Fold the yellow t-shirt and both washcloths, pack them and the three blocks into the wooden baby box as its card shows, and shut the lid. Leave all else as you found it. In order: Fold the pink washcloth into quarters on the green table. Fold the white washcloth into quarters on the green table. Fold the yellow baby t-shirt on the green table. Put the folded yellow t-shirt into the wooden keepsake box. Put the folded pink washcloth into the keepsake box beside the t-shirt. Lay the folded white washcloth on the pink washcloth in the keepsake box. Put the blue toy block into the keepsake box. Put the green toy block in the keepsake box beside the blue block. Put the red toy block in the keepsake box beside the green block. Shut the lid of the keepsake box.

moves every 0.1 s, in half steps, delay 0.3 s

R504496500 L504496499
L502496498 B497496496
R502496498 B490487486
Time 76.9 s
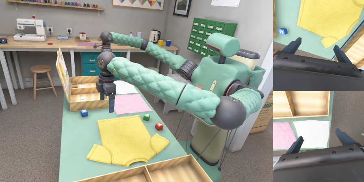C527 R448614583500600500451500587110e530584676 L474611425500600500549500413110e589574373

L503496506 B480476473
B472467463
B468462459
B470463460
B474469465
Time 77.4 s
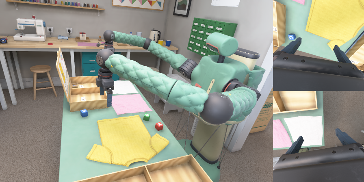C527 R453614603500600501456500590110e538584689 L470612444500600501544500410110e583574384

R500494484 B482479475
B492490488
hold
hold
hold
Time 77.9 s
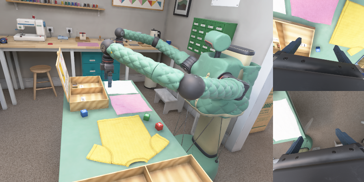C527 R468614650500600499467501594110e564583725 L466611490500600499533499406110e570575417

hold
hold
hold
hold
hold
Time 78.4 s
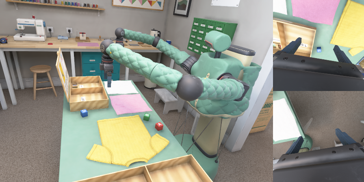C527 R468614650500600500467500594110e566584727 L465611490500600500533500406110e569574419

hold
hold
R504488500e492488492 L504488500e489500513
R504476500e490474493 L504476500e489486511
R504462498e490460493 L504462498e489472511
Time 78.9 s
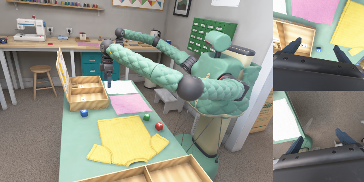C527 R468614649500600500467500594110e565584726 L465612489500600500533500406110e569574418

R504450498e490450493 L504452498e489464513
R504442498e489450491 L504444498e489462515
R502450500e489454491 L502452500e487466515
R502458500e490456493 L502460500e487470513
R502456498e490452493 L502458498e489466513
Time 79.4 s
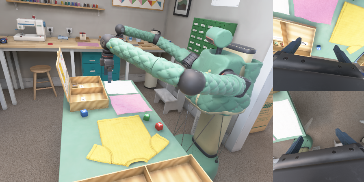C527 R468605649500600500467500594110e565577726 L465603489500600500533500406110e569567418

R502456498e490454493 L502456498e489466513
R504454498e490454493 L504456498e489468513
R504456500e490454493 L504458500e489468513
R504458500e490454493 L504458500e489468513
R504458498e490454493 L504458500e487468513
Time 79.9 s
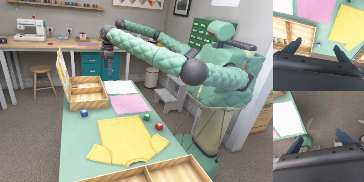C527 R468594649500600500467500594110e565566726 L465591489500600500533500406110e569556419

R504456498e490452493 L502458498e489466513
R502464498e490456493 L502466498e489470513
R502478500e490466493 L504478498e489482511
hold
hold
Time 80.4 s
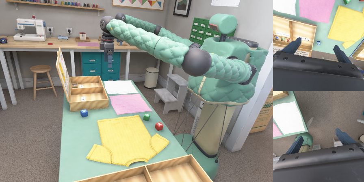C527 R468583649500600500467500594110e565555726 L465581490500600500533500406110e569545419

R504496498
hold
hold
E506499
E526496
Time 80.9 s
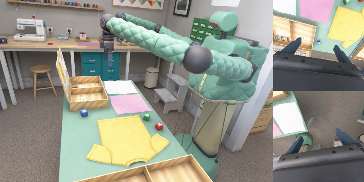C527 R468582649500600500467500594110e566551726 L465579490500600500533500406110e569542418

E555492
E577488
E580488
E559491
hold
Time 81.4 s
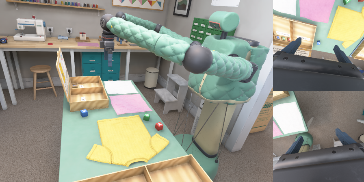C527 R468581649500600500467500594110e566551726 L465579489500600500533500406110e569542418

hold
hold
hold
hold
hold
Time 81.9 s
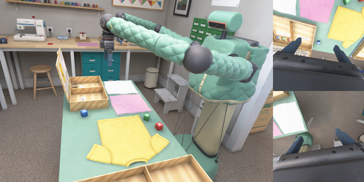C527 R468581649500600500467500594110e566551726 L465579489500600500533500406110e569542418

R504502472500492500497 L508504496500508500497
R504510444500484500493 L512512496500516500493
R504516427500480500500 L515518493500520500500
R505518424500478500496 L517522493500522500496
R506520422500476500500e456468462 L519522494500524500500
R507522420499476502495e457466460 L519524494502524501495
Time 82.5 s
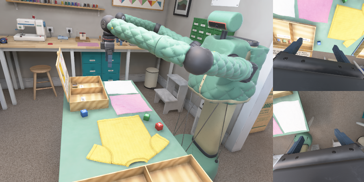C527 R468584642500600500460500592103e563550725 L467581489500600500526500403103e570543417

R506524415499474502500 L519528494502526501500
R505528411500474500495 L519532494500528500495
R505530406500472500500 L520532492500528500500
R506532405500470500494e443472440 L520534492500530500494
R506534405498470499500e442474435 L522536493500530500500
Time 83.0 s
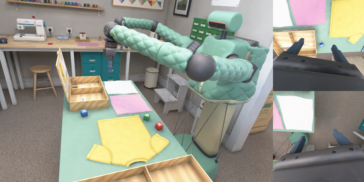C527 R469591620500600500440500580089e554543716 L471589488500600500502500400089e572548413

R505532406497470501495e441482433 L522536493500530500495
R506534409499470502500e441488431 L520538492500530500500
R506534409500470500495e439490426 L519538494500530500495e502524494
R504538408500470500500e440496424 L519540494500530500500
R503538412500470500495e442498423 L517540493500530500495
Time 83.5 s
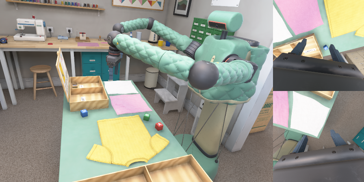C527 R469601594500600500420500560078e540536702 L475600485500600500474500403078e575554408

R505540413500470500500e444504423 L519544494500530500500
R504538417497472501495e448508425 L517542493500530500495
R505542419497470501500e450512424 L518542496500530500500
R504540427500472500496e454512425 L517540495502528501496
R503538431500474500500 L515540494502526501500
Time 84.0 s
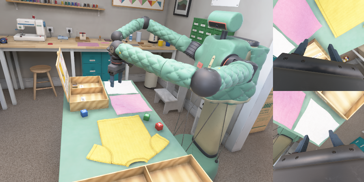C527 R470612570500600501406500535063e527534684 L480612484500600500448500415063e578560404

R503540436499474502496 L515540494500526500496
R503540444499476502500 L512542496500524500500
R500538451500478500496 L510542497500522500496
R501540456500478500500e471522443 L510542497500522500500
R502544458499478502497 L510546497500522500497
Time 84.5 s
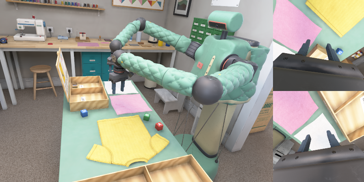C527 R470624551500600500400500510055e516537667 L483624483500600500427500431055e580566401

R502548458499478502500 L510550497500522500500e494528504
R501552460500478500496 L509552499500524500496
R500554464500478500500 L507554498499522502500
R499554466500478500500e477536450 L507554498499520502500
R502550471500480500500 L507550498500518500500
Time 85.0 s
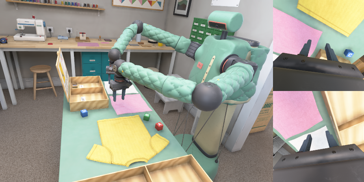C527 R469637539500600500401500488044e510542655 L485638482501600500415500448044e581573400

R503544473499484502496 L507544498500516500496
R500536481499488502500 L504536499502514501500
R500524487500490500500 L504522499502510501500
R502512494 L504512499
hold
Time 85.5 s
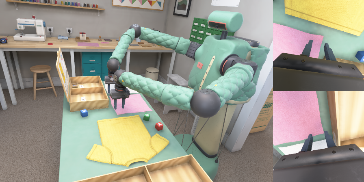C527 R469652531500600500404500471040e505550645 L486652482500600500407500464040e581580399

R502496501
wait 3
R504496499 L502496501
R504494501
hold
hold
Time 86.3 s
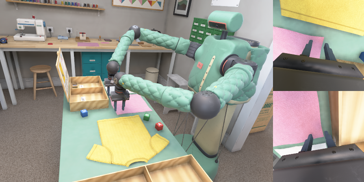C527 R469655530500600500405500468040e504552643 L486655482500600500406500467040e582582399

hold
R503502499 L502502501
R503508499 L502508501
R504512501e494514485 L503512499e490508509
R504512501e494514485 L503512499
R502510501e494514485 L502510501
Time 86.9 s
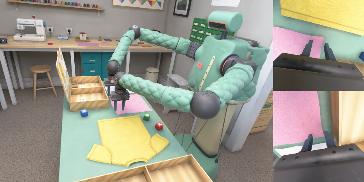C527 R469655530500600500405500468040e504552643 L486655482500600500406500467040e582583399

R502510501 L504508501
R503508499 L502506501
R503504499 L503504499
R502502501 L503502499
R502500501 L502500501
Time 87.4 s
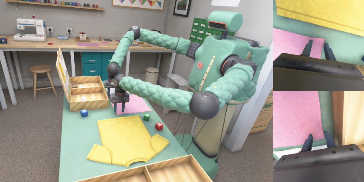C527 R469658530500600500405500468040e504553642 L486659482500600500406500467040e581583400

R502500501 L502500501
L502500501
hold
hold
hold
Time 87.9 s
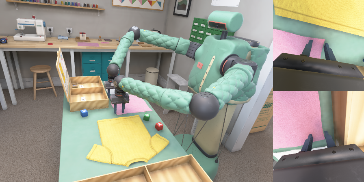C527 R469660530500600500405500468040e504554642 L486660482500600500406500467040e581584400

R502498501 L504498501
R502500501 L502500501
R503500499 L503500499
R503500499 L503500499
hold
R502498501
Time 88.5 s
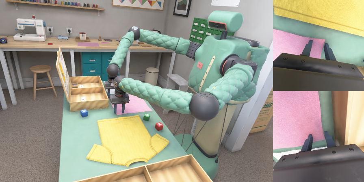C527 R469660530500600500405500468040e504555642 L486661482500600500406500467040e581584400

hold
hold
L502500501
R502500501 L502502501
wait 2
R504500501500500500497 L504502501500502500497
R504500501500500500493 L504502501500502500493
R506500502 L506502502
R508500501499500502490 L508502501499498502492
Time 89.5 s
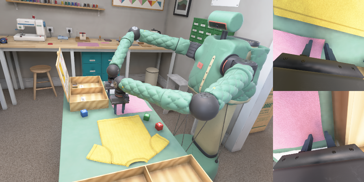C527 R469661530500600500405500468040e504555641 L486661482500600500406500467040e581585400

R508500501499500502493 L508502501
R506500502500500500493 L506502500500500500497
R506500502 L508502503
R508500503500500500497 L508502503500500500497
R508500503 L508502501
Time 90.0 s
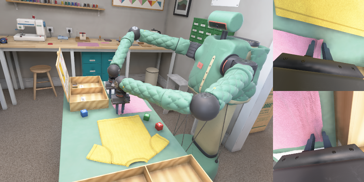C527 R470661531500600500405500468022e504555642 L488661482500600500405500467023e582585400

R508500501 L506502500499500502497
L506502500
R506500500
L504502499
hold
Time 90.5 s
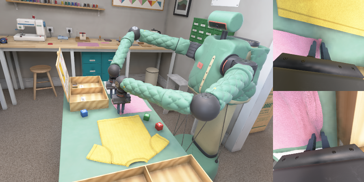C527 R471661531500600500405500468019e504555643 L489661483500600500405500468016e582585399

R504500501
L503502499500500500503
R504500501500500500492 L504502499500500500496
R506500500
R508500501500500500491 L506502500500500500492
R506500500500500500497 L506502500
R506500502500500500495 L508502501500500500495
R508500503 L508502501500500500495
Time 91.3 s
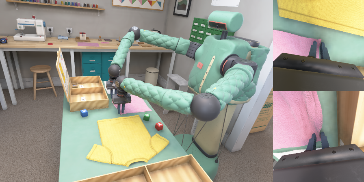C527 R472661531500600500405500468011e504555643 L489661483500600500405500468012e582585399

R508500503 L506502500
R506500500 L506502500
hold
hold
hold
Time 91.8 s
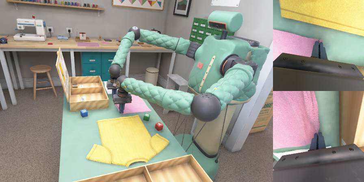C527 R473661532500600500405500468003e504555644 L490661483500600500405500468003e583585399

hold
R506500500
L504502499
hold
hold
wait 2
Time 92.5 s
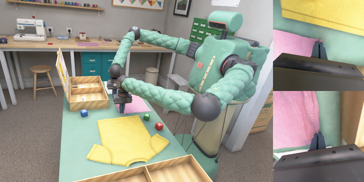C527 R473661532500600500405500468003e504555644 L491661483500600500405500468003e583585399

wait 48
R504492501499500502500e498500493 L504494499
R506482502499500504500e499496496 L506484500499498502500
R510472501499500504500e501492498 L508474501498498506500
R512468502498500506500 L510466501497500508500
R512466502497500508500 L512464502497500508500
R513466505497500508500 L513466505497500508500
R515468505497500509500 L517470506497500508500
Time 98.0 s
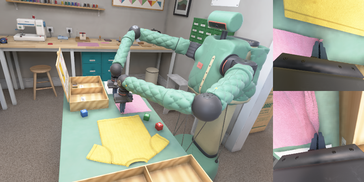C527 R474658532498600499405498468003e505552645 L491658484498600499406498467003e583583398

R520468505496500511500 L520470505497500509500
R523468506495500513500 L523468506495500513500e510484491
R526468509495500515500 L525468507495500515500
R528470510495500515500e508484513 L528470510495500515500
R529474508495500515500e507486511 L530474510495500515500
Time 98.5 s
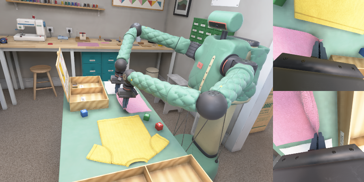C527 R478650533490599496406489468003e507547650 L495650485490599497406490467003e586579395

R531480509495500515500e506492513 L530478510494500517500
R532482511495500515500 L532482511494500517500
R536484512497500516500 L536486512495500515500
R538486511496500518500 L538486511495502515500
R537490511494500517500 L538490511495502515500
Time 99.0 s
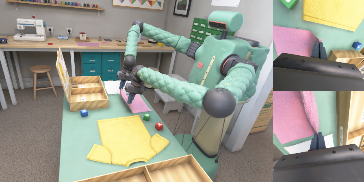C527 R485643536475597491409474469003e511542657 L502643487475596491409474468002e590574391

R536492512495500515500 L538494511495500515500
R538498513495500515500 L538498513494500517500
R538504511494500517500e499510504 L536502512494500517500e503508499
R536510512494500517500e498506495 L536508512494500517500e500510500
R534512512494500517500e495522502 L537512511494500517500e498516499
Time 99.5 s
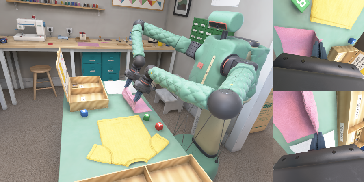C527 R494640539461591487414459470003e513541663 L512640490461591487414459471002e594574389

R533514509495500515500 L535516510495500515500
R531516509495500515500 L530518510495500513500
R527516507495500513500 L526518509495500513500
R526518509496500511500 L525518507496500511500
R526522509496500511500 L525522507496500511500
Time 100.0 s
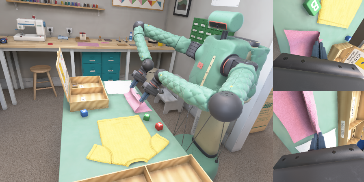C527 R504643542448583482421445473003e513545665 L521643494447583482421444473002e595577388

R523522506498500512500 L523522508496500511500
R520524505499500510500e488528485 L521522507497500509500
R520522505497500509500e491528490 L520522505497500508500
R515518505497500508500e494532494 L516518503497500508500
R511514504e496534499 L511514504498498506500
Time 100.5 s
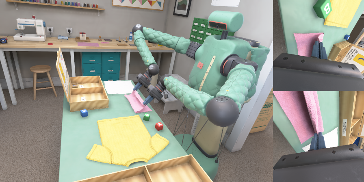C527 R510649545438576479428435475003e511553665 L527649496438576479428435476002e594583389

R508508503499500502500e499530504
Re499514502
hold
L503498499
hold
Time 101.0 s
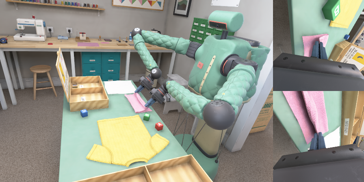C527 R513654546434572477432431476003e510560664 L531654497435572477432431477002e593588390

hold
L503498499
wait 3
R504500499 L506500500
R508502501 L510502501
R511504504 L512504502
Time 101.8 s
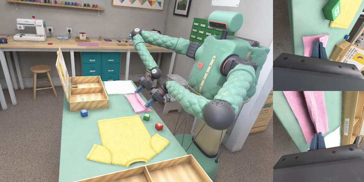C527 R513654546434572477432431476003e510561664 L531654497435572477432431476002e593588390

R511506504 L511506504
R510504501 L511506504
R508502501 L510504501
R506500502 Le499500502
hold
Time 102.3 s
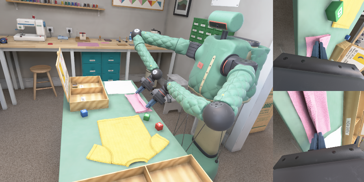C527 R515656546435572477432431477003e510562664 L533656498435572477432431476002e593589390

L502498501
hold
R503498499
R503498499500500500506 L503498499500500500506
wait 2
L502496501
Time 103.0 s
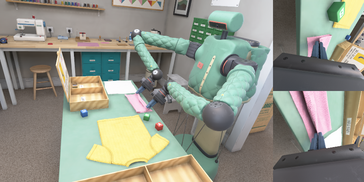C527 R516656546434572477432431476003e510563664 L534656498435572477432431476002e593589390

R502496501500500500510 L502496501500500500510
hold
R504496499499500502505 L504496501499500502505
R504496499
R504496499 L504496499
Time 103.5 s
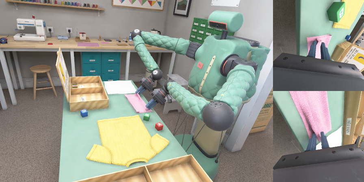C527 R516656546435572477432431477018e510563664 L534656498435572477432431476017e593589390

R504496499 L504496499
R508496501 L508496501
R511494504 L511496504
R513494505 L513494505
R514496503 L513494505
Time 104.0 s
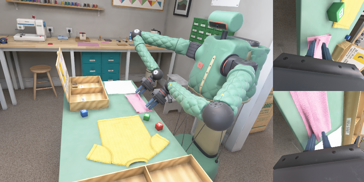C527 R516656547434572477432430477023e510563664 L534656498434572477432430477022e593589391

R516494503501500498503 L516494503501500498504
R516488503501500496500 L516490503501500496500
R515482505503500492506e504482499 L516482503503500492506
R515476505504500489500e506468502 L517476506504500489500
R516472503505500485500e507466505 L515472505505500485500
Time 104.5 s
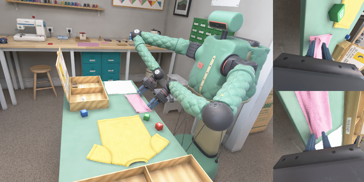C527 R519655548435572477432431477023e510563665 L537655499435572477432431477022e593590391

R514474503507500486500e506474508 L513474505505500485500
R511476504506500487500e506478506 L510476501506500487500e508480494
R508486503503500492500 L508488501503500492500e505486493
L504494501501500498503
hold
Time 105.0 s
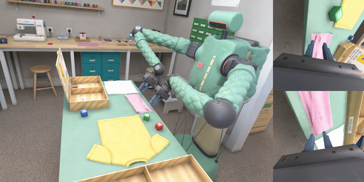C527 R523649549443580480425439474029e512556666 L541649500443580480425440474028e593585390

hold
hold
R503498499
hold
hold
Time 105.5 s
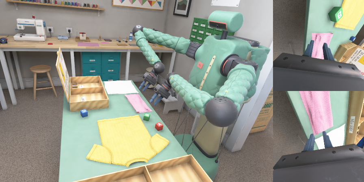C527 R524648549446582481423442473029e512554667 L541648501446582481423442473031e593583389

R502498494503500491508 L497498503503500491505
R502500488507500481515 L492498506506500483513
R500500483508500477500 L487500506508500477500
R501502484509500475518 L487504506509500475508
R501502484509500474500 L487504508509500474500
R501504484510500472506e493486472 L487504508510500472506
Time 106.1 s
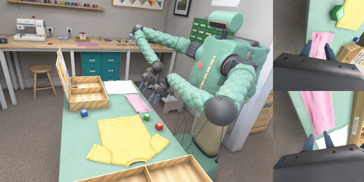C527 R524648548453587484418450472043e512553666 L540648501453587483418450472044e593583390

R501506484509500474500 L489504509509500474500
R501506484509500475500 L491506507510500476500
R502506488508500477500 L491506507510500478500
R501506490507500481500 L492508504507500481500
R502510494505500485500 L497510503505500485500e490504509
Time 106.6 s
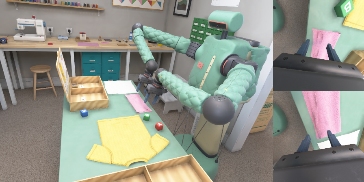C527 R523650543476597492409474469058e511548661 L536650504476597491409475468058e591582391

R501512496505500487503 L499512504504500489503e494508504
R501516496504500489500 L499514504504500489500
R501518496503500491500 L499518502504500489500
R503520497503500491500 L500520500503500491500
R503518497503500492500 L500518500503500492500
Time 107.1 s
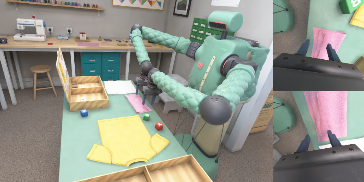C527 R523653541492600497406492467061e509550657 L534654505492600497406491467058e590584392

R503514499502500494500 L500514500502500494500
R500510500501500496500 L502510501
R502504501e496504492 L502504501
L502500501
R503498499
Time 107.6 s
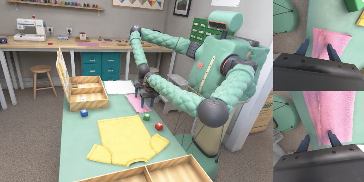C527 R523659540499600500405499467061e508554655 L533659505500600500406500467061e589588393

hold
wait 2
R506496500 L506498502
R510496501 L509498503
R513498505 L514496503
R515498505 L516496503
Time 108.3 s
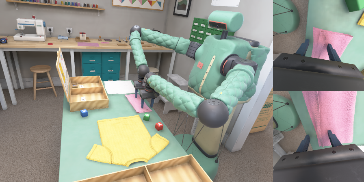C527 R523660540500600500405500467061e507554655 L533660505500600500406499467061e589588394

R517498506 L515498505
R518498504 L513498505
R516498503 L514498503501500498500
R514496503 L514498503
R511496504 L513498505
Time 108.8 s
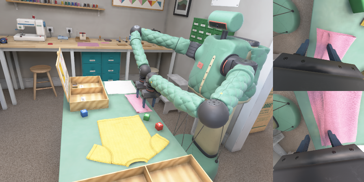C527 R526660542500600500405500467061e508554655 L536660506499600500405499467061e589589393

R509498503 L509496503
R508498503 L506496502
hold
hold
R503498499
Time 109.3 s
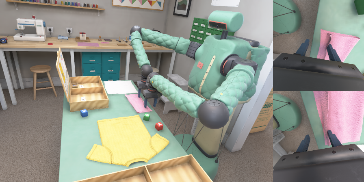C527 R529660543500600500405500467061e508554656 L539660507500600500405500467061e589589393

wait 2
R506498500 L506498500
R508498501 L510498501
R509496503 L513498505
R511496504 L513498505
R513498505 L515498505
R514498503 L516498503e501500498
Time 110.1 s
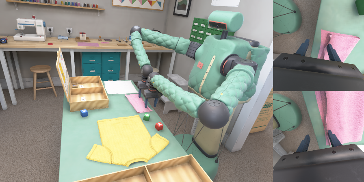C527 R530660543500600500405500467061e508554656 L540660507500600500405500467061e590589393

R512498502e498498493 L516498503e500498500
R511498504 L513496505
R509496503 L511496504
R508498503 L509498503
hold
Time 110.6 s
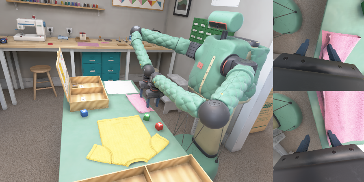C527 R533660544500600500405500467061e508554656 L544660509500600500405500467061e590589393

R503498499
L503498499
hold
hold
L504494499
L505490498
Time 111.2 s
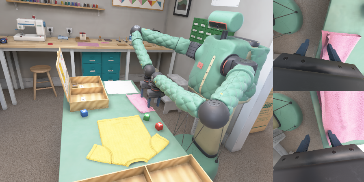C527 R534660544500600500405500467061e508554656 L545660509500600500405500467061e590589393

L504488495
L504490495
L508494496
L512496496
L514498496
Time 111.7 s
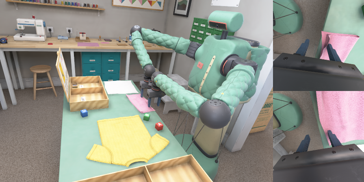C527 R534660544500600500405500467061e508554656 L546658508500600500406500467061e590588392

L516498497
L516498497
L518498498
L518498498
L515500499
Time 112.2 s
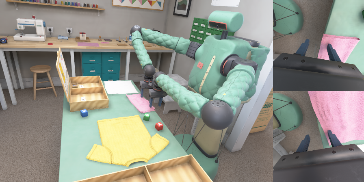C527 R534660544500600500405500467061e508554656 L549658507500600500406500467061e592588391

L513500500
L513500500
L511500499
L508500501
hold
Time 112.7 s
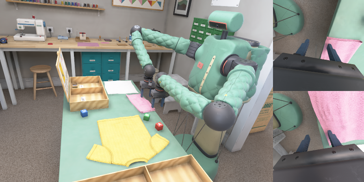C527 R534660544500600500405500467061e508554656 L552658507500600500405500467061e594589390

L504498501
hold
hold
R502488501500502500496 L500488500500502500496
R501476503500506500492 L500478500500504500492
R501470503500508500500 L500472500499506502500
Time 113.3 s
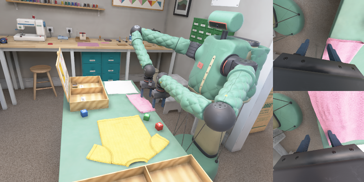C527 R534660544500600500405500467061e508554656 L553659507500600500405500467061e594589390

R499470502500508500497 L500470500499508502497
R499472502500510500500 L498472499500510500500
R499478504500512500497 L496474499500510500497
R498484506500516500500 L492478499500512500500
R496488505499516502497 L485482499500514500497e496488501
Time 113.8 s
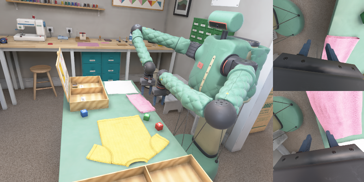C527 R534654545500600500404500473050e509551658 L553653507500600500404500472050e594586389

R495490507499520502500 L475484498501516498500e492486504
R495490509499522502497 L470484496501520498497
R492490510499526502500e504496508 L459482496501524498500
R492492510499528502497 L454484497501524498497
R492492512499530504500 L449484495503526499500
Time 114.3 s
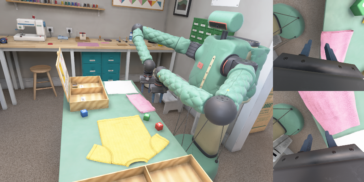C527 R532650546499600499401499489041e511550661 L548648507501600500401501486041e593582390

R491494514499532504500 L446486496503528499500
R492492512499532504500 L444486497501530498500
R492494512497532503495 L441486499501530498495
R490494511497532503500e506504515 L442488501503530499500
R490494509497532503500e504502508 L448490503503530499500e474496521
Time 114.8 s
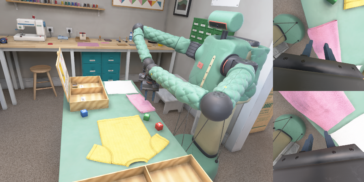C527 R529649549496600499402497517038e513549666 L534645506503600501401503511038e589579392

R492494506497532503500 L453490503503530499500
R494496506497530503497 L456492506503528499497
R494496504497528503500 L464496511503526499500
R493496502497526501500 L472496514502526501500
R494498498497526501500 L476496519502526501500
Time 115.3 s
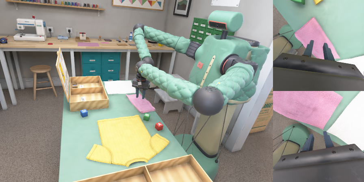C527 R526648552493600497412495546030e515550670 L519642506506600502408505539030e583577398

R494498498497526501500e497504497 L479498524503526499500
R494498498497524501500 L481502531503526499500
R495500496497524501497 L479504537504528499497
R495502496497524501500 L477504541504526499500e464512543
R493502495497524501500 L477506543503526499500e463510544
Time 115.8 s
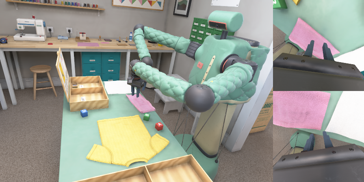C527 R524648553491600497426496567030e515551672 L511642512508600502421505561030e576578404

R492502497497524503500 L477508547503526499500e462512548
R494502498497522503500 L480510546504524499500e464518549
R497502497497520501500 L483508543504522499500e470520543
R495502496498518499500 L484510541503520499500e470516545
R497502497498514499500 L486510535503516499500
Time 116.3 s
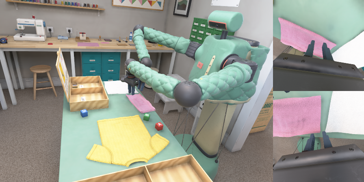C527 R521649552489599496443497582027e515552672 L504645524510599503438504579027e567580415

R499504497497510501500 L489510532502514501500
R499504497499506502500 L491510526501510503500
R501504498500506500500 L494510523502508501500
R501506498 L495512521502508501500
R501506498500504500500 L495514521502508501500
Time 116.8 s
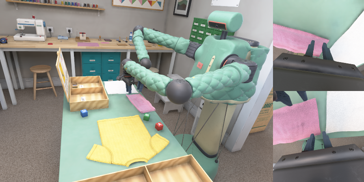C527 R520651552488599496455498589027e514554672 L499648534512599503452503588027e560583425

R501506498500504500500 L496514518502506501500
R501504496498504499500 L499512516502506501500
R503504497 L498510512
R503502499 L499508508499502502500
R503500499
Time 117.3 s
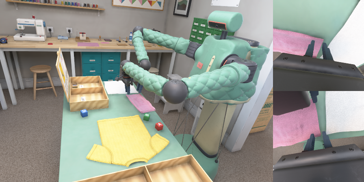C527 R519653551488599496459499591027e514556671 L497653540512599504458501591027e557586430

hold
hold
hold
hold
R503498499
L503496499
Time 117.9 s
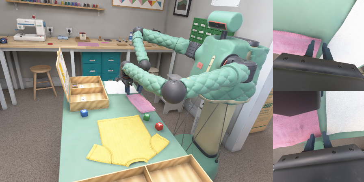C527 R519654551489599496459499591027e514557671 L497654542511599504460501591027e557587432

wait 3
R503502497e495500490 L504502499
R503506497502500501497 L504506499500500500497
R503510497 L504510499
R503512499 L506512500
R503510499 L506510502
R504510499 L504508501
R503508499 L503508499
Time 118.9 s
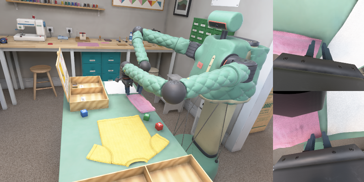C527 R519656551488599496459499591024e513556669 L497656542511599504460501591024e557588432

R503506499 L503508499
R503506499 L503506499
R503506499 L503504499
R503504499 L503504499
R503502499 Le495500509
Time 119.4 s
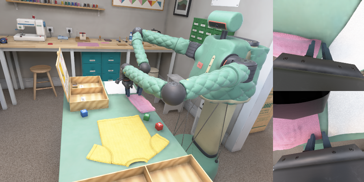C527 R520659551489599496459499591024e512558669 L498659542511599504460501591024e557590432

L503500499
hold
hold
R503502499500500500495 L503500497500500500497
R503502497500500500490 L504500495500500500492
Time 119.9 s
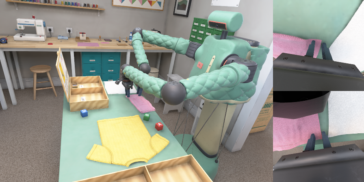C527 R520660551488599496459499591024e512559669 L498660542511599504460501591024e557589433

R504502495500500500490 L504500495
R505502493500500500497 L504500495502500501495
L504500495
R504502495 L504500495500500500500
hold
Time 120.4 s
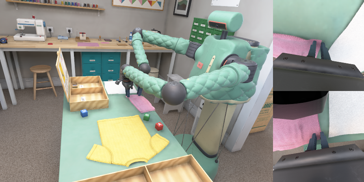C527 R520660550489599496459499591013e512559668 L498660541511599504460501591012e557589432

hold
hold
R506502496500500500494 L504500495500500500494
R506502494500500500494 L505500491500500500494
R507502492500500500494 L505500491
R505502493 L504500495
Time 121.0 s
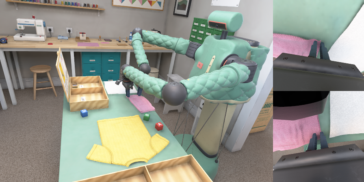C527 R520660549489599496459499591012e512559668 L498660541511599504460501591012e557589432

hold
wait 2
R505494498 L503492497
R506486496 L504484495
R505480493501500503495e496488492 L505478493500500500495
R505476493e497488490 L506474494
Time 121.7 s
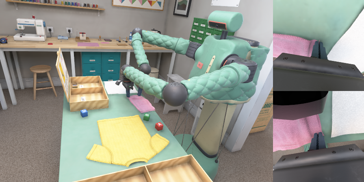C527 R520660548489599496459499591004e511560666 L499660540512599504460501591003e558589430

R506476496500500500500e499492496 L506476496
R505480498 L505482498
L503488499
hold
hold
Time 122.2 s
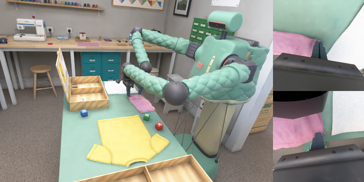C527 R521656547488599496459499591000e511557666 L500656538512599504460501591002e558587429

hold
R499498502499500497514
R499498504498500495529
R496500505498500495500
R496502505498500495509
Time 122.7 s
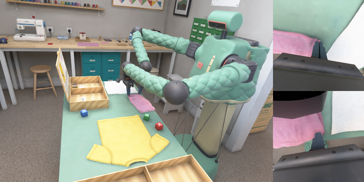C527 R521655547488599496459499591000e511556666 L500655538512599504460501591002e558586429

R496502505498500495500
R497502503498500495500
R497506501498500495500
R499510502
R499512502498500499500
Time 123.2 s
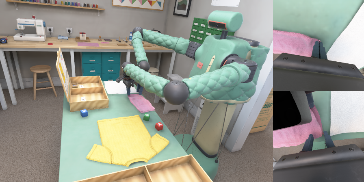C527 R520656549493600493459503591036e513558670 L500655538512599504460501591002e558586429

R500512500498500499500
R503510499
R503508499
R503506499
R503504499
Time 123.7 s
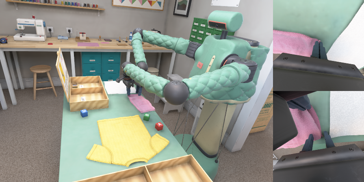C527 R519659549496600491459506591036e514560672 L500655538512599504460501591002e558586429

R503504499
R503506499
hold
hold
R503506497498500499496
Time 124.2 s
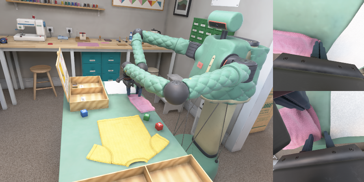C527 R519660549496600491459506591036e513561671 L500655538512599504460501591002e558586429

R503506497498500499491
R505506493 L503496499
R505504491500500500490
R506504489500500500490
R505506491500500500497
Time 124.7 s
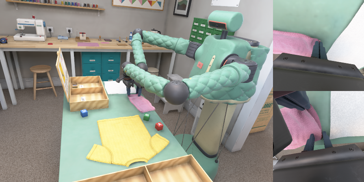C527 R519661549496600492459506591029e513561671 L500655538512599504460501591002e558586429

R506506494
R506506496500500500497
R506506494
Re494504492
hold
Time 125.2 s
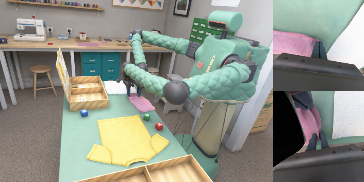C527 R519660547497600492459506591013e512561669 L500655538512599504460501591002e558586429

hold
hold
R506506496500500500494
R507506492500500500494
R507506492500500500495
hold
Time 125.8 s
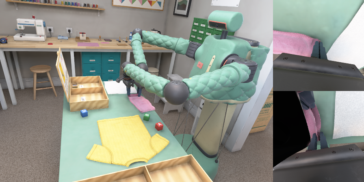C527 R520660547497600492459506591012e512561668 L500655538512599504460501591002e558586429

R504506495
hold
R505506498499500502490
R504506499
R504506499500500500500
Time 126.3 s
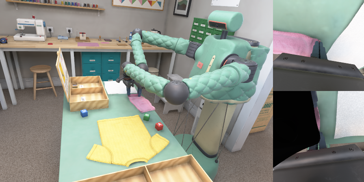C527 R520660546497600492459506591006e511561667 L500655538512599504460501591002e558586429

hold
R504504499
R504498499503500503500
R505490498504500506500
R506482496504500506500
R505474498504500506500
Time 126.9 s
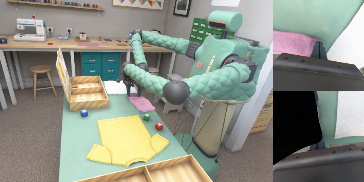C527 R520660545496600491459506591003e511561667 L500655538512599504460501591002e558586429

R505476498506500506500e494482481
R505482498504502506500
R503488497
R503494499502500501500
hold
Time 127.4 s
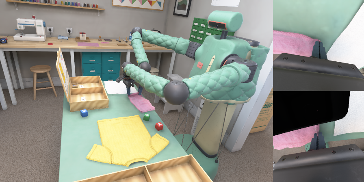C527 R521656545491599496459500591003e510557664 L500655538512599504460501591002e559586429

hold
R504488495 L505488493502500501500
R508480490502500501500 L508478488504500501500
R510474484505500504500 L510472482503500503500
R511470481505500504500 L513470481505498504500
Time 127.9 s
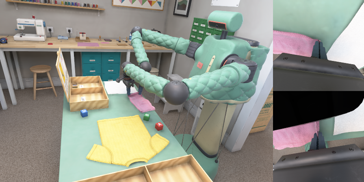C527 R521655545490599497459499591003e510556663 L500655538512599504460501591002e558586429

R514470479506500502500 L514468479506498502500
R514470479506500502500 L512468477506498502500
R512474479507500505500e489480458 L514472477508500503500
R514476477507498505500e489478458 L513476475508500503500
R515478476508498503500 L516478474507498505500
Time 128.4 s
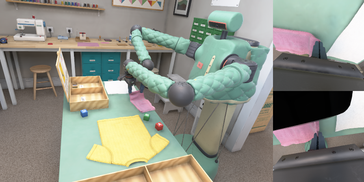C527 R523648540488599501460494591003e509552657 L502647533510599508459496591002e562584422

R515482476508500503500 L515480474507498505500
R515484474507500505500 L516482472508500503500e526504469
R515484474507500505500 L517484470508500503500e529504466
R518486472507500505500 L517486468509498505500e531506466
R518488472509500505500 L517488468509498505500
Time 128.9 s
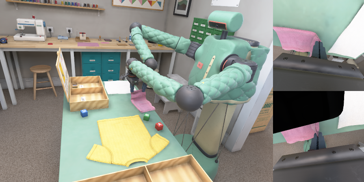C527 R526643534485599507459487590003e506546646 L506642526506599515458489590002e569584413

R516490472509500505500 L517488468509498503500
R516494472508500503500 L517492470509498503500
R516498472508500503500 L517498470509498503500
R515500474507498505500 L517502470509498503500
R517504474509498505500e496498439 L517504470509498505500
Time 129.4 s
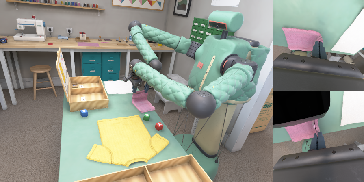C527 R530640527481597514460479589003e504542632 L510639518502597523457480588002e579584402

R517506474509500505500e496500437 L519506470507500505500
R516508474507500505500e497506442 L517510470508500503500
R515510476507500505500 L516512472509498503500
R515512476508500503500 L515512474509498503500
R514512477508500503500 L515514476507498505500
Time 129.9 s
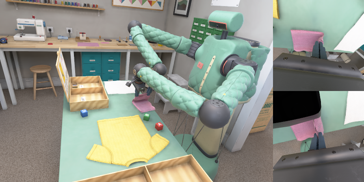C527 R534642519477595521460471587003e503540616 L514640509499595531457472586002e590588393

R514514479505500504500 L514516477505498504500
R513518481505498504500 L514520479506500502500
R513522481505498504500 L512524479508500503500
R513526481505500504500 L512528479507498505500
R512528483506500502500 L514530479507498505500e532522486
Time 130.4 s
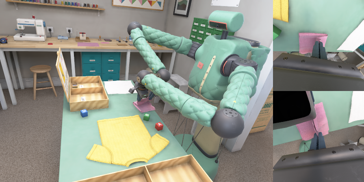C527 R538646512474593527461464585003e503541601 L518645501495593537457464583002e601593385

R512526485506500502500 L512530483506500502500e525516490
R508520488503500503500 L509524486504500501500
R507516492503500503500 L505518491
R505508498502500501500 L503510497
hold
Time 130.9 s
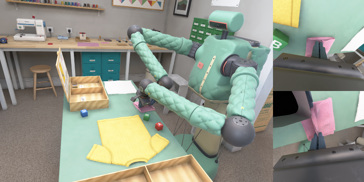C527 R541654507471590532462459583003e504546589 L521653495493590543457458580002e610597381

hold
L501496503
hold
hold
R501498504
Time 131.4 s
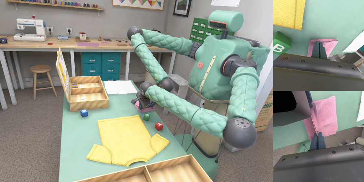C527 R541656506471590533462458582003e504548586 L521656494493590543457458580002e612599380

L499498504
hold
R501496503
hold
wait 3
R502500501 L503498499
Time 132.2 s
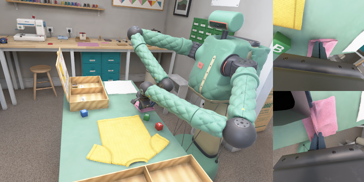C527 R541656506471590533462458582003e504548586 L521656495493590543457458580002e612599380

R503502497498500499500 L505502493
R506504496496500499500e499508496 L508504490498498499500
R506504494496500499500 L508504490496500499500
R506502496496500499500 L505502491496500499500
R503502497 L504502495496500499500
L503500499
hold
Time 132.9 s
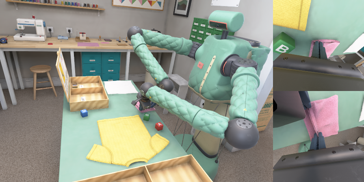C527 R542657505472591531462459583003e504548585 L522657492493590542457459580002e614599379

hold
R501496503498500499510 L501496503499500502510
R501496503498500499512 L501496503497500501514
R501496503498498499500 L499496502
R502494501496498499505 L502496501498500499504
R502494501496500499500 L502496501496500499500
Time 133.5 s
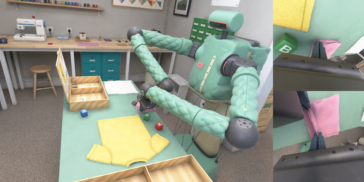C527 R542657504472591530461461584003e504549586 L523657491493591541457460581003e614599379

R502496501496500499500 L502496501494500498500
R503498499494500498500 L503496499492500497500
R503498497494500498500 L503496497493500495500
R505498493492500497500 L504498495489500494500
R508498490491500497500 L507498492487502494503
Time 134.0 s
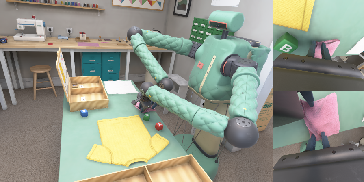C527 R542657504473592527460464584020e504549588 L523657491494592538457463582020e613598379

R508498488489500494500 L508498490487502495500
R508498488491500495500 L508498490487500495500
R509498486491498495500 L508498490489500494500
R510498484491498495500 L508496490489500496500
R509496486491500495500 L508496490491500497500
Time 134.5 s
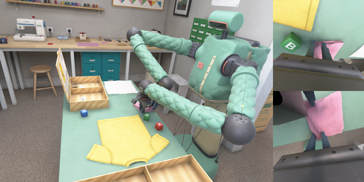C527 R543657501476595520459471587020e503551591 L524657489499596529456473586023e610595381

R508494488491500495503 L507494492492502497500
R506488494493500495500 L504490495494502498500
R505482498494500498505 L503482497494500498503
R504474499e499490508 L503474499495500496500
R504468501496500499500e502486507 L502466501e489482502
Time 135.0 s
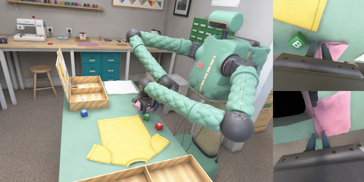C527 R545657497481597512457480588020e502554593 L526657485502598520455483588023e608592381

R504468501 L501466503499500497500
R503474503 L501472503
R501484503 L501484503
hold
hold
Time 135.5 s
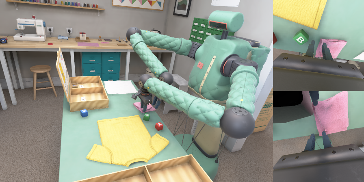C527 R546650496482598509457484589025e502550595 L526650485505598517455487588026e606588381

hold
R495498513492500497508
R490502524487498495515
R487506531485498495500 L501496504498500499500
R488508530483498494505
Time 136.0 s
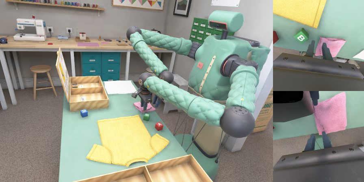C527 R546649496483598508457485589025e502549596 L526649485505598517455487588026e606587381

R490510524485500495500
R493512519489500496500
R496514511492500499500
R498518506494500498500
R501520504496498499500e497520508
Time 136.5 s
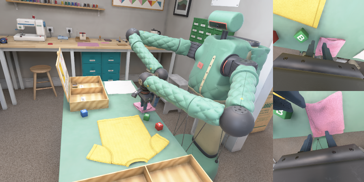C527 R542651503488599494456500590044e500555613 L526649485505598517455488588026e606587381

R501520503496498499500e497518508
R501516503
R501512503498500499500
R503502499
R505500498
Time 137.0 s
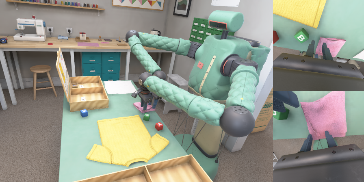C527 R542657504489599490455504589044e500559618 L526649485505598517455488588026e606587381

R506498494
R508498490
R511496487
R512496485
R512498485
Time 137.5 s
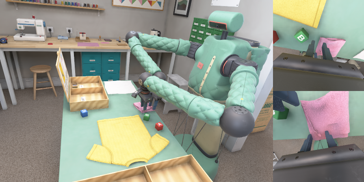C527 R543658503489599489455505589044e500561617 L526649485505598517455488588026e606587381

R511498487
R511496487
R512496485
R512498483e501504473
R512498485
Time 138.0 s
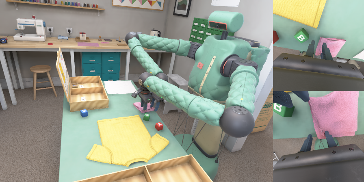C527 R545658499489599489455505589044e500562612 L526649485505598517455488588026e606587381

R510496489
R506496494
R505490498
R502482501502500501500
R501472503
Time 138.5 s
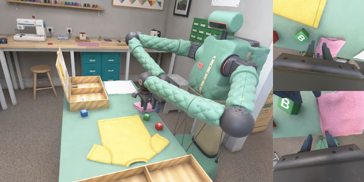C527 R548658494489599489455505589044e500562606 L526649485505598517455488588026e606587381

R502468501504502501500
R502468501
R501472503502500501500
R501484503
R501494503
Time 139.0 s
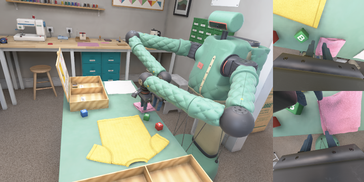C527 R548652494489599492456503590044e500558605 L526649485505598517455488588026e606587381

hold
hold
R493492521502496501500e501492515 L492492506498494499503
R480486540504492499496 L482486511496488501504
R471480553504490499500 L475484517494484500500
R464480562504486499494 L470484519492482497500
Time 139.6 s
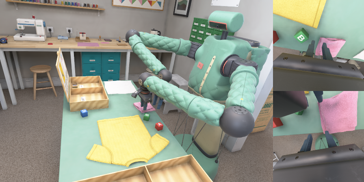C527 R548650494488599492455502589044e500556605 L526649485505598517455488588026e606587381

R458480566505484498500e503490582 L467482522492480497500
R454480571505484498500e507492583 L464482524494478500504
R453480575505482498500e512492589 L462482525494476500500
R454484573505480498496e514496587 L462486525492476499500
R449488573505480498500e516502588 L463490527494476500500
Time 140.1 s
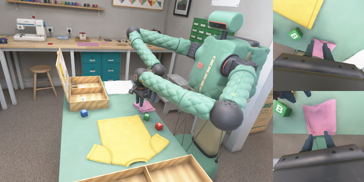C527 R538645510490599495444499583038e501552621 L517645489505599511440493580033e598585386

R449490569505482498500e516504582 L462490529494478500500
R449494567503480497500e518510576 L464494532496478499500
R445498568503478497500e520514577 L463496534496476499500
R440498568503476499500e523512569 L462498536496476499500
R436498569503474499497e524514565 L463500540498476499500
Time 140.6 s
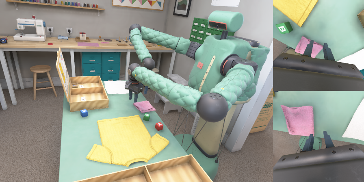C527 R524642529494600498430497572034e506549646 L507642496503600506424498565034e587582395

R434498568503472497500e524514565 L462498542497474501500
R430500569503472497500e523518557 L462498544496474501500
R425500569503470497500e522518552 L460500548496474499500
R425500569503470497500e521512543 L460500548498474499497
R421500568503468499500 L458500549498472499500
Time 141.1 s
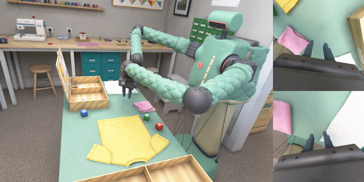C527 R506643548497600499415499552031e513551668 L496643507503600504411501545034e575582406

R425500563503468499500 L460500548497474501500
R425500563501468496500 L462500548497474501500e457504563
R428500562501470498500 L463502546497474501500e459504564
R430500556501472498500 L463500546498476499500e464508562
R432502555501472498500 L465502545500476500500e463512565
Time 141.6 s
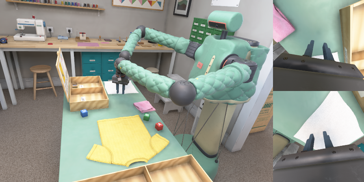C527 R485644567501600500403501525031e520555682 L484644521504600502402503521031e563582420

R437502548500474500500 L468502542499476502500
R444502544502476501500 L472504539497478501500
R450502540502478501500e493510491 L472504537498480499500
R455504533500480500500e491506489 L474504531500482500500
R461506527500482500500 L478506526499482502500
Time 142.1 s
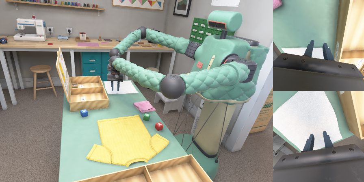C527 R466645582503600500400503499031e524558689 L474645533503600501400503498031e555582435

R466510526500484500500 L480510527499482502500
R468516525500486500500 L481516525500484500500
R469522523499486502500 L481522525500484500500
R474522519499488502500 L484524522499484502500
R478522516500490500500 L487522519499486502500
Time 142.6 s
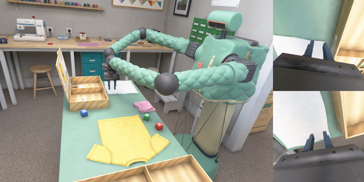C527 R454648591504600501402504481031e524559689 L466648542504600501402504481031e550584446

R484518509500492500500 L491518514500490500500
R489514507499494502500 L493514508500492500500e491512531
L498506506
R499498502
R503494499502500501500e489500483
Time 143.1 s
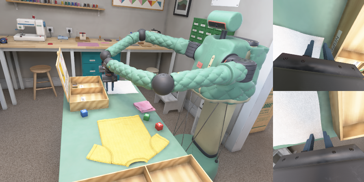C527 R447655595504600501404504471031e523563688 L462655547504600501405504469031e547588454

R503496499e489500483
Re489502483
hold
hold
L503496499
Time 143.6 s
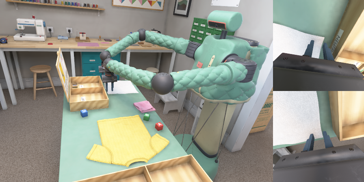C527 R446656596503600501404503471031e523563688 L462656548504600501405504468031e547588455

hold
R503496497 L503496497
L504496495
R503496497
hold
hold
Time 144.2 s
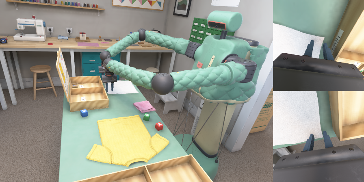C527 R446656596503600501404503471031e523562688 L462656547504600501405504468031e547588455

hold
R504502501 L503504499
R504508501 L501510498
R504512501 L501514498
R504512501 L501512498
R502510501 L501510498
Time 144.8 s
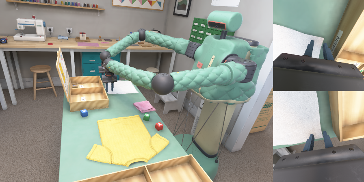C527 R446656595503600501404503471031e523562688 L462656547504600501405504468031e547588454

R502506501 L503506499
R503504499 L503504499
R503502499 L503504499
R503502499 L503502499
L503502499
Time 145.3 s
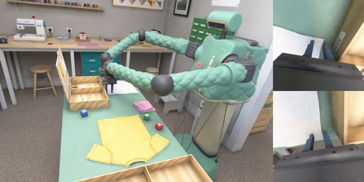C527 R447660596503600501404503471031e523564688 L461660547504600501405504468031e547590455

L503500499
hold
hold
R504498499500500500497 L504500499500500500497
R506498500500500500493 L504500499500500500493
L506500500
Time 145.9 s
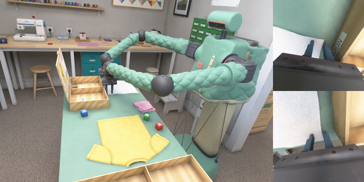C527 R447661596503600501404503471031e522565688 L461661547503600501405504468031e547591455

R506498502500500500493 L506500500500500500492
R508498503 L508500501
R508500501500500500497 L508500501502500501497
L508500501
R506500500 L506500500
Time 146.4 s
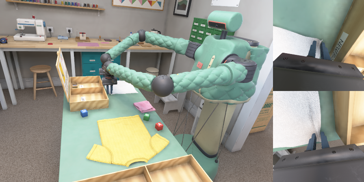C527 R447661596503600501404504471017e523565688 L462661547504600501405504468016e547591455

L506500500
R506500500
R506500500 L506500502
hold
hold
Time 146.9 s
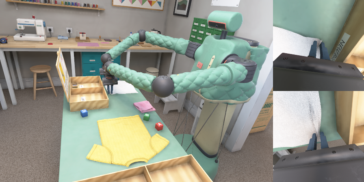C527 R448661596503600501404504471014e523565689 L463661547503600502406504467013e547591454

L503500499
R504500499500500500493 L504500499500500500494
R506500500500500500493 L506500500500500500493
R510500501500500500493 L508500501499500502494
R508500501 L508500501499500502495
R508500501 L508500501500500500500
hold
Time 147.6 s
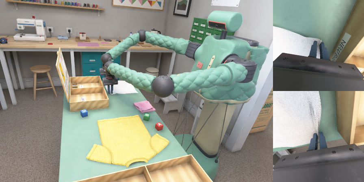C527 R449661597503600501404504471004e524565689 L464661548504600502406504467004e547591454

hold
hold
R504492499 L504492499
R506482500 L506484500
R508474501499500502495 L510476501499500502500e494488511
R510468501 L512470502
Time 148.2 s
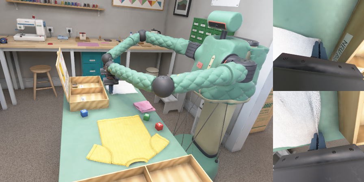C527 R450661597503600501404503471004e524565690 L464661548503600501406503467002e548591453

R513466500499500502500e499492497 L512466502499500502500
R513466500499500502500e499492497 L513468500499500502500
R514468503499500504500e503494503 L515468501499500504500
R520470505499500504500 L518470504499500504500
R523468506499500504500 L523468506499500504500
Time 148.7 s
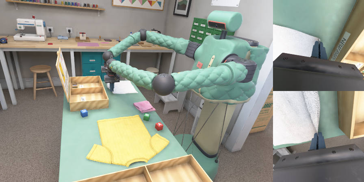C527 R452655598502600501404502471003e526563693 L466655549502600501405502467002e548587452

R527468507498500506500 L528466505498500506500
R530468506500500506500 L532468507498502506500
R532470507500500506500 L532472507498502506500
R535474508497500508500 L533476507497500508500
R537478509497500508500 L537478509497500508500
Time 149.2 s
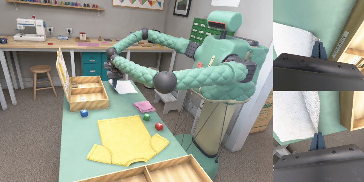C527 R456647599498600499404498471003e531561698 L471647550498600499405498467002e548583449

R541478510497500509500 L541480510497500508500
R543478511497500509500e527498526 L543480511497500509500e502488501
R543484511497500509500 L545484511497500509500e501490498
R543490511497500509500 L545490511497502509500e500496500
R547498512497500509500 L547498512497502509500e499498502
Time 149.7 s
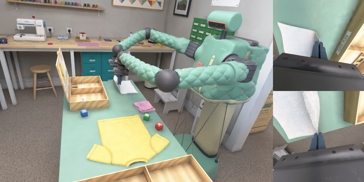C527 R466641602491600497405490471003e539561707 L480641552491600497406491468002e550579445

R549504513497500509500 L547504512497500509500
R549510513497500509500 L547510510497500509500
R547516512497500509500 L549516511497500509500
R543518511497500509500 L545518511497500509500
R538520511497500508500 L541520510497500509500
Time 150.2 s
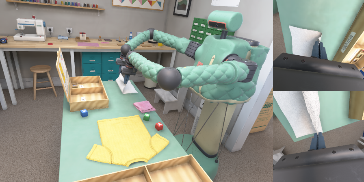C527 R477640605482598494406481471003e549563716 L492640556482598494407481469002e551575443

R535520510497500508500 L535522508497500508500
R532524507497500508500 L532524507498500506500
R530526506498500506500 L530526506498500506500
R528528505498500506500 L528528505498500506500e495514515
R528530505498500506500 L526530505498500506500e495514515
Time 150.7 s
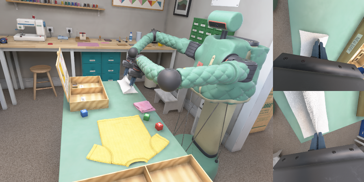C527 R488646608474596491408472472003e558568724 L503646559474596491409472470002e551577443

R523528506498500506500 L524528504498500506500
R518524504 L518524504
R512516502501500503500 L512514502499500502500
R506506500 L508508501
R504500499499500502500 L504502499
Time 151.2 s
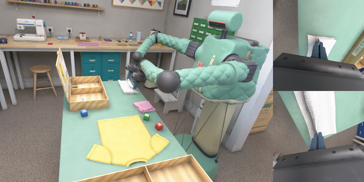C527 R495654610469594489410467473003e563571727 L510655561469594490410467471002e550581444

R503496499
hold
hold
hold
R503498499503500492500 L503500499503500492500
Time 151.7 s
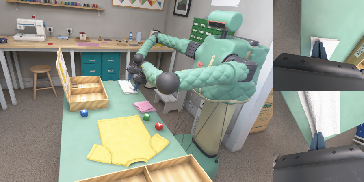C527 R497657610468594489410466473003e564572728 L511657561468594489411466471002e550582445

R503502499506500483500 L503502497506500483500
R501504498509500475500 L503502497508500477500
R501504498511500474500 L503502499509500475500
R501502498510500478500e460484474 L503502499508500477500
R503500499507500481500 L503500499507500481500e502520501
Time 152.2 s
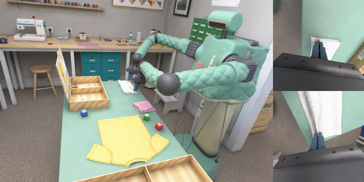C527 R497658610476597491408474472003e562572726 L512658561476597492408475470002e550584444

R503496499
L504496499
L504498499500502500500
hold
hold
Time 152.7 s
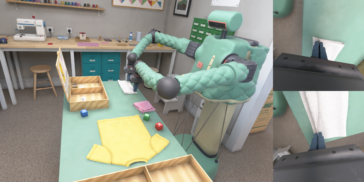C527 R496659610492600497405491471003e554568721 L512659561491600497405491469002e551588443

hold
L503498499
hold
L503500499
hold
hold
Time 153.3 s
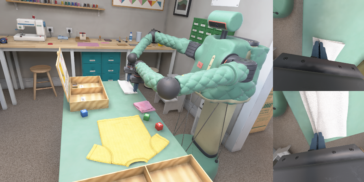C527 R496659610491600497405491471003e554568721 L512659561492600497405491470002e552588442

hold
R503498499501500496522 L503496499501498496521
R503498499503500492500 L503498499502500494500
R503498499503500492500 L503500499503500492500
R503498499503500492500 L504498501503500491500
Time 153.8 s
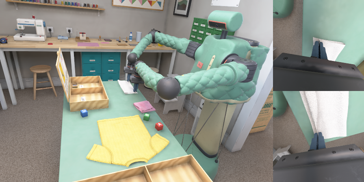C527 R497659610492600497405491471003e554568721 L512659561492600497405491470002e552588442

R504498501503500492500 L504498501503500492500
R504498499503500492500 L504498499502500494500
L503498499
hold
hold
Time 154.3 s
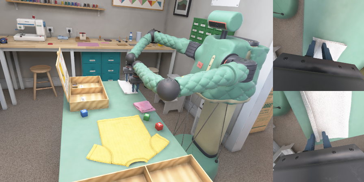C527 R497659610499600499404499471025e552568719 L512660561499600500405499469023e552590442

hold
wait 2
R506496502 L506496500
R511494504 L513494500
R513494506 L515492501
R514494507 L516494501
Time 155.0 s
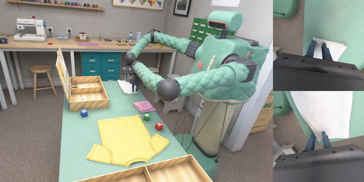C527 R497659610500600500404500471025e551568718 L512660561500600500405500469023e552591442

R515494505 L518496502
R517496506 L518498502
R517498506 L516498501
R517498506 L518498502
R517496506 L518496504
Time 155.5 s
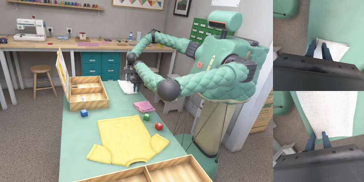C527 R500659612500600499404500471025e554568721 L515659562500600500405500469023e552591442

R515496505 L516496503e498502506
R514498503 L514496503e497502508
R514498503 L514496503e497504508
R514496503 L514496503e497506508
R510492501 L510494501e497504508
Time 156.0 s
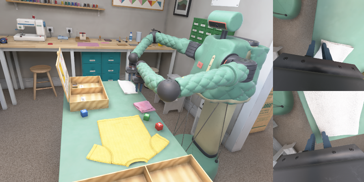C527 R503659614500600500404500471025e557569723 L519659563500600500405500469023e552591442

R506484500 L506486502e497496503
R503476497 L502478501
R503468497 L502468501
R503460497 L502462501
R503462497 L499464502
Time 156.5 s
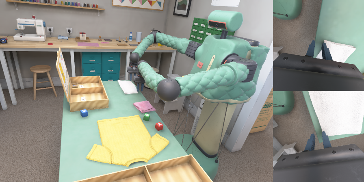C527 R506658615500600500404500471025e559570724 L522658564500600500405500469023e552590442

R501468496 L499468502
R501480496 L502480501
L503492499
hold
hold
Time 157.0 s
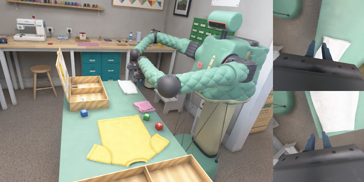C527 R506649614500600500404500471025e560569725 L521649564500600500405500469023e551586442

R502494501501508503500 L494494498501506498500
R501494503499516502503 L484492499501514498503
R499494504499522502500 L477490500503518499500
R498494506499524504500 L474488502503520499504
R498492506499526504500e502496501 L470488502501522498500
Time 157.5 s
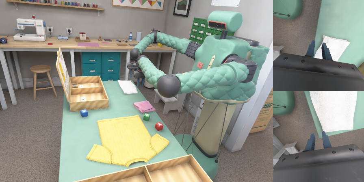C527 R506648614500600500404500473025e560569725 L521648564501600500404501471023e551585442

R498492506497528501500e503494503 L469488504501524498500
R496492505497530503500 L466488505503526499500
R498494506497530503503 L465488509503528499500
R499494504497530501500 L466488512503528499500e487494531
R497494503497532501500 L466490512503530499503
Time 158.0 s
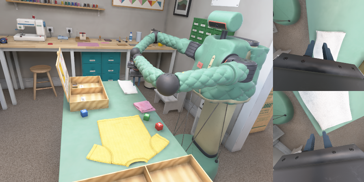C527 R505647615498600498400498496028e562569727 L512646565503600501401503490028e550584445

R497494503497532501500 L466492512503530499500
R497496501497532501500 L469494515503530499500
R498496499497532501500 L473494516503530499500
R498496499497530501500 L475494517503528499500
R498496499496528501500 L476496519502528501500
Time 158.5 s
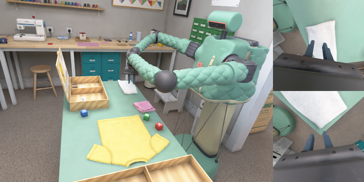C527 R503647617495600497403496526031e565570728 L502644568505600502402505518031e548583450

R497496497496528501500 L477498524502530501500
R498498495496530499500 L476498532503532499500
R498500495496530499500 L475500536503534499500
R495502496496532499500 L474502540502536501500e485504562
R495502496496532499500 L473502541502536501500e487502563
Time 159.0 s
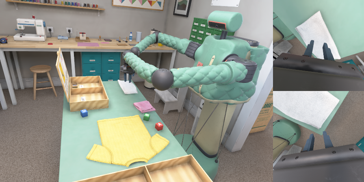C527 R502646617494600495415497552031e565570728 L495644574507600502411506545031e545583458

R496500494496530499500 L472502543503534499500e487506569
R496502492496530499500 L474504544503534499500
R494502492496530499500 L476504545504534501500
R494502494498528499500 L477504543504532501500
R496504494498524499500 L479506541503528499500
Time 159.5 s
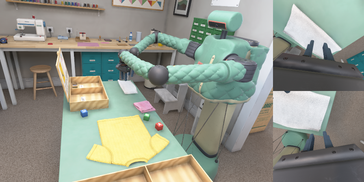C527 R500648616494600494433501575031e564570728 L487645585510600502430506571031e542584472

R498504495496522499500e487496489 L482506538500526500500
R498504495496520499500 L484506533502522501500
R498504495498516499500 L488506530502518501500
R499504496500514500500 L490508524500514500500
R499506497500512500500 L492510523500514500500
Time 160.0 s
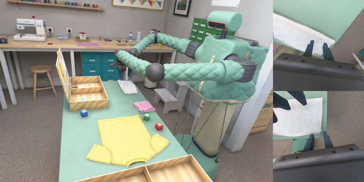C527 R498650615493599492454504589031e562570726 L480648597511599500454505588031e540585488

R499508497498510499500 L493512519500512500500
R499510497499510497500 L495514520500510500500e504510544
R499510497500508500500 L495514515500508500500e502506543
R499510496500508500500 L497514514500508500500e503510541
R501506496500506500500 L499512510e505516534
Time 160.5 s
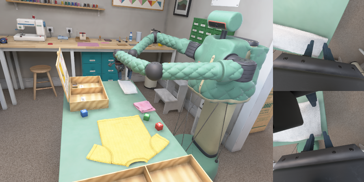C527 R497652614493599492466505594031e561570726 L477651604512599499467505594031e540587498

R503504499 L500508506499502502500
L501504503
hold
hold
hold
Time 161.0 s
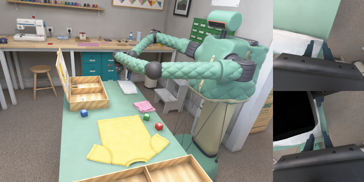C527 R496655614493599492472506596031e559570725 L475655607512599498472505596031e540588503

hold
hold
L503494499
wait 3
R503504497 L504502499
R503510497 L504510499
R501512496 L504514501
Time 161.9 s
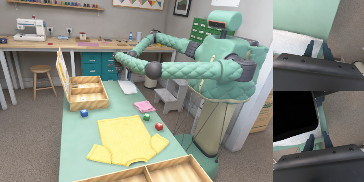C527 R496655614493599492472506596031e559570725 L475656608512599498472505596031e540588504

R501512496 L502512501
R503510499 L503508499501502503500
R503506499 L503506499
R503504499 L503504499
R503504499 L503504499
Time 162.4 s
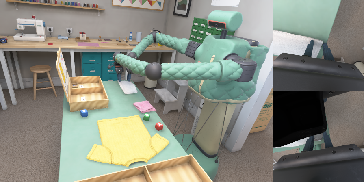C527 R496659613494599492472506596031e558570724 L475659608512599498472505596031e540590504

R502502501 L503502499
R502502501
hold
hold
R503502499500502500497 L503500499498500499497
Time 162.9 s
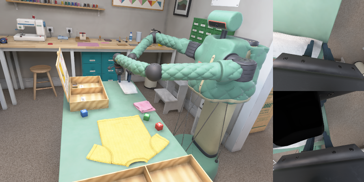C527 R496660613493599492472506596030e558571724 L475661608511599499473504596031e540591504

R503502497500502500491 L503500497498500499493
R504502495500500500490 L504500495
R505502493500500500497 L505500491500500500490
R505502493 L505500491
R505502493500500500494 L505500493
R505502493 L505500493
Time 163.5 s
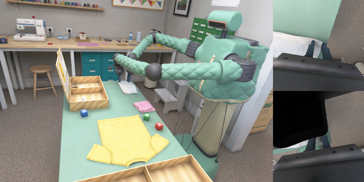C527 R497660613493599492473505596019e557571723 L475661608511599498473505596017e540591504

R506502494 L503500492500498500496
L503500492
R504502495
hold
hold
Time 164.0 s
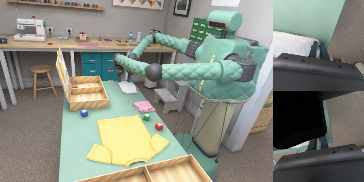C527 R497660611493599492473505596013e556570723 L476661606511599498473505596012e540591502

hold
R504502495500500500493 L505500493500500500494
R505502491500500500493 L503500491500500500494
R505502491500500500493 L503500491500500500494
R505502493 L505502493500500500495
L504500495500500500495
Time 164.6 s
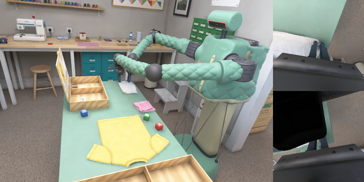C527 R497660611493599492473505596013e556570722 L476661605511599498473505596011e540591501

hold
hold
R505496498 L501494496502500501500
R506488496502500501500 L502488494
R505480493504500501495 L505480493504500501500
R505472491503500503500 L507472492506500502500
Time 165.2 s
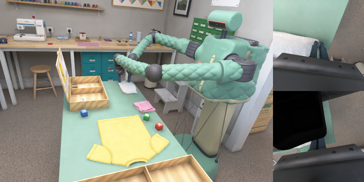C527 R497660610493599492473505596004e555570722 L476660605511599498473505596009e540592500

R505472491503500503500 L505472491e498490499
R505474493504500501500e487486489 L505474493504498501500
R504480495504500501500e487484489 L504478495
R502482494e490494492 L504484495502500501500
R503490497502500501500 L503492497
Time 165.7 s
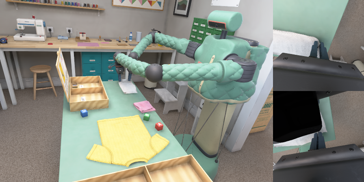C527 R498656608492600495473502596003e555570721 L477655603510600502473501596009e540589496

hold
hold
hold
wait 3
R499502502 L502498501503500499500
R498506506499500497500 L502500501503500497500
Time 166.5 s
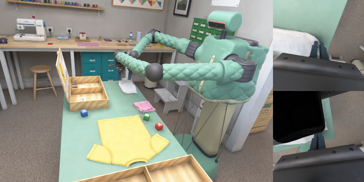C527 R498653607491600497473501596003e554568720 L477653602509600503472500596009e540588494

R497510509497500497500 L502502501502500494500
R497510509497500497500 L503504503502500494500
R497510509499500497500 L503504503502500494500
R498506506499500497500 L504502501501500496500
R499502502
hold
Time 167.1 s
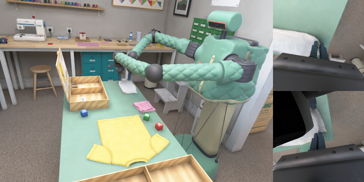C527 R497656609493600495473503596003e555569721 L477654603513599505472499596009e540590495

hold
R501496503500500500538 L502498501501500498500
R499496504501500498500 L501500503501500496500
R498498506501500496500 L503502503502500494500
R496498505 L504500501502500494500
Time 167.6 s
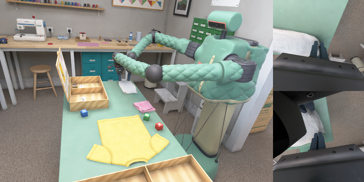C527 R496657610495600494473504596003e555569722 L477655603515599505472499596009e540591495

R496498505501500498500 L503500499501500496500
R497498503499500496500
R497500501 L503496499501500498500
R498502499501500498500 L503496499
hold
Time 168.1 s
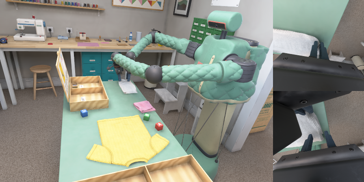C527 R495657612497600495473504596041e555569722 L477656604519598506472499596009e540592497

hold
hold
R503498499
R503502497
R506504496
R505504498
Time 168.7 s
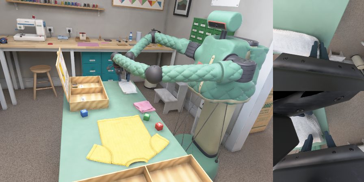C527 R494658612499600495473505596041e554569721 L477656604520598507472499596009e540593497

R503504499
R503506499
R503506499
R503504499
hold
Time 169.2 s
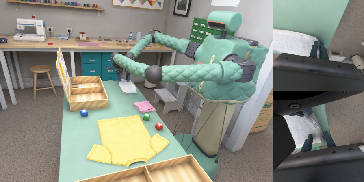C527 R495660612499600495473505596041e554570721 L477656604520598507472499596009e540593497

hold
R503502497500498500496
R502502494500498500491
R503502492500500500500
R503502491500500500485
R505502491
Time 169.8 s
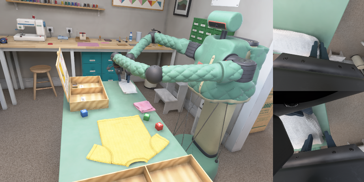C527 R495661612499600495472504596041e553570720 L477656604520598507472499596009e540593497

R506502489499500502480
R505502491
R505502493500500500493
R505502493
R504502495
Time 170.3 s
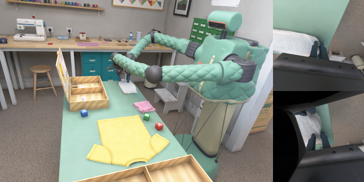C527 R495661610499600495472504596020e552570719 L477656604520598507472499596009e540593497

R504502495
R506502496
hold
hold
hold
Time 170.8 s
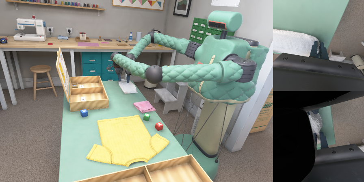C527 R495661609499600495472504596013e551569719 L477656604520598507472499596009e540593497

hold
R504502495500500500494
R505502493500500500494
R506502494500500500495e490496492
R506502496
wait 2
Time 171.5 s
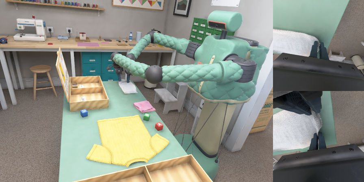C527 R496661608499600495472504596005e551569718 L477656604520598507472499596009e540593497

R503502497500500500490
hold
hold
hold
R505496498501500503500 L504494495501500503500
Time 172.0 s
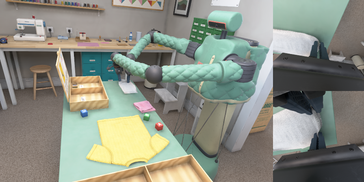C527 R496661607499600495472504596004e550569718 L477656604520598507472499596009e540593497

R506488496503500503500 L505490493
R506478494504500506500 L505486491501500504500
R507470492504500508500 L505484491502500505500
R506470494504502508500 L506484489502500505500
R506472494504502506500 L506486489501500504500
R505478493504500506500 L505488491501500504500
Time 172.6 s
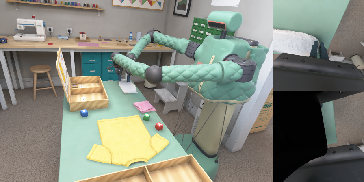C527 R496659607496600497472502596004e550568718 L477655603518598507472498596009e540592495

R504482495 L504490495
hold
L503496497
L503496497499500502500
R503496499
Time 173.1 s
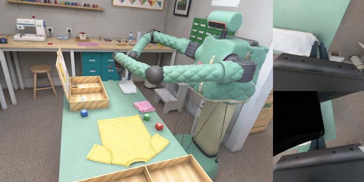C527 R497653605491600500473497596004e550567718 L478652601514599508472496596009e540591490

hold
R503496499502500501500
R504492495 L504492495502500501500
R505486491 L505486491
R507480486501500503500 L507480486502498501500
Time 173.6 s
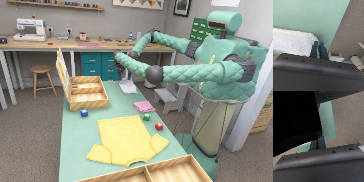C527 R497652605491600500473497596004e550567718 L478652600514599508472496596009e540590490

R508478482503500503500 L508478482504498501500
R509478480506498502500e476484479 L510478478
R510480478 L509478475504500501500
R509480475504500501500 L509478475504498501500
R510480476506500502500 L511480474506498502500
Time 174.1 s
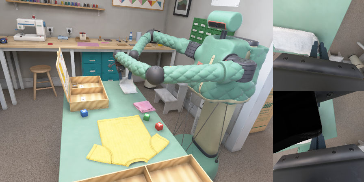C527 R498649603489599502473495596004e548566716 L479649598513599510472494596009e541590485

R511478474505500504500 L512478470506498502500
R513480469505500504500 L514480467506498502500e505500466
R514480465508498503500 L513480462505498504500e507498460
R516480461508498503500e460480457 L514480458507498505500e509506455
R516484461508500503500 L514482458508498503500e510508459
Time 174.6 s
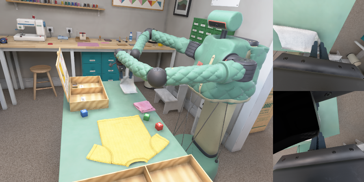C527 R500644596488599506472491596004e542562710 L481644591511598514471489595009e542589475

R515490463508500503500 L516488459508500503500
R514496460507498505500 L516496459508498503500
R514502460507498505500 L514504458506498502500
R515506463508498503500 L514508458506498502500
R515510463508498503500 L514512458508498503500
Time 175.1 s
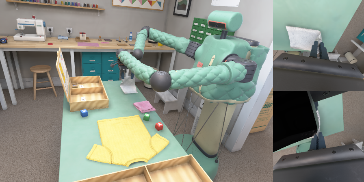C527 R503641586485598513472484594004e533557700 L484640580507598521470482594009e545588460

R514514465507500505500e463496447 L515514463508498503500
R514516467507500505500 L514514467506498502500
R512516472506500502500 L512518470504500501500
R511520474504498501500 L510522472505500504500e515520476
R510524476504498501500 L509524474505498504500
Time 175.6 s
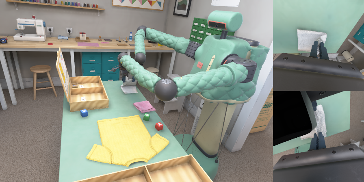C527 R507644576482596519471476593004e523555686 L488643569505596527468476592009e551594446

R510526478506500502500 L509526475504498501500
R509526480 L510530478504498501500
R508524482503500503500 L509528480
R509520486 L508522484502500501500
R508514490502498501500 L505516491502500501500
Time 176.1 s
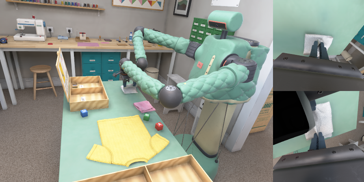C527 R509650570480595524471471591004e516556675 L490650562502595531468471590009e556598437

R504506495 L504508495
hold
hold
R503498499
hold
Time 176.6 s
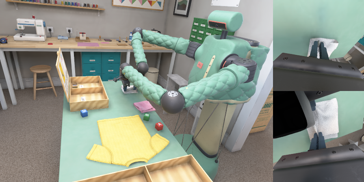C527 R510656566479594525471469590004e513559669 L491656558502594533467469589009e559603434

hold
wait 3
R501500498494500498500 L503498499494500500500
R501502498487500495500e510508525 L501500498486500497500
R502502501482500492500 L501502498480502495500
R502502501480500491500 L501502498479502495500
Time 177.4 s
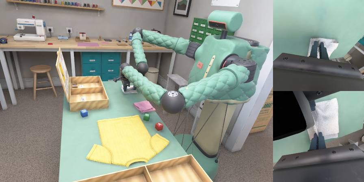C527 R510656566479595525470470591004e513559669 L491656558502595532467470589009e559603434

R502504501482498492500 L501502496480500495500
R501502498485498495500 L501500496484500497500
R501498496
R503498497498500499500
L501496498500500500500
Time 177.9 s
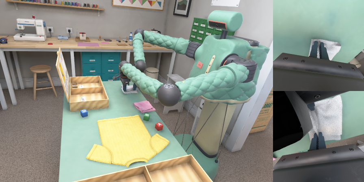C527 R510658566486599509468487594004e518562680 L491657558506599516467487593009e554597441

hold
R502496501
hold
hold
L502498501
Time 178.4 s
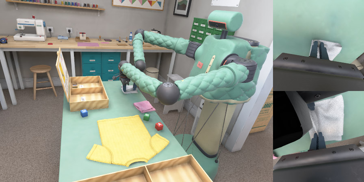C527 R510658566487599507468489594004e519563681 L490657557507599514467489594009e553595442

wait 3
R504498501498500499525 L503496499498500499519
R504498501494500498500 L503496499494500498500
R503498499494500498500 L503498499494500498500
R503498499494500498500 L503498499494500498500
R503496497494500498500 L503496497494500498500
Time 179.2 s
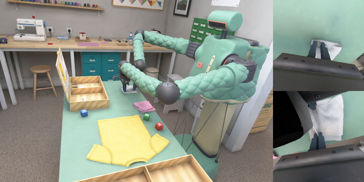C527 R510658566487599506468491594004e519563682 L490657558507599512467491594025e553595443

R503496497494500498500 L503496497494502500500
R505496493494500498500 L504498495494502500500
R507498492 L505498491496500499500
R509498486496500499500 L507496486496500499500e496494505
R510496482 L508496482496500499500
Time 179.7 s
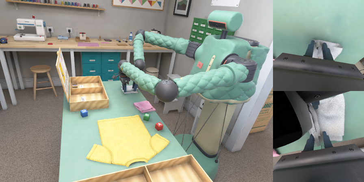C527 R510658566489599500468496595029e521564685 L490658557508599507468496595028e551593445

R512496483498500499500 L508494484
R513496481e488498485 L508494484
R513498481e487496483 L508496482
R514498479 L508498482
R514498477 L508498484
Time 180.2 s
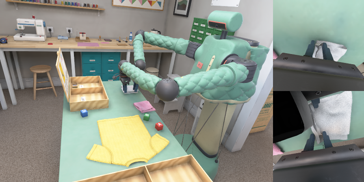C527 R512658562490599497468499595029e520565684 L492657554510599504468500595028e551591444

R512496479 L505496485
R510496482 L505496487
R508496488 L503496491
R507488492 L505488493
R506480496 L504480495
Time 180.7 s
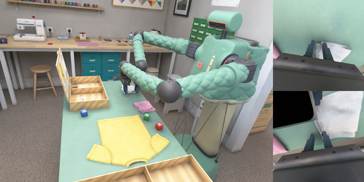C527 R515658557490599497468499595029e517565678 L493657549510599504468500595028e553591440

R503470497 L503472497
R501464498 L503466499
R503464499 L503466499
R503470499e501488503 L504472499
R503482499e499492502 L503482499
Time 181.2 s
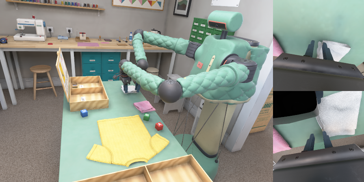C527 R516653556490599497468499595029e516563677 L493653548510599504467499595028e554590438

Re498500495
R503498499500500500500
hold
R503494497 L503494497500500500503
R505492493500496500500 L507490479498496499500
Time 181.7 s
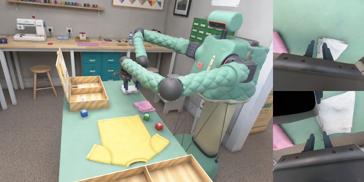C527 R516649555490599497468500595029e517560678 L493649548510599504467500595028e554587438

R506488487500492500503 L511484457497492501504e514492471
R507484481503488499500 L512480441499488502500e520492460
R508482477503486499504 L514478431499484502500e528492448
R509482474503486499500 L517478426498482499500
R508482471503484499500 L521476422498480499504
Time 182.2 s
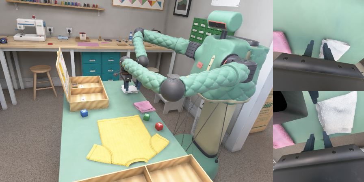C527 R516647554491600497464500593029e516559677 L494647542509600503464501593032e555586434

R509484469503480499500 L523478415497478501500
R511486468501480498500 L525480416497480501500e544492439
R510488465501480498500 L526484414497478501500e546490442
R509492463502478501500 L528490414497476501500
R509494461502476501500 L531496418497476501500
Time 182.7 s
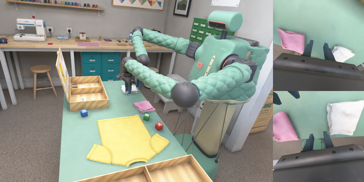C527 R518643546493600498449498586033e513557670 L499641521508600503447501585036e566583417

R509496456502474501500e480500447 L533498416497474501500
R505496449502472501500e479494438 L538498414497472501500
R503498444502470501500 L543496411497470501500
R500498439503468499500 L546496410497468501500e571498442
R501496435503466499500 L546498410496466501500e571498446
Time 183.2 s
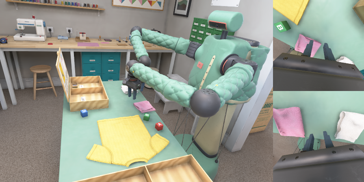C527 R520642535494600498431497573033e509555659 L507640498505600503429502570036e581580400

R499496430502462501500 L550498405496464501500e580502445
R497498429502462501500 L552496410497464503500e583502449
R497500429502462501500 L554498413499464504500e584498453
R497498429502462501500 L551498414499464502500
R498496434502464501500 L550496418497466501500
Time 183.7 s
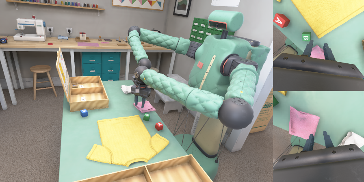C527 R519642518495600498412496546033e504553640 L519640472503600501410502544036e603579383

R495496435500464500500e492508425 L551494420497466501500
R496498439500466500500 L548496428499468502500
R498496444501470503500 L546498434499472504500
R501498449501474503500 L544498441497474501500
R499498455500476500500 L539496448497476501497
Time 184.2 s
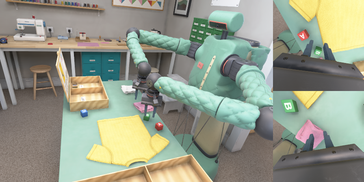C527 R518642498495600499401496513033e501554621 L533640449500600501401500512036e629578370

R499500460500478500500 L537500454499478502500
R500502462500480500500e501508454 L539504454499480504500
R504504463500480500500e501510454 L540508457499482504500e555500489
R504504465499482502500 L540512463499484502500
R504508470499484502500 L536514468499484502500
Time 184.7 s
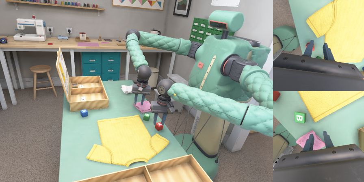C527 R517643484495600499401495489033e500556607 L544641433498600500401498488033e649578365

R500512475500486500500 L533518471499486502500
R500512481500490500500 L526518479499488502500
R501512485500492500500 L521520488499490502500
R503516492500494500500 L515520494500494500500
R503520497500494500500 L509522499500496500500
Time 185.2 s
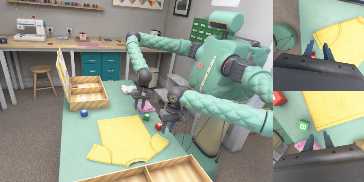C527 R518646476495600498404495474033e501558598 L554645423495600499404495474033e665579362

R503522499 L506526502500496500500
R503522499499496502500 L506526502500496500500
R500520500 L504522501
R500516500e501514485 L504516501500498500500
R501508503e501512485
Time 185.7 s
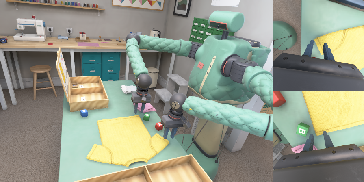C527 R518651473495600499405495469033e501562595 L557652422495600499405495469033e669581362

Re501506492
L501498503
R501498503 L501498503
hold
hold
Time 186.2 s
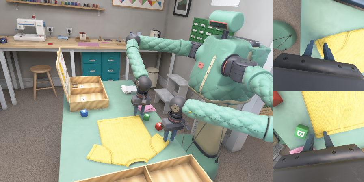C527 R518655473495600498406494468033e501563594 L558656421495600499406495467033e670581362

L501496504
R501498504
hold
hold
hold
R501504503 L501504503
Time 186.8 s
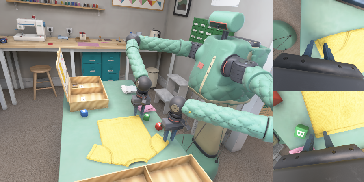C527 R518655473495600498406494468033e501563594 L557656422495600499406495467033e669582362

R502514505 L501510503
R502518507 L503512503
R502516507 L503512503
R502510505 L501510503
R501508503 L501506503
R501506503 L501504503
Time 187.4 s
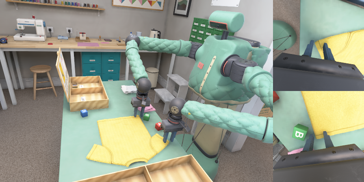C527 R518658474495600498406495468033e501565594 L558658422495600499406495467033e669583362

R501504503 L501504503
R501502503 L501502503
L501502503
R501502503
hold
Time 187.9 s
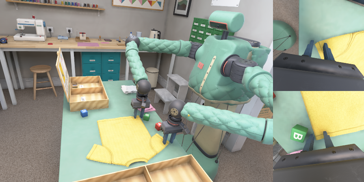C527 R518661474495600498406494468033e500567594 L558661422495600499406495467033e669583363

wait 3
R499502502500500500497 L499502502500500500496
R499502502500500500492 L499502502500500500492
R497502501 L497502501
R497502501500500500492 L497502501500500500492
R496502501 L496502501
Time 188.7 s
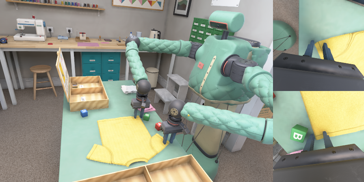C527 R518661474495600498406494468025e500567594 L557661422495600499406495467025e669584363

R497502501501500498497 L496502501500500500497
R496502501 L496502501e485498501
R497502501500500500497 L497502501500500500497
R497502501 L498502499
L498502499
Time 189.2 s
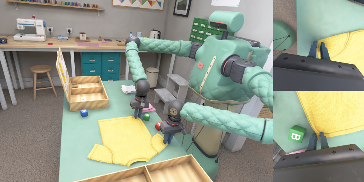C527 R517661474495600498405495468014e501567594 L556661422495600499406495468014e668584363

R499502502
hold
hold
R501502503500500500503 L502502501500500500503
R499502502500500500494 L502502501500500500495
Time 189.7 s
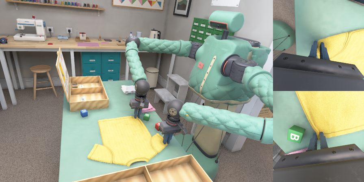C527 R516661473495600498405495468011e501567593 L555661421495600499406494468011e667583363

R497502501500500500494 L498502499498500499495
R496502501500500500493 L496502499498500499493
R496502501500500500494 L496502501501500498495
R497502501
L498502499
hold
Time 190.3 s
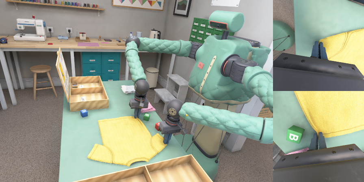C527 R515661473495600498405495468006e501567593 L555661421495600498406494468003e667583363

hold
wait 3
R499500502 L501494503
R499496502501500498500 L500484500
R501492503501500496500 L498474499501500498500
R501488503501498496500 L497466501501500496500
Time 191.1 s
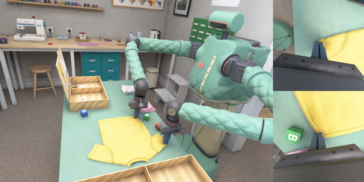C527 R515661473495600499405495468004e501567593 L554661421495600499406495468002e666583363

R501486503499498496500 L496462501502500494500
R499486502499500496500 L494460500502500494500
R497486501502502494500 L488458498500500494500
R496486501502500494500e502500488 L483456494500500494500
R494486500502500494500e503502486 L477456492502500494500e465488505
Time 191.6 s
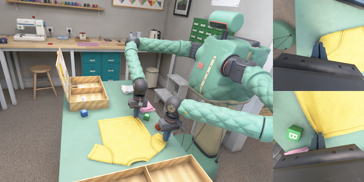C527 R514659473498600499406498467003e500567594 L553655420498600500405498468002e665581363

R492484499503500492500 L472454490502500494500
R492484499503500492500 L465456490503500492500
R492490499502500494500 L463464489503500492500
R490490499502500494500 L462470487502500494500
R490490499502500494500 L462476489500500494500
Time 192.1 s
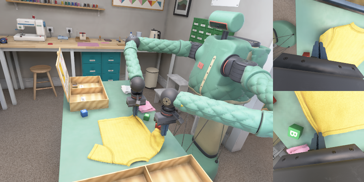C527 R512655472504600501405504468003e501566594 L548643418503600502405504468002e659578363

R488490498502500494500 L458478486500500494500
R488492498503500492500 L454480486502500494500
R488494498503500492500 L453482484502500494500e440494513
R488496498502500494500 L452488485502500494500
R486496497502500494500 L452494486502500494500
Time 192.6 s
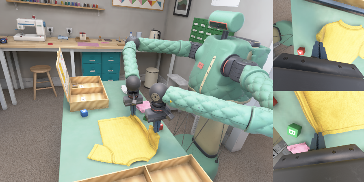C527 R509653471510599503406510468003e501567593 L537636414510599503406511468002e648577365

R486496497502500494500e503514480 L452502485500500494500
R489500496502500494500e503516478 L452508486500500494500
R488502498502500494500e503520478 L454512486502500494500
R488506498502500494500e503524478 L456518487502500494500
R488502498502500494500e503522480 L458516487502500494500
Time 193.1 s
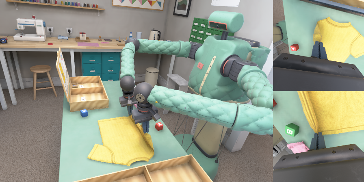C527 R505653470516599506407517468003e501570591 L523635409516598506407517468002e635575368

R492504499502500494500e503520478 L463520489502500494500
R492506499502500494500 L467524491501500496500
R492504499502500494500 L469526491499500496500
R492506499502500494500 L473532493499500496500
R494504500499500496500 L476532496502500494500
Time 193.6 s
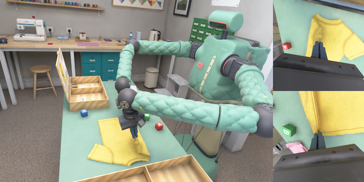C527 R502655469522597508408523469003e501572588 L511640405522597508408524469002e622577373

R497504501499500496500 L482530496502500494500
R499502502502500494500 L490524499501500496500
R502498501502500494500 L494520498501500496500
R503496503502500494500 L496518499502500494500
R503498503502500494500 L497516503500500494500
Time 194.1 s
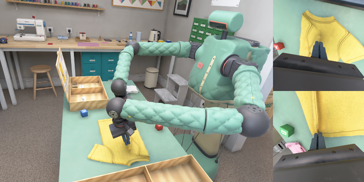C527 R500657468527596509409528469003e502575586 L503649403527596510409529469002e613581377

L497514503499500496500
R501498503501500498500 L497510501501500498500
hold
R501496503
hold
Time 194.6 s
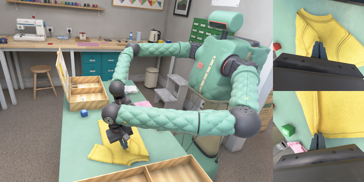C527 R500657468532594511411533469003e502577585 L502655402532594511411534469002e609584379

hold
R499498502498500506500 L499498502499500504500
R497500501496500511500 L497502501497500509500
R497500501495500513500 L500502500495500513500
R499500502496500511500 L500500500495500513500
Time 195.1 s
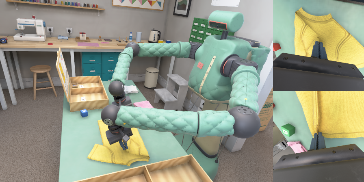C527 R500657468532594511411534469003e502577585 L501656402532594511411534469002e609585379

R501498503497500508500
hold
hold
hold
R502498501
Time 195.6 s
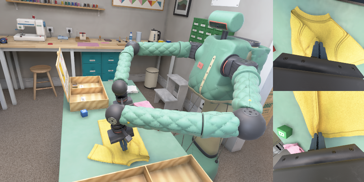C527 R499658468523597508408524469003e501575587 L501657402523597508408524469002e613585377

hold
hold
R501496503500500500523 L501496503499500502524
R501496503499500504500e503502486 L501498503499500504500
R501496503498500506500e499498489 L501498503498500506500
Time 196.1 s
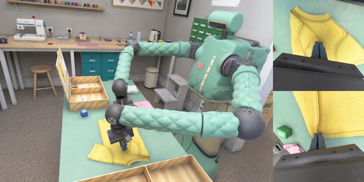C527 R499658468523597508408524469003e502575587 L501657402523597508408525469002e613585377

R501496503497500508500 L501496503497500508500e495498502
R499496502495500509500 L499496502497500509500e495500502
R497494501497500509500 L499494502497500509500
R497496501497500509500 L499496502497500509500
R498498499497500509500 L496498501497500509500
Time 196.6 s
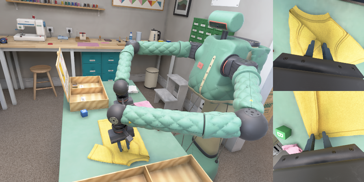C527 R499658468519598507407520468026e501573587 L501657402519598507407521468026e615584376

R494498500497500509500 L492496499497500509500
R488498498497500509500 L488496498497500509500
R486498497497500508500 L485498495497500508500
R484498497497500508500 L483498494495500507500
R482498496498500506500 L480496495
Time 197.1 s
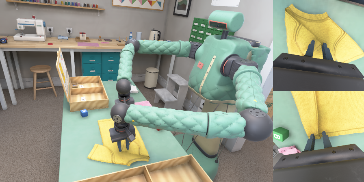C527 R498658467510599504406511468026e501571588 L499657401511599504406511468026e617584375

R480496495499500504500 L480496495499500504500
R479496495499500504500 L480496495499500504500
R479496495 L480496497499500504500
R482494496497500501500 L480492495
R486488497 L485486495
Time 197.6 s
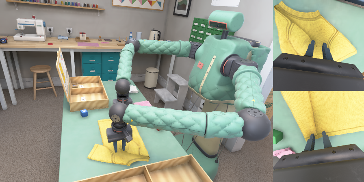C527 R493658466505600502406505468026e501570587 L494657399505600502406506468026e616584376

R488478498 L488480498
R490468499e504492476 L490472499
R492464499 L492466499e479494512
R494462500 L496466501e477486511
R497468501 L497470501e477492511
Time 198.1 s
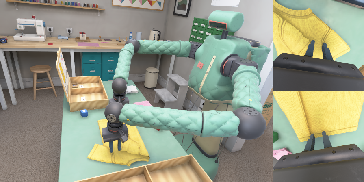C527 R488656464504600501405504468026e502570586 L489655398504600502405504468026e612584378

R499484502 L499484502
hold
R501496503
R501496503
hold
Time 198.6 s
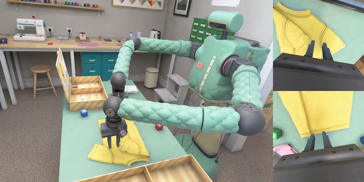C527 R486649464504600501405504468026e502565586 L488649397504600501405504468026e611581378

hold
L501494503
R503496503 L503494503
hold
hold
hold
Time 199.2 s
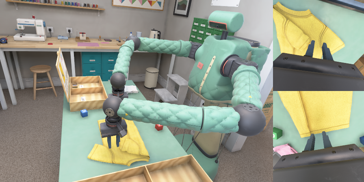C527 R486649463504600501405504468026e502565586 L488649397504600501405504468026e611581378

R482496496 L482496496
R463496489500500500504 L465494492500500500503
R452496486 L453496488
R451496483501500498505 L450496485501500498505
R451494483 L450494485
R452496486e513520450 L451494487e433502547
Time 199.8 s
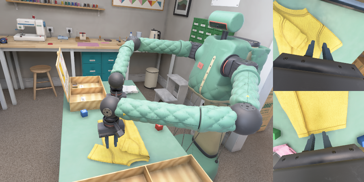C527 R482648462504600501405504468026e502566584 L484648396504600502405504468026e608581380

R458494487 L459494490e438506544
R466494488 L467492491e441510541
R475500493500500500500 L475500493
R480506495 L478504497
R483510494 L484508499
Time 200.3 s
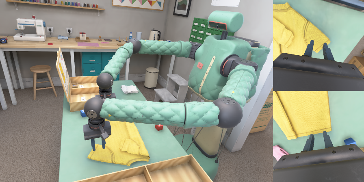C527 R469648457505600502406505467031e504568576 L470648392505600502406505468031e595581388

R487516495 L486514497
R488518498 L487516500
R490520499 L489516501
R494516500 L494514500
R498512499 L497510501
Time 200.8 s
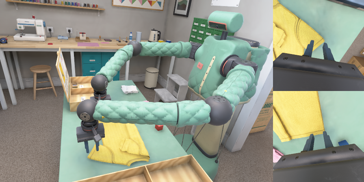C527 R463651455505600502406506467031e505572571 L464651390505600502406505468031e589583393

R499504502 L499504502
hold
hold
hold
R501504503 L502504501
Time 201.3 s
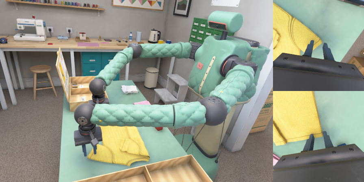C527 R461656454505600502406506467031e506575569 L462655389505600502406505468031e587585395

R501510504 L504512501
R502514505 L504516501
R502512505e509522475 L502512501
R501510503e511518474 L501508503
R501506503 L503506503
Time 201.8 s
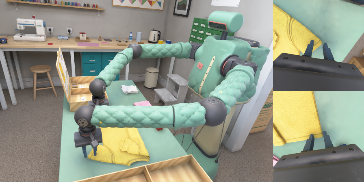C527 R461657454505600502406505467031e506576569 L462658389505600502406505468031e587586395

R501506503 L503504503
R501504503 L501504503
R501500503 L501502503
R501500503
hold
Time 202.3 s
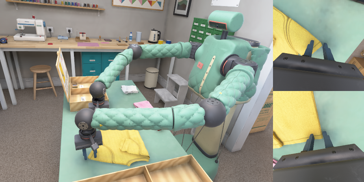C527 R461661455505600502406505467031e506577569 L462661389505600502406505468031e587587395

R501500503
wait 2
R503500503500500500497 L503500503500500500497
R505500504 L505500504500500500493
R507500505500500500495 L507500505
R507500505499500502490 L507500505498500499492
R507500505 L507500505
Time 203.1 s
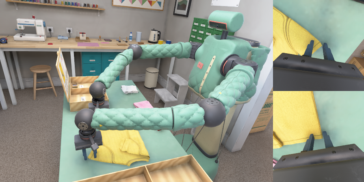C527 R461661455505600502406506468029e506577569 L462661389505600502406505468030e586587396

R505502504500500500496 L507502505500500500497
R507502505 L508500503
R507502505500500500497 L508502503500500500497
R507502505 L507502505
L507502505
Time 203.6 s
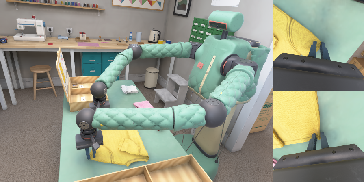C527 R462661455505600502406505468015e506577570 L463661389505600502405505468013e587587395

hold
hold
hold
R508502503500500500494 L505502504500500500495
R509502503500500500494 L509502505500500500495
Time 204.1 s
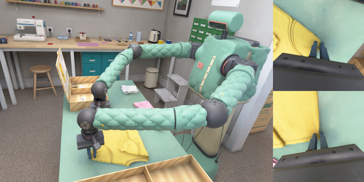C527 R463661455505600502406505468011e506577570 L464661390505600502405505468010e588587394

R509502505500500500494 L511502504500500500495
R507502505 L508502503
hold
hold
hold
R505500504499500502500 L505494504
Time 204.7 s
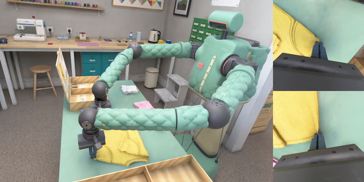C527 R464661456505600502405505468004e505577571 L465661390504600502405505468003e590588393

R505496504 L508484503
R505494504499500504500 L508474503499500504500
R505490504 L507466505e492492506
R505486504499500504500 L509462505499500504500
R503486503498500506500 L509460505498500506500
R505488504498500506500 L513462505498500506500
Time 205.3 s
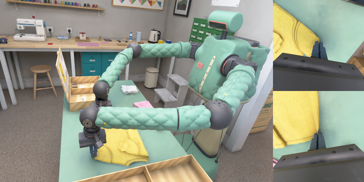C527 R464660456503600501405503468003e505576572 L466658390503600501405503468003e591587391

R505486504498500506500 L517460506498500506500
R507486505498498506500 L525458509498498506500
R509486505497500508500 L530456512498500506500
R511486506497500508500 L535458514497500508500e520486484
R511488506495500507500e502498494 L537464515497500508500e522490484
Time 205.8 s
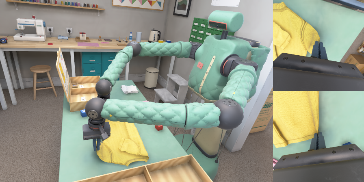C527 R465657456498600500405498468003e504573575 L470648391498600500405498468003e597582387

R511490506496500505500 L540470514498500506500
R511490506498500506500 L539474516498500506500
R513494506498500506500 L543480515498500506500
R513494506497500508500 L545482516498500506500
R514494507497500508500 L547484518498500506500
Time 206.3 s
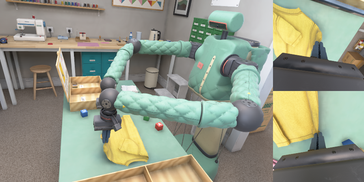C527 R467655457492600497406492468003e503569579 L479639394492600497406492468003e609577379

R514494507498500506500 L547488518498500506500
R512496508498500506500 L547496516497500508500e532504486
R513498506498500506500 L547502518500500506500e534504487
R513500506497500508500 L547506518500500506500
R513500505497500508500 L547512518498500506500
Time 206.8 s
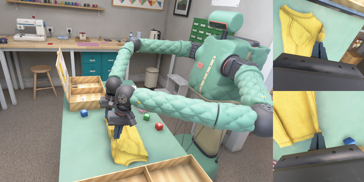C527 R471654458486599495406485468003e503566582 L491636398486599495406485468003e622577373

R513502506498500506500 L543514517498500506500
R513502506498500506500 L539516516498500506500
R511502506498500506500 L538520513498500506500
R511502506498500506500 L535524514498500506500
R509502505498500506500 L531528513498500506500
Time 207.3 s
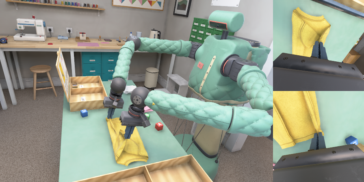C527 R474655459480598493408479468003e502565584 L503639402480598493408479468003e634578368

R509502505498500506500 L530530512498500506500
R507502505498500506500 L524530510498500506500
R505502504498500506500 L518524508498500506500e504506499
R503500503498500506500 L512518508498500506500e497506501
R501500503498500506500e503504486 L509512505498500506500
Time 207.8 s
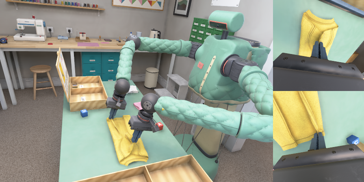C527 R476656460475596492409473469003e502564585 L512648405474596491409473468003e643581366

R499498502498500506500 L508510503498500506500
R499496502498500506500 L508508503
R501498503498500506500 L505506504499500504500
L501502503
R499496502 L501500503499500502500
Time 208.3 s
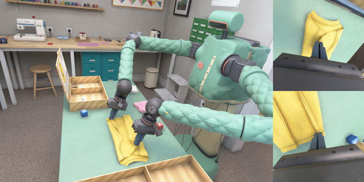C527 R476657460470595490410468469003e502563586 L514653406469595490411468469003e647582365

hold
hold
hold
R505498504501500498500 L505496504501500498500
R509498505501500496500 L507498505501500496500
R511498506500500494500 L507500505500500494500
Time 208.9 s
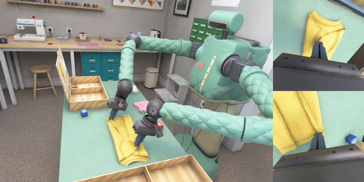C527 R476657460468594489411466469003e502562586 L515654406468594489411466469003e648583365

R513498506500500494500 L509502505501500492500
R511500506502500494500 L509500505502500494500
R509498505502500494500 L507500505501500496500
hold
R503498503 L501496503501500498500
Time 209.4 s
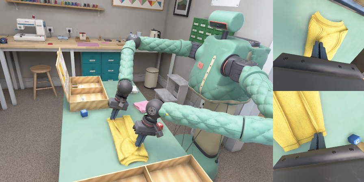C527 R478658461472595490410470469003e502563587 L516655407473596490410471469003e647583365

hold
L501496503
hold
hold
hold
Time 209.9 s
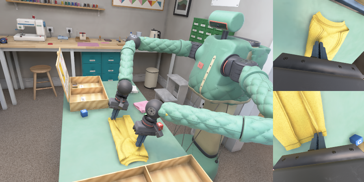C527 R479658461474596491409472469003e502564587 L517655407474596491409473468003e647583365

L502498501
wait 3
R501496503501500496523 L501496503501500498523
R501496503503500491500 L501496504502500494500
R501496503504500489500 L501496504503500492500
R501496503504500489500 L501496503503500491500
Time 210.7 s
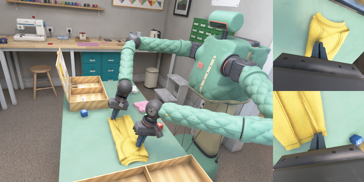C527 R479658461474596491409473469003e502564587 L517655407474596491409473468003e647583365

R504496501504500489500 L504496501503500491500
R503496503504500489500 L503496503503500491500
R507496505504500489500 L505496504503500491500
R509498505503500491500 L509496505501500490500
R513498506503500492500e503512484 L513498506503500491500
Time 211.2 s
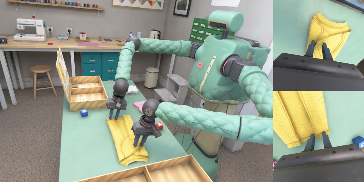C527 R479658461485599495407484468026e502566585 L517655407482598494407481468026e645583366

R516496508503500492500 L516498508503500491500
R521496507502500494500 L519496507503500492500
R520496509502500494500 L521496507503500492500
R522496510 L522496510503500492500
R522496510501500496500 L522496510500500494500
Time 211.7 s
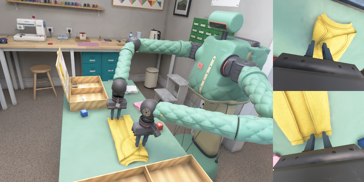C527 R482658462493600498406493468026e502567585 L520655408491600497406490467026e643583366

R520494509 L520496509499500496500e493498502
R518490508 L518494508
R514482507 L514486507501500498500
R513474505 L511478504
R509462503 L509468503
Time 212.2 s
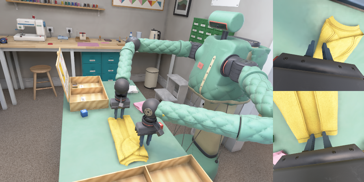C527 R488657464496600499406496468026e502567586 L525655410496600499406496467026e644582366

R508456503e503486492 L509462503
R506456502e503484491 L506462502
R506464502 L504468501
R504480501 L503482503
R502490501
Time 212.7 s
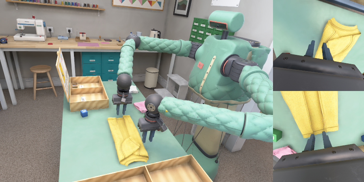C527 R490649465496600499405496468026e502563588 L528649410497600499406497467026e647580365

hold
hold
R510494497497508501500 L491492495501510498503
R518490489497518501504 L479490488501518498504
R523488483497524503500 L469490485501524496500
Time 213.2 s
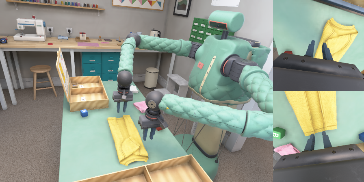C527 R491646465496600499405496468026e502560588 L528646410497600499406497467026e647579365

R525488477496526505506 L469492481502526494500
R528488474496530505500e509496463 L465490479502530494500
R531488473497532503503e511496457 L465488479501532496505e450496515
R532488469497532503500e511502457 L465488479501532496500
R533488467495534502500e511502455 L465490479501534496500
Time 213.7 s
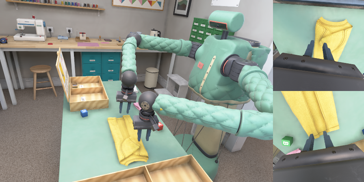C527 R496644460493600498401493487032e503559585 L521645406501600501401501487030e642579366

R530490464495534502500 L465492477501534496500
R531490460495534502503 L467492480503534497503
R529494459495534502500 L472494482503534499500
R525494458496532501500 L478496484502532501500
R524496455496532499500 L484496486502532501500
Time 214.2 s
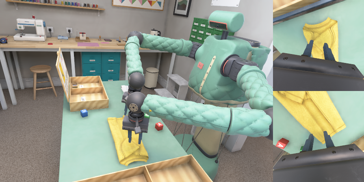C527 R504642450490599497402490519038e505555576 L511643399506600502402505519038e632577369

R525496453496532499500e522512438 L486496487502532501500
R527498448496532501500 L486498487502532501500
R527500442496532501503 L486498487501532503503
R529504436498534499500 L488500487503534503500
R529502434498534499500e540526416 L488502487504534501500e479506512
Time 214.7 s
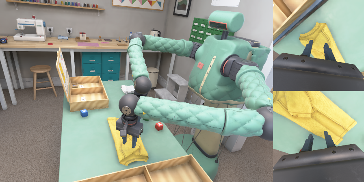C527 R510641437488599497413491548038e509555563 L505643394507600503412504548038e627578371

R530502432497534501500e544524416 L489504488504534501500e477506511
R527504433497532501500e546528416 L489502488503532503500e476510509
R526506437497530501500e546532421 L493504489503530503500e478516507
R526504443497528501500e547532425 L493504491503528503500e482510509
R516502467497516501500e532526452 L497502497501516503500e478490507
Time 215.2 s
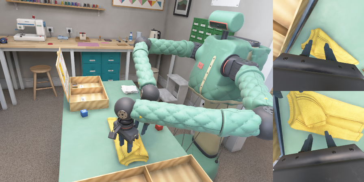C527 R518643418488599499433492573041e518558545 L501644390506600505432501573041e624578372

Re515522476 L499496504502506501500e478470507
Re507522486 Le478462509
Le480462510
R503496503500500500500 L502496501e477462511
Le479462512
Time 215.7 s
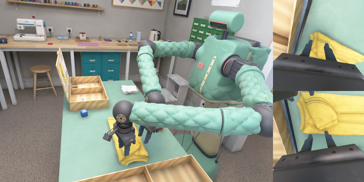C527 R522644408487599500445493583041e525561533 L500646388506600506445498584041e623575372

R502496501 Le476464513
Le471464515
Le471464517
Le468466519
Le470466519
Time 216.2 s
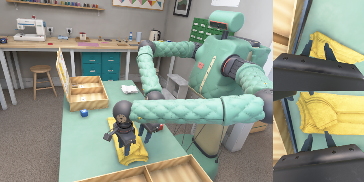C527 R522644408487599500445493583041e525561533 L500646388505600506445498584041e621562374

Le469464521
Le469464523
Le464466525
Le463468527
Le463470527
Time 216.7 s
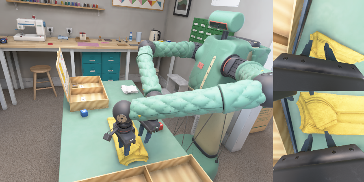C527 R522644408487599500445493583041e525561533 L500646388505600506445498584041e618549377

Le462470529
R503498497500502500500 L502496501500502500500e466478526
R512502479500510500500 L499500497499510502500e476514509
R518504462499518502500 L498504493501518503500e489548490
R519508458499520502500 L501508492504520501500e492556487
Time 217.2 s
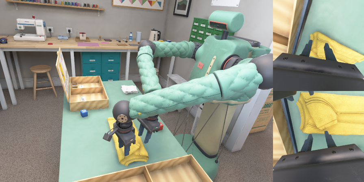C527 R522644408487599500445493584041e525561533 L500646388505600506445498584041e613535383

R514508465497518501500 L502508494504516501500e488548492
R510510476497514501500 L499506502501514503500e483530500
R505508485499510502500 L501508503499510502500
R505504493500506500500 L499508502502508501500
L503512499502508501500e480528504
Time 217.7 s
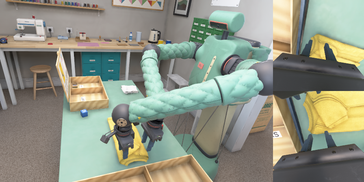C527 R525647398487599501459493591041e533564523 L499648386505600508458495591041e613540381

L503508499e479520505
hold
hold
hold
R501496503
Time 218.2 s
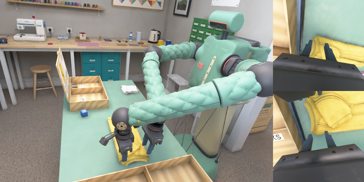C527 R526649396487599502462493592041e535566520 L499651386505600509464494593041e613541381

hold
R504498501
R505500498499502502500 L502498501501500498500e487532500
R504502495499502504500 L500500500e486542497
R504504495499502504500 L501504498501500498500e484542499
R504506495499502504500 L500504500501500498500e483538500
R504508495499504504500 L502506501501500496500e480540502
R503508497 L499504502e482538502
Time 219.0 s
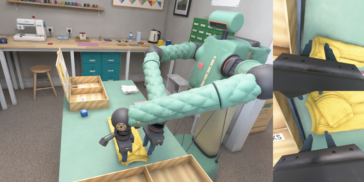C527 R526649395486599502463493593041e536567519 L499652386506599509464494593041e613544380

R505510498499502502500 L501504503e485536501
R505512498499502502500 L501506503e485540499
R505514498500504500500 L502506501e483538500
R502514501 L502508501e485538501
R499514502 L502506501e487540500
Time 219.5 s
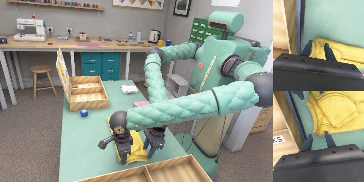C527 R527653393483599501466493594041e538568517 L499654385508599510464494593041e613550379

R499508502497502501500 L501504503
hold
hold
hold
hold
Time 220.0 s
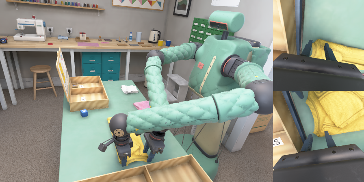C527 R527657392483599501468493594041e539571516 L499657385508599510464494593041e614556378

R501500503 L501500503
R501504503 L503502503e487534502
R501506503 L503504503e487542500
R501508503e516536484 L504508501e487538502
R501508504e513540486 L502506501
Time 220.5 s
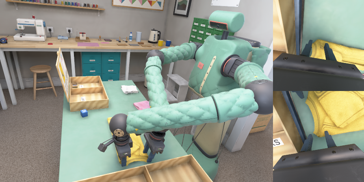C527 R527657392483598501468493595041e539571516 L499657385507599510464494593041e614556378

R501506504 L503508503
R501502503 L503506503
R501502503
L504502501
R501502503
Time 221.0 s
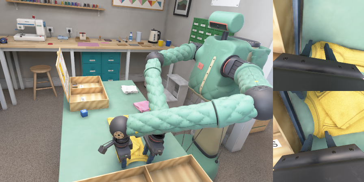C527 R527660392483598501468493595041e539575516 L499660385507599510464494593041e615561377

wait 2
R499502504500500500497 L501502504500500500496
R500502506500500500492 L501502504500500500490
R499502508 L502500507501500498490
R497502509498500499487 L500502511499500497490
R497502508 L499502508498500499493
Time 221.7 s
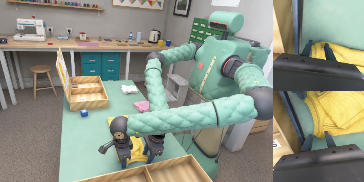C527 R527660393483598502468492594041e540575515 L499660385507599510464493593041e615561376

R499502508498500499490 L499500508500502500490
R499502508500500500490 L501502509
R499502508500500500497 L501502509498500499492
R499502508 L501502511
R499502508498500499497 L501502509500500500497
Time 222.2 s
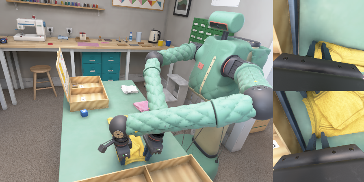C527 R526660394483599502468493595017e538575517 L499660386507599510464493593021e614561377

R499502508 L499502508500500500493
L500502506
L502502505501500498508
R501502504
hold
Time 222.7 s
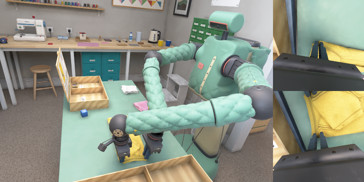C527 R526660396483599501468493595012e537575518 L498660388507599510464493593005e614561377

hold
L501502504
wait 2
R500502506500500500494 L500502506500500500493
R499502510500500500494 L499502510500500500493
R497502509499500502494 L501502511498500499493
R497502508 L501502511498500499494
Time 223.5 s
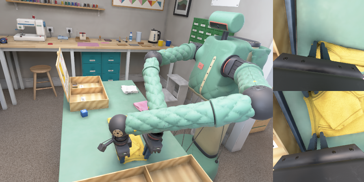C527 R526660396483599501468493595012e536575519 L498660388508599510464493593013e614561377

R501502504500500500500 Le482508509
hold
hold
hold
L501502503
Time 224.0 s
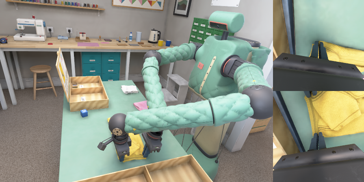C527 R525660397483598501468493595004e535574520 L498660389508599510464494593005e613561378

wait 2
R501498504 L501498504
R501494504 L501492504
R501486504498500499500 L500486506
R502478507 L502478507498500499500
R501474509496500499500 L501472509496500501500
R501472509 L499470508
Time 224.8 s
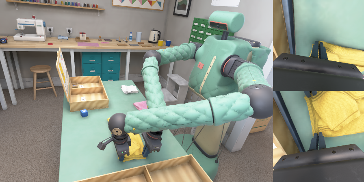C527 R525660397483599501468493594004e535574520 L498660389508599510464494593004e613560378

R499472510496500499500 L499472508496500499500
R501472509 L499472508e479494512
R498470512496498499500 L498468512496500499500
R497466516496498499500 L497464514496502499500
R495462521494500498500 L495462520494502498500
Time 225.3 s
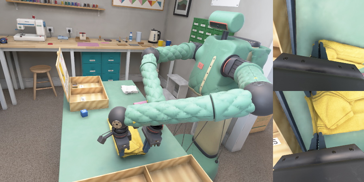C527 R525653399484599499468496595004e532570524 L497653391508599507464496593004e613557378

R495458526495500496500 L494458523494502498500
R492456529495500496500e484492522 L495458526494502498500e473488516
R492458529495500496500e484490522 L495458528494502498500e473486518
R491462531495500496500 L494460530494500498500e470488519
R493468533495500496500 L493468532494500498500
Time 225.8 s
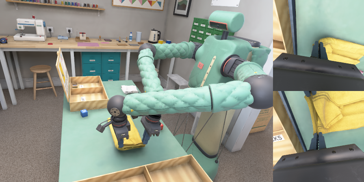C527 R523644403486599494467501594004e526565531 L496644395510599503465501594004e612552379

R491470533495500496500 L491472533494502498500
R489474537495500496500 L490474535494502498500
R490476541494498498500 L491476539494502498500
R486476546494500498500e478500539 L489478543494502498500e462496525
R486478546495500496500e481500538 L487480544494502500500e461494527
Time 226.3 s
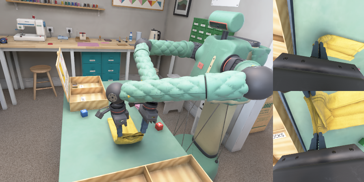C527 R520635412489599489467506594004e519560542 L493636403512599497467506594004e608546383

R486480546 L486480546e461496527
R489482545497500497500 L489480543496500501500
R491484539497500497500 L491484539496500499500
R490488535496500499500 L491488531496502499500
R493492527 L493492525
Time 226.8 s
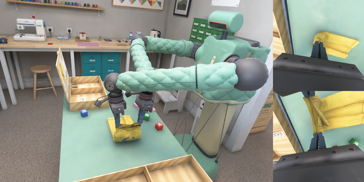C527 R516630424492599485467511594004e513557556 L490631414512599492468511594004e602541388

R497494516
L502496505
hold
L501496503
hold
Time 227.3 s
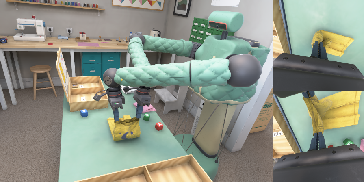C527 R514628430493598483467514593004e509556564 L488629421513599490469514594004e598540391

hold
R501498504
R501498504 L501496503
hold
R501496503
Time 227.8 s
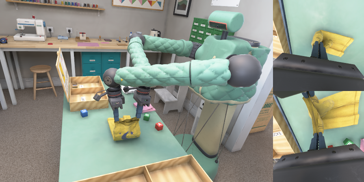C527 R514628430493598483467514593004e509556565 L488629421513599490469513594004e598540391

hold
hold
hold
hold
hold
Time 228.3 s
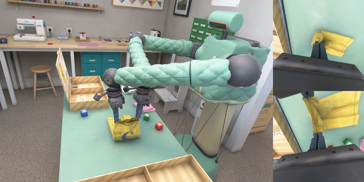C527 R514629430493598483467514593004e509556565 L488629421513599490469513594004e598540391

hold
R499502508498500499500 L499502510497500501500
R497506516 L497506516
R494510523496500499500 L497510522496500499500e468510520
R496514524 L496512524496500499500
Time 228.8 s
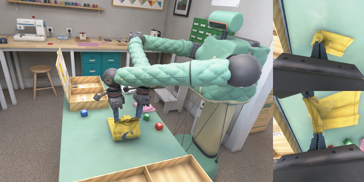C527 R514629430493598483467514593004e509556565 L487629421513599490469514594004e598540391

R495516528496498499500 L493512527496500499500
R495516528496498499500 L493514525496500499500
R493516527496500499500 L493514525496500499500
R492516529496500499500e491520525 L495516528496500499500
R494516530496500499500 L495516528496500499500
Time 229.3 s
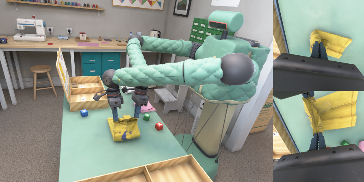C527 R512633436494598480466517593004e506559571 L486633426514598487469517594004e594540394

R495514528497500497500 L495514528496500499500e464518525
R494516530497500497500 L494516530496500499500e465512528
R494518530497500497500 L494516530496500501500e463518527
R491518531497500497500 L494518530496500501500e464524525
R492516529 L494516530496500499500e463524527
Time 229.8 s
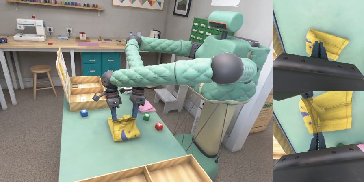C527 R510638443496597477467520592004e504562580 L484638433515597484469520593004e588541398

R494516530496500499500 L493514527e465520528
R494516530 L495512528498502499500e468522525
R495512528498500499500 L494510530e468522525
R495512528498500499500 L495512528498500499500
R494512530496498499500 L495512526496500499500
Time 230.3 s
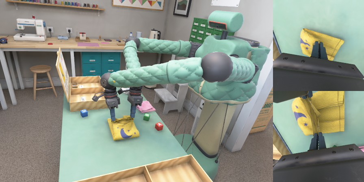C527 R508644451498597474467524591004e501566588 L481644440516597481469524592004e582542404

R491512531 L495512528
R492510529498500499500 L493510527497500501500
R495510526 L493510525
R495510526498500499500 L496508524498500499500
R497508522 L497506522
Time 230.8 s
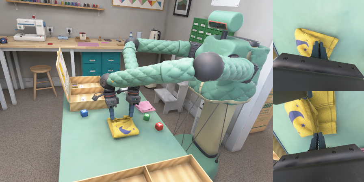C527 R505648458499596472467526591004e500569597 L480648448517596478470526592004e577544408

R498506518 L496506518498500499500
R497502514 L498504512
hold
hold
L501496503
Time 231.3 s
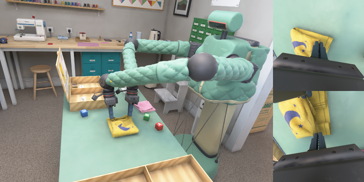C527 R504651464499596471467527590004e499572603 L478651453517596477470527591004e573546412

hold
R501498503498500499500
Re499508496
hold
hold
hold
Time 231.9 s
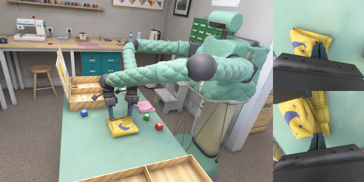C527 R504651464499596470467528590004e499572604 L478651453517596477470527591004e573547412

R501500504506500502500 L501500504504500501500
R500504506510500501500 L498504506509500503500
R502508507514502503500 L498508506513498505500
R501510509514502503500 L498508506513498505500e497528497
R501508509514500503500 L497508508511500504500
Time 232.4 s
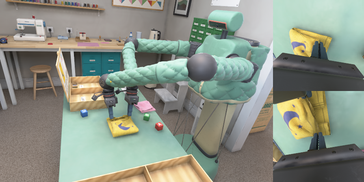C527 R504652464499596473467525591004e499571603 L477651454516596479470525592004e573547412

R501506509509500503500 L497506508509500503500
R500500506506500502500
L501498503501500503500
R501496503
L501496503500500500500
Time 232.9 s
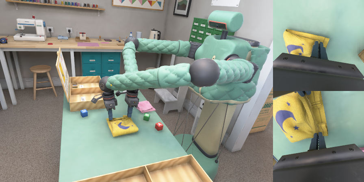C527 R503655466496599484467514593004e500569598 L476654455513599489468514594004e575551409

hold
hold
R502498501 L502498501
hold
R504498501 L502498501
hold
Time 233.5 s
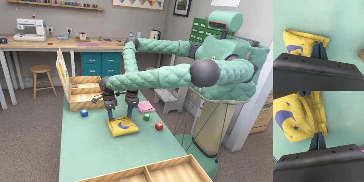C527 R503654466496599484467514593004e500569597 L476654455513599490469514594004e575551408

hold
R501496503
R501496503500500500530 L501496503502500501530
R501496503504500501500 L501496503504500501500
R501498503508500503500 L501496503506500502500
R501498503508500503500 L501498503508500503500
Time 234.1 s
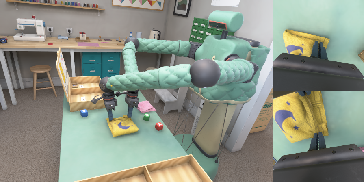C527 R504655466496599484467514593004e500569597 L476655455513599490469514594004e575551408

R501498504508500503500 L501498504509500503500
R501498504508500503500 L501496504508500503500
hold
R501498504501500503500 L501498504502500501500
L501498504
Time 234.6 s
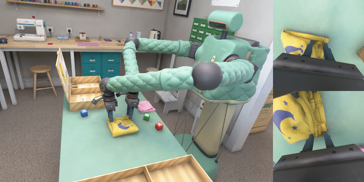C527 R503655466495599490467508594034e500568594 L476655455511599496468507595034e577553405

R501496503
Re501506490
hold
hold
R501496504 L502496507
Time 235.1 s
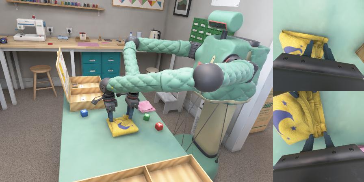C527 R503655467493599492467505594034e501567593 L476655455510599498468505595034e578554405

R497496508 L502496511
R496498511502502501500 L503498516501500503500
R495498513 L503498516
R493498514502500501500 L503498516502498501500e485512514
R493496514502500501500 L502496518e484510516
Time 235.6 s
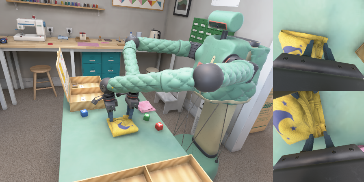C527 R503655467493599492467505594034e501566593 L476655456510599498468505595034e578554405

R493498514502500501500 L502496520502500501500e485514514
R495498513502500501500 L500498517
R497496509502500501500 L502498513502500501500
R497496508502500501500 L502496511
L502496507
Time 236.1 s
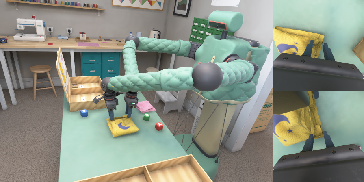C527 R501655470493600494467503594034e500565595 L477655460509600500468503595034e577553405

R501498504
hold
hold
hold
hold
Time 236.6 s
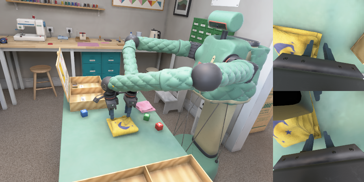C527 R500655471492600495467502594034e500565596 L477655462509600501468502595034e577554406

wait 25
R501498504 L502498507
R497498509 L501498511
R495500513 L501500515
R495500515 L500500517
R495500515 L500498519
R493498514 L498498518
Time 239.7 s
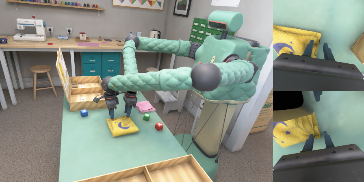C527 R500655472492600495467502594034e500565597 L477655463509600501468502595034e576554406

R494498517 L499498516
R496498518e499504508 L499498516
R496498518 L498498518e480512521
R494496517 L496498518e479508523
R494498517 L496496518e480514521
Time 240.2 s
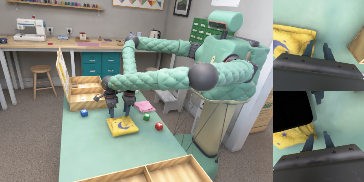C527 R498656476492600495467502594034e500566600 L476656467509600501468502595034e575555408

R497496514 L497496514e484518516
R499488510 L499488510e487510514
R502476507 L499476508
R504464506 L499462508
R502454505 L498454506
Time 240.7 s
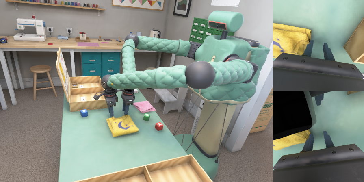C527 R496656480492600495467502594034e500565604 L475656471509600501468502595034e572554411

R502456505 L499456504
R502464505 L499464502
R501478503 L499478502
hold
hold
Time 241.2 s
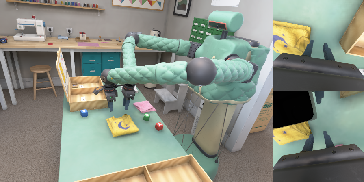C527 R496647481492600495467502594034e500560606 L474647473509600501468502595034e573550411

hold
hold
R506498494498500499503 L505496493497500501503e490506509
R510498484497500497507 L504496482496500501507e494506506
R514498479497500497500 L504498476496500501500e494508504
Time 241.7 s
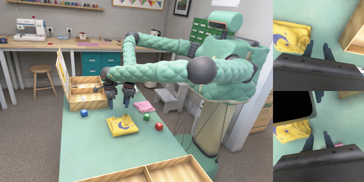C527 R496645481492600495467502594034e500559607 L474645473509600501468502595034e573550411

R514500477497500497503 L503502473496500501504
R514502477495500496500 L503500473494500500500
R514502479495500496500 L504500476494500500500
R512502483497500497500e500516481 L503502480495502502500
R512504483497498497500e500518481 L502504482495502502500
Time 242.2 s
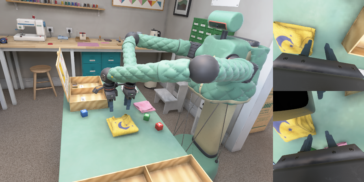C527 R498645477495600493467505594044e500561604 L474645468508600498468505595044e575548410

R509508486497498497500e500520481 L503508486496500501500
R508514490497500497503e500528483 L501514490496500501503
R507520492e500532483 L501520492
R506524494499500497500e500528481 L501522492497500501500
R504522495e500528487 L502522494
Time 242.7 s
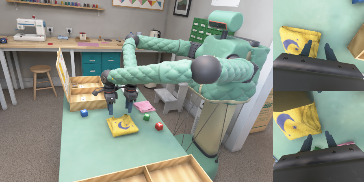C527 R501647471498599490467509594044e500563600 L474647462508599493468509594044e576548409

R503516497 L501518498
R504508501 L502508501
hold
hold
L501496503
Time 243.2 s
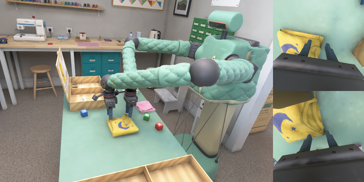C527 R502654469500599489467510594047e500568598 L474654459507599492468510594047e575551408

R501498503
R501506503 L503504499
R502512501 L504512495
R502514501 L504516495
R502514501 L503514497
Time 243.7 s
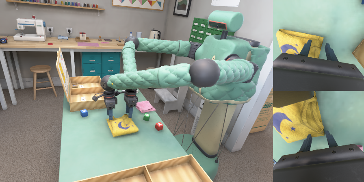C527 R503654469500599489467510594047e500568598 L474654459507599491468510594047e575551408

R501512503 L503512499e488518511
R501508503 L502508501
R501508503 L501506503
R501508503 L501506503
R501506503 L502506501
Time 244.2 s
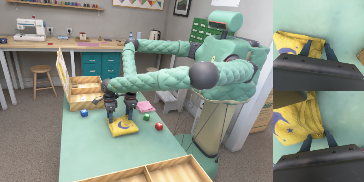C527 R503659469500599489467510594047e500571597 L475659458507599492468510594047e575553408

R501504503
hold
L501502503
hold
hold
R502504501500500500496 L502502501499500502496
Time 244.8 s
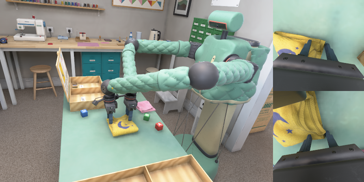C527 R503660469500599488467511594047e500572597 L475660458507599491468511594047e575554408

R503504499500500500491 L503502499499500502491
R503502499500500500500 L503502497498500499500
R503504499500500500491 L503502497498500499492
R503504497498500499500 L503502497498500499500
R503504497498500499495 L503502497498500499495
R503504497 L504502495
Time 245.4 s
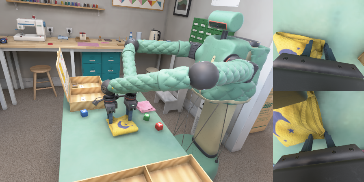C527 R503660468500599488467512594039e500572597 L475660457507599490468512594038e574554408

R503504497500500500494 L504504495498500499495
R506504496498500499500 L504502495
R503504497499500497496e501508492 L503502497498500499495
R503504497e502508488 L504504495
R505504498500500500496 L505504498498500499497
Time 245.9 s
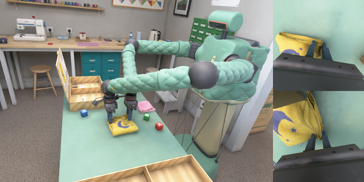C527 R503660467501599486467514593022e500573597 L475660456508599488468514594022e575553408

R505504498 L503504497
R505506498498500499500 L503504497
hold
hold
hold
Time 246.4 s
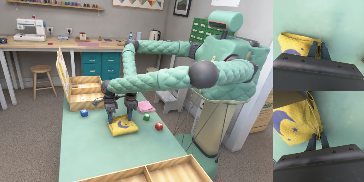C527 R504660466501599484468515593017e500573597 L476660455509599487468515594016e574553408

hold
R503504497502500501492 L503504497499500502492
R504504495502500501492 L504504495499500502492
R506506496501498498492 L506504494500500500492
R506506496501498498494 L506504496500500500495
R504506499500500500495 L503504497500500500495
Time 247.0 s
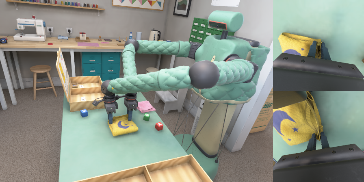C527 R504660465501599484468516593017e500573596 L476660454508599487468515594016e575553408

R504506499
hold
hold
hold
hold
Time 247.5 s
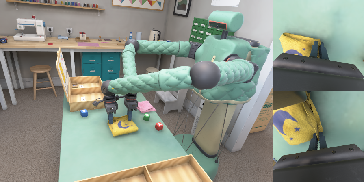C527 R504660464501599484467516593008e500573596 L476660453508599487468515594008e575553407

hold
R504500499502498501500 L503500499
R505494498 L503492497502498501500e494504506
R506486496504496499500 L506484496502496501500e497502503
R506478496504496501500 L506476496502496501500
R508470496504496501500 L506470496504496501500
R505466498504496501500 L505466498503496503500
R503464497502496501500 L504464499503496503500
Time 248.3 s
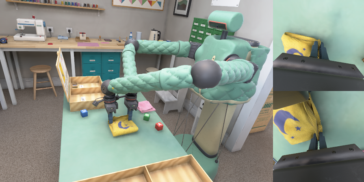C527 R504658463502599486465514593007e500572594 L477658452508599488467514593007e576552407

R503464497502496501500 L503464499504496501500
R503460499504498501500 L501460496e502496501
R503456499504498501500e504480482 L501456496502498501500e499492504
R504450499504498501500 L503448497504498501500e502492501
R505444498504498501500 L505444498504498501500e503494499
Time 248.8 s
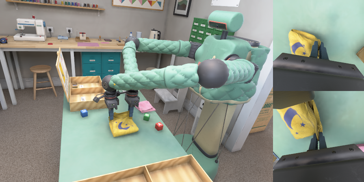C527 R505649462501599489462511592007e501568592 L477649451507599492463510592007e580549403

R503440497504498501500 L503438497504498501500e502490501
R501436498 L503438497504498501500
R502438501504498501500 L503438499
R502438501 L503438499502498501500
R502440501 L503442499504498501500e501490503
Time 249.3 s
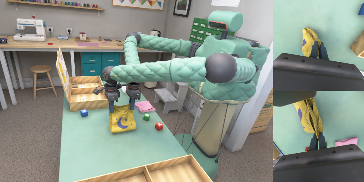C527 R506635461500600492460507592007e502558590 L478635449506600495461507592007e585542401

R502448501502500501500 L503448497e501488504
R502456501 L503454499
R502466501501498503500 L504466501502500501500
R501480503 L501480503
Re502500488
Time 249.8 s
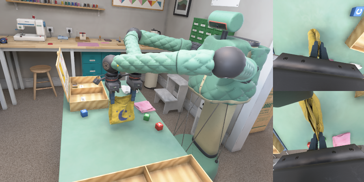C527 R506620460499600495460504591007e503551589 L478620448505600498460504592007e589536399

hold
L501496503
R503498503
hold
hold
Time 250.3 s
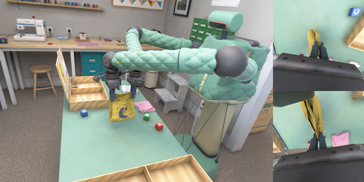C527 R506617460498600495459504591007e504547589 L478617448505600499460503592007e590535399

L503496503
hold
hold
hold
hold
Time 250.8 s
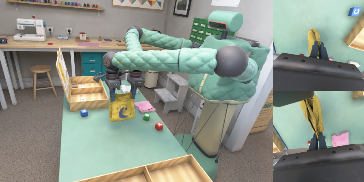C527 R506617460498600495459504591007e504547589 L479617448504600499460503592007e590535399

hold
hold
L501496503
hold
hold
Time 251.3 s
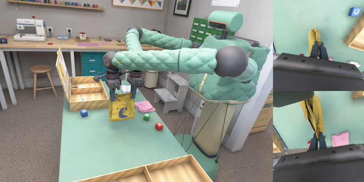C527 R506617460498600495459504591007e504547589 L478617448504600499460503592007e590535399

hold
hold
hold
hold
hold
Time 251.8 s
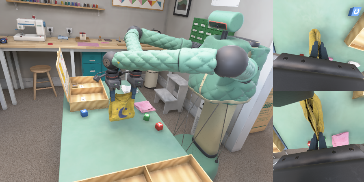C527 R506617460498600495459504591007e504547589 L478617448504600499460503592007e590535399

hold
hold
hold
R497488509500496500500 L498488506500494500500
R492480518502492501500 L495478509500490500500
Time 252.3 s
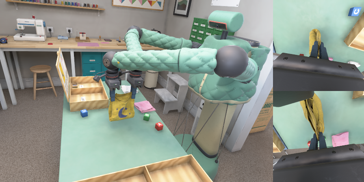C527 R506617460498600495459504591007e504547589 L478617448504600499460503592007e590535399

R487472525502488501500 L494472513502488501500
R486470529501484503500 L494472513502484501500
R481470531501482503500 L491470514502482501500e481496519
R477470535501480503500 L490470518502480501500
R476472538502480501500 L489472519502478501500
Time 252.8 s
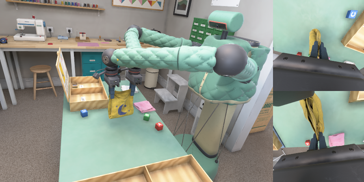C527 R503614464498600496453502588007e504546592 L477613450504600500453502588007e590534400

R476476538502478501500 L490476522502478501500
R474480540502478501500 L488478521502478501500
R473482541502478501500e497506527 L490482522500478500500
R472488543499476502500e496508528 L491486526500476500500e471500528
R470490545499474502500e495514532 L490490530500474500500e471500530
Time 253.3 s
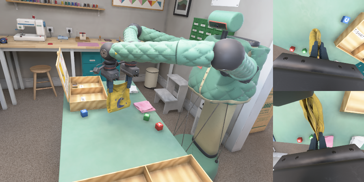C527 R497607473497600497436500577007e503544600 L474607454504600503437500577007e588530403

R466492550500474500500e495518532 L488492534499472502500e469504529
R460494554500472500500 L488496536500472500500e466508531
R458494555500470500500 L486494540500470500500e465506534
R455494556502468501500 L484494545500468500500e463504538
R454494560502468501500 L484492545500468500500e463504540
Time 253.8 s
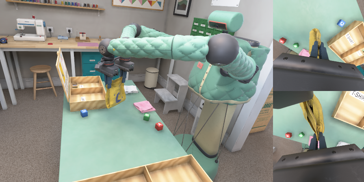C527 R488605485497600496420500560007e502544612 L470604461503600503420500560007e584527408

R453494562500468500500 L485492548500468500500e462504542
R451494561500468500500 L485494550499466502500e462506542
R452494560500466500500 L485494550499466502500e462504544
R453496556500466500500 L484494547500468500500
R454496554500470500500 L484496545500470500500
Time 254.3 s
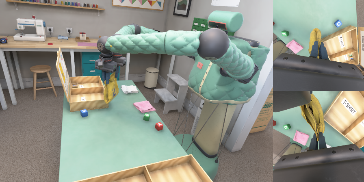C527 R475604501498600496406500534007e502547625 L466604473502600504406500534007e579524415

R455496550500472500500 L487498542500470500500
R458496547500472500500 L487496542500472500500e466508543
R462496542499474502500 L489494538502474501500e468506542
R465496539499476502500 L489494537501476503500
R469498534502478501500e499510502 L491498533500478500500
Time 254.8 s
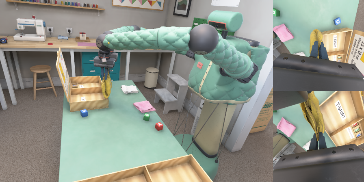C527 R461604516500600495400500504006e503551637 L461604486501600504400500505007e572522425

R469500529502480501500 L491502533500478500500
R467502527500480500500 L489504532500478500500
R467506529500478500500 L489506532500480500500
R470508526500480500500 L490508528500482500500e470518538
R476508521499484502500 L493510525499484502500e472516537
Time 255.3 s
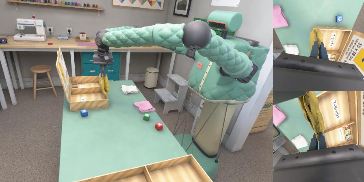C527 R451604526501600496401500483006e504552643 L457604496499600504402500483007e568520433

R484508516501490503500 L495508520499488502500
R492510510502492501500 L500510513502492501500
R497516501 L501516504
R501524498 L503524499
R503530499e494518485 L503530499
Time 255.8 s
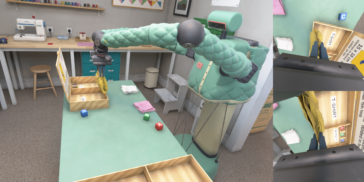C527 R444607532501600496405500468006e505555645 L454607503498600504405500469007e564520440

R502532501 L503532499e478532516
R502532501 L504534499
R504534499 L504534499
R505530498 L503532497
R503522497 L503520499
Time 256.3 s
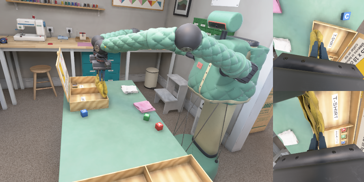C527 R443616532501600496406500467006e504558646 L454615504499600504405500468007e562524440

R503512499 L503510499
hold
hold
hold
hold
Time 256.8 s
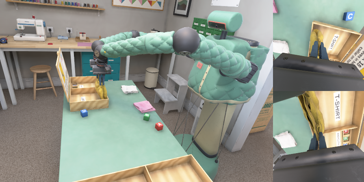C527 R443623532502600496406500467006e504562646 L454622504499600504405500468007e561528440

hold
R503496497 L503498497
R504496495 L504498495
hold
hold
hold
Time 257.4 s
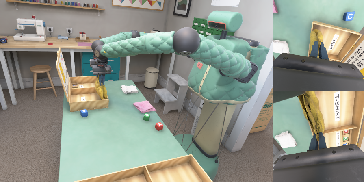C527 R444623532501600496406500467006e504562646 L454622503498600504405500468007e561528440

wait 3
R499498497501500498500 L499500497501500498500
R495502496501500496500 L495502496501500496500
R491506495502500494500 L491506495502500494500
R489508494502500494500 L489508494502498494500e474536525
R489510494502500494500 L489510494502498494500
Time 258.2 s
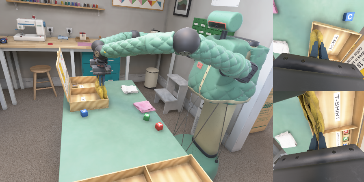C527 R443623531502600496406501467006e504562645 L454622503499600505405501468007e561529440

R487512494502500494500 L487510494502500494500
R486512493502500494500 L486512493502500494500
R484514492502500494500 L484514492502500494500
R484516492502498494500 L484516490502500494500
R482518492502498494500e491516448 L482520490502500494500
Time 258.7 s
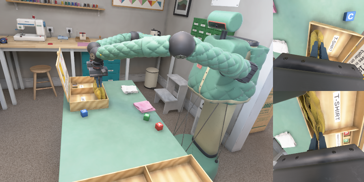C527 R440626530508600498406507467006e502564640 L450626502505600506406507468007e557534442

R480518491502500494500 L480518491502500494500
R480518491 L481520493501500496500
R481520493503500497500 L482520492501500498500e469552542
R482520492 L482520492501500498500
R482520490501500498500 L482520492501500498500
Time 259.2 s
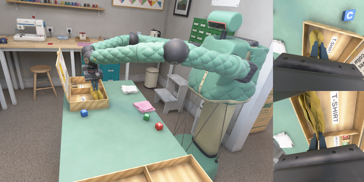C527 R434631528514599500406513467006e501567632 L444631500511599508406513468007e553543447

R481520493501500498500 L482522490501500498500
R482522492501500498500 L482522490501500498500
R484522492 L482522492501500498500
R484522492 L483524494
R486520493500500500500 L487520494
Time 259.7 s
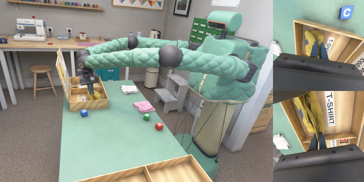C527 R428638526517599501407516467006e500571624 L438638498513599509406516469007e549551452

R487520494 L489520494
R487522494 L487522494e482556553
R487524494501500504500 L489524494499500502500e479552554
R489524494 L490524492499500504500e482554547
R491520497499500504500 L491522495498498506500
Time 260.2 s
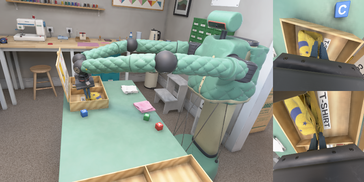C527 R423645524518598501407517467006e499575617 L433645496515598510407517469007e546559458

R491520495498500506500 L493520495498500506500
R493516495498500506500 L495514496499500504500
R497512497 L497510497499500504500
R501504498499500502500 L501504498
R503498499
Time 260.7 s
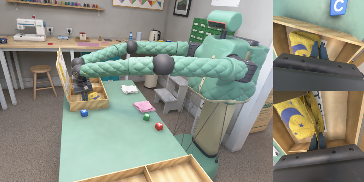C527 R419652523514599500407514467007e499579614 L429652495512599509406514468007e544564461

L505498498
hold
hold
R499498497499500504500 L501498498499500504500
R495500496498500506500 L497500497498500506500
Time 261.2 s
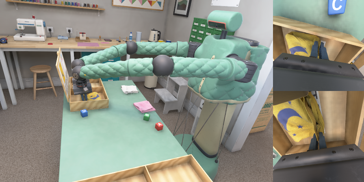C527 R418654523513599500406512467007e499580614 L428654494510599508406512468007e544565462

R492502497499500508500 L494500494497498508500
R491502497497500509500e502510477 L494502494497498509500
R492502497497500509500 L494502494497500508500
R494500498 L497500497498500506500
R498502499499502504500 L501500498
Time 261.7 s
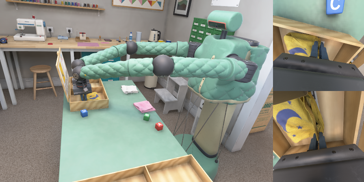C527 R417655522509600499406508467007e499580614 L427655494507600507406508468007e544565461

hold
hold
R503498499 L503496499
hold
hold
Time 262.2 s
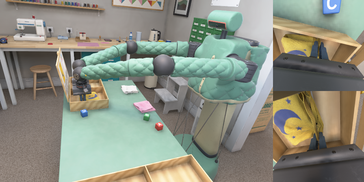C527 R415655522505600496406503467007e499579616 L426655493502600506405504468007e545564460

hold
hold
R501496498501500504527 L503496499499500504527
R499494497500500506500 L501494498497500508500
R499494497497500508500 L499492497497500509500
R499494497497500509500 L499490497497500509500
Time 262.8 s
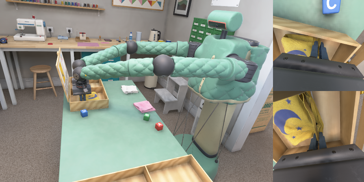C527 R415655522504600496406503467007e499579616 L425655493502600505405504468007e544565460

R499492497497500508500 L499490497497500508500
R501490498498500506500 L499492496498500506500
hold
L503496499
hold
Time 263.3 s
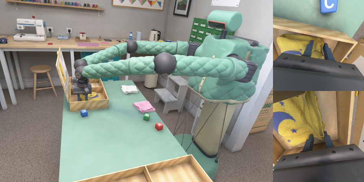C527 R414654521498600494406496467034e499579618 L424654493495600503405496468034e546561458

L504496499
hold
hold
hold
L504494499
hold
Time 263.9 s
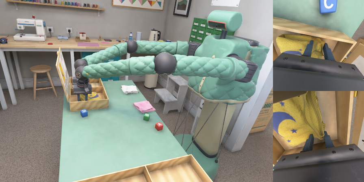C527 R414654521497600494406495467034e499578619 L424654493494600503405495468034e546561457

hold
hold
R496496499498500506500 L497496497498500506500
R489496496497500509500 L491496495497500509500
R485494495496500511500 L487496494496500511500
R486494491496500511500 L486496493496500511500
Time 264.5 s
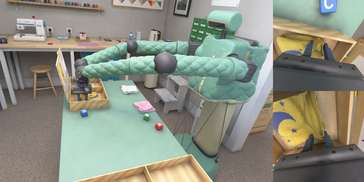C527 R413654521496600494406495467034e499578619 L424654493494600502405495468034e546560457

R486494493498500512500 L484494492496500511500
R487494494496500511500 L487492494496498511500e493540514
R491494495497500509500e499508478 L491492495497498509500e493538514
R495492496497500508500 L495494496497500508500
R498484495498500506500 L499486497497500508500
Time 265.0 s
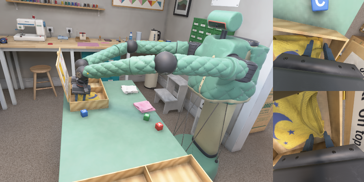C527 R409654520486599490407484468034e499578620 L419654491484599499407484468034e546560457

R502482501499502504500 L503482499
R503474499 L504474499
R504468499499500502500 L504468499501500503500
R508462501 L507460498500500500500
R512456502503500499500 L513456500501500496500e493506519
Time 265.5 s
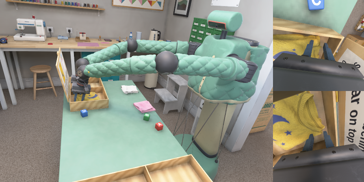C527 R407651519481597488408478469034e499576622 L418651491478598497408478468034e547558455

R517450506502500494500 L519452507502502494500e493500519
R521448505503500492500 L521448505502502494500
R521452507503500492500 L521452505502500494500
R518462504503500492500 L518462504502500494500
R510478501 L510478501501500496500
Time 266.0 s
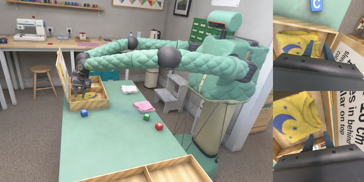C527 R410641520483598489407480469034e500572624 L420641491480598498407481468034e548552453

hold
hold
hold
R526490498501498498500e500500487 L528490499501498498500
R549484498501498496503 L552484501503498497503e508494482
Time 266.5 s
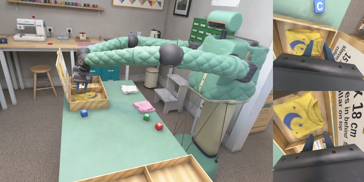C527 R412635521487599490406484468034e500569625 L423634492484599499407484468034e550548452

R567480496501498496500 L568480500504498495500e514486471
R576480495502496494500 L576480501504498495500e516484467
R582488495503496492500 L584488502505498493500e519490462
R587490492501496492500 L589488501505496493500e525486458
R592490492501496492500 L593488501505496493500e528486457
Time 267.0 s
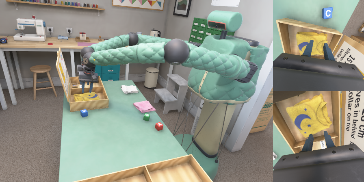C527 R423632520489599491407487467037e500565630 L434632492486599500407487466037e554541445

R596490491501494492500 L597490502505496493500e530488455
R594490490501494492500 L595490501505496493500e529490459
R594494490501496492500 L596494499505494493500e528492461
R595500488501494492500 L596500497505494493500e531494458
R598504485501494492500 L601506497504494495500e532496458
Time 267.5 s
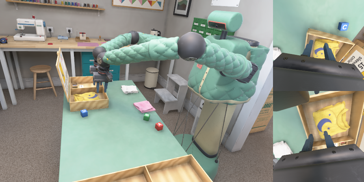C527 R447630519496600492408493462037e502563638 L458630493491600504407493463037e565531430

R601510484500494494500 L602510497506494496500e533498459
R608516482500492494500 L607516497506494496500e537502456
R608520482501492492500 L608520495506494496500e535508455
R606524482499492491500e494534485 L608526495506492496500e534508457
R599528484498492493500e494538485 L599528494506492496500e532530450
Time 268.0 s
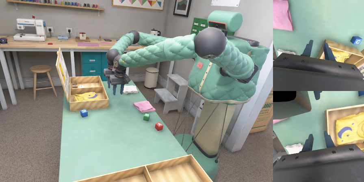C527 R473632515503600492410499457037e503563642 L485632493495600507410499457037e577524417

R587528486499492496500e495530483 L588528497506494496500e530550445
R574528488499494496500e496524482 L575528498505496498500e521544459
R558526492499496496500 L558524499503496497500
R545524499 L544524502
R536524500501498498500 L535526504501498498500
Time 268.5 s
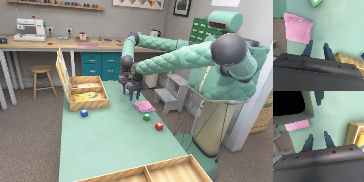C527 R500639511509599492413504451037e502568641 L511639492498599512413504452037e589526403

R529524502501498498500 L530524504501498498500
R525526500501498498500 L527526503e496540488
R523526500501498498500 L524526504e496558482
R519524500 L520524503501500498500e494550485
R515518501 L515518501501498498500
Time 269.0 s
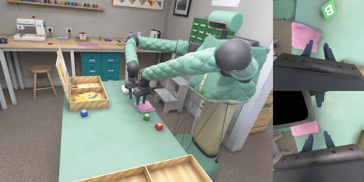C527 R510647510511599492414506449037e502572639 L521647492499599514414506450037e592530399

R510514501 L508512501
R506506502 L506506502
R504500501
hold
hold
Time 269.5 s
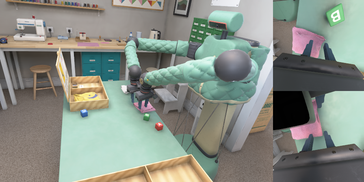C527 R514653510512599493415506448037e502576638 L525653492500599514414507449037e593538396

hold
hold
L499498502
R499498502 L499498504
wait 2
L502498501
hold
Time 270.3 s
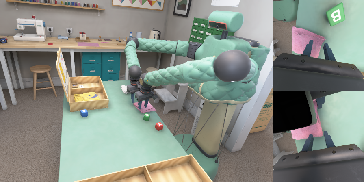C527 R514653510512599493415506448037e502576638 L525653492500599514414507449037e592538396

R502502501 L502504501
R501512498502500501500 L501512498500502500500
R501518498502502501500e497508484 L499518497
R501520498 L497520497498502499500
R500518500 L501518498
R502514501 L502512501
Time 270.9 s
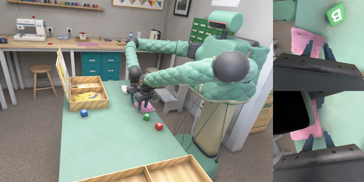C527 R513655510512599493415507448037e502577638 L525655492500599514414507450037e592539396

R502510501 L504510501
R502508501 L504508501e487510508
R502506501 L502506501
R502504501 L502504501
hold
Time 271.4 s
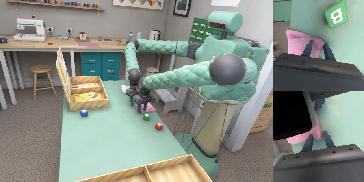C527 R513660510512599493414507449037e501578636 L524660492501599513414507450037e590542396

hold
hold
R503502503 L503504503500502500497
R505502504500502500494 L505504504500502500493
R507502505 L505504504499500502500
R509502505500500500489 L507504505499498502489
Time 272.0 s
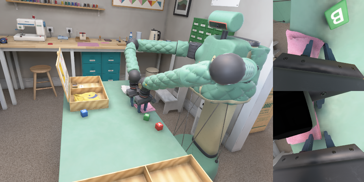C527 R513660510511599493414506449037e501579636 L524660492501599513413507450037e590542397

R507504505 L507504505
R507504505500500500492 L508504503500500500492
R507504505 L509504503
R507504505500500500496 L507504505499500502497
R509504505 L507504505
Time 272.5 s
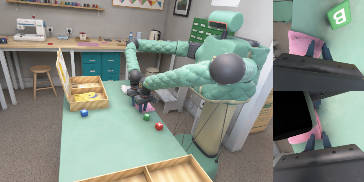C527 R514660510511599493414506450019e501579637 L525660493501599513413507451018e589542397

R507504505500500500497 L508504503500500500497
R508504503 L508504503
R506504502
L506506502
hold
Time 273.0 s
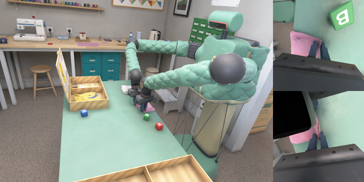C527 R516660511512599493414506450013e502579638 L526660493500599513413507451014e590542397

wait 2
R505504504502500501494 L506504502500500500493
R509504505502500501494 L509504503500500500493
R509504505500500500494 L509506505500500500493
R507504505 L509506503
L508506503
hold
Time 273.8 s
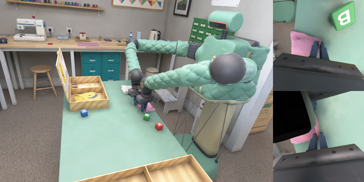C527 R516660511511599494414507450008e502579638 L527660494500599513413507451009e590542397

R504504501
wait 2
R504496501 L504496499
R506486502 L504488499
R504474501497502501500 L504478501499502502500
R503466503 L504468501e504486499
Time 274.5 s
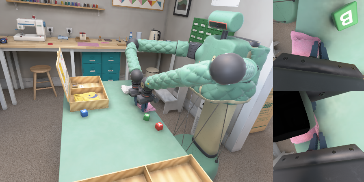C527 R517660512511599493414506450008e502579638 L528660494500599513413507451008e590542397

R503462503 L502462501499502502500e504484501
R501460503499502502500 L499458502499502502500e504488499
R499456502 L497458501499502502500e504490499
R497456503499502502500 L497456503499502502500e503488503
R494450504499504502500 L494450504499502502500e502484505
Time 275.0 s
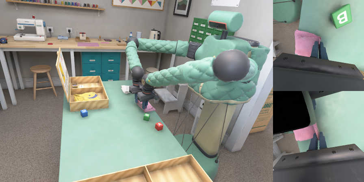C527 R517654512511599492413505450008e502576640 L528654494499599513413506452005e592538396

R493444508 L491446507499502502500
R491444507499502502500e502476507 L487444506499504502500
R489446507497504501500e503476510 L487446506499504502500
R489448507497504501500 L487448506499502502500
R489450509499502502500 L487450506497502501500
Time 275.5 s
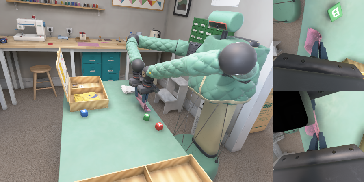C527 R516641513509599491412504453007e503569642 L526641495498599513412504454005e595531396

R491456507499502502500 L489456507497502501500
R494468506 L494468506499502502500e492492510
R497482503 L497482503
hold
hold
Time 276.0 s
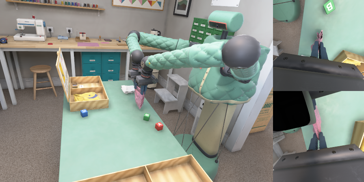C527 R513628515507599489411502455007e504563646 L522628496496599511410502456005e597526398

hold
hold
R504498499
hold
hold
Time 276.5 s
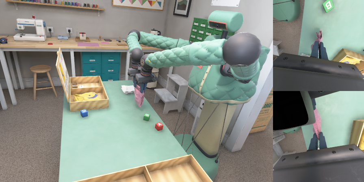C527 R512626515507599489411502455007e504562647 L521626497496599512410502456005e597524398

hold
hold
hold
hold
R488488517499502502500 L488488517500502500500
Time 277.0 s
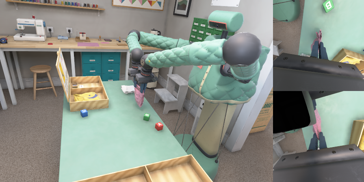C527 R512626515507599489411502455007e504562646 L522626497496599512410502456005e597524398

R472478533499504502500 L470478532500504500500
R459472545500504500500 L457472544e451498542
R453470549500504500500 L451470549499504502500e449496548
R449468554499504502500e515492541 L446468551e446500551
R445468555499504502500e517492542 L441468554499504502500e442504556
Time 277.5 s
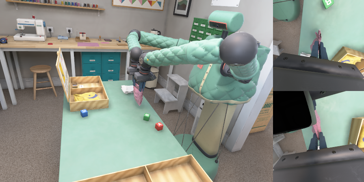C527 R509624518506599489410501457007e505561650 L518624500496599512409502458005e594524401

R441468556501506503500 L439468555499504502500e442508558
R438470557 L436468556499504502500e441512560
R438472557500504500500 L435472554499504502500e442512563
R439476555500504500500 L437478554499504502500e444516563
R440482551499504502500 L438484550502504501500e444522563
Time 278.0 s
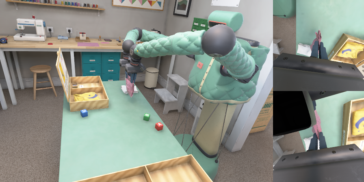C527 R494616533505599489408500461007e510558664 L503616514496599511408501461005e581521415

R439486549 L437488548502504501500e446526564
R437492546502502501500 L437490546e448528565
R436494543502504501500 L436496545499502502500e447534566
R431496546 L429498545e445538574
R426498548 L424498548499502502500e445542578
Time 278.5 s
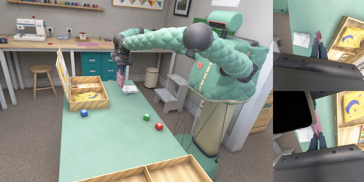C527 R476612548505599488407500463007e515558674 L484611529496599511407501464005e568523431

R426496548500502500500 L424496548e448544582
R425496546 L425496546501502503500e449546586
R426496542501502503500 L426496542e453546587
R429494539501502503500 L429496539499502502500e456548591
R439496534 L438496533e462548586
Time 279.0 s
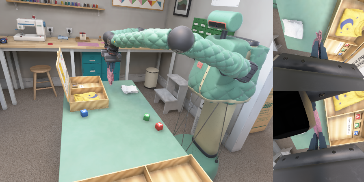C527 R456611561505599488406500466007e517559677 L464611542496599511406500466005e556529450

R448498528 L445496530e465550581
R459496520 L459496522e474542569
R469496515 L471498515e480536559
R480500510499502502500 L480502508
R488508504 L486508504
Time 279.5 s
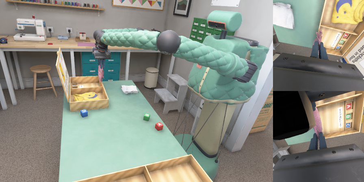C527 R437611572504599488406500467007e516560676 L445611553496599511405500467005e547537469

R491518501 L490518503
R493526502 L493526502
R495530502 L496530501
R497530501 L498530499
R500530500 L503530499e487540525
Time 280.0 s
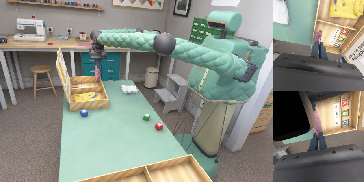C527 R431614575504599488406500467007e515561675 L438614556496599511406500467005e545541476

R504530499 L504532499e490538524
R505532498 L504532499e490538524
R504534499 L504534499e487544525
R504528499 L504528499e488544521
R504522499 L504522499e491538520
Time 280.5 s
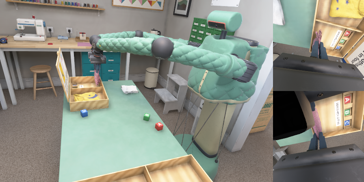C527 R430623575504599488405500467007e515565675 L437623556496599511406500467005e543546477

L505508498e490530522
R504500499 Le493526521
L504496499
hold
hold
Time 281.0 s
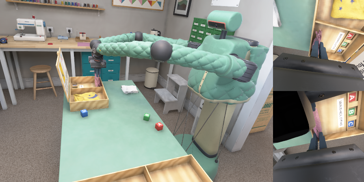C527 R430631575504599488405500467007e515568675 L437631556496599511406500467005e543550477

hold
L503496497
R501494496 L504496495
hold
hold
hold
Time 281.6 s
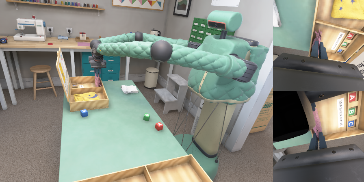C527 R430631575504599488405499467007e515568675 L438631556496599511406500467005e543550477

L503496499500502500500
hold
R503500499501500498500 L503500499501500498500
R503506499501500496500 L503506499501500496500
R501512498501500496500 L501512498503500497500
R499516497501498496500 L501516498503500497500
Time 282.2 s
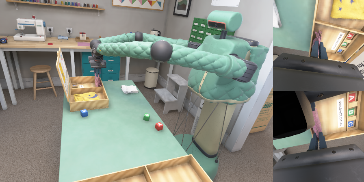C527 R430631575504599488405499467007e515568675 L438631556496599511405500468005e543550477

R497516497501498496500 L499516497501500496500
R495514496 L495516496
R491514495503502499500 L491516495
R487516494e483512462 L488516492501500498500e491538545
R486516493501500498500e481512462 L484514490e489542551
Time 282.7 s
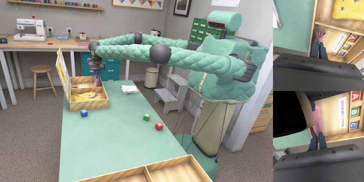C527 R429635575507599489406503466007e513570672 L437635556500599513405504468005e542555478

R484514492 L484514492
R482518492500500500495 L484518492
R480520491 L482520492
R480520491499500502500 L482520492499500502500
R480518491 L481522489
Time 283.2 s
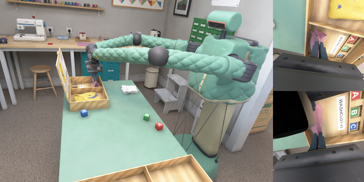C527 R425640573509599490406505467004e511571667 L432640554501599513405505468005e541560483

R480518491501500504500 L482520490499500502500
R481520489 L482520490499500504500
R482520492499500502500 L484520490
R484518492499500504500 L486518493499500504500
R484516492 L487516494
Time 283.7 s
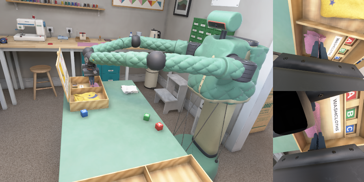C527 R419647571508599490406504467003e508575661 L426647552501599513405505468005e539568489

R486516493499500504500e489518464 L488516492499500504500
R486516493499500504500e488518462 L491516490498500506500
R486514493498500506500 L493514491
R489512494 L494510492499500504500
R492510497499502504500 L498512495499500504500
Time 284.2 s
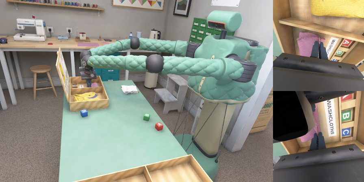C527 R413653569506599489406502467003e507578657 L421653550498599512405502468005e539575495

R497506497 L499504496
hold
R501504498
L510498497499498502500
L510498497
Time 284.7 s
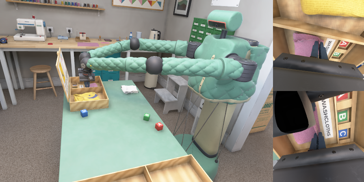C527 R410656568502599487405498468004e506579655 L417656549495599511405499468005e539578500

hold
hold
R501498498499500502500 L505496498499500502500
R499498496499500504500 L501498496499500504500
R496498494498500506500 L502498494498500506500
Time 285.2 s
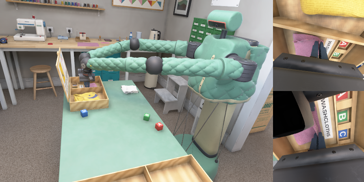C527 R410657568502599487405498468003e506580654 L417657549494599511405498467005e539578499

R493498495500500506500 L500498494498500506500
R493500495500500506500 L498498493498500506500
R493500495498500506500 L499498496498500506500
R495498496 L500496494498500506500
R497498497499500504500 L501498496
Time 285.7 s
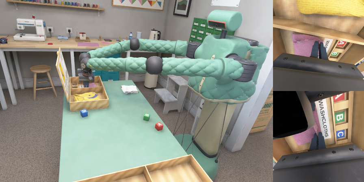C527 R408657567498599487406494468003e506580654 L415657548491599510406495467005e539578499

hold
L509498499499500502500
hold
hold
hold
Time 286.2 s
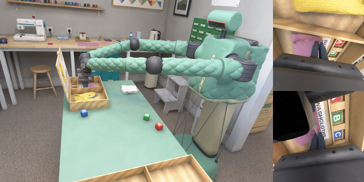C527 R406657567496599485406491468003e506580655 L414657548489599509406492468005e539578500

R503498499500500500521 L507496498499500502518
R503498499499500502500
R503498499501500504500 L508496496499500504500
R503496499500500506500 L507494498498500506500
R501490496498502506500 L505490498498500506500
R501488498498502506500 L505490498498498506500
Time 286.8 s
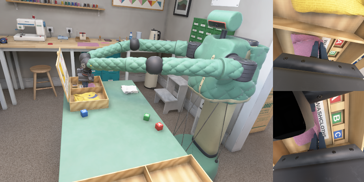C527 R406657567495599485406490468013e506580655 L414657548487599508406491468009e539578499

R498490499497500508500 L501490496497498508500
R492492497497500508500 L496490494497500509500
R489492494497500508500 L491492495497500509500
R488492492497500509500e493508478 L489492494497500509500e500526549
R486492493497500509500 L488490492497500509500
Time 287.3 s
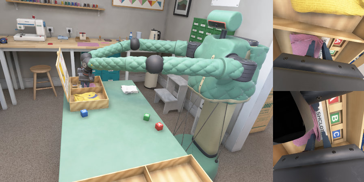C527 R405656566490598483406485468024e507580657 L413656547482598506407485467024e539575495

R485490495497502508500 L488488492497500508500
R486490493497502508500 L490492492497500508500
R486494493497500508500 L492494493499500508500
R489492494498500506500 L492492493500498506500
R495490496499500504500 L496490492499498504500
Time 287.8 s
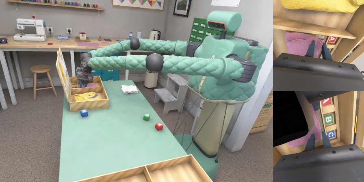C527 R401655565482597481408477470024e507580657 L409655546475597504408477468024e539573496

R501482498 L505482498
R504472499500500500500 L511472499500500500500
R510460501501500496500 L515460501501502498500
R514452503502500494500 L515452501501500496500
R514450503504500495500e494488481 L516448501502500494500
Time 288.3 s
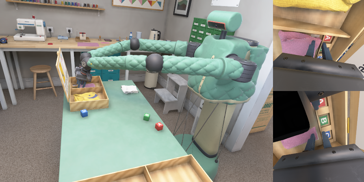C527 R398654564478595479409473470024e507580657 L406653545471596502409473467024e539573497

R513450505504500495500e494484481 L518450502502500494500e500504538
R514452503502500494500e492488480 L516454501502500494500
R512464502 L514460503
R508478501501498498500 L512478502
L507488498501500498500
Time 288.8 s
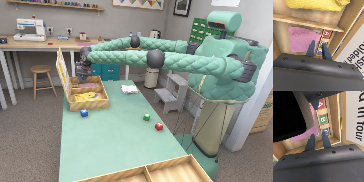C527 R401642565482597481408477470024e507574658 L408642546475597504408477467024e539565494

hold
hold
R528490504501500498503 L528490504501500498504
R555482506502500494508 L555482506501500496509
R575478511503500492500 L576476507504502495500e502476458
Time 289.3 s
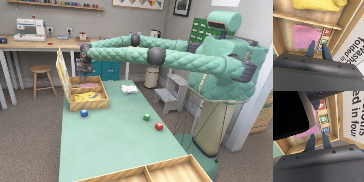C527 R402637565484597481407479469024e507572658 L410637546477597504408480467024e539563494

R585480511503500491504 L588480509505502493504e505476455
R593482513503500491500 L593484511503500491500e508478458
R595486512503500491500 L597488513504500489500e509482461
R595490514504500489500 L595490512504500489500e508488465
R593494511504498489500 L595494512504500489500e509490467
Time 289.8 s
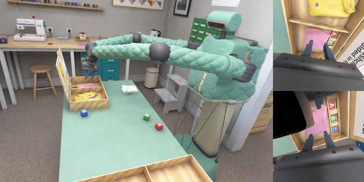C527 R416634567489598483406484469036e511570668 L424634548481598506407484467037e542552480

R596500510504498489500 L598498511504502489500e509494467
R600506509503500491500e517506529 L602506510504502489500e510498465
R604514511503500491500e517508529 L605514509504500489500e507504468
R607520510504498489500e516512527 L607520510503500491500e506506470
R602528510504498489500e515516524 L604528511503502491500e505512474
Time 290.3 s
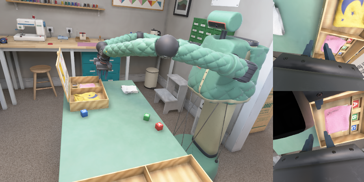C527 R442633571498599486406494467036e518568681 L449633552490599509406493467037e547541465

R592530509503500491500e514518522 L594530509503502491500e502514482
R576528505501500492500e511518517 L576528505503500492500
R564528505e507516511 L564528505502500494500
R547524504501500496500 L547524504501500496500
R537522504 L537520504501500496500
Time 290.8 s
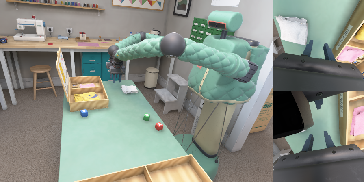C527 R469639574506599490406502467036e524570691 L476639555498599512405502468037e551537455

R528526504501500498500 L531526502
R525522502501500498500 L525522502
R521518501501500498500 L521520501501500498500
R518516502 L519518500
R513514500 L513514500
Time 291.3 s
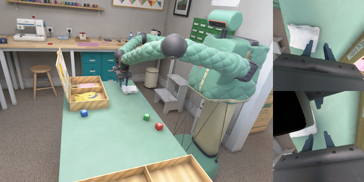C527 R481647575509599490406505467036e527573694 L488647556502599514405506468037e551538452

R509510499 L509508499
hold
L503498499
hold
hold
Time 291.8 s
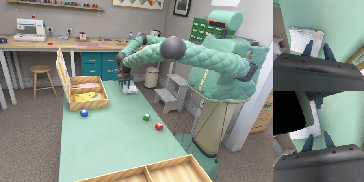C527 R484652576510599490406506467036e528575695 L492652556503599514405507468037e551541452

R504502499 L504504499
R506510502503498499500 L504512499
R508516503 L504516501498500499500
R506516500502500501500 L502516501
R506514502 L502516501
R506512500 L504514499
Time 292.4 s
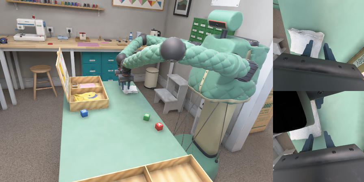C527 R485654576511599491406507467036e528575695 L492654557503599514405507468037e551542452

R504512499 L504510499
R503510499 L503508499
R502508501 L503508499e492518512
R503506499 L503508499
R503504499 L502504501
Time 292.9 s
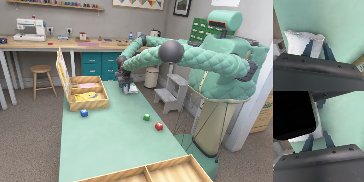C527 R486658576510599492406507467036e527577695 L493658557503599513405507468037e550545453

R503502499 L503502499
hold
L503502499
hold
R503500499501500498503
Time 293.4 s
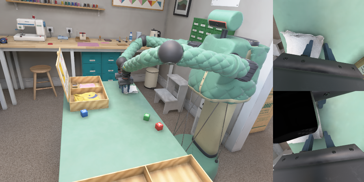C527 R486660576510599492406507467036e527578695 L492660557503599513405507468037e549546454

R503500499501500498503
R503502499500500500503
hold
R501502498500500500497
R503502499 L504502499
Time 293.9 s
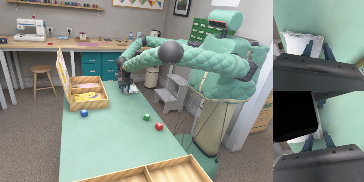C527 R486660576511599492406507467038e527578695 L492660557503599513406507468037e549546454

R504500499500500500492 L506502500500500500494
R506500500 L508502501
R510500501501500498490 L510502501499500502488
R512500502501500498490 L510502501
R510500501500500500497 L510502501500500500483
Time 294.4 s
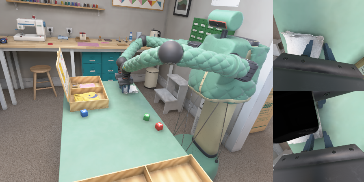C527 R486660576510599492406507467031e527578695 L493660557504599513406507468036e549546454

R508500501 L510502501
R508500501500500500491 L508504501500500500493
R508500501 L508504501
R506500500 L506504500
R506500502 L506504500
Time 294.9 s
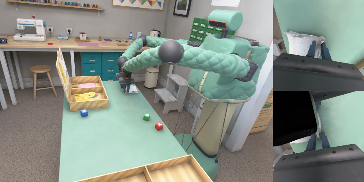C527 R488660577510599492406507467013e528578695 L494660558503599513406507468015e549546454

R506500502 L508504501
hold
hold
hold
R506500500500500500494 L506504500501500503493
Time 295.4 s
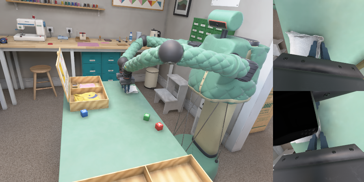C527 R489660577510599492406507467013e529578696 L495660558503599513406507468014e549545454

R508500501500500500494 L508504501501500503493
R508500501500500500494 L511504499500500500493
R508500501 L511504499
hold
R504500501
hold
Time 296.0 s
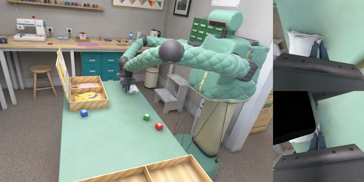C527 R490660578510599491406507467005e529578697 L496660558503599513406507468008e549545454

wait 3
R503492499 L504496499
R504482499 L504488499
R504472501499500502500 L504478499499500502500
R502464501499500502495 L504468499
R503460499499500502500 L503460499501500503500
R503460499 L503460499501500503500
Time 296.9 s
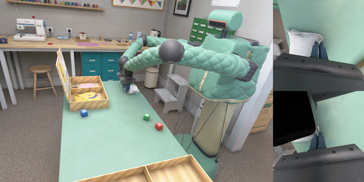C527 R490659578511599491406507467004e529578697 L497659558503599513406507468005e550544453

R501458498499500502500 L501456498
R497452497 L496450499499500502500e505488504
R492444497499500502500 L492446497e506482506
R490438499 L490440499499500502500e504484506
R487436500499500502500 L487436500e502484505
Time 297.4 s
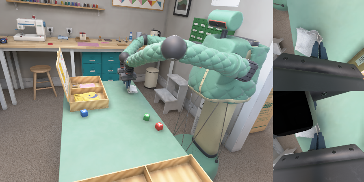C527 R490649578509599490406505467003e531575699 L497649558501599513405505468004e552539451

R485436499 L487438500499500502500
R485444499499500502500e493482491 L486442497e495504507
R484446497 L485444499499500502500e501490509
R488454498501500503500 L488456498
R492462499 L492462499499500502500
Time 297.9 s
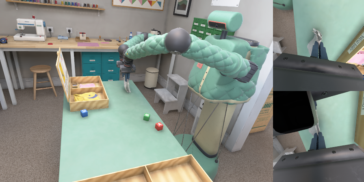C527 R486634578508599490406504467003e531571699 L493634558499599512405503468004e555531451

R496478499499500502500 L496478499
hold
hold
hold
hold
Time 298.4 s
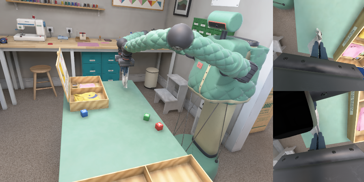C527 R483623578506599490406502467003e531567699 L490623558498599512405502468004e556526451

hold
hold
hold
R503496499
hold
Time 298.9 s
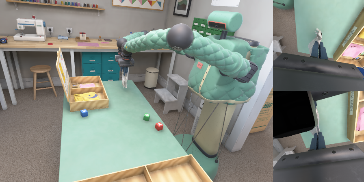C527 R483624578506599489406502467003e531567699 L490623558498599512405502468004e556526451

hold
hold
hold
hold
hold
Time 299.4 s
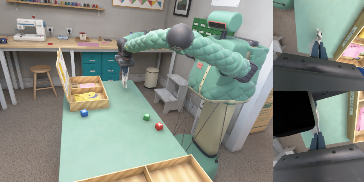C527 R483623578506599489406502467003e531567699 L490623558498599512405502468004e556526451

hold
hold
hold
hold
R485482499 L487482500
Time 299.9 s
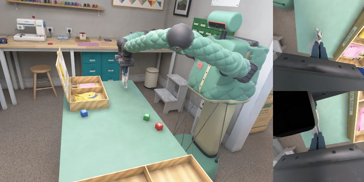C527 R483623578506599489406502467003e531567699 L490623558498599512405502468004e556526451

R468466502 L468466502499500502500
R455458501 L453458501e486508527
R447456501499500502500 L447456501499500502500e485508531
R439454500 L441454501e482514534
R437458499 L439458500e481518538
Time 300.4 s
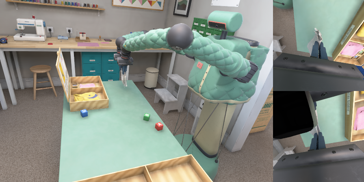C527 R479620578506599489406502467003e530566698 L486620559498599512405502468004e556526452

R439468498501500504500 L439470500499498502500
R437476497e475494464 L437478497
R436488497e473496461 L436488497
R432494495e471498456 L430492495
R427498492 L426496493
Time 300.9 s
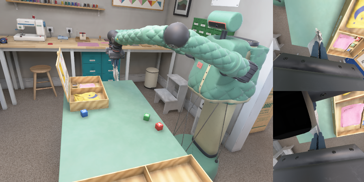C527 R462610578505599489406501467003e526563692 L469610559497599511405501467004e553526460

R425496491 L427498492
R427496490 L429498492e473550565
R434496490 L433496492e476548568
R449496493 L449494493e478546562
R464496494 L464496494e484544554
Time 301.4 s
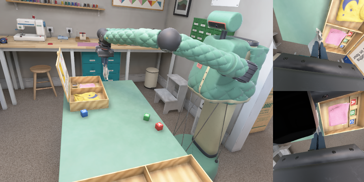C527 R442609577505599489406501467003e519561681 L449609558497599511406501467004e548535470

R477502494 L477504494e487542544
R487512494500500500500 L487512495e487542538
R491524497 L491524495e486546533
R494534498 L493534495e487548531
R497536497 L497538497e488546530
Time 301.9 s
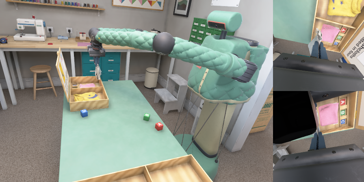C527 R428610575504599489406500467003e514561673 L435610556497599511406501467004e544541480

R499536497 L499536497499500502500
R503532499 L503532499
R504532499 L504532499
R503528499 L505530498
R503528499e493516485 L503530497
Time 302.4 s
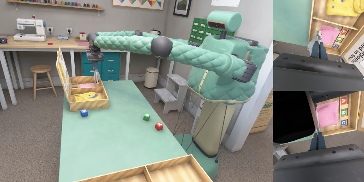C527 R426619575504599489406501467003e513565671 L433619556496599511406500467004e543546481

R503524499 L503524499
R503518499 L504518499
R503508499 L504508499
hold
hold
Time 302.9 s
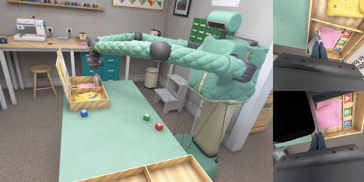C527 R426628575504599489406501467003e513568672 L433628555496599511406500467004e542552481

hold
hold
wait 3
R499502497501500498500 L499502497503500499500
R493508495501500496500 L493508495503502497500
R489512494501500496500 L488512492501500496500
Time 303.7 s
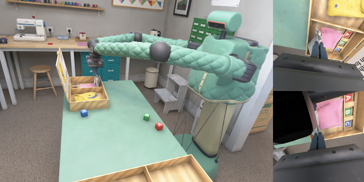C527 R426630575504599489406501467003e513569671 L433630556496599511406500467004e542553481

R487514494501500496500 L487514494501500496500e487544557
R486514493 L487514494
R487512494 L488512492
R486512493499500502500 L488512492499500502500
R486512491 L486514493
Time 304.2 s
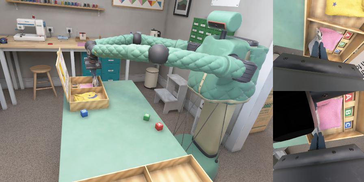C527 R423634574508599490406504467003e511570668 L429633555500599513405504468004e541557485

R484514492501500504500 L486516493499500504500
R484516492 L486516491
R484516492499500504500 L484514490499500504500
R484516492 L486518491
R484520492499500504500 L488520492499500504500
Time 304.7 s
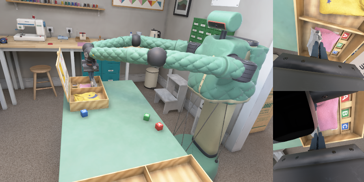C527 R418638572506599490406502467003e509573663 L425638553498599512405502468004e540562489

R484520492498502506500e487516466 L486518491498498506500
R486518493498502506500 L488518492498498506500
R486516493498500506500 L490520492498500506500
R487520494498500506500 L490520492497500508500
R487520494497500508500 L490520492497500508500
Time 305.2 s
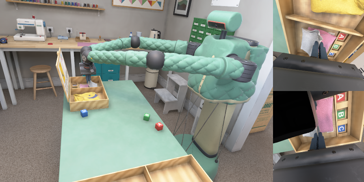C527 R412645570503599488405499467003e508575659 L419644551495599511406499467004e539568494

R487522494499500508500 L493522491497500508500
R489520494497500508500 L494520494497500508500
R491516495497500508500 L496516492497498508500
R494512498 L501510496
L503502497499500504500
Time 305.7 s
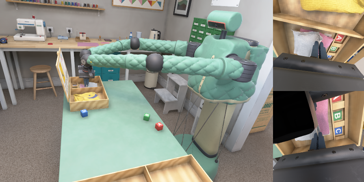C527 R408651568497599487406493467003e507578657 L415651549489599509406493468004e539573497

L505498498
hold
R503496499 L509496499500500500500
hold
hold
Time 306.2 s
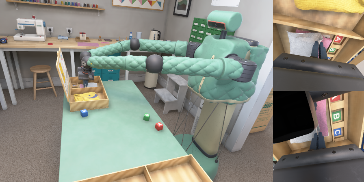C527 R407654568495599486406490467003e507580657 L414654549486599508406489467004e539575498

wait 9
R503496499499500502521 L507494498500500500520
L505494498499500502500
R503496499499500502500
R501494498499500504500 L506494496499500504500
R499494497 L504494495499500504500
R499494497499500504500 L501494496498500506500
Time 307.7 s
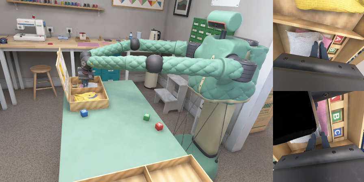C527 R407654568494599485406490468024e507581657 L413654549486599508406489467019e539575498

R495496496497500508500 L499496497497500508500
R491496495497502508500 L494494494497500508500e501526547
R487494494497502508500e492508474 L490492492497498509500
R484494492499500510500 L486490491497498509500
R482488492497500509500 L488490492497500509500
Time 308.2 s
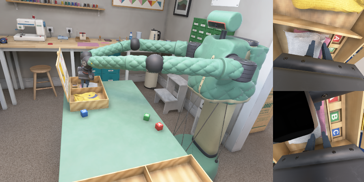C527 R406654568490598484406485468024e507581658 L412654549482598506407485467024e539574497

R486500491497500508500 L493500491497500508500
R484494492497500508500 L488494492499500508500
R486494493497500508500 L490494492497500508500
R489494496497502508500 L496494492498500506500
R494492498 L502492494499500504500
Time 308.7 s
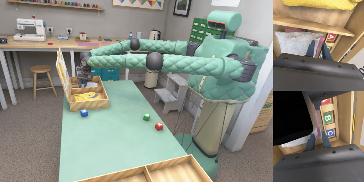C527 R401653566483597481408478469024e507581657 L408653547475597503408477467024e539573500

R503486499 L506486496
R507478498501500498500 L511478499500500500500
R510468501 L515466499501500498500
R514460503501500496500 L519458500501500496500
R516456503504498495500 L521454501502500494500
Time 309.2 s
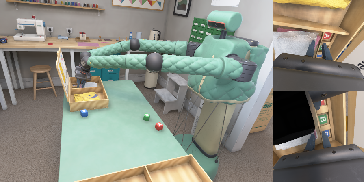C527 R398652565479596480408473470024e507581657 L405652546471596502409473468024e539573501

R516452503504498495500e492488480 L522454503502500494500
R514458503502500494500e494488481 L520460503501500496500
R514466503 L515466501501500496500
R508478501501500498500 L511478499
R504494499501500498500
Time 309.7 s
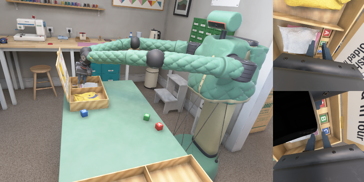C527 R401643566482597481408477469024e507576658 L408643546475597504408477467024e539567497

hold
hold
hold
hold
R504492499 L507494498
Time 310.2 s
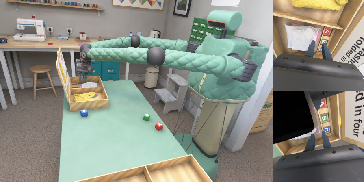C527 R402639566485597482407480469024e507574659 L409639547477597504408479467024e539564496

L507494498
R504494499 L507494498
R504496499
hold
hold
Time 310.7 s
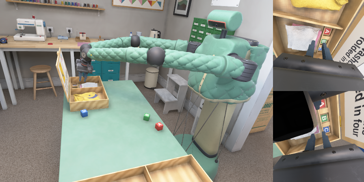C527 R402638566485597482407480469024e507574659 L409638547477597504408479467024e539563496

R511488493503500499503 L522484484501500498507
R517478487503498497506 L541472468501500498517
R524470479503498497500 L552462453501500498500
R528470476505498498509 L560460449500500494511e509474444
R528470474505498498500 L566458445500500494500e513466439
R525474471503498497503 L567460441500500494508e517470434
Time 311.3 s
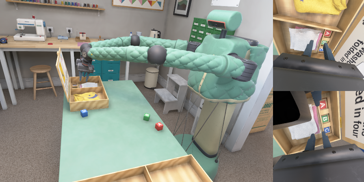C527 R404637565486598483407481468024e507573658 L413636544478597504408480467041e540558487

R524478468503496497500 L567464436498500493500e521476433
R520486467506496496500 L564468438500500494505e522482436
R519492464 L563472435499500496500e522486438
R518496460503498499505 L560476432499500496506e522488442
R516496459503496499500 L560480432499500496500e524492443
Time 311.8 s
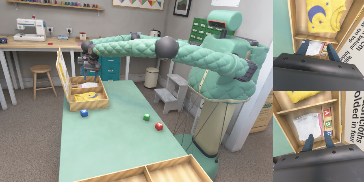C527 R410630558489598486407485465036e506569656 L430626528482598504407484467060e547542463

R517496457503496497500 L558478429499500496505e527494441
R518496453504496499500 L560480424499500496500e530496438
R518496449504496499504 L561480422499500496505e534496438
R519496445503494499500 L561480422e536498438
R520496448503494499500 L561482422499500496504e537500441
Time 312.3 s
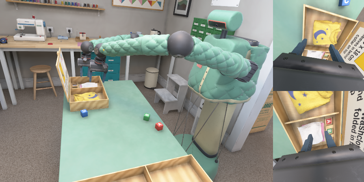C527 R414630547492599489408488462041e504568648 L446621510486599503406487467076e558532442

R521496446503496499500 L562480420e540500440
R519496445503496499504 L560482419499500496504e541502442
R520496443504494499500 L560484417e543504443
R518496443504494499500 L561486415499500497503e547506442
R520496443502496501500 L559486417e546508446
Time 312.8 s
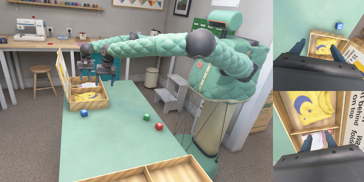C527 R419630532493599492410491458045e501568637 L462617489489599503406490467085e572526422

R519496445502496501500 L556484418499500496503e547510449
R518496447503494499500 L559486417e549510449
R518496447503494499503 L558490418499500497503e548512453
R518498449503496499500 L555488420499500497500e549512456
R517496451503496499500 L552490425e543516460
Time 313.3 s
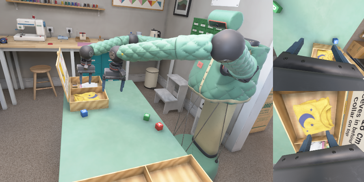C527 R423630517494600495412492453049e500567625 L477613466491600502406492467095e590523404

R514496454501496498500 L552490425499500497500e545516463
R513498456500496500500 L551490427499500497504e543516466
R514500458500496500500 L551492427499500496500e543516468
R512500460503496499500 L548492428e540518469
R513506458 L551490427499500497500e545518469
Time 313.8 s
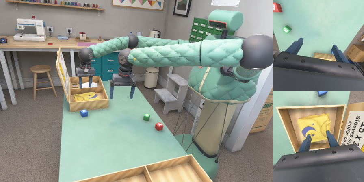C527 R427630503496600497414495449052e499567612 L492611444493600502406494467098e608524390

R513510458501496498500 L553492421499500497503e547526468
R512512460501496498500 L553494421499500497500e547548463
R510516459501496498500 L550492422499500497500e546550465
R510518459 L550492422499500497500e543534475
R509518461500496500500 L550492424499500497503e541522480
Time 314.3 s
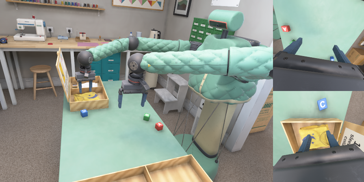C527 R431631490497600498416497446052e500568600 L506610422495600501405496468105e626527380

R509518463503496499500 L550492424499500497500e540522482
R511518462 L548494428499500497500e535520485
R510520465500498500500 L544494433499500497500e527518488
R506518470500498500500 L540492440499500497500e522516491
R507518475501498498500 L534494446499500497500e517516493
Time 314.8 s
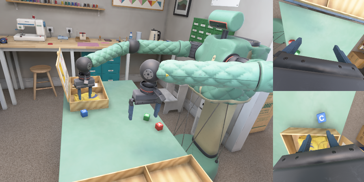C527 R433637479499600500418499443052e501571587 L519609400497600501405498468108e644535371

R505514479501498498500 L529496453e513516494
R507512481500498500500 L525496464e506512496
R505506487 L520494473498500499500
R503502497 L511494487
R502498501 L505496498
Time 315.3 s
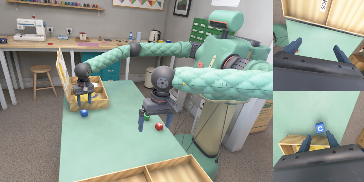C527 R434643470500600501419501441052e504575577 L529608384499600501405500468108e655539368

hold
L501496503
hold
hold
L501496504
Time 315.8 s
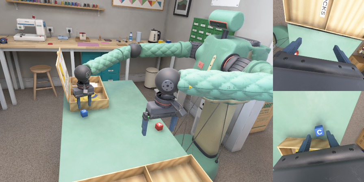C527 R435644468500600500419500441052e505576574 L531608379500600500405500468108e658540367

L500496506
L500498506
hold
hold
R501502504
R498508506
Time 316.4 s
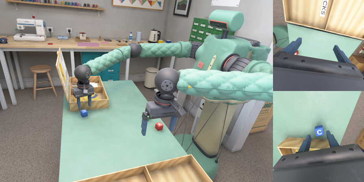C527 R435644468500600500419500441052e505576574 L531608380500600500405500468108e658540367

R497514508
R497516508
R497516508498498499500
R501516504498498499497
R501516504500500500500
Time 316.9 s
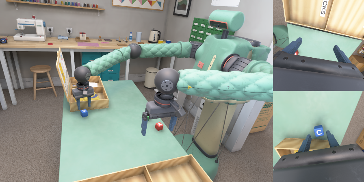C527 R434647468500600500419500441052e505577574 L531608380500600500405500468108e658540367

R501514503
R501514503
R503516503
R503514503
R501510503
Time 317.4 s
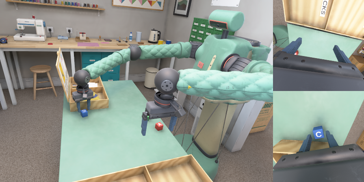C527 R433652469500600500420500441049e505580574 L531608380500600500405500468108e658540367

hold
R503498503
hold
hold
R501496503500500500475
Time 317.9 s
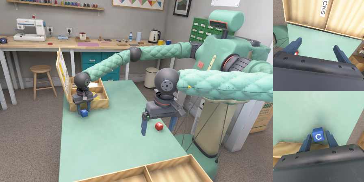C527 R433656469500600500420500441049e505583573 L531608380500600500405500468108e658540367

hold
hold
hold
hold
hold
hold
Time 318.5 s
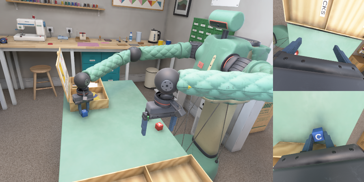C527 R433655469501600500420501441034e505583573 L531608380500600500405500468108e658540367

hold
R502474505499502502500e505494472
R502452505499504502500e504482476
R502436507500506500500e506480477
R504438506499508497500e507482475
R504444506498510499500e504484476
R501454509500512500500 L501496503
R500466513500512500500
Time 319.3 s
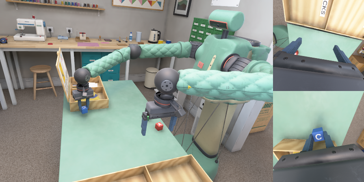C527 R433647469500600500418500443034e504577575 L531608380500600500405500468108e658540367

R499476516500514500500
R498482525500518500500
R496484530500522500500
R493484538500526500500
R491484544500528500500
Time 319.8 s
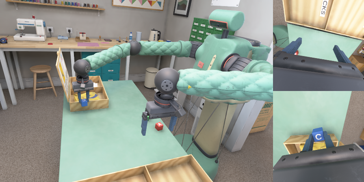C527 R433637471500600500412500452034e503572578 L531608380500600500405500468108e658540367

R490484547499528502500
R489486551499530502500e496500518 Le480502504
R486488552500532500500e499500516
R485488554498532499500e498504518 Le478502503
R487492557500532500500
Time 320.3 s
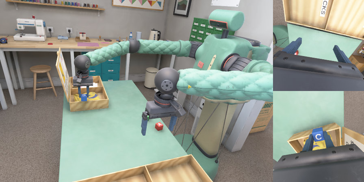C527 R431634481500600500403500475034e501570588 L531608380500600500405500468108e658540367

R487496555500530500500
R484492552500530500500
R484494552500532500500
R486496552499532502500
R486496552497530501500e499502516
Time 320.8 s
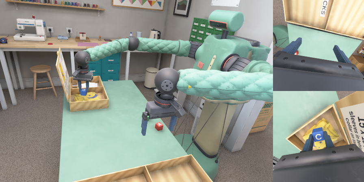C527 R426632495499600500400499505034e500568601 L531608380500600500405500468108e658540367

R483498555498532499500
R482496553500532500500
R481496555499534502500
R481496555499534502500
R480498559498536499500
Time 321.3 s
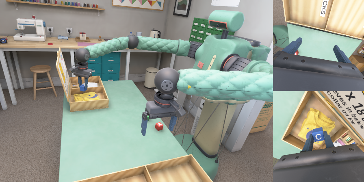C527 R422632509499600499406499534034e499567612 L531608380500600500405500468108e658540367

R480498557498534499500e499508508
R480498559499532502500e502504513
R480496557499532502500e499510508
R480498559498532499500e501510509
R478498556498530499500
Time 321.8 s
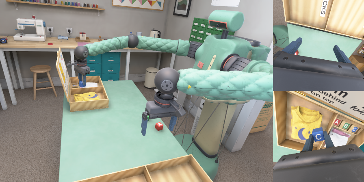C527 R416632524498600499422499563034e500568622 L531608380500600500405500468108e658540367

R478498556500526500500
R479498554500524500500
R479500554500522500500
R477500553499518502500
R473500552499516502500
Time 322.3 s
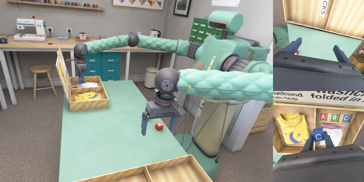C527 R410632539497600499443499582034e501567631 L531608380500600500405500468108e658541367

R470502551500514500500e499510485
R463504553500512500500e496510475
R457506551500512500500e493516464
R456512546500510500500e492522455
R458510541500508500500
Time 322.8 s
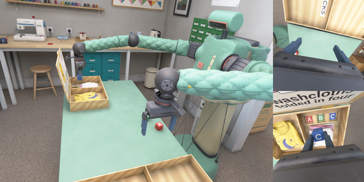C527 R402633553497600499458499591034e501568636 L531608380500600500405500468108e658541367

R466512531499506502500
R478514520499504502500
R489516513
R495518509
R498524506
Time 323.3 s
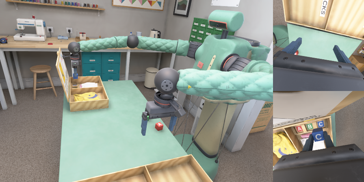C527 R391636564497600499466500594034e501571632 L531608380500600500405500468108e658540367

R499530502
R499532502
R499528502
R501522503
R503518503
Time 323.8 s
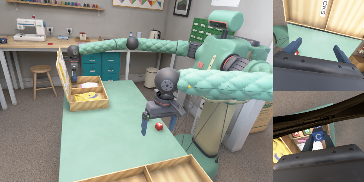C527 R388643565497600499467500594034e500575630 L531608380500600500405500468108e658540367

R503510503
hold
hold
hold
hold
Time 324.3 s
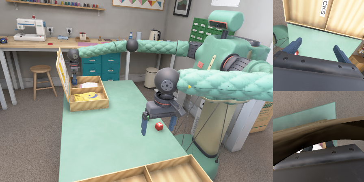C527 R388650566497600499467500594034e500579629 L531608380500600500405500468108e658540367

R501498503
R501498504
hold
R502498505
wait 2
R504498501
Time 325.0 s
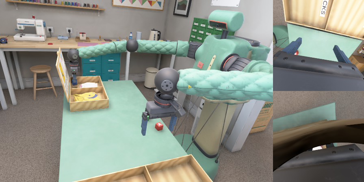C527 R388650566497600499467500594034e500579629 L531608380500600500405500468108e658540367

R504500501
R504502501
R504502501e496506463
R504502501e496506463
R504500501
R503506503
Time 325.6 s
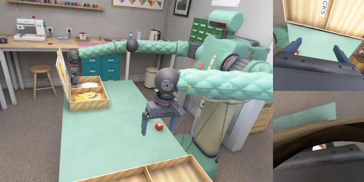C527 R388651566497600499467500594034e500579629 L531608380500600500405500468108e658540367

R503506503
R503506503
R503504503
R501502503
R501502503
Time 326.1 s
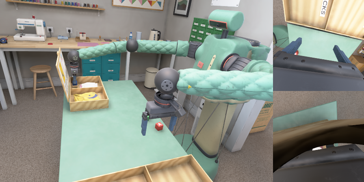C527 R388653566497600499467500594034e500579629 L531608380500600500405500468108e658540367

hold
hold
R503500503500500500510
R504500501500500500504
hold
hold
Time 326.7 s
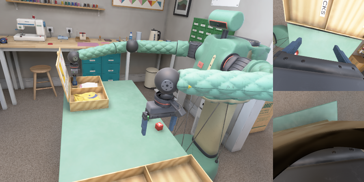C527 R388654566497600499467500594034e500580628 L531608380500600500405500468108e658540367

hold
hold
hold
hold
hold
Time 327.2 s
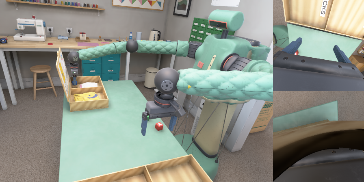C527 R388654566497600499467500594038e500580628 L531608380500600500405500468108e658540367

R503490503 Le477506505
R503482503
R501476503
R503470499
R506470500
R506466500
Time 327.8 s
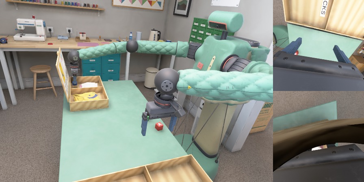C527 R388652566497600499467500594038e500580629 L531608380500600500405500468108e658541367

R505460498
R508458496
R510462497
R507470498
R504484501
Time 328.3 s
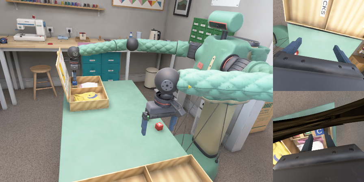C527 R389643565497600499467500594038e500576630 L531608380500600500405500468108e658541367

hold
hold
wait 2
R517488495500502500503e495500477
R531480485500504500505e498492489 Le480496504
R541472478501504498500
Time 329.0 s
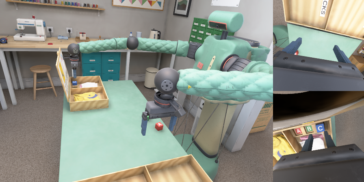C527 R390639564497600499467500594038e500574631 L531608380500600500405500468108e658541367

R549472475499506497504
R553472470499506497500
R555476470501506498500
R559480465500506500500
R561486464498508499500e498494495
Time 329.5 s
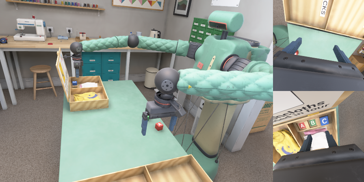C527 R398634559498600499470500595046e501570636 L531608380500600500405500468108e658541367

R564492463499508497500
R564494463501508498503
R568498458501508498500
R571498455499508497500
R578500451498510499500e495502483
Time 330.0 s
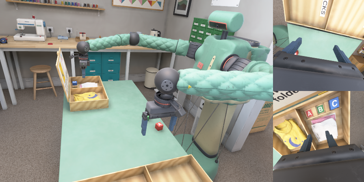C527 R413630549498600499477500597046e503566642 L531608380500600500405500468108e658541367

R578498451500512500500e496502482
R582498446501512498500e495500473
R585500445499510497500
R588500442498512499500
R588498442498512499503
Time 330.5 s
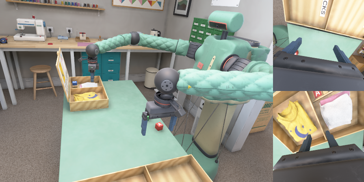C527 R433630536498600500486500599049e503565643 L531608380500600500405500468108e658541367

R590502442501512498500e491504459
R588502442501512498500e492502457
R589500440498512499500e491504452
R587502444499512497500e492506451
R585502443501512498500
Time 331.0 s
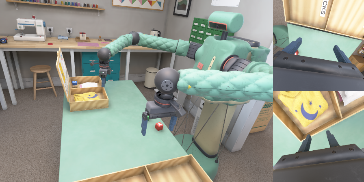C527 R457631520499600500497500600052e502564638 L531608380500600500405500468108e658541367

R585502443500512500500
R584502447500512500500
R581502450498512499500e494506443
R576502450498510499500e496502439
R573502455500510500500
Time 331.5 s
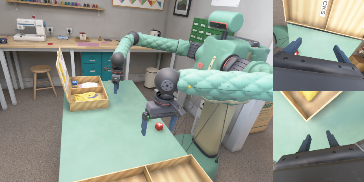C527 R481632503500600500509500600052e500564627 L531608380500600500405500468108e658541367

R570504457501510498500
R567502460499510497500
R561502464498508499500
R555504470500506500500
R553506474500506500500e501506454
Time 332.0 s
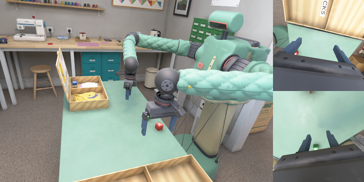C527 R501634489500600500519500598052e500563615 L531608380500600500405500468108e658540367

R549508475500506500500e502504458
R547512474500506500500
R546514476500506500500
R546516478498506499500
R543518481498504499500
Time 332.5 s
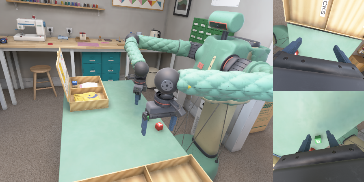C527 R516636480500600500526500597052e500564604 L531608380500600500405500468108e658541367

R537518485500504500500
R532516488500504500500
R527514490
R519510494500502500500
R510504497
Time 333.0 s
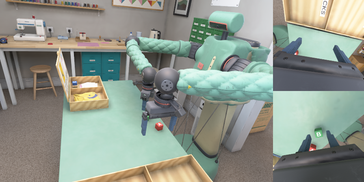C527 R527641474500600500531500595052e500567596 L531608380500600500405500468108e658541367

hold
R501496503
hold
R501498503
R501506503
R501516503497500501497
R502522501
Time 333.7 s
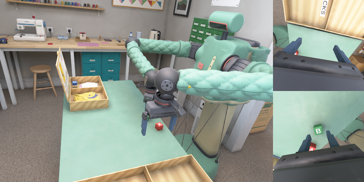C527 R532644472500600500532499595052e501569593 L531608380500600500405500468108e658541367

R501524503e501518490
R501522503e500514487
R501518503 Le481500500
R504516501
R503522503
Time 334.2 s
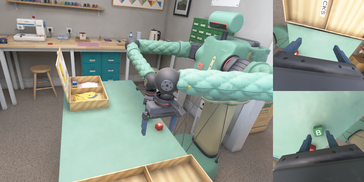C527 R532649472500600499532501595049e501571592 L531608380500600500405500468108e658541367

R499510502
R501508503
hold
hold
hold
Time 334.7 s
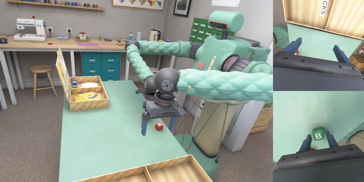C527 R532654472500600499532501595049e501574592 L531608380500600500405500468108e658541367

R501496503500502500475
hold
R501498503500500500500
hold
hold
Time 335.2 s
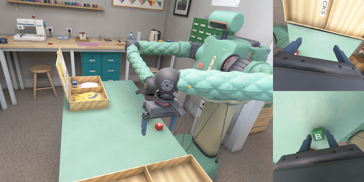C527 R532655472500600499533500594039e501575592 L531608380500600500405500468108e658541367

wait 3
R499480502
R497464503500498500500
R494452504
R492446506500496500500e501476498
R489448507500496500500e501474503
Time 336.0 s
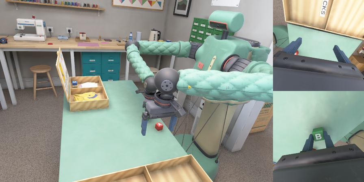C527 R531653472500600500533500595034e501574592 L531608380500600500405500468108e658541367

R484456509500496500500 Le482506502
R478464514500494500500
R471468517500494500500
R460478529500492500500
R445472536499488502500
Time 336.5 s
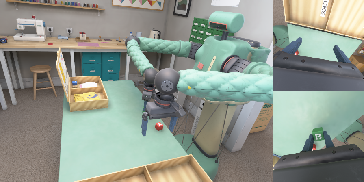C527 R528640473500600500529500596034e500566595 L531608380500600500405500468108e658542367

R436472544499486502500
R427476551500486500500
R419478557500484500500
R411480560499484502500e500500555
R411482562499484502500e501500551
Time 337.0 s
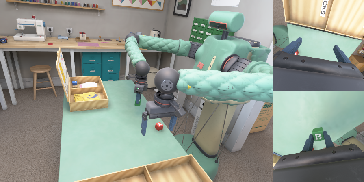C527 R514634482499600499519501598034e500563605 L531608380500600500405500468108e658541367

R408482563501484503500e503500547
R408486563501484503500e503506541
R411488562499484502500e503508539
R416490558500486500500e503508533
R417492556500488500500e502512524
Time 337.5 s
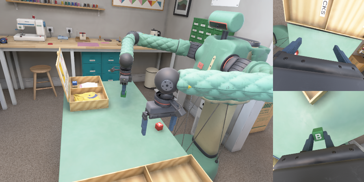C527 R489630498499600499503501600034e500562623 L531608380500600500405500468108e658541367

R423496552499488502500e501510515
R420498553501490503500
R420498553501490503500
R417498556499490502500
R416500558499490502500e501512509
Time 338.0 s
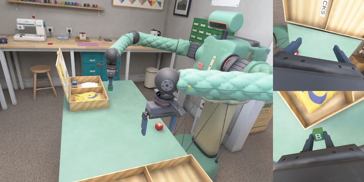C527 R466629513499600499491501600034e501562635 L531608380500600500405500468108e658541367

R415500557499490502500e500508500
R415500557499490502500e498514495
R417502556499492502500e496518492
R418500554501492503500e495516483
R421502551501492503500e496516480
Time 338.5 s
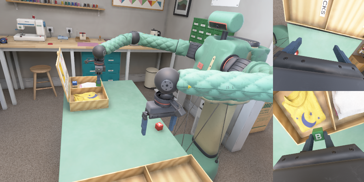C527 R442629528498600499481501598034e503564641 L531608380500600500405500468108e658542367

R424502548499492502500e493514472
R427500545499492502500e493514470
R435504541e493516466
R439504536502496501500e492520457
R445504532502494501500e491516452
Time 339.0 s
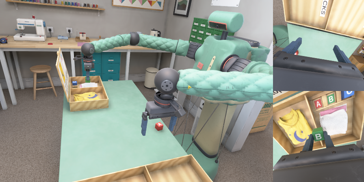C527 R420630541497600498473501596034e502566641 L531608380500600500405500468108e658542367

R452506523499496502500
R456508518499498502500
R461508516
R466516513500498500500
R468520512
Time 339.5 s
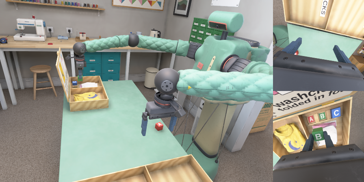C527 R404633549497600498469501595034e501568636 L531608380500600500405500468108e658542367

R474522508499498502500
R483520505
R492520506
R496520505
R499522504
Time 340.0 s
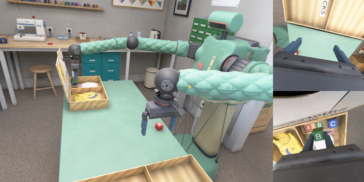C527 R395638552497600498467500595034e500572628 L531608380500600500405500468108e658542367

R499524502e497522461
R499524502e495518458
R502520501
R502516501
R501512503
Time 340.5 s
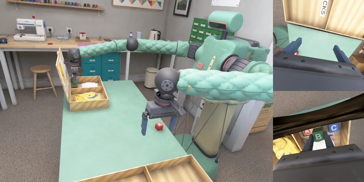C527 R393645552497600498468500595034e500576626 L531608380500600500405500468108e658541367

hold
R503500503
hold
hold
R501498504
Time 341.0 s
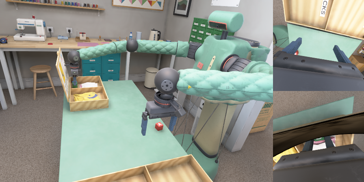C527 R393649552496600498468500595034e500578625 L531608380500600500405500468108e658541367

R501500504
R502502505
R502504505
R501506504
R501506503
R503504503
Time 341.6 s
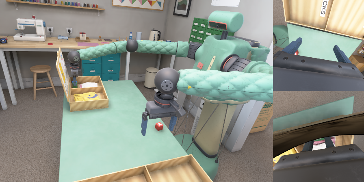C527 R393650552496600498468500595034e500578625 L531608380500600500405500468108e658541367

R503504503
R501506503
R502506501
R501504503
hold
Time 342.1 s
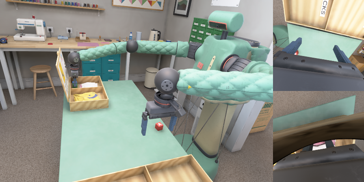C527 R393652553496600498468500595034e500579625 L531608380500600500405500468108e658541367

R503500503
hold
hold
hold
R501500503500500500510
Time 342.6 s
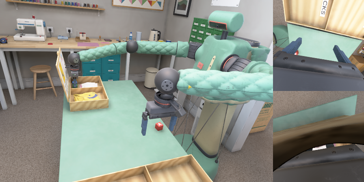C527 R393653552496600498468500595034e500580624 L531608380500600500405500468108e658541367

R501500503500500500506
hold
hold
hold
hold
hold
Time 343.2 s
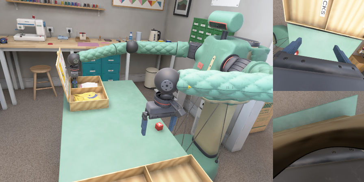C527 R393654552497600499467500595040e500580624 L531608380500600500405500468108e658541367

hold
R503490503
R504482501
R501476503
R503472503
R504468501
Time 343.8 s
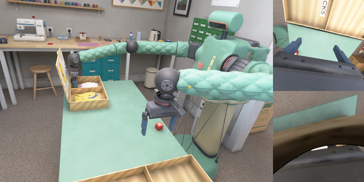C527 R393653552497600499468500595040e500580624 L531608380500600500405500468108e658541367

R504466499
R508462496
R510460497e497488473
R508462496e499488472
R507468498e495494471
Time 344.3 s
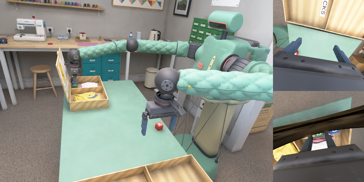C527 R393646552496600498468500595040e500577625 L531608380500600500405500468108e658541367

R504482499
hold
R501498503
hold
R506496502
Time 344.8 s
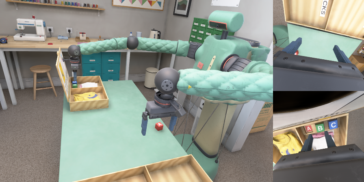C527 R394638551496600499468500595040e500572626 L531608380500600500405500468108e658541367

R517488495500502500500
R529480489500504500504
R540474482501508498500
R548474477499510497507
R555474470499510497500
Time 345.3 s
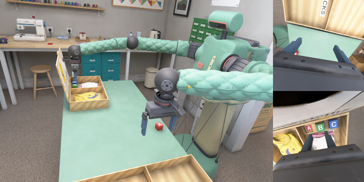C527 R396638550497600499468500595040e500572627 L531608380500600500405500468108e658541367

R557476471501510498500
R557480469501510498500e501490492
R561484466499510497500
R561490464498512499500
R564496463500514500503
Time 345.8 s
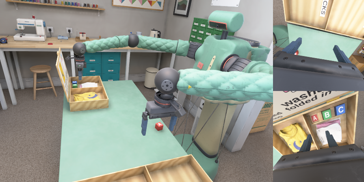C527 R408631543498600499476500597047e501568633 L531608380500600500405500468108e658541367

R566498463501514498500
R570498457499514497500e496500480
R574498452499516497500
R577496450500518500500
R579500449500518500500
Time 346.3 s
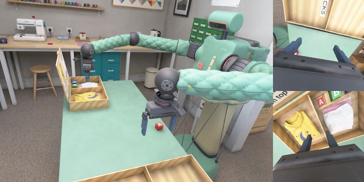C527 R425630533498600500488500599050e501566636 L531608380500600500405500468108e658541367

R580500447499518497500
R584500442499520497500e494504462
R584498442498520499500e494500458
R586498441500520500500e494500451
R586500441501520498503e494506449
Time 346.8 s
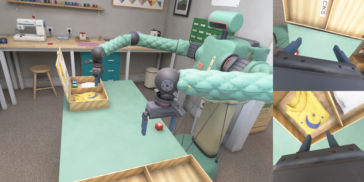C527 R446630518499600499505501600050e501565633 L531608380500600500405500468108e658541367

R587498439499520497500e495504447
R589500440498522499500e494508443
R586500441500522500500e496506439
R586502441501520498500e497504435
R588502442499520497500e498510434
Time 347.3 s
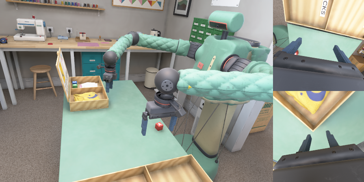C527 R469631501499600499524501597053e500563624 L531608380500600500405500468108e658541367

R587500439498522499500e500506434
R583502444500522500500e501508430
R580500447500520500500e502510433
R580500447498518499500e504508434
R576502450498518499500e506504434
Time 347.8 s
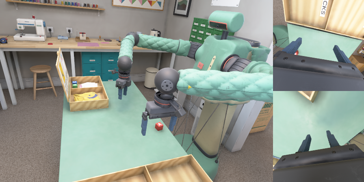C527 R493632484500600500544501590053e500562610 L531608380500600500405500468108e658541367

R573502455500518500500
R570500457500518500500
R564502461498516499500
R561502464498516499500
R557504471500514500500
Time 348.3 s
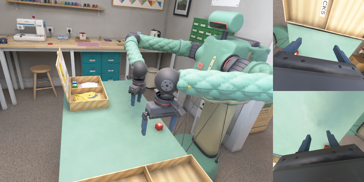C527 R514633469499600500559500581053e501561595 L531608380500600500405500468108e658541367

R553504474500512500500
R548506478500512500500e509510455
R548508478500512500500e510506459
R544510482498512499500
R544514482499512497500
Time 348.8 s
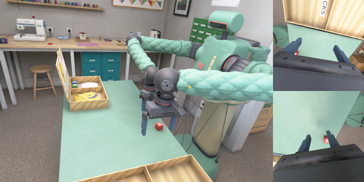C527 R529635460499600500570501571053e503562582 L531608380500600500405500468108e658541367

R540514482500512500500
R539518484500510500500
R536518487500508500500
R529516489500508500500
R524512491498506499500
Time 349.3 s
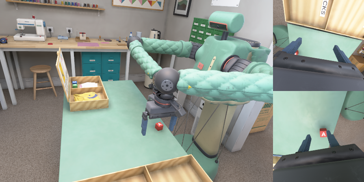C527 R541639454500600500578500563053e505564573 L531608380500600500405500468108e658542367

R516510497498504499500
R510504501
hold
hold
R501498503
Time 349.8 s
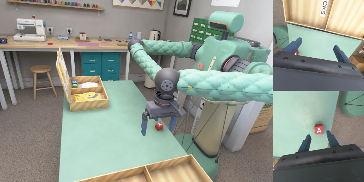C527 R549643450500600499582500558053e507567568 L531608380500600500405500468108e657542367

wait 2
R501508503
R501520503502500501497
R499524502e503516484
R499524502 Le482496502
R501522503
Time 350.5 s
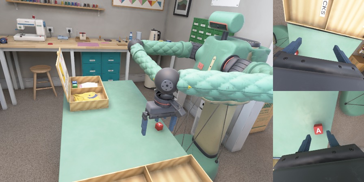C527 R549645450500600499582500558053e507567568 L531608380500600500405500468108e657542367

R503524503e504520489
R499512502e505506487
R501514503e503518491
R503512503
R501508503
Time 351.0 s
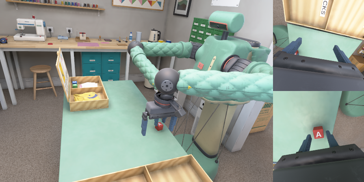C527 R549652450500600500582500558050e507571567 L531608380500600500405500468108e657541367

hold
hold
hold
R501498503499502502474
hold
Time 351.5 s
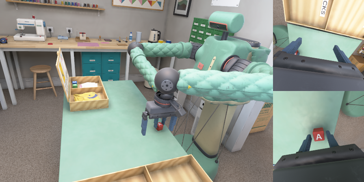C527 R549655450500600500582500558050e507572566 L531608380500600500405500468108e657541367

R501496503500500500500
hold
hold
hold
hold
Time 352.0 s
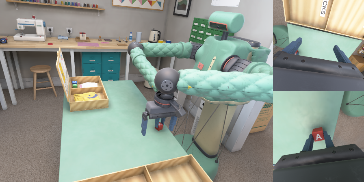C527 R549655450500600500582500557034e507572566 L531608380500600500405500468108e657541367

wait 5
R501480503500498500500
R499462504
R493452508500496500500
R490448511500494500500
R486450510500492500500e498482506
R483456511500492500500e499480508
R480466516500490500500
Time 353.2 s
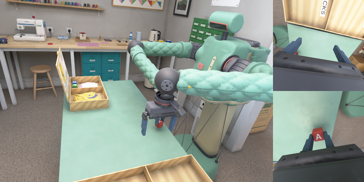C527 R548649451500600500581500559034e507569568 L531608380500600500405500468108e657541367

R474474521500488500500
R461470527500484500500
R451476536500482500500
R444478540500480500500
R434478545499476502500e488498547
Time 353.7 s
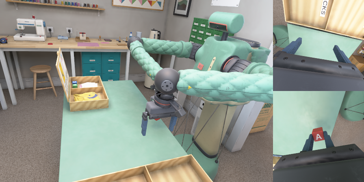C527 R542639454500600500575500566034e505563573 L531608380500600500405500468108e657542367

R425478550499474502500e489496551
R422478553500474500500e490498554
R419484557502474501500
R415482555501472503500
R410484558499472502500
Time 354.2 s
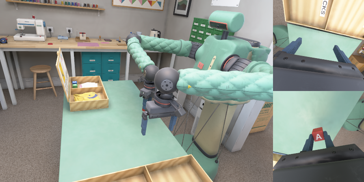C527 R525633465499600500560501580034e502560588 L531608380500600500405500468108e657540367

R411486560500474500500e496508556
R414488559500474500500e498504544
R415488555501476503500e499506540
R418490554501478503500e499510534
R423494552499480502500e500510532
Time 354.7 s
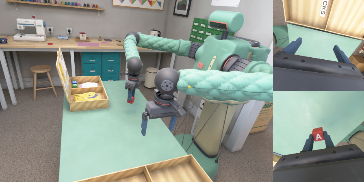C527 R502630480499600500538501593034e500560607 L531608380500600500405500468108e658541367

R423496552499480502500
R425496550500482500500
R423496552500482500500
R422498553501482503500e500512517
R420500555501482503500e501508515
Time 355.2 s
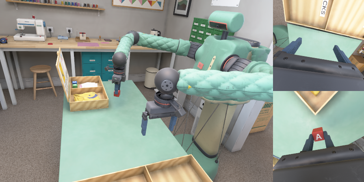C527 R479628494498600499517501599034e500561620 L531608380500600500405500468108e658541367

R420498555499482502500e500514513
R416498558499484502500e498516506
R417500556500484500500e499514502
R417502556500484500500e499514497
R420500553501484503500
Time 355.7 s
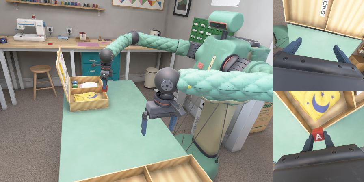C527 R457628508497600499500501600034e501563629 L531608380500600500405500468108e658541367

R420500553501484503500
R423500550499486502500
R427502547499488502500
R429502545499488502500e495512473
R436502539501490503500
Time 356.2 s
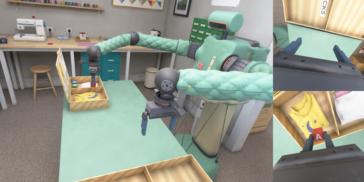C527 R434629523497600500484500599034e501565632 L531608380500600500405500468108e658541367

R441502535501490503500
R450504527500492500500
R454504524500494500500
R457506519499494502500
R461508516499496502500
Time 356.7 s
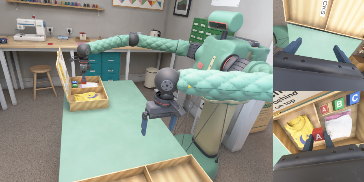C527 R415631534497600499474500597034e501567630 L531608380500600500405500468108e658541367

R463510515499496502500
R466514512
R476518509502498501500
R485518507502498501500
R490518505e497518459
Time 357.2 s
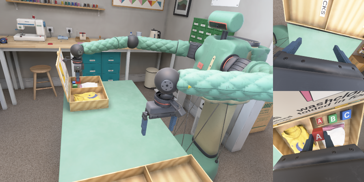C527 R403634538497600499469500595034e500570625 L531608380500600500405500468108e658541367

R495520502e500520462
R499524502e500522464
R499528502
R499526502
R501524503
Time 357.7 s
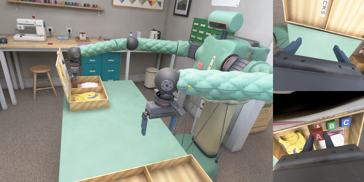C527 R398640539496600500468499595034e499573620 L531608380500600500405500468108e658541367

R501520504
R501514504
R501506503
hold
hold
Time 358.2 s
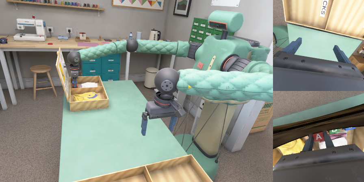C527 R398647539496600500468499595034e499576618 L531608380500600500405500468108e658541367

hold
R503500503
R503502503
R501504503
R501504503
R503506503
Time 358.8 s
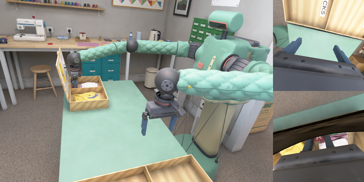C527 R398649539496600500468499595034e499577618 L531608380500600500405500468108e658541367

R503506503
R501506503
R502506501
R502510501
R504514501
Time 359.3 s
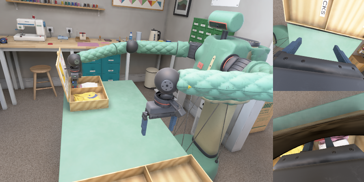C527 R397651539496600500468499595034e499578618 L531608380500600500405500468108e658541367

R503516503
R503516503
R503516503
hold
hold
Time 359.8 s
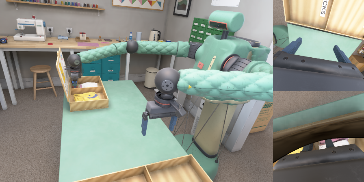C527 R397651539496600500468499595034e499579617 L531608380500600500405500468108e658541367

hold
R503506503
R503500503
R503496503
R503492503498500499500
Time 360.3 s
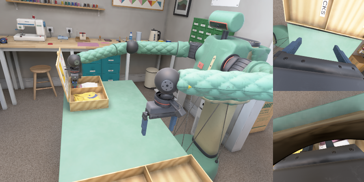C527 R397652539496600500468499595034e499579617 L531608380500600500405500468108e657541367

R506492502
R506492500
hold
R504496501
R504498501
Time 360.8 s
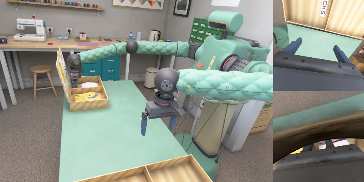C527 R398651539496600499468500595034e499579618 L531608380500600500405500468108e658541367

R503500503
R501504503
R501504503
R504506501
R504508501
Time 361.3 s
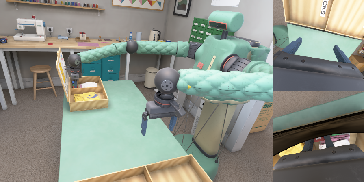C527 R398651539496600499468500595034e499579619 L531608380500600500405500468108e658541367

Re500510468
hold
hold
R504502501
R504498501
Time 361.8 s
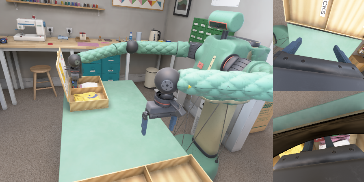C527 R398652539496600499468500595034e499579618 L531608380500600500405500468108e658541367

R504494501
R503492503
R501492503
R501494503
R501496503
R499498504
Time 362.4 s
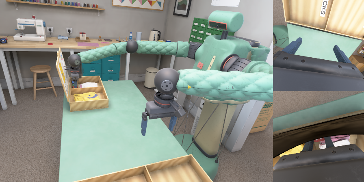C527 R398651539496600499468500595034e499578618 L531608380500600500405500468108e658541367

hold
hold
hold
R503498503
R503500503
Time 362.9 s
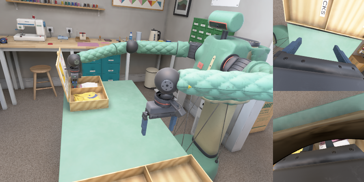C527 R397651539496600499468500595034e499579618 L531608380500600500405500468108e658541367

R501504503
R502506501
R504506501
R503504503
R501502503
R501500503
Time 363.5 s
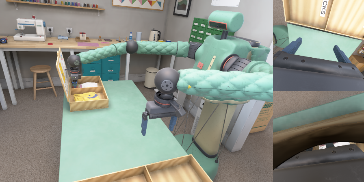C527 R397653539496600499468500595034e499579618 L531608380500600500405500468108e658541367

hold
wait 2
R501498503500500500510
R501498503500500500504
hold
R504496501
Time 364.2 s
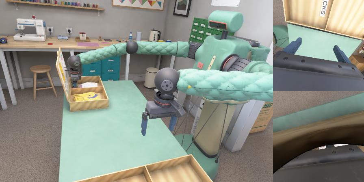C527 R397654539496600499468500595034e499580618 L531608380500600500405500468108e658541367

R504496501
hold
R501494503
R501490503
R503486503
R503482503
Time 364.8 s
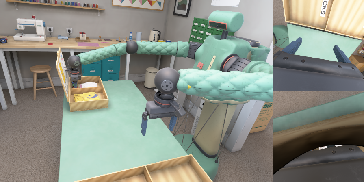C527 R397654539496600499468500595038e499580617 L531608380500600500405500468108e658541367

R503480503
R501476503
R503470503
R505460504499500502500e500488483 Le478502503
R509448505498500506500e498478495
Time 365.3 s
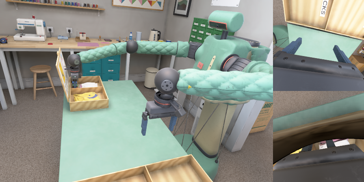C527 R398651539496600499468500595038e499579618 L531608380500600500405500468108e658541367

R510436508497500508500
R512440508497500508500
R510446508498500506500
R509464505497500503500
R505482504
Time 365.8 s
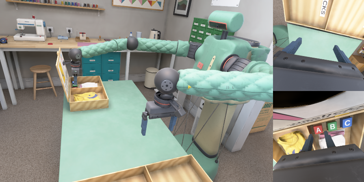C527 R399639539493600498468499595038e500572623 L531608380500600500405500468108e658541367

R501494503
hold
hold
R506482502501492503500
R508468501501482504500
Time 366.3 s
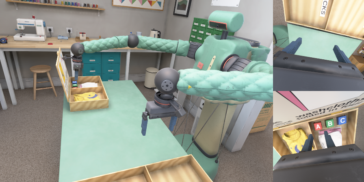C527 R400632540490599497468500595038e500569628 L531608380500600500405500468108e658541367

R510458501500476506500
R511454499501474509500e500482494
R511450498503470510500
R510446497503468510500
R510446497504468508500
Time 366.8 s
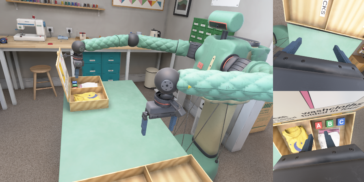C527 R401626540487599496457498590038e501566631 L531608380500600500405500468108e658541367

R510442495503466510500
R510444495503466510500
R508444496506466508500e501482485
R506446496506468508500e501478484
R506448494506468508500
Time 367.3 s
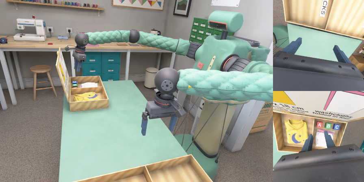C527 R404612538480598494433491574038e502559635 L531608380500600500405500468108e658541367

R506452496506468508500
R502452494506470508500
R500452494506470506500
R501450492506470506500
R499450491506470508500
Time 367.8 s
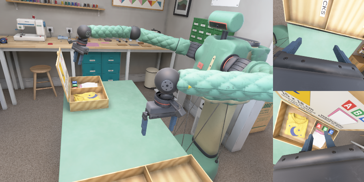C527 R405599536474596492415481549038e503552637 L531608380500600500405500468108e658541367

R497452490507470509500e495486465
R495452490508470507500e497484461
R496454488508472507500e499484461
R493458489508472507500
R492462493506474506500
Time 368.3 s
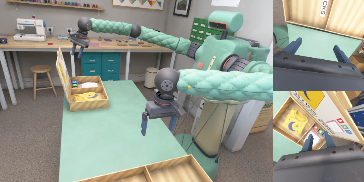C527 R404586533470595490406473521038e504547635 L531608380500600500405500468108e658541367

R492468493507478505500
R490470492507480505500
R485474488506482502500
R478478490506484502500
R471480486506484502500
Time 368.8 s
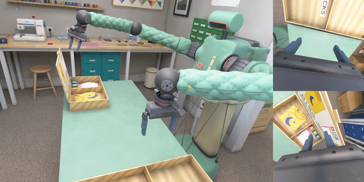C527 R402576530468594489406467495038e504543630 L531608380500600500405500468108e658541367

R465480486506484502500
R463482485505484504500
R465486486503488503500
R470488490504492501500
R477492492502494501500
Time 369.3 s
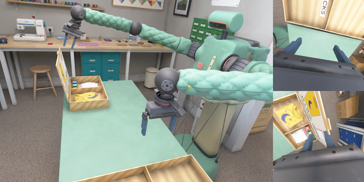C527 R394571525468594489408466478038e503541618 L531608380500600500405500468108e658541367

R490494499501496503500
hold
R502496505
hold
R502500501
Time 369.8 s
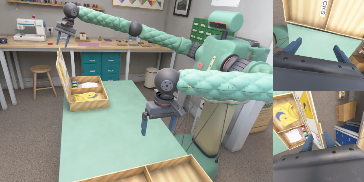C527 R387568522468594489411466470038e503541606 L531608380500600500405500468108e658541367

R498508499
R496518501498500499497
R492526499e498520451
R489530501500500500500
R490530499
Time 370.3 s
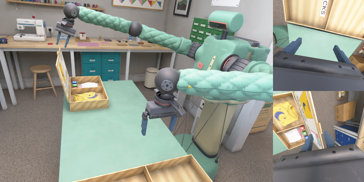C527 R386569522467594490411466469038e503542605 L531608380500600500405500468108e658541367

R490532499500500500497
R490532499
R490530499
R494524500
R496516501
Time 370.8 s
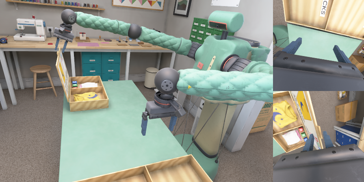C527 R383578520468594489411466469032e502546602 L531608380500600500405500468108e658541367

R499506504
R503500503
hold
hold
R507496505499500502495
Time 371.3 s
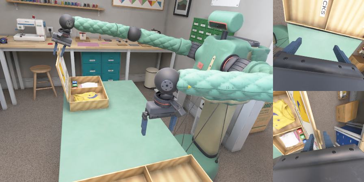C527 R380584519468594489411466469032e502549598 L531608380500600500405500468108e658541367

R511494506499500502492
R514492509499500502500
R518490508499500504500
R524490510
R530490512497500503500e501502522
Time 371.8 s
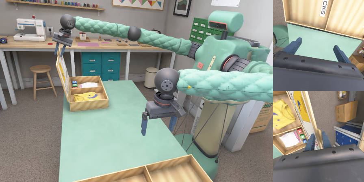C527 R381584520467594489411465469024e502549601 L531608380500600500405500468108e658541367

R533492514496500505500e498502529
R537494515498500506500e500502532
R535496514498500506500
R531496513498500506500
R530498512499500504500
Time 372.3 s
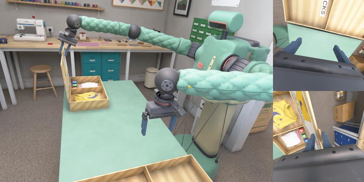C527 R388583522463592488413461470024e502547614 L531608380500600500405500468108e658541367

R530498510499500504500
R524498510
R518498508497500501500
R511496506
hold
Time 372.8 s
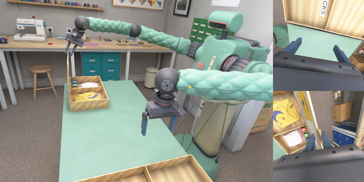C527 R396583525458590487415456471024e503546627 L531608380500600500405500468108e658541367

hold
R503498503
R505498504
R512498508499500504500
R523498512498500506500
R533500514497500508500e502506520
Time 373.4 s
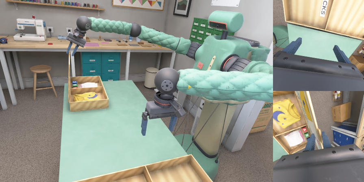C527 R398583525458590486415456471024e503546630 L531608380500600500405500468108e658541367

R537502515497500508500e504504525
R539504516497500509500e505506529
R539508516497500509500
R541510516497500509500
R543512517496498511500
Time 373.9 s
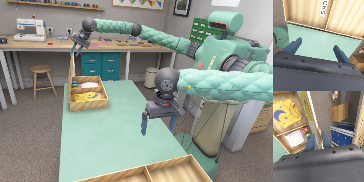C527 R404583528453587485418451472024e505546639 L531608380500600500405500468108e658541367

R543514517494498511500
R543516517494500511500
R543518517495500513500e507512528
R543520517495500513500
R541520516495500513500
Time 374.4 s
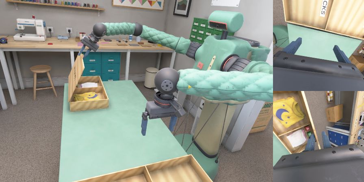C527 R415587531445581481423441473024e508548653 L531608380500600500405500468108e658541367

R541524516495500513500
R539528516495500513500
R537530515495500513500
R535530514495500513500
R535530514495500513500e504526518
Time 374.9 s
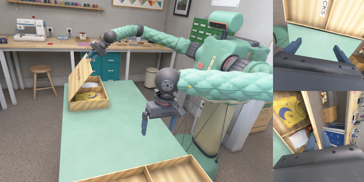C527 R426593535435572478431431476024e512551664 L531608380500600500405500468108e658541367

R533532514495500513500e504526518
R533534514495500515500e502528511
R531538513495500513500
R530540512495500513500
R528538512495500513500
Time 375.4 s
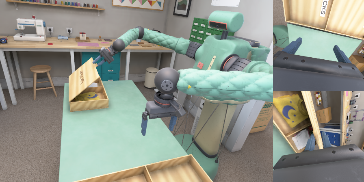C527 R436602539426563475441422479024e515557673 L531608380500600500405500468108e658541367

R526540511495500513500
R522538510494500513500
R522540510494498511500
R518538508496498511500e499534497
R518540508496500511500e497530497
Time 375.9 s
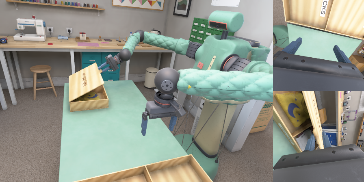C527 R444613541419552473451414483024e517566678 L531608380500600500405500468108e658541367

R514536507496500511500
R513538506496500511500
R511536506496500511500
R511534506497500509500
R509534505497500509500
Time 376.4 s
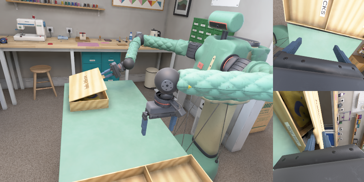C527 R448625543414541470461409486024e518575681 L531608380500600500405500468108e658541367

R507530505497500509500
R505528504497500509500e494524485
R505524504497500508500
R504518501498500506500
R503516503499500504500
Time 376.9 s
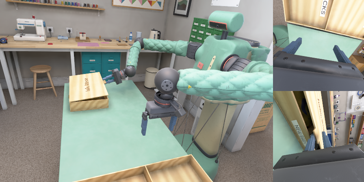C527 R450635544410532469470405489024e519584681 L531608380500600500405500468108e658541367

R501512503499500504500
R501512504
R501506503499500502500
R501504503499500502500
hold
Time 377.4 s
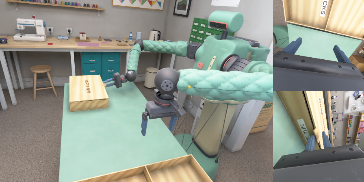C527 R451641544409527469475404491024e519588681 L531608380500600500405500468108e658541367

hold
hold
R509498505
R516496508500500500506
R520496509
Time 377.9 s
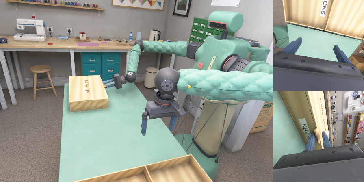C527 R451642544409526469476403491024e519589680 L531608380500600500405500468108e658541367

R524496510500500500509
R526496509
R525494509500500500512
R524486510501500496500e501488504
R525478513503500491518
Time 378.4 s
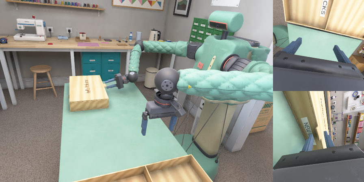C527 R455642545409526469475403491036e520590682 L531608380500600500405500468108e658541367

R523464514505500485500
R523456514505500480514
R523452514506500477500
R520452515508502477509e501452509
R518450515508500477500e501452504 Le484498503
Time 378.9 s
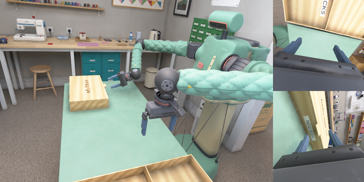C527 R462638548411533469469406489066e522585686 L531608380500600500405500468108e658541367

R518452515507500479507e502458505 Le484498503
R519452517507500479500e502462505 Le484498503
R519452517507500479506e504464501
R518452517507500479500e503464499
R518452517507500479505e503464499
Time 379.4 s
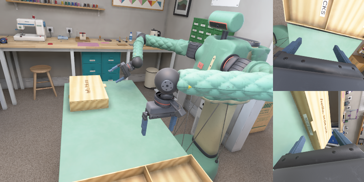C527 R467625551419552473450415483096e524573690 L531608380500600500405500468108e658541367

R516454514507500481500 L501496503
R514462513506500483500
R511468512505500487500
R507474509501500490500
R504484506
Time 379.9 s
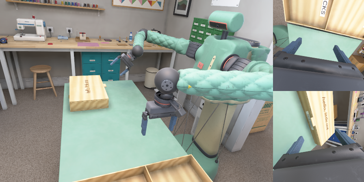C527 R472613555431568477435427477107e526563693 L531608380500600500405500468108e658541367

R503494503501500498500
hold
R501498503
hold
hold
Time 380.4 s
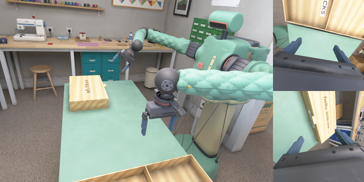C527 R473608557437574478430433476107e527560694 L531608380500600500405500468108e657541367

hold
R499498504
hold
hold
hold
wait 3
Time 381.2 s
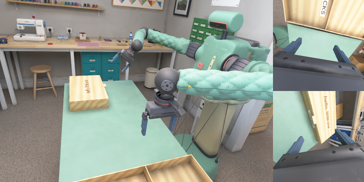C527 R473608557437574478430433476107e527560694 L531608380500600500405500468108e658541367

hold
hold
hold
hold
hold
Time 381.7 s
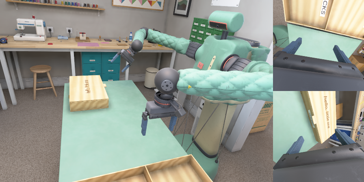C527 R473608557437574478430433476107e527560694 L531608380500600500405500468108e658541367

done
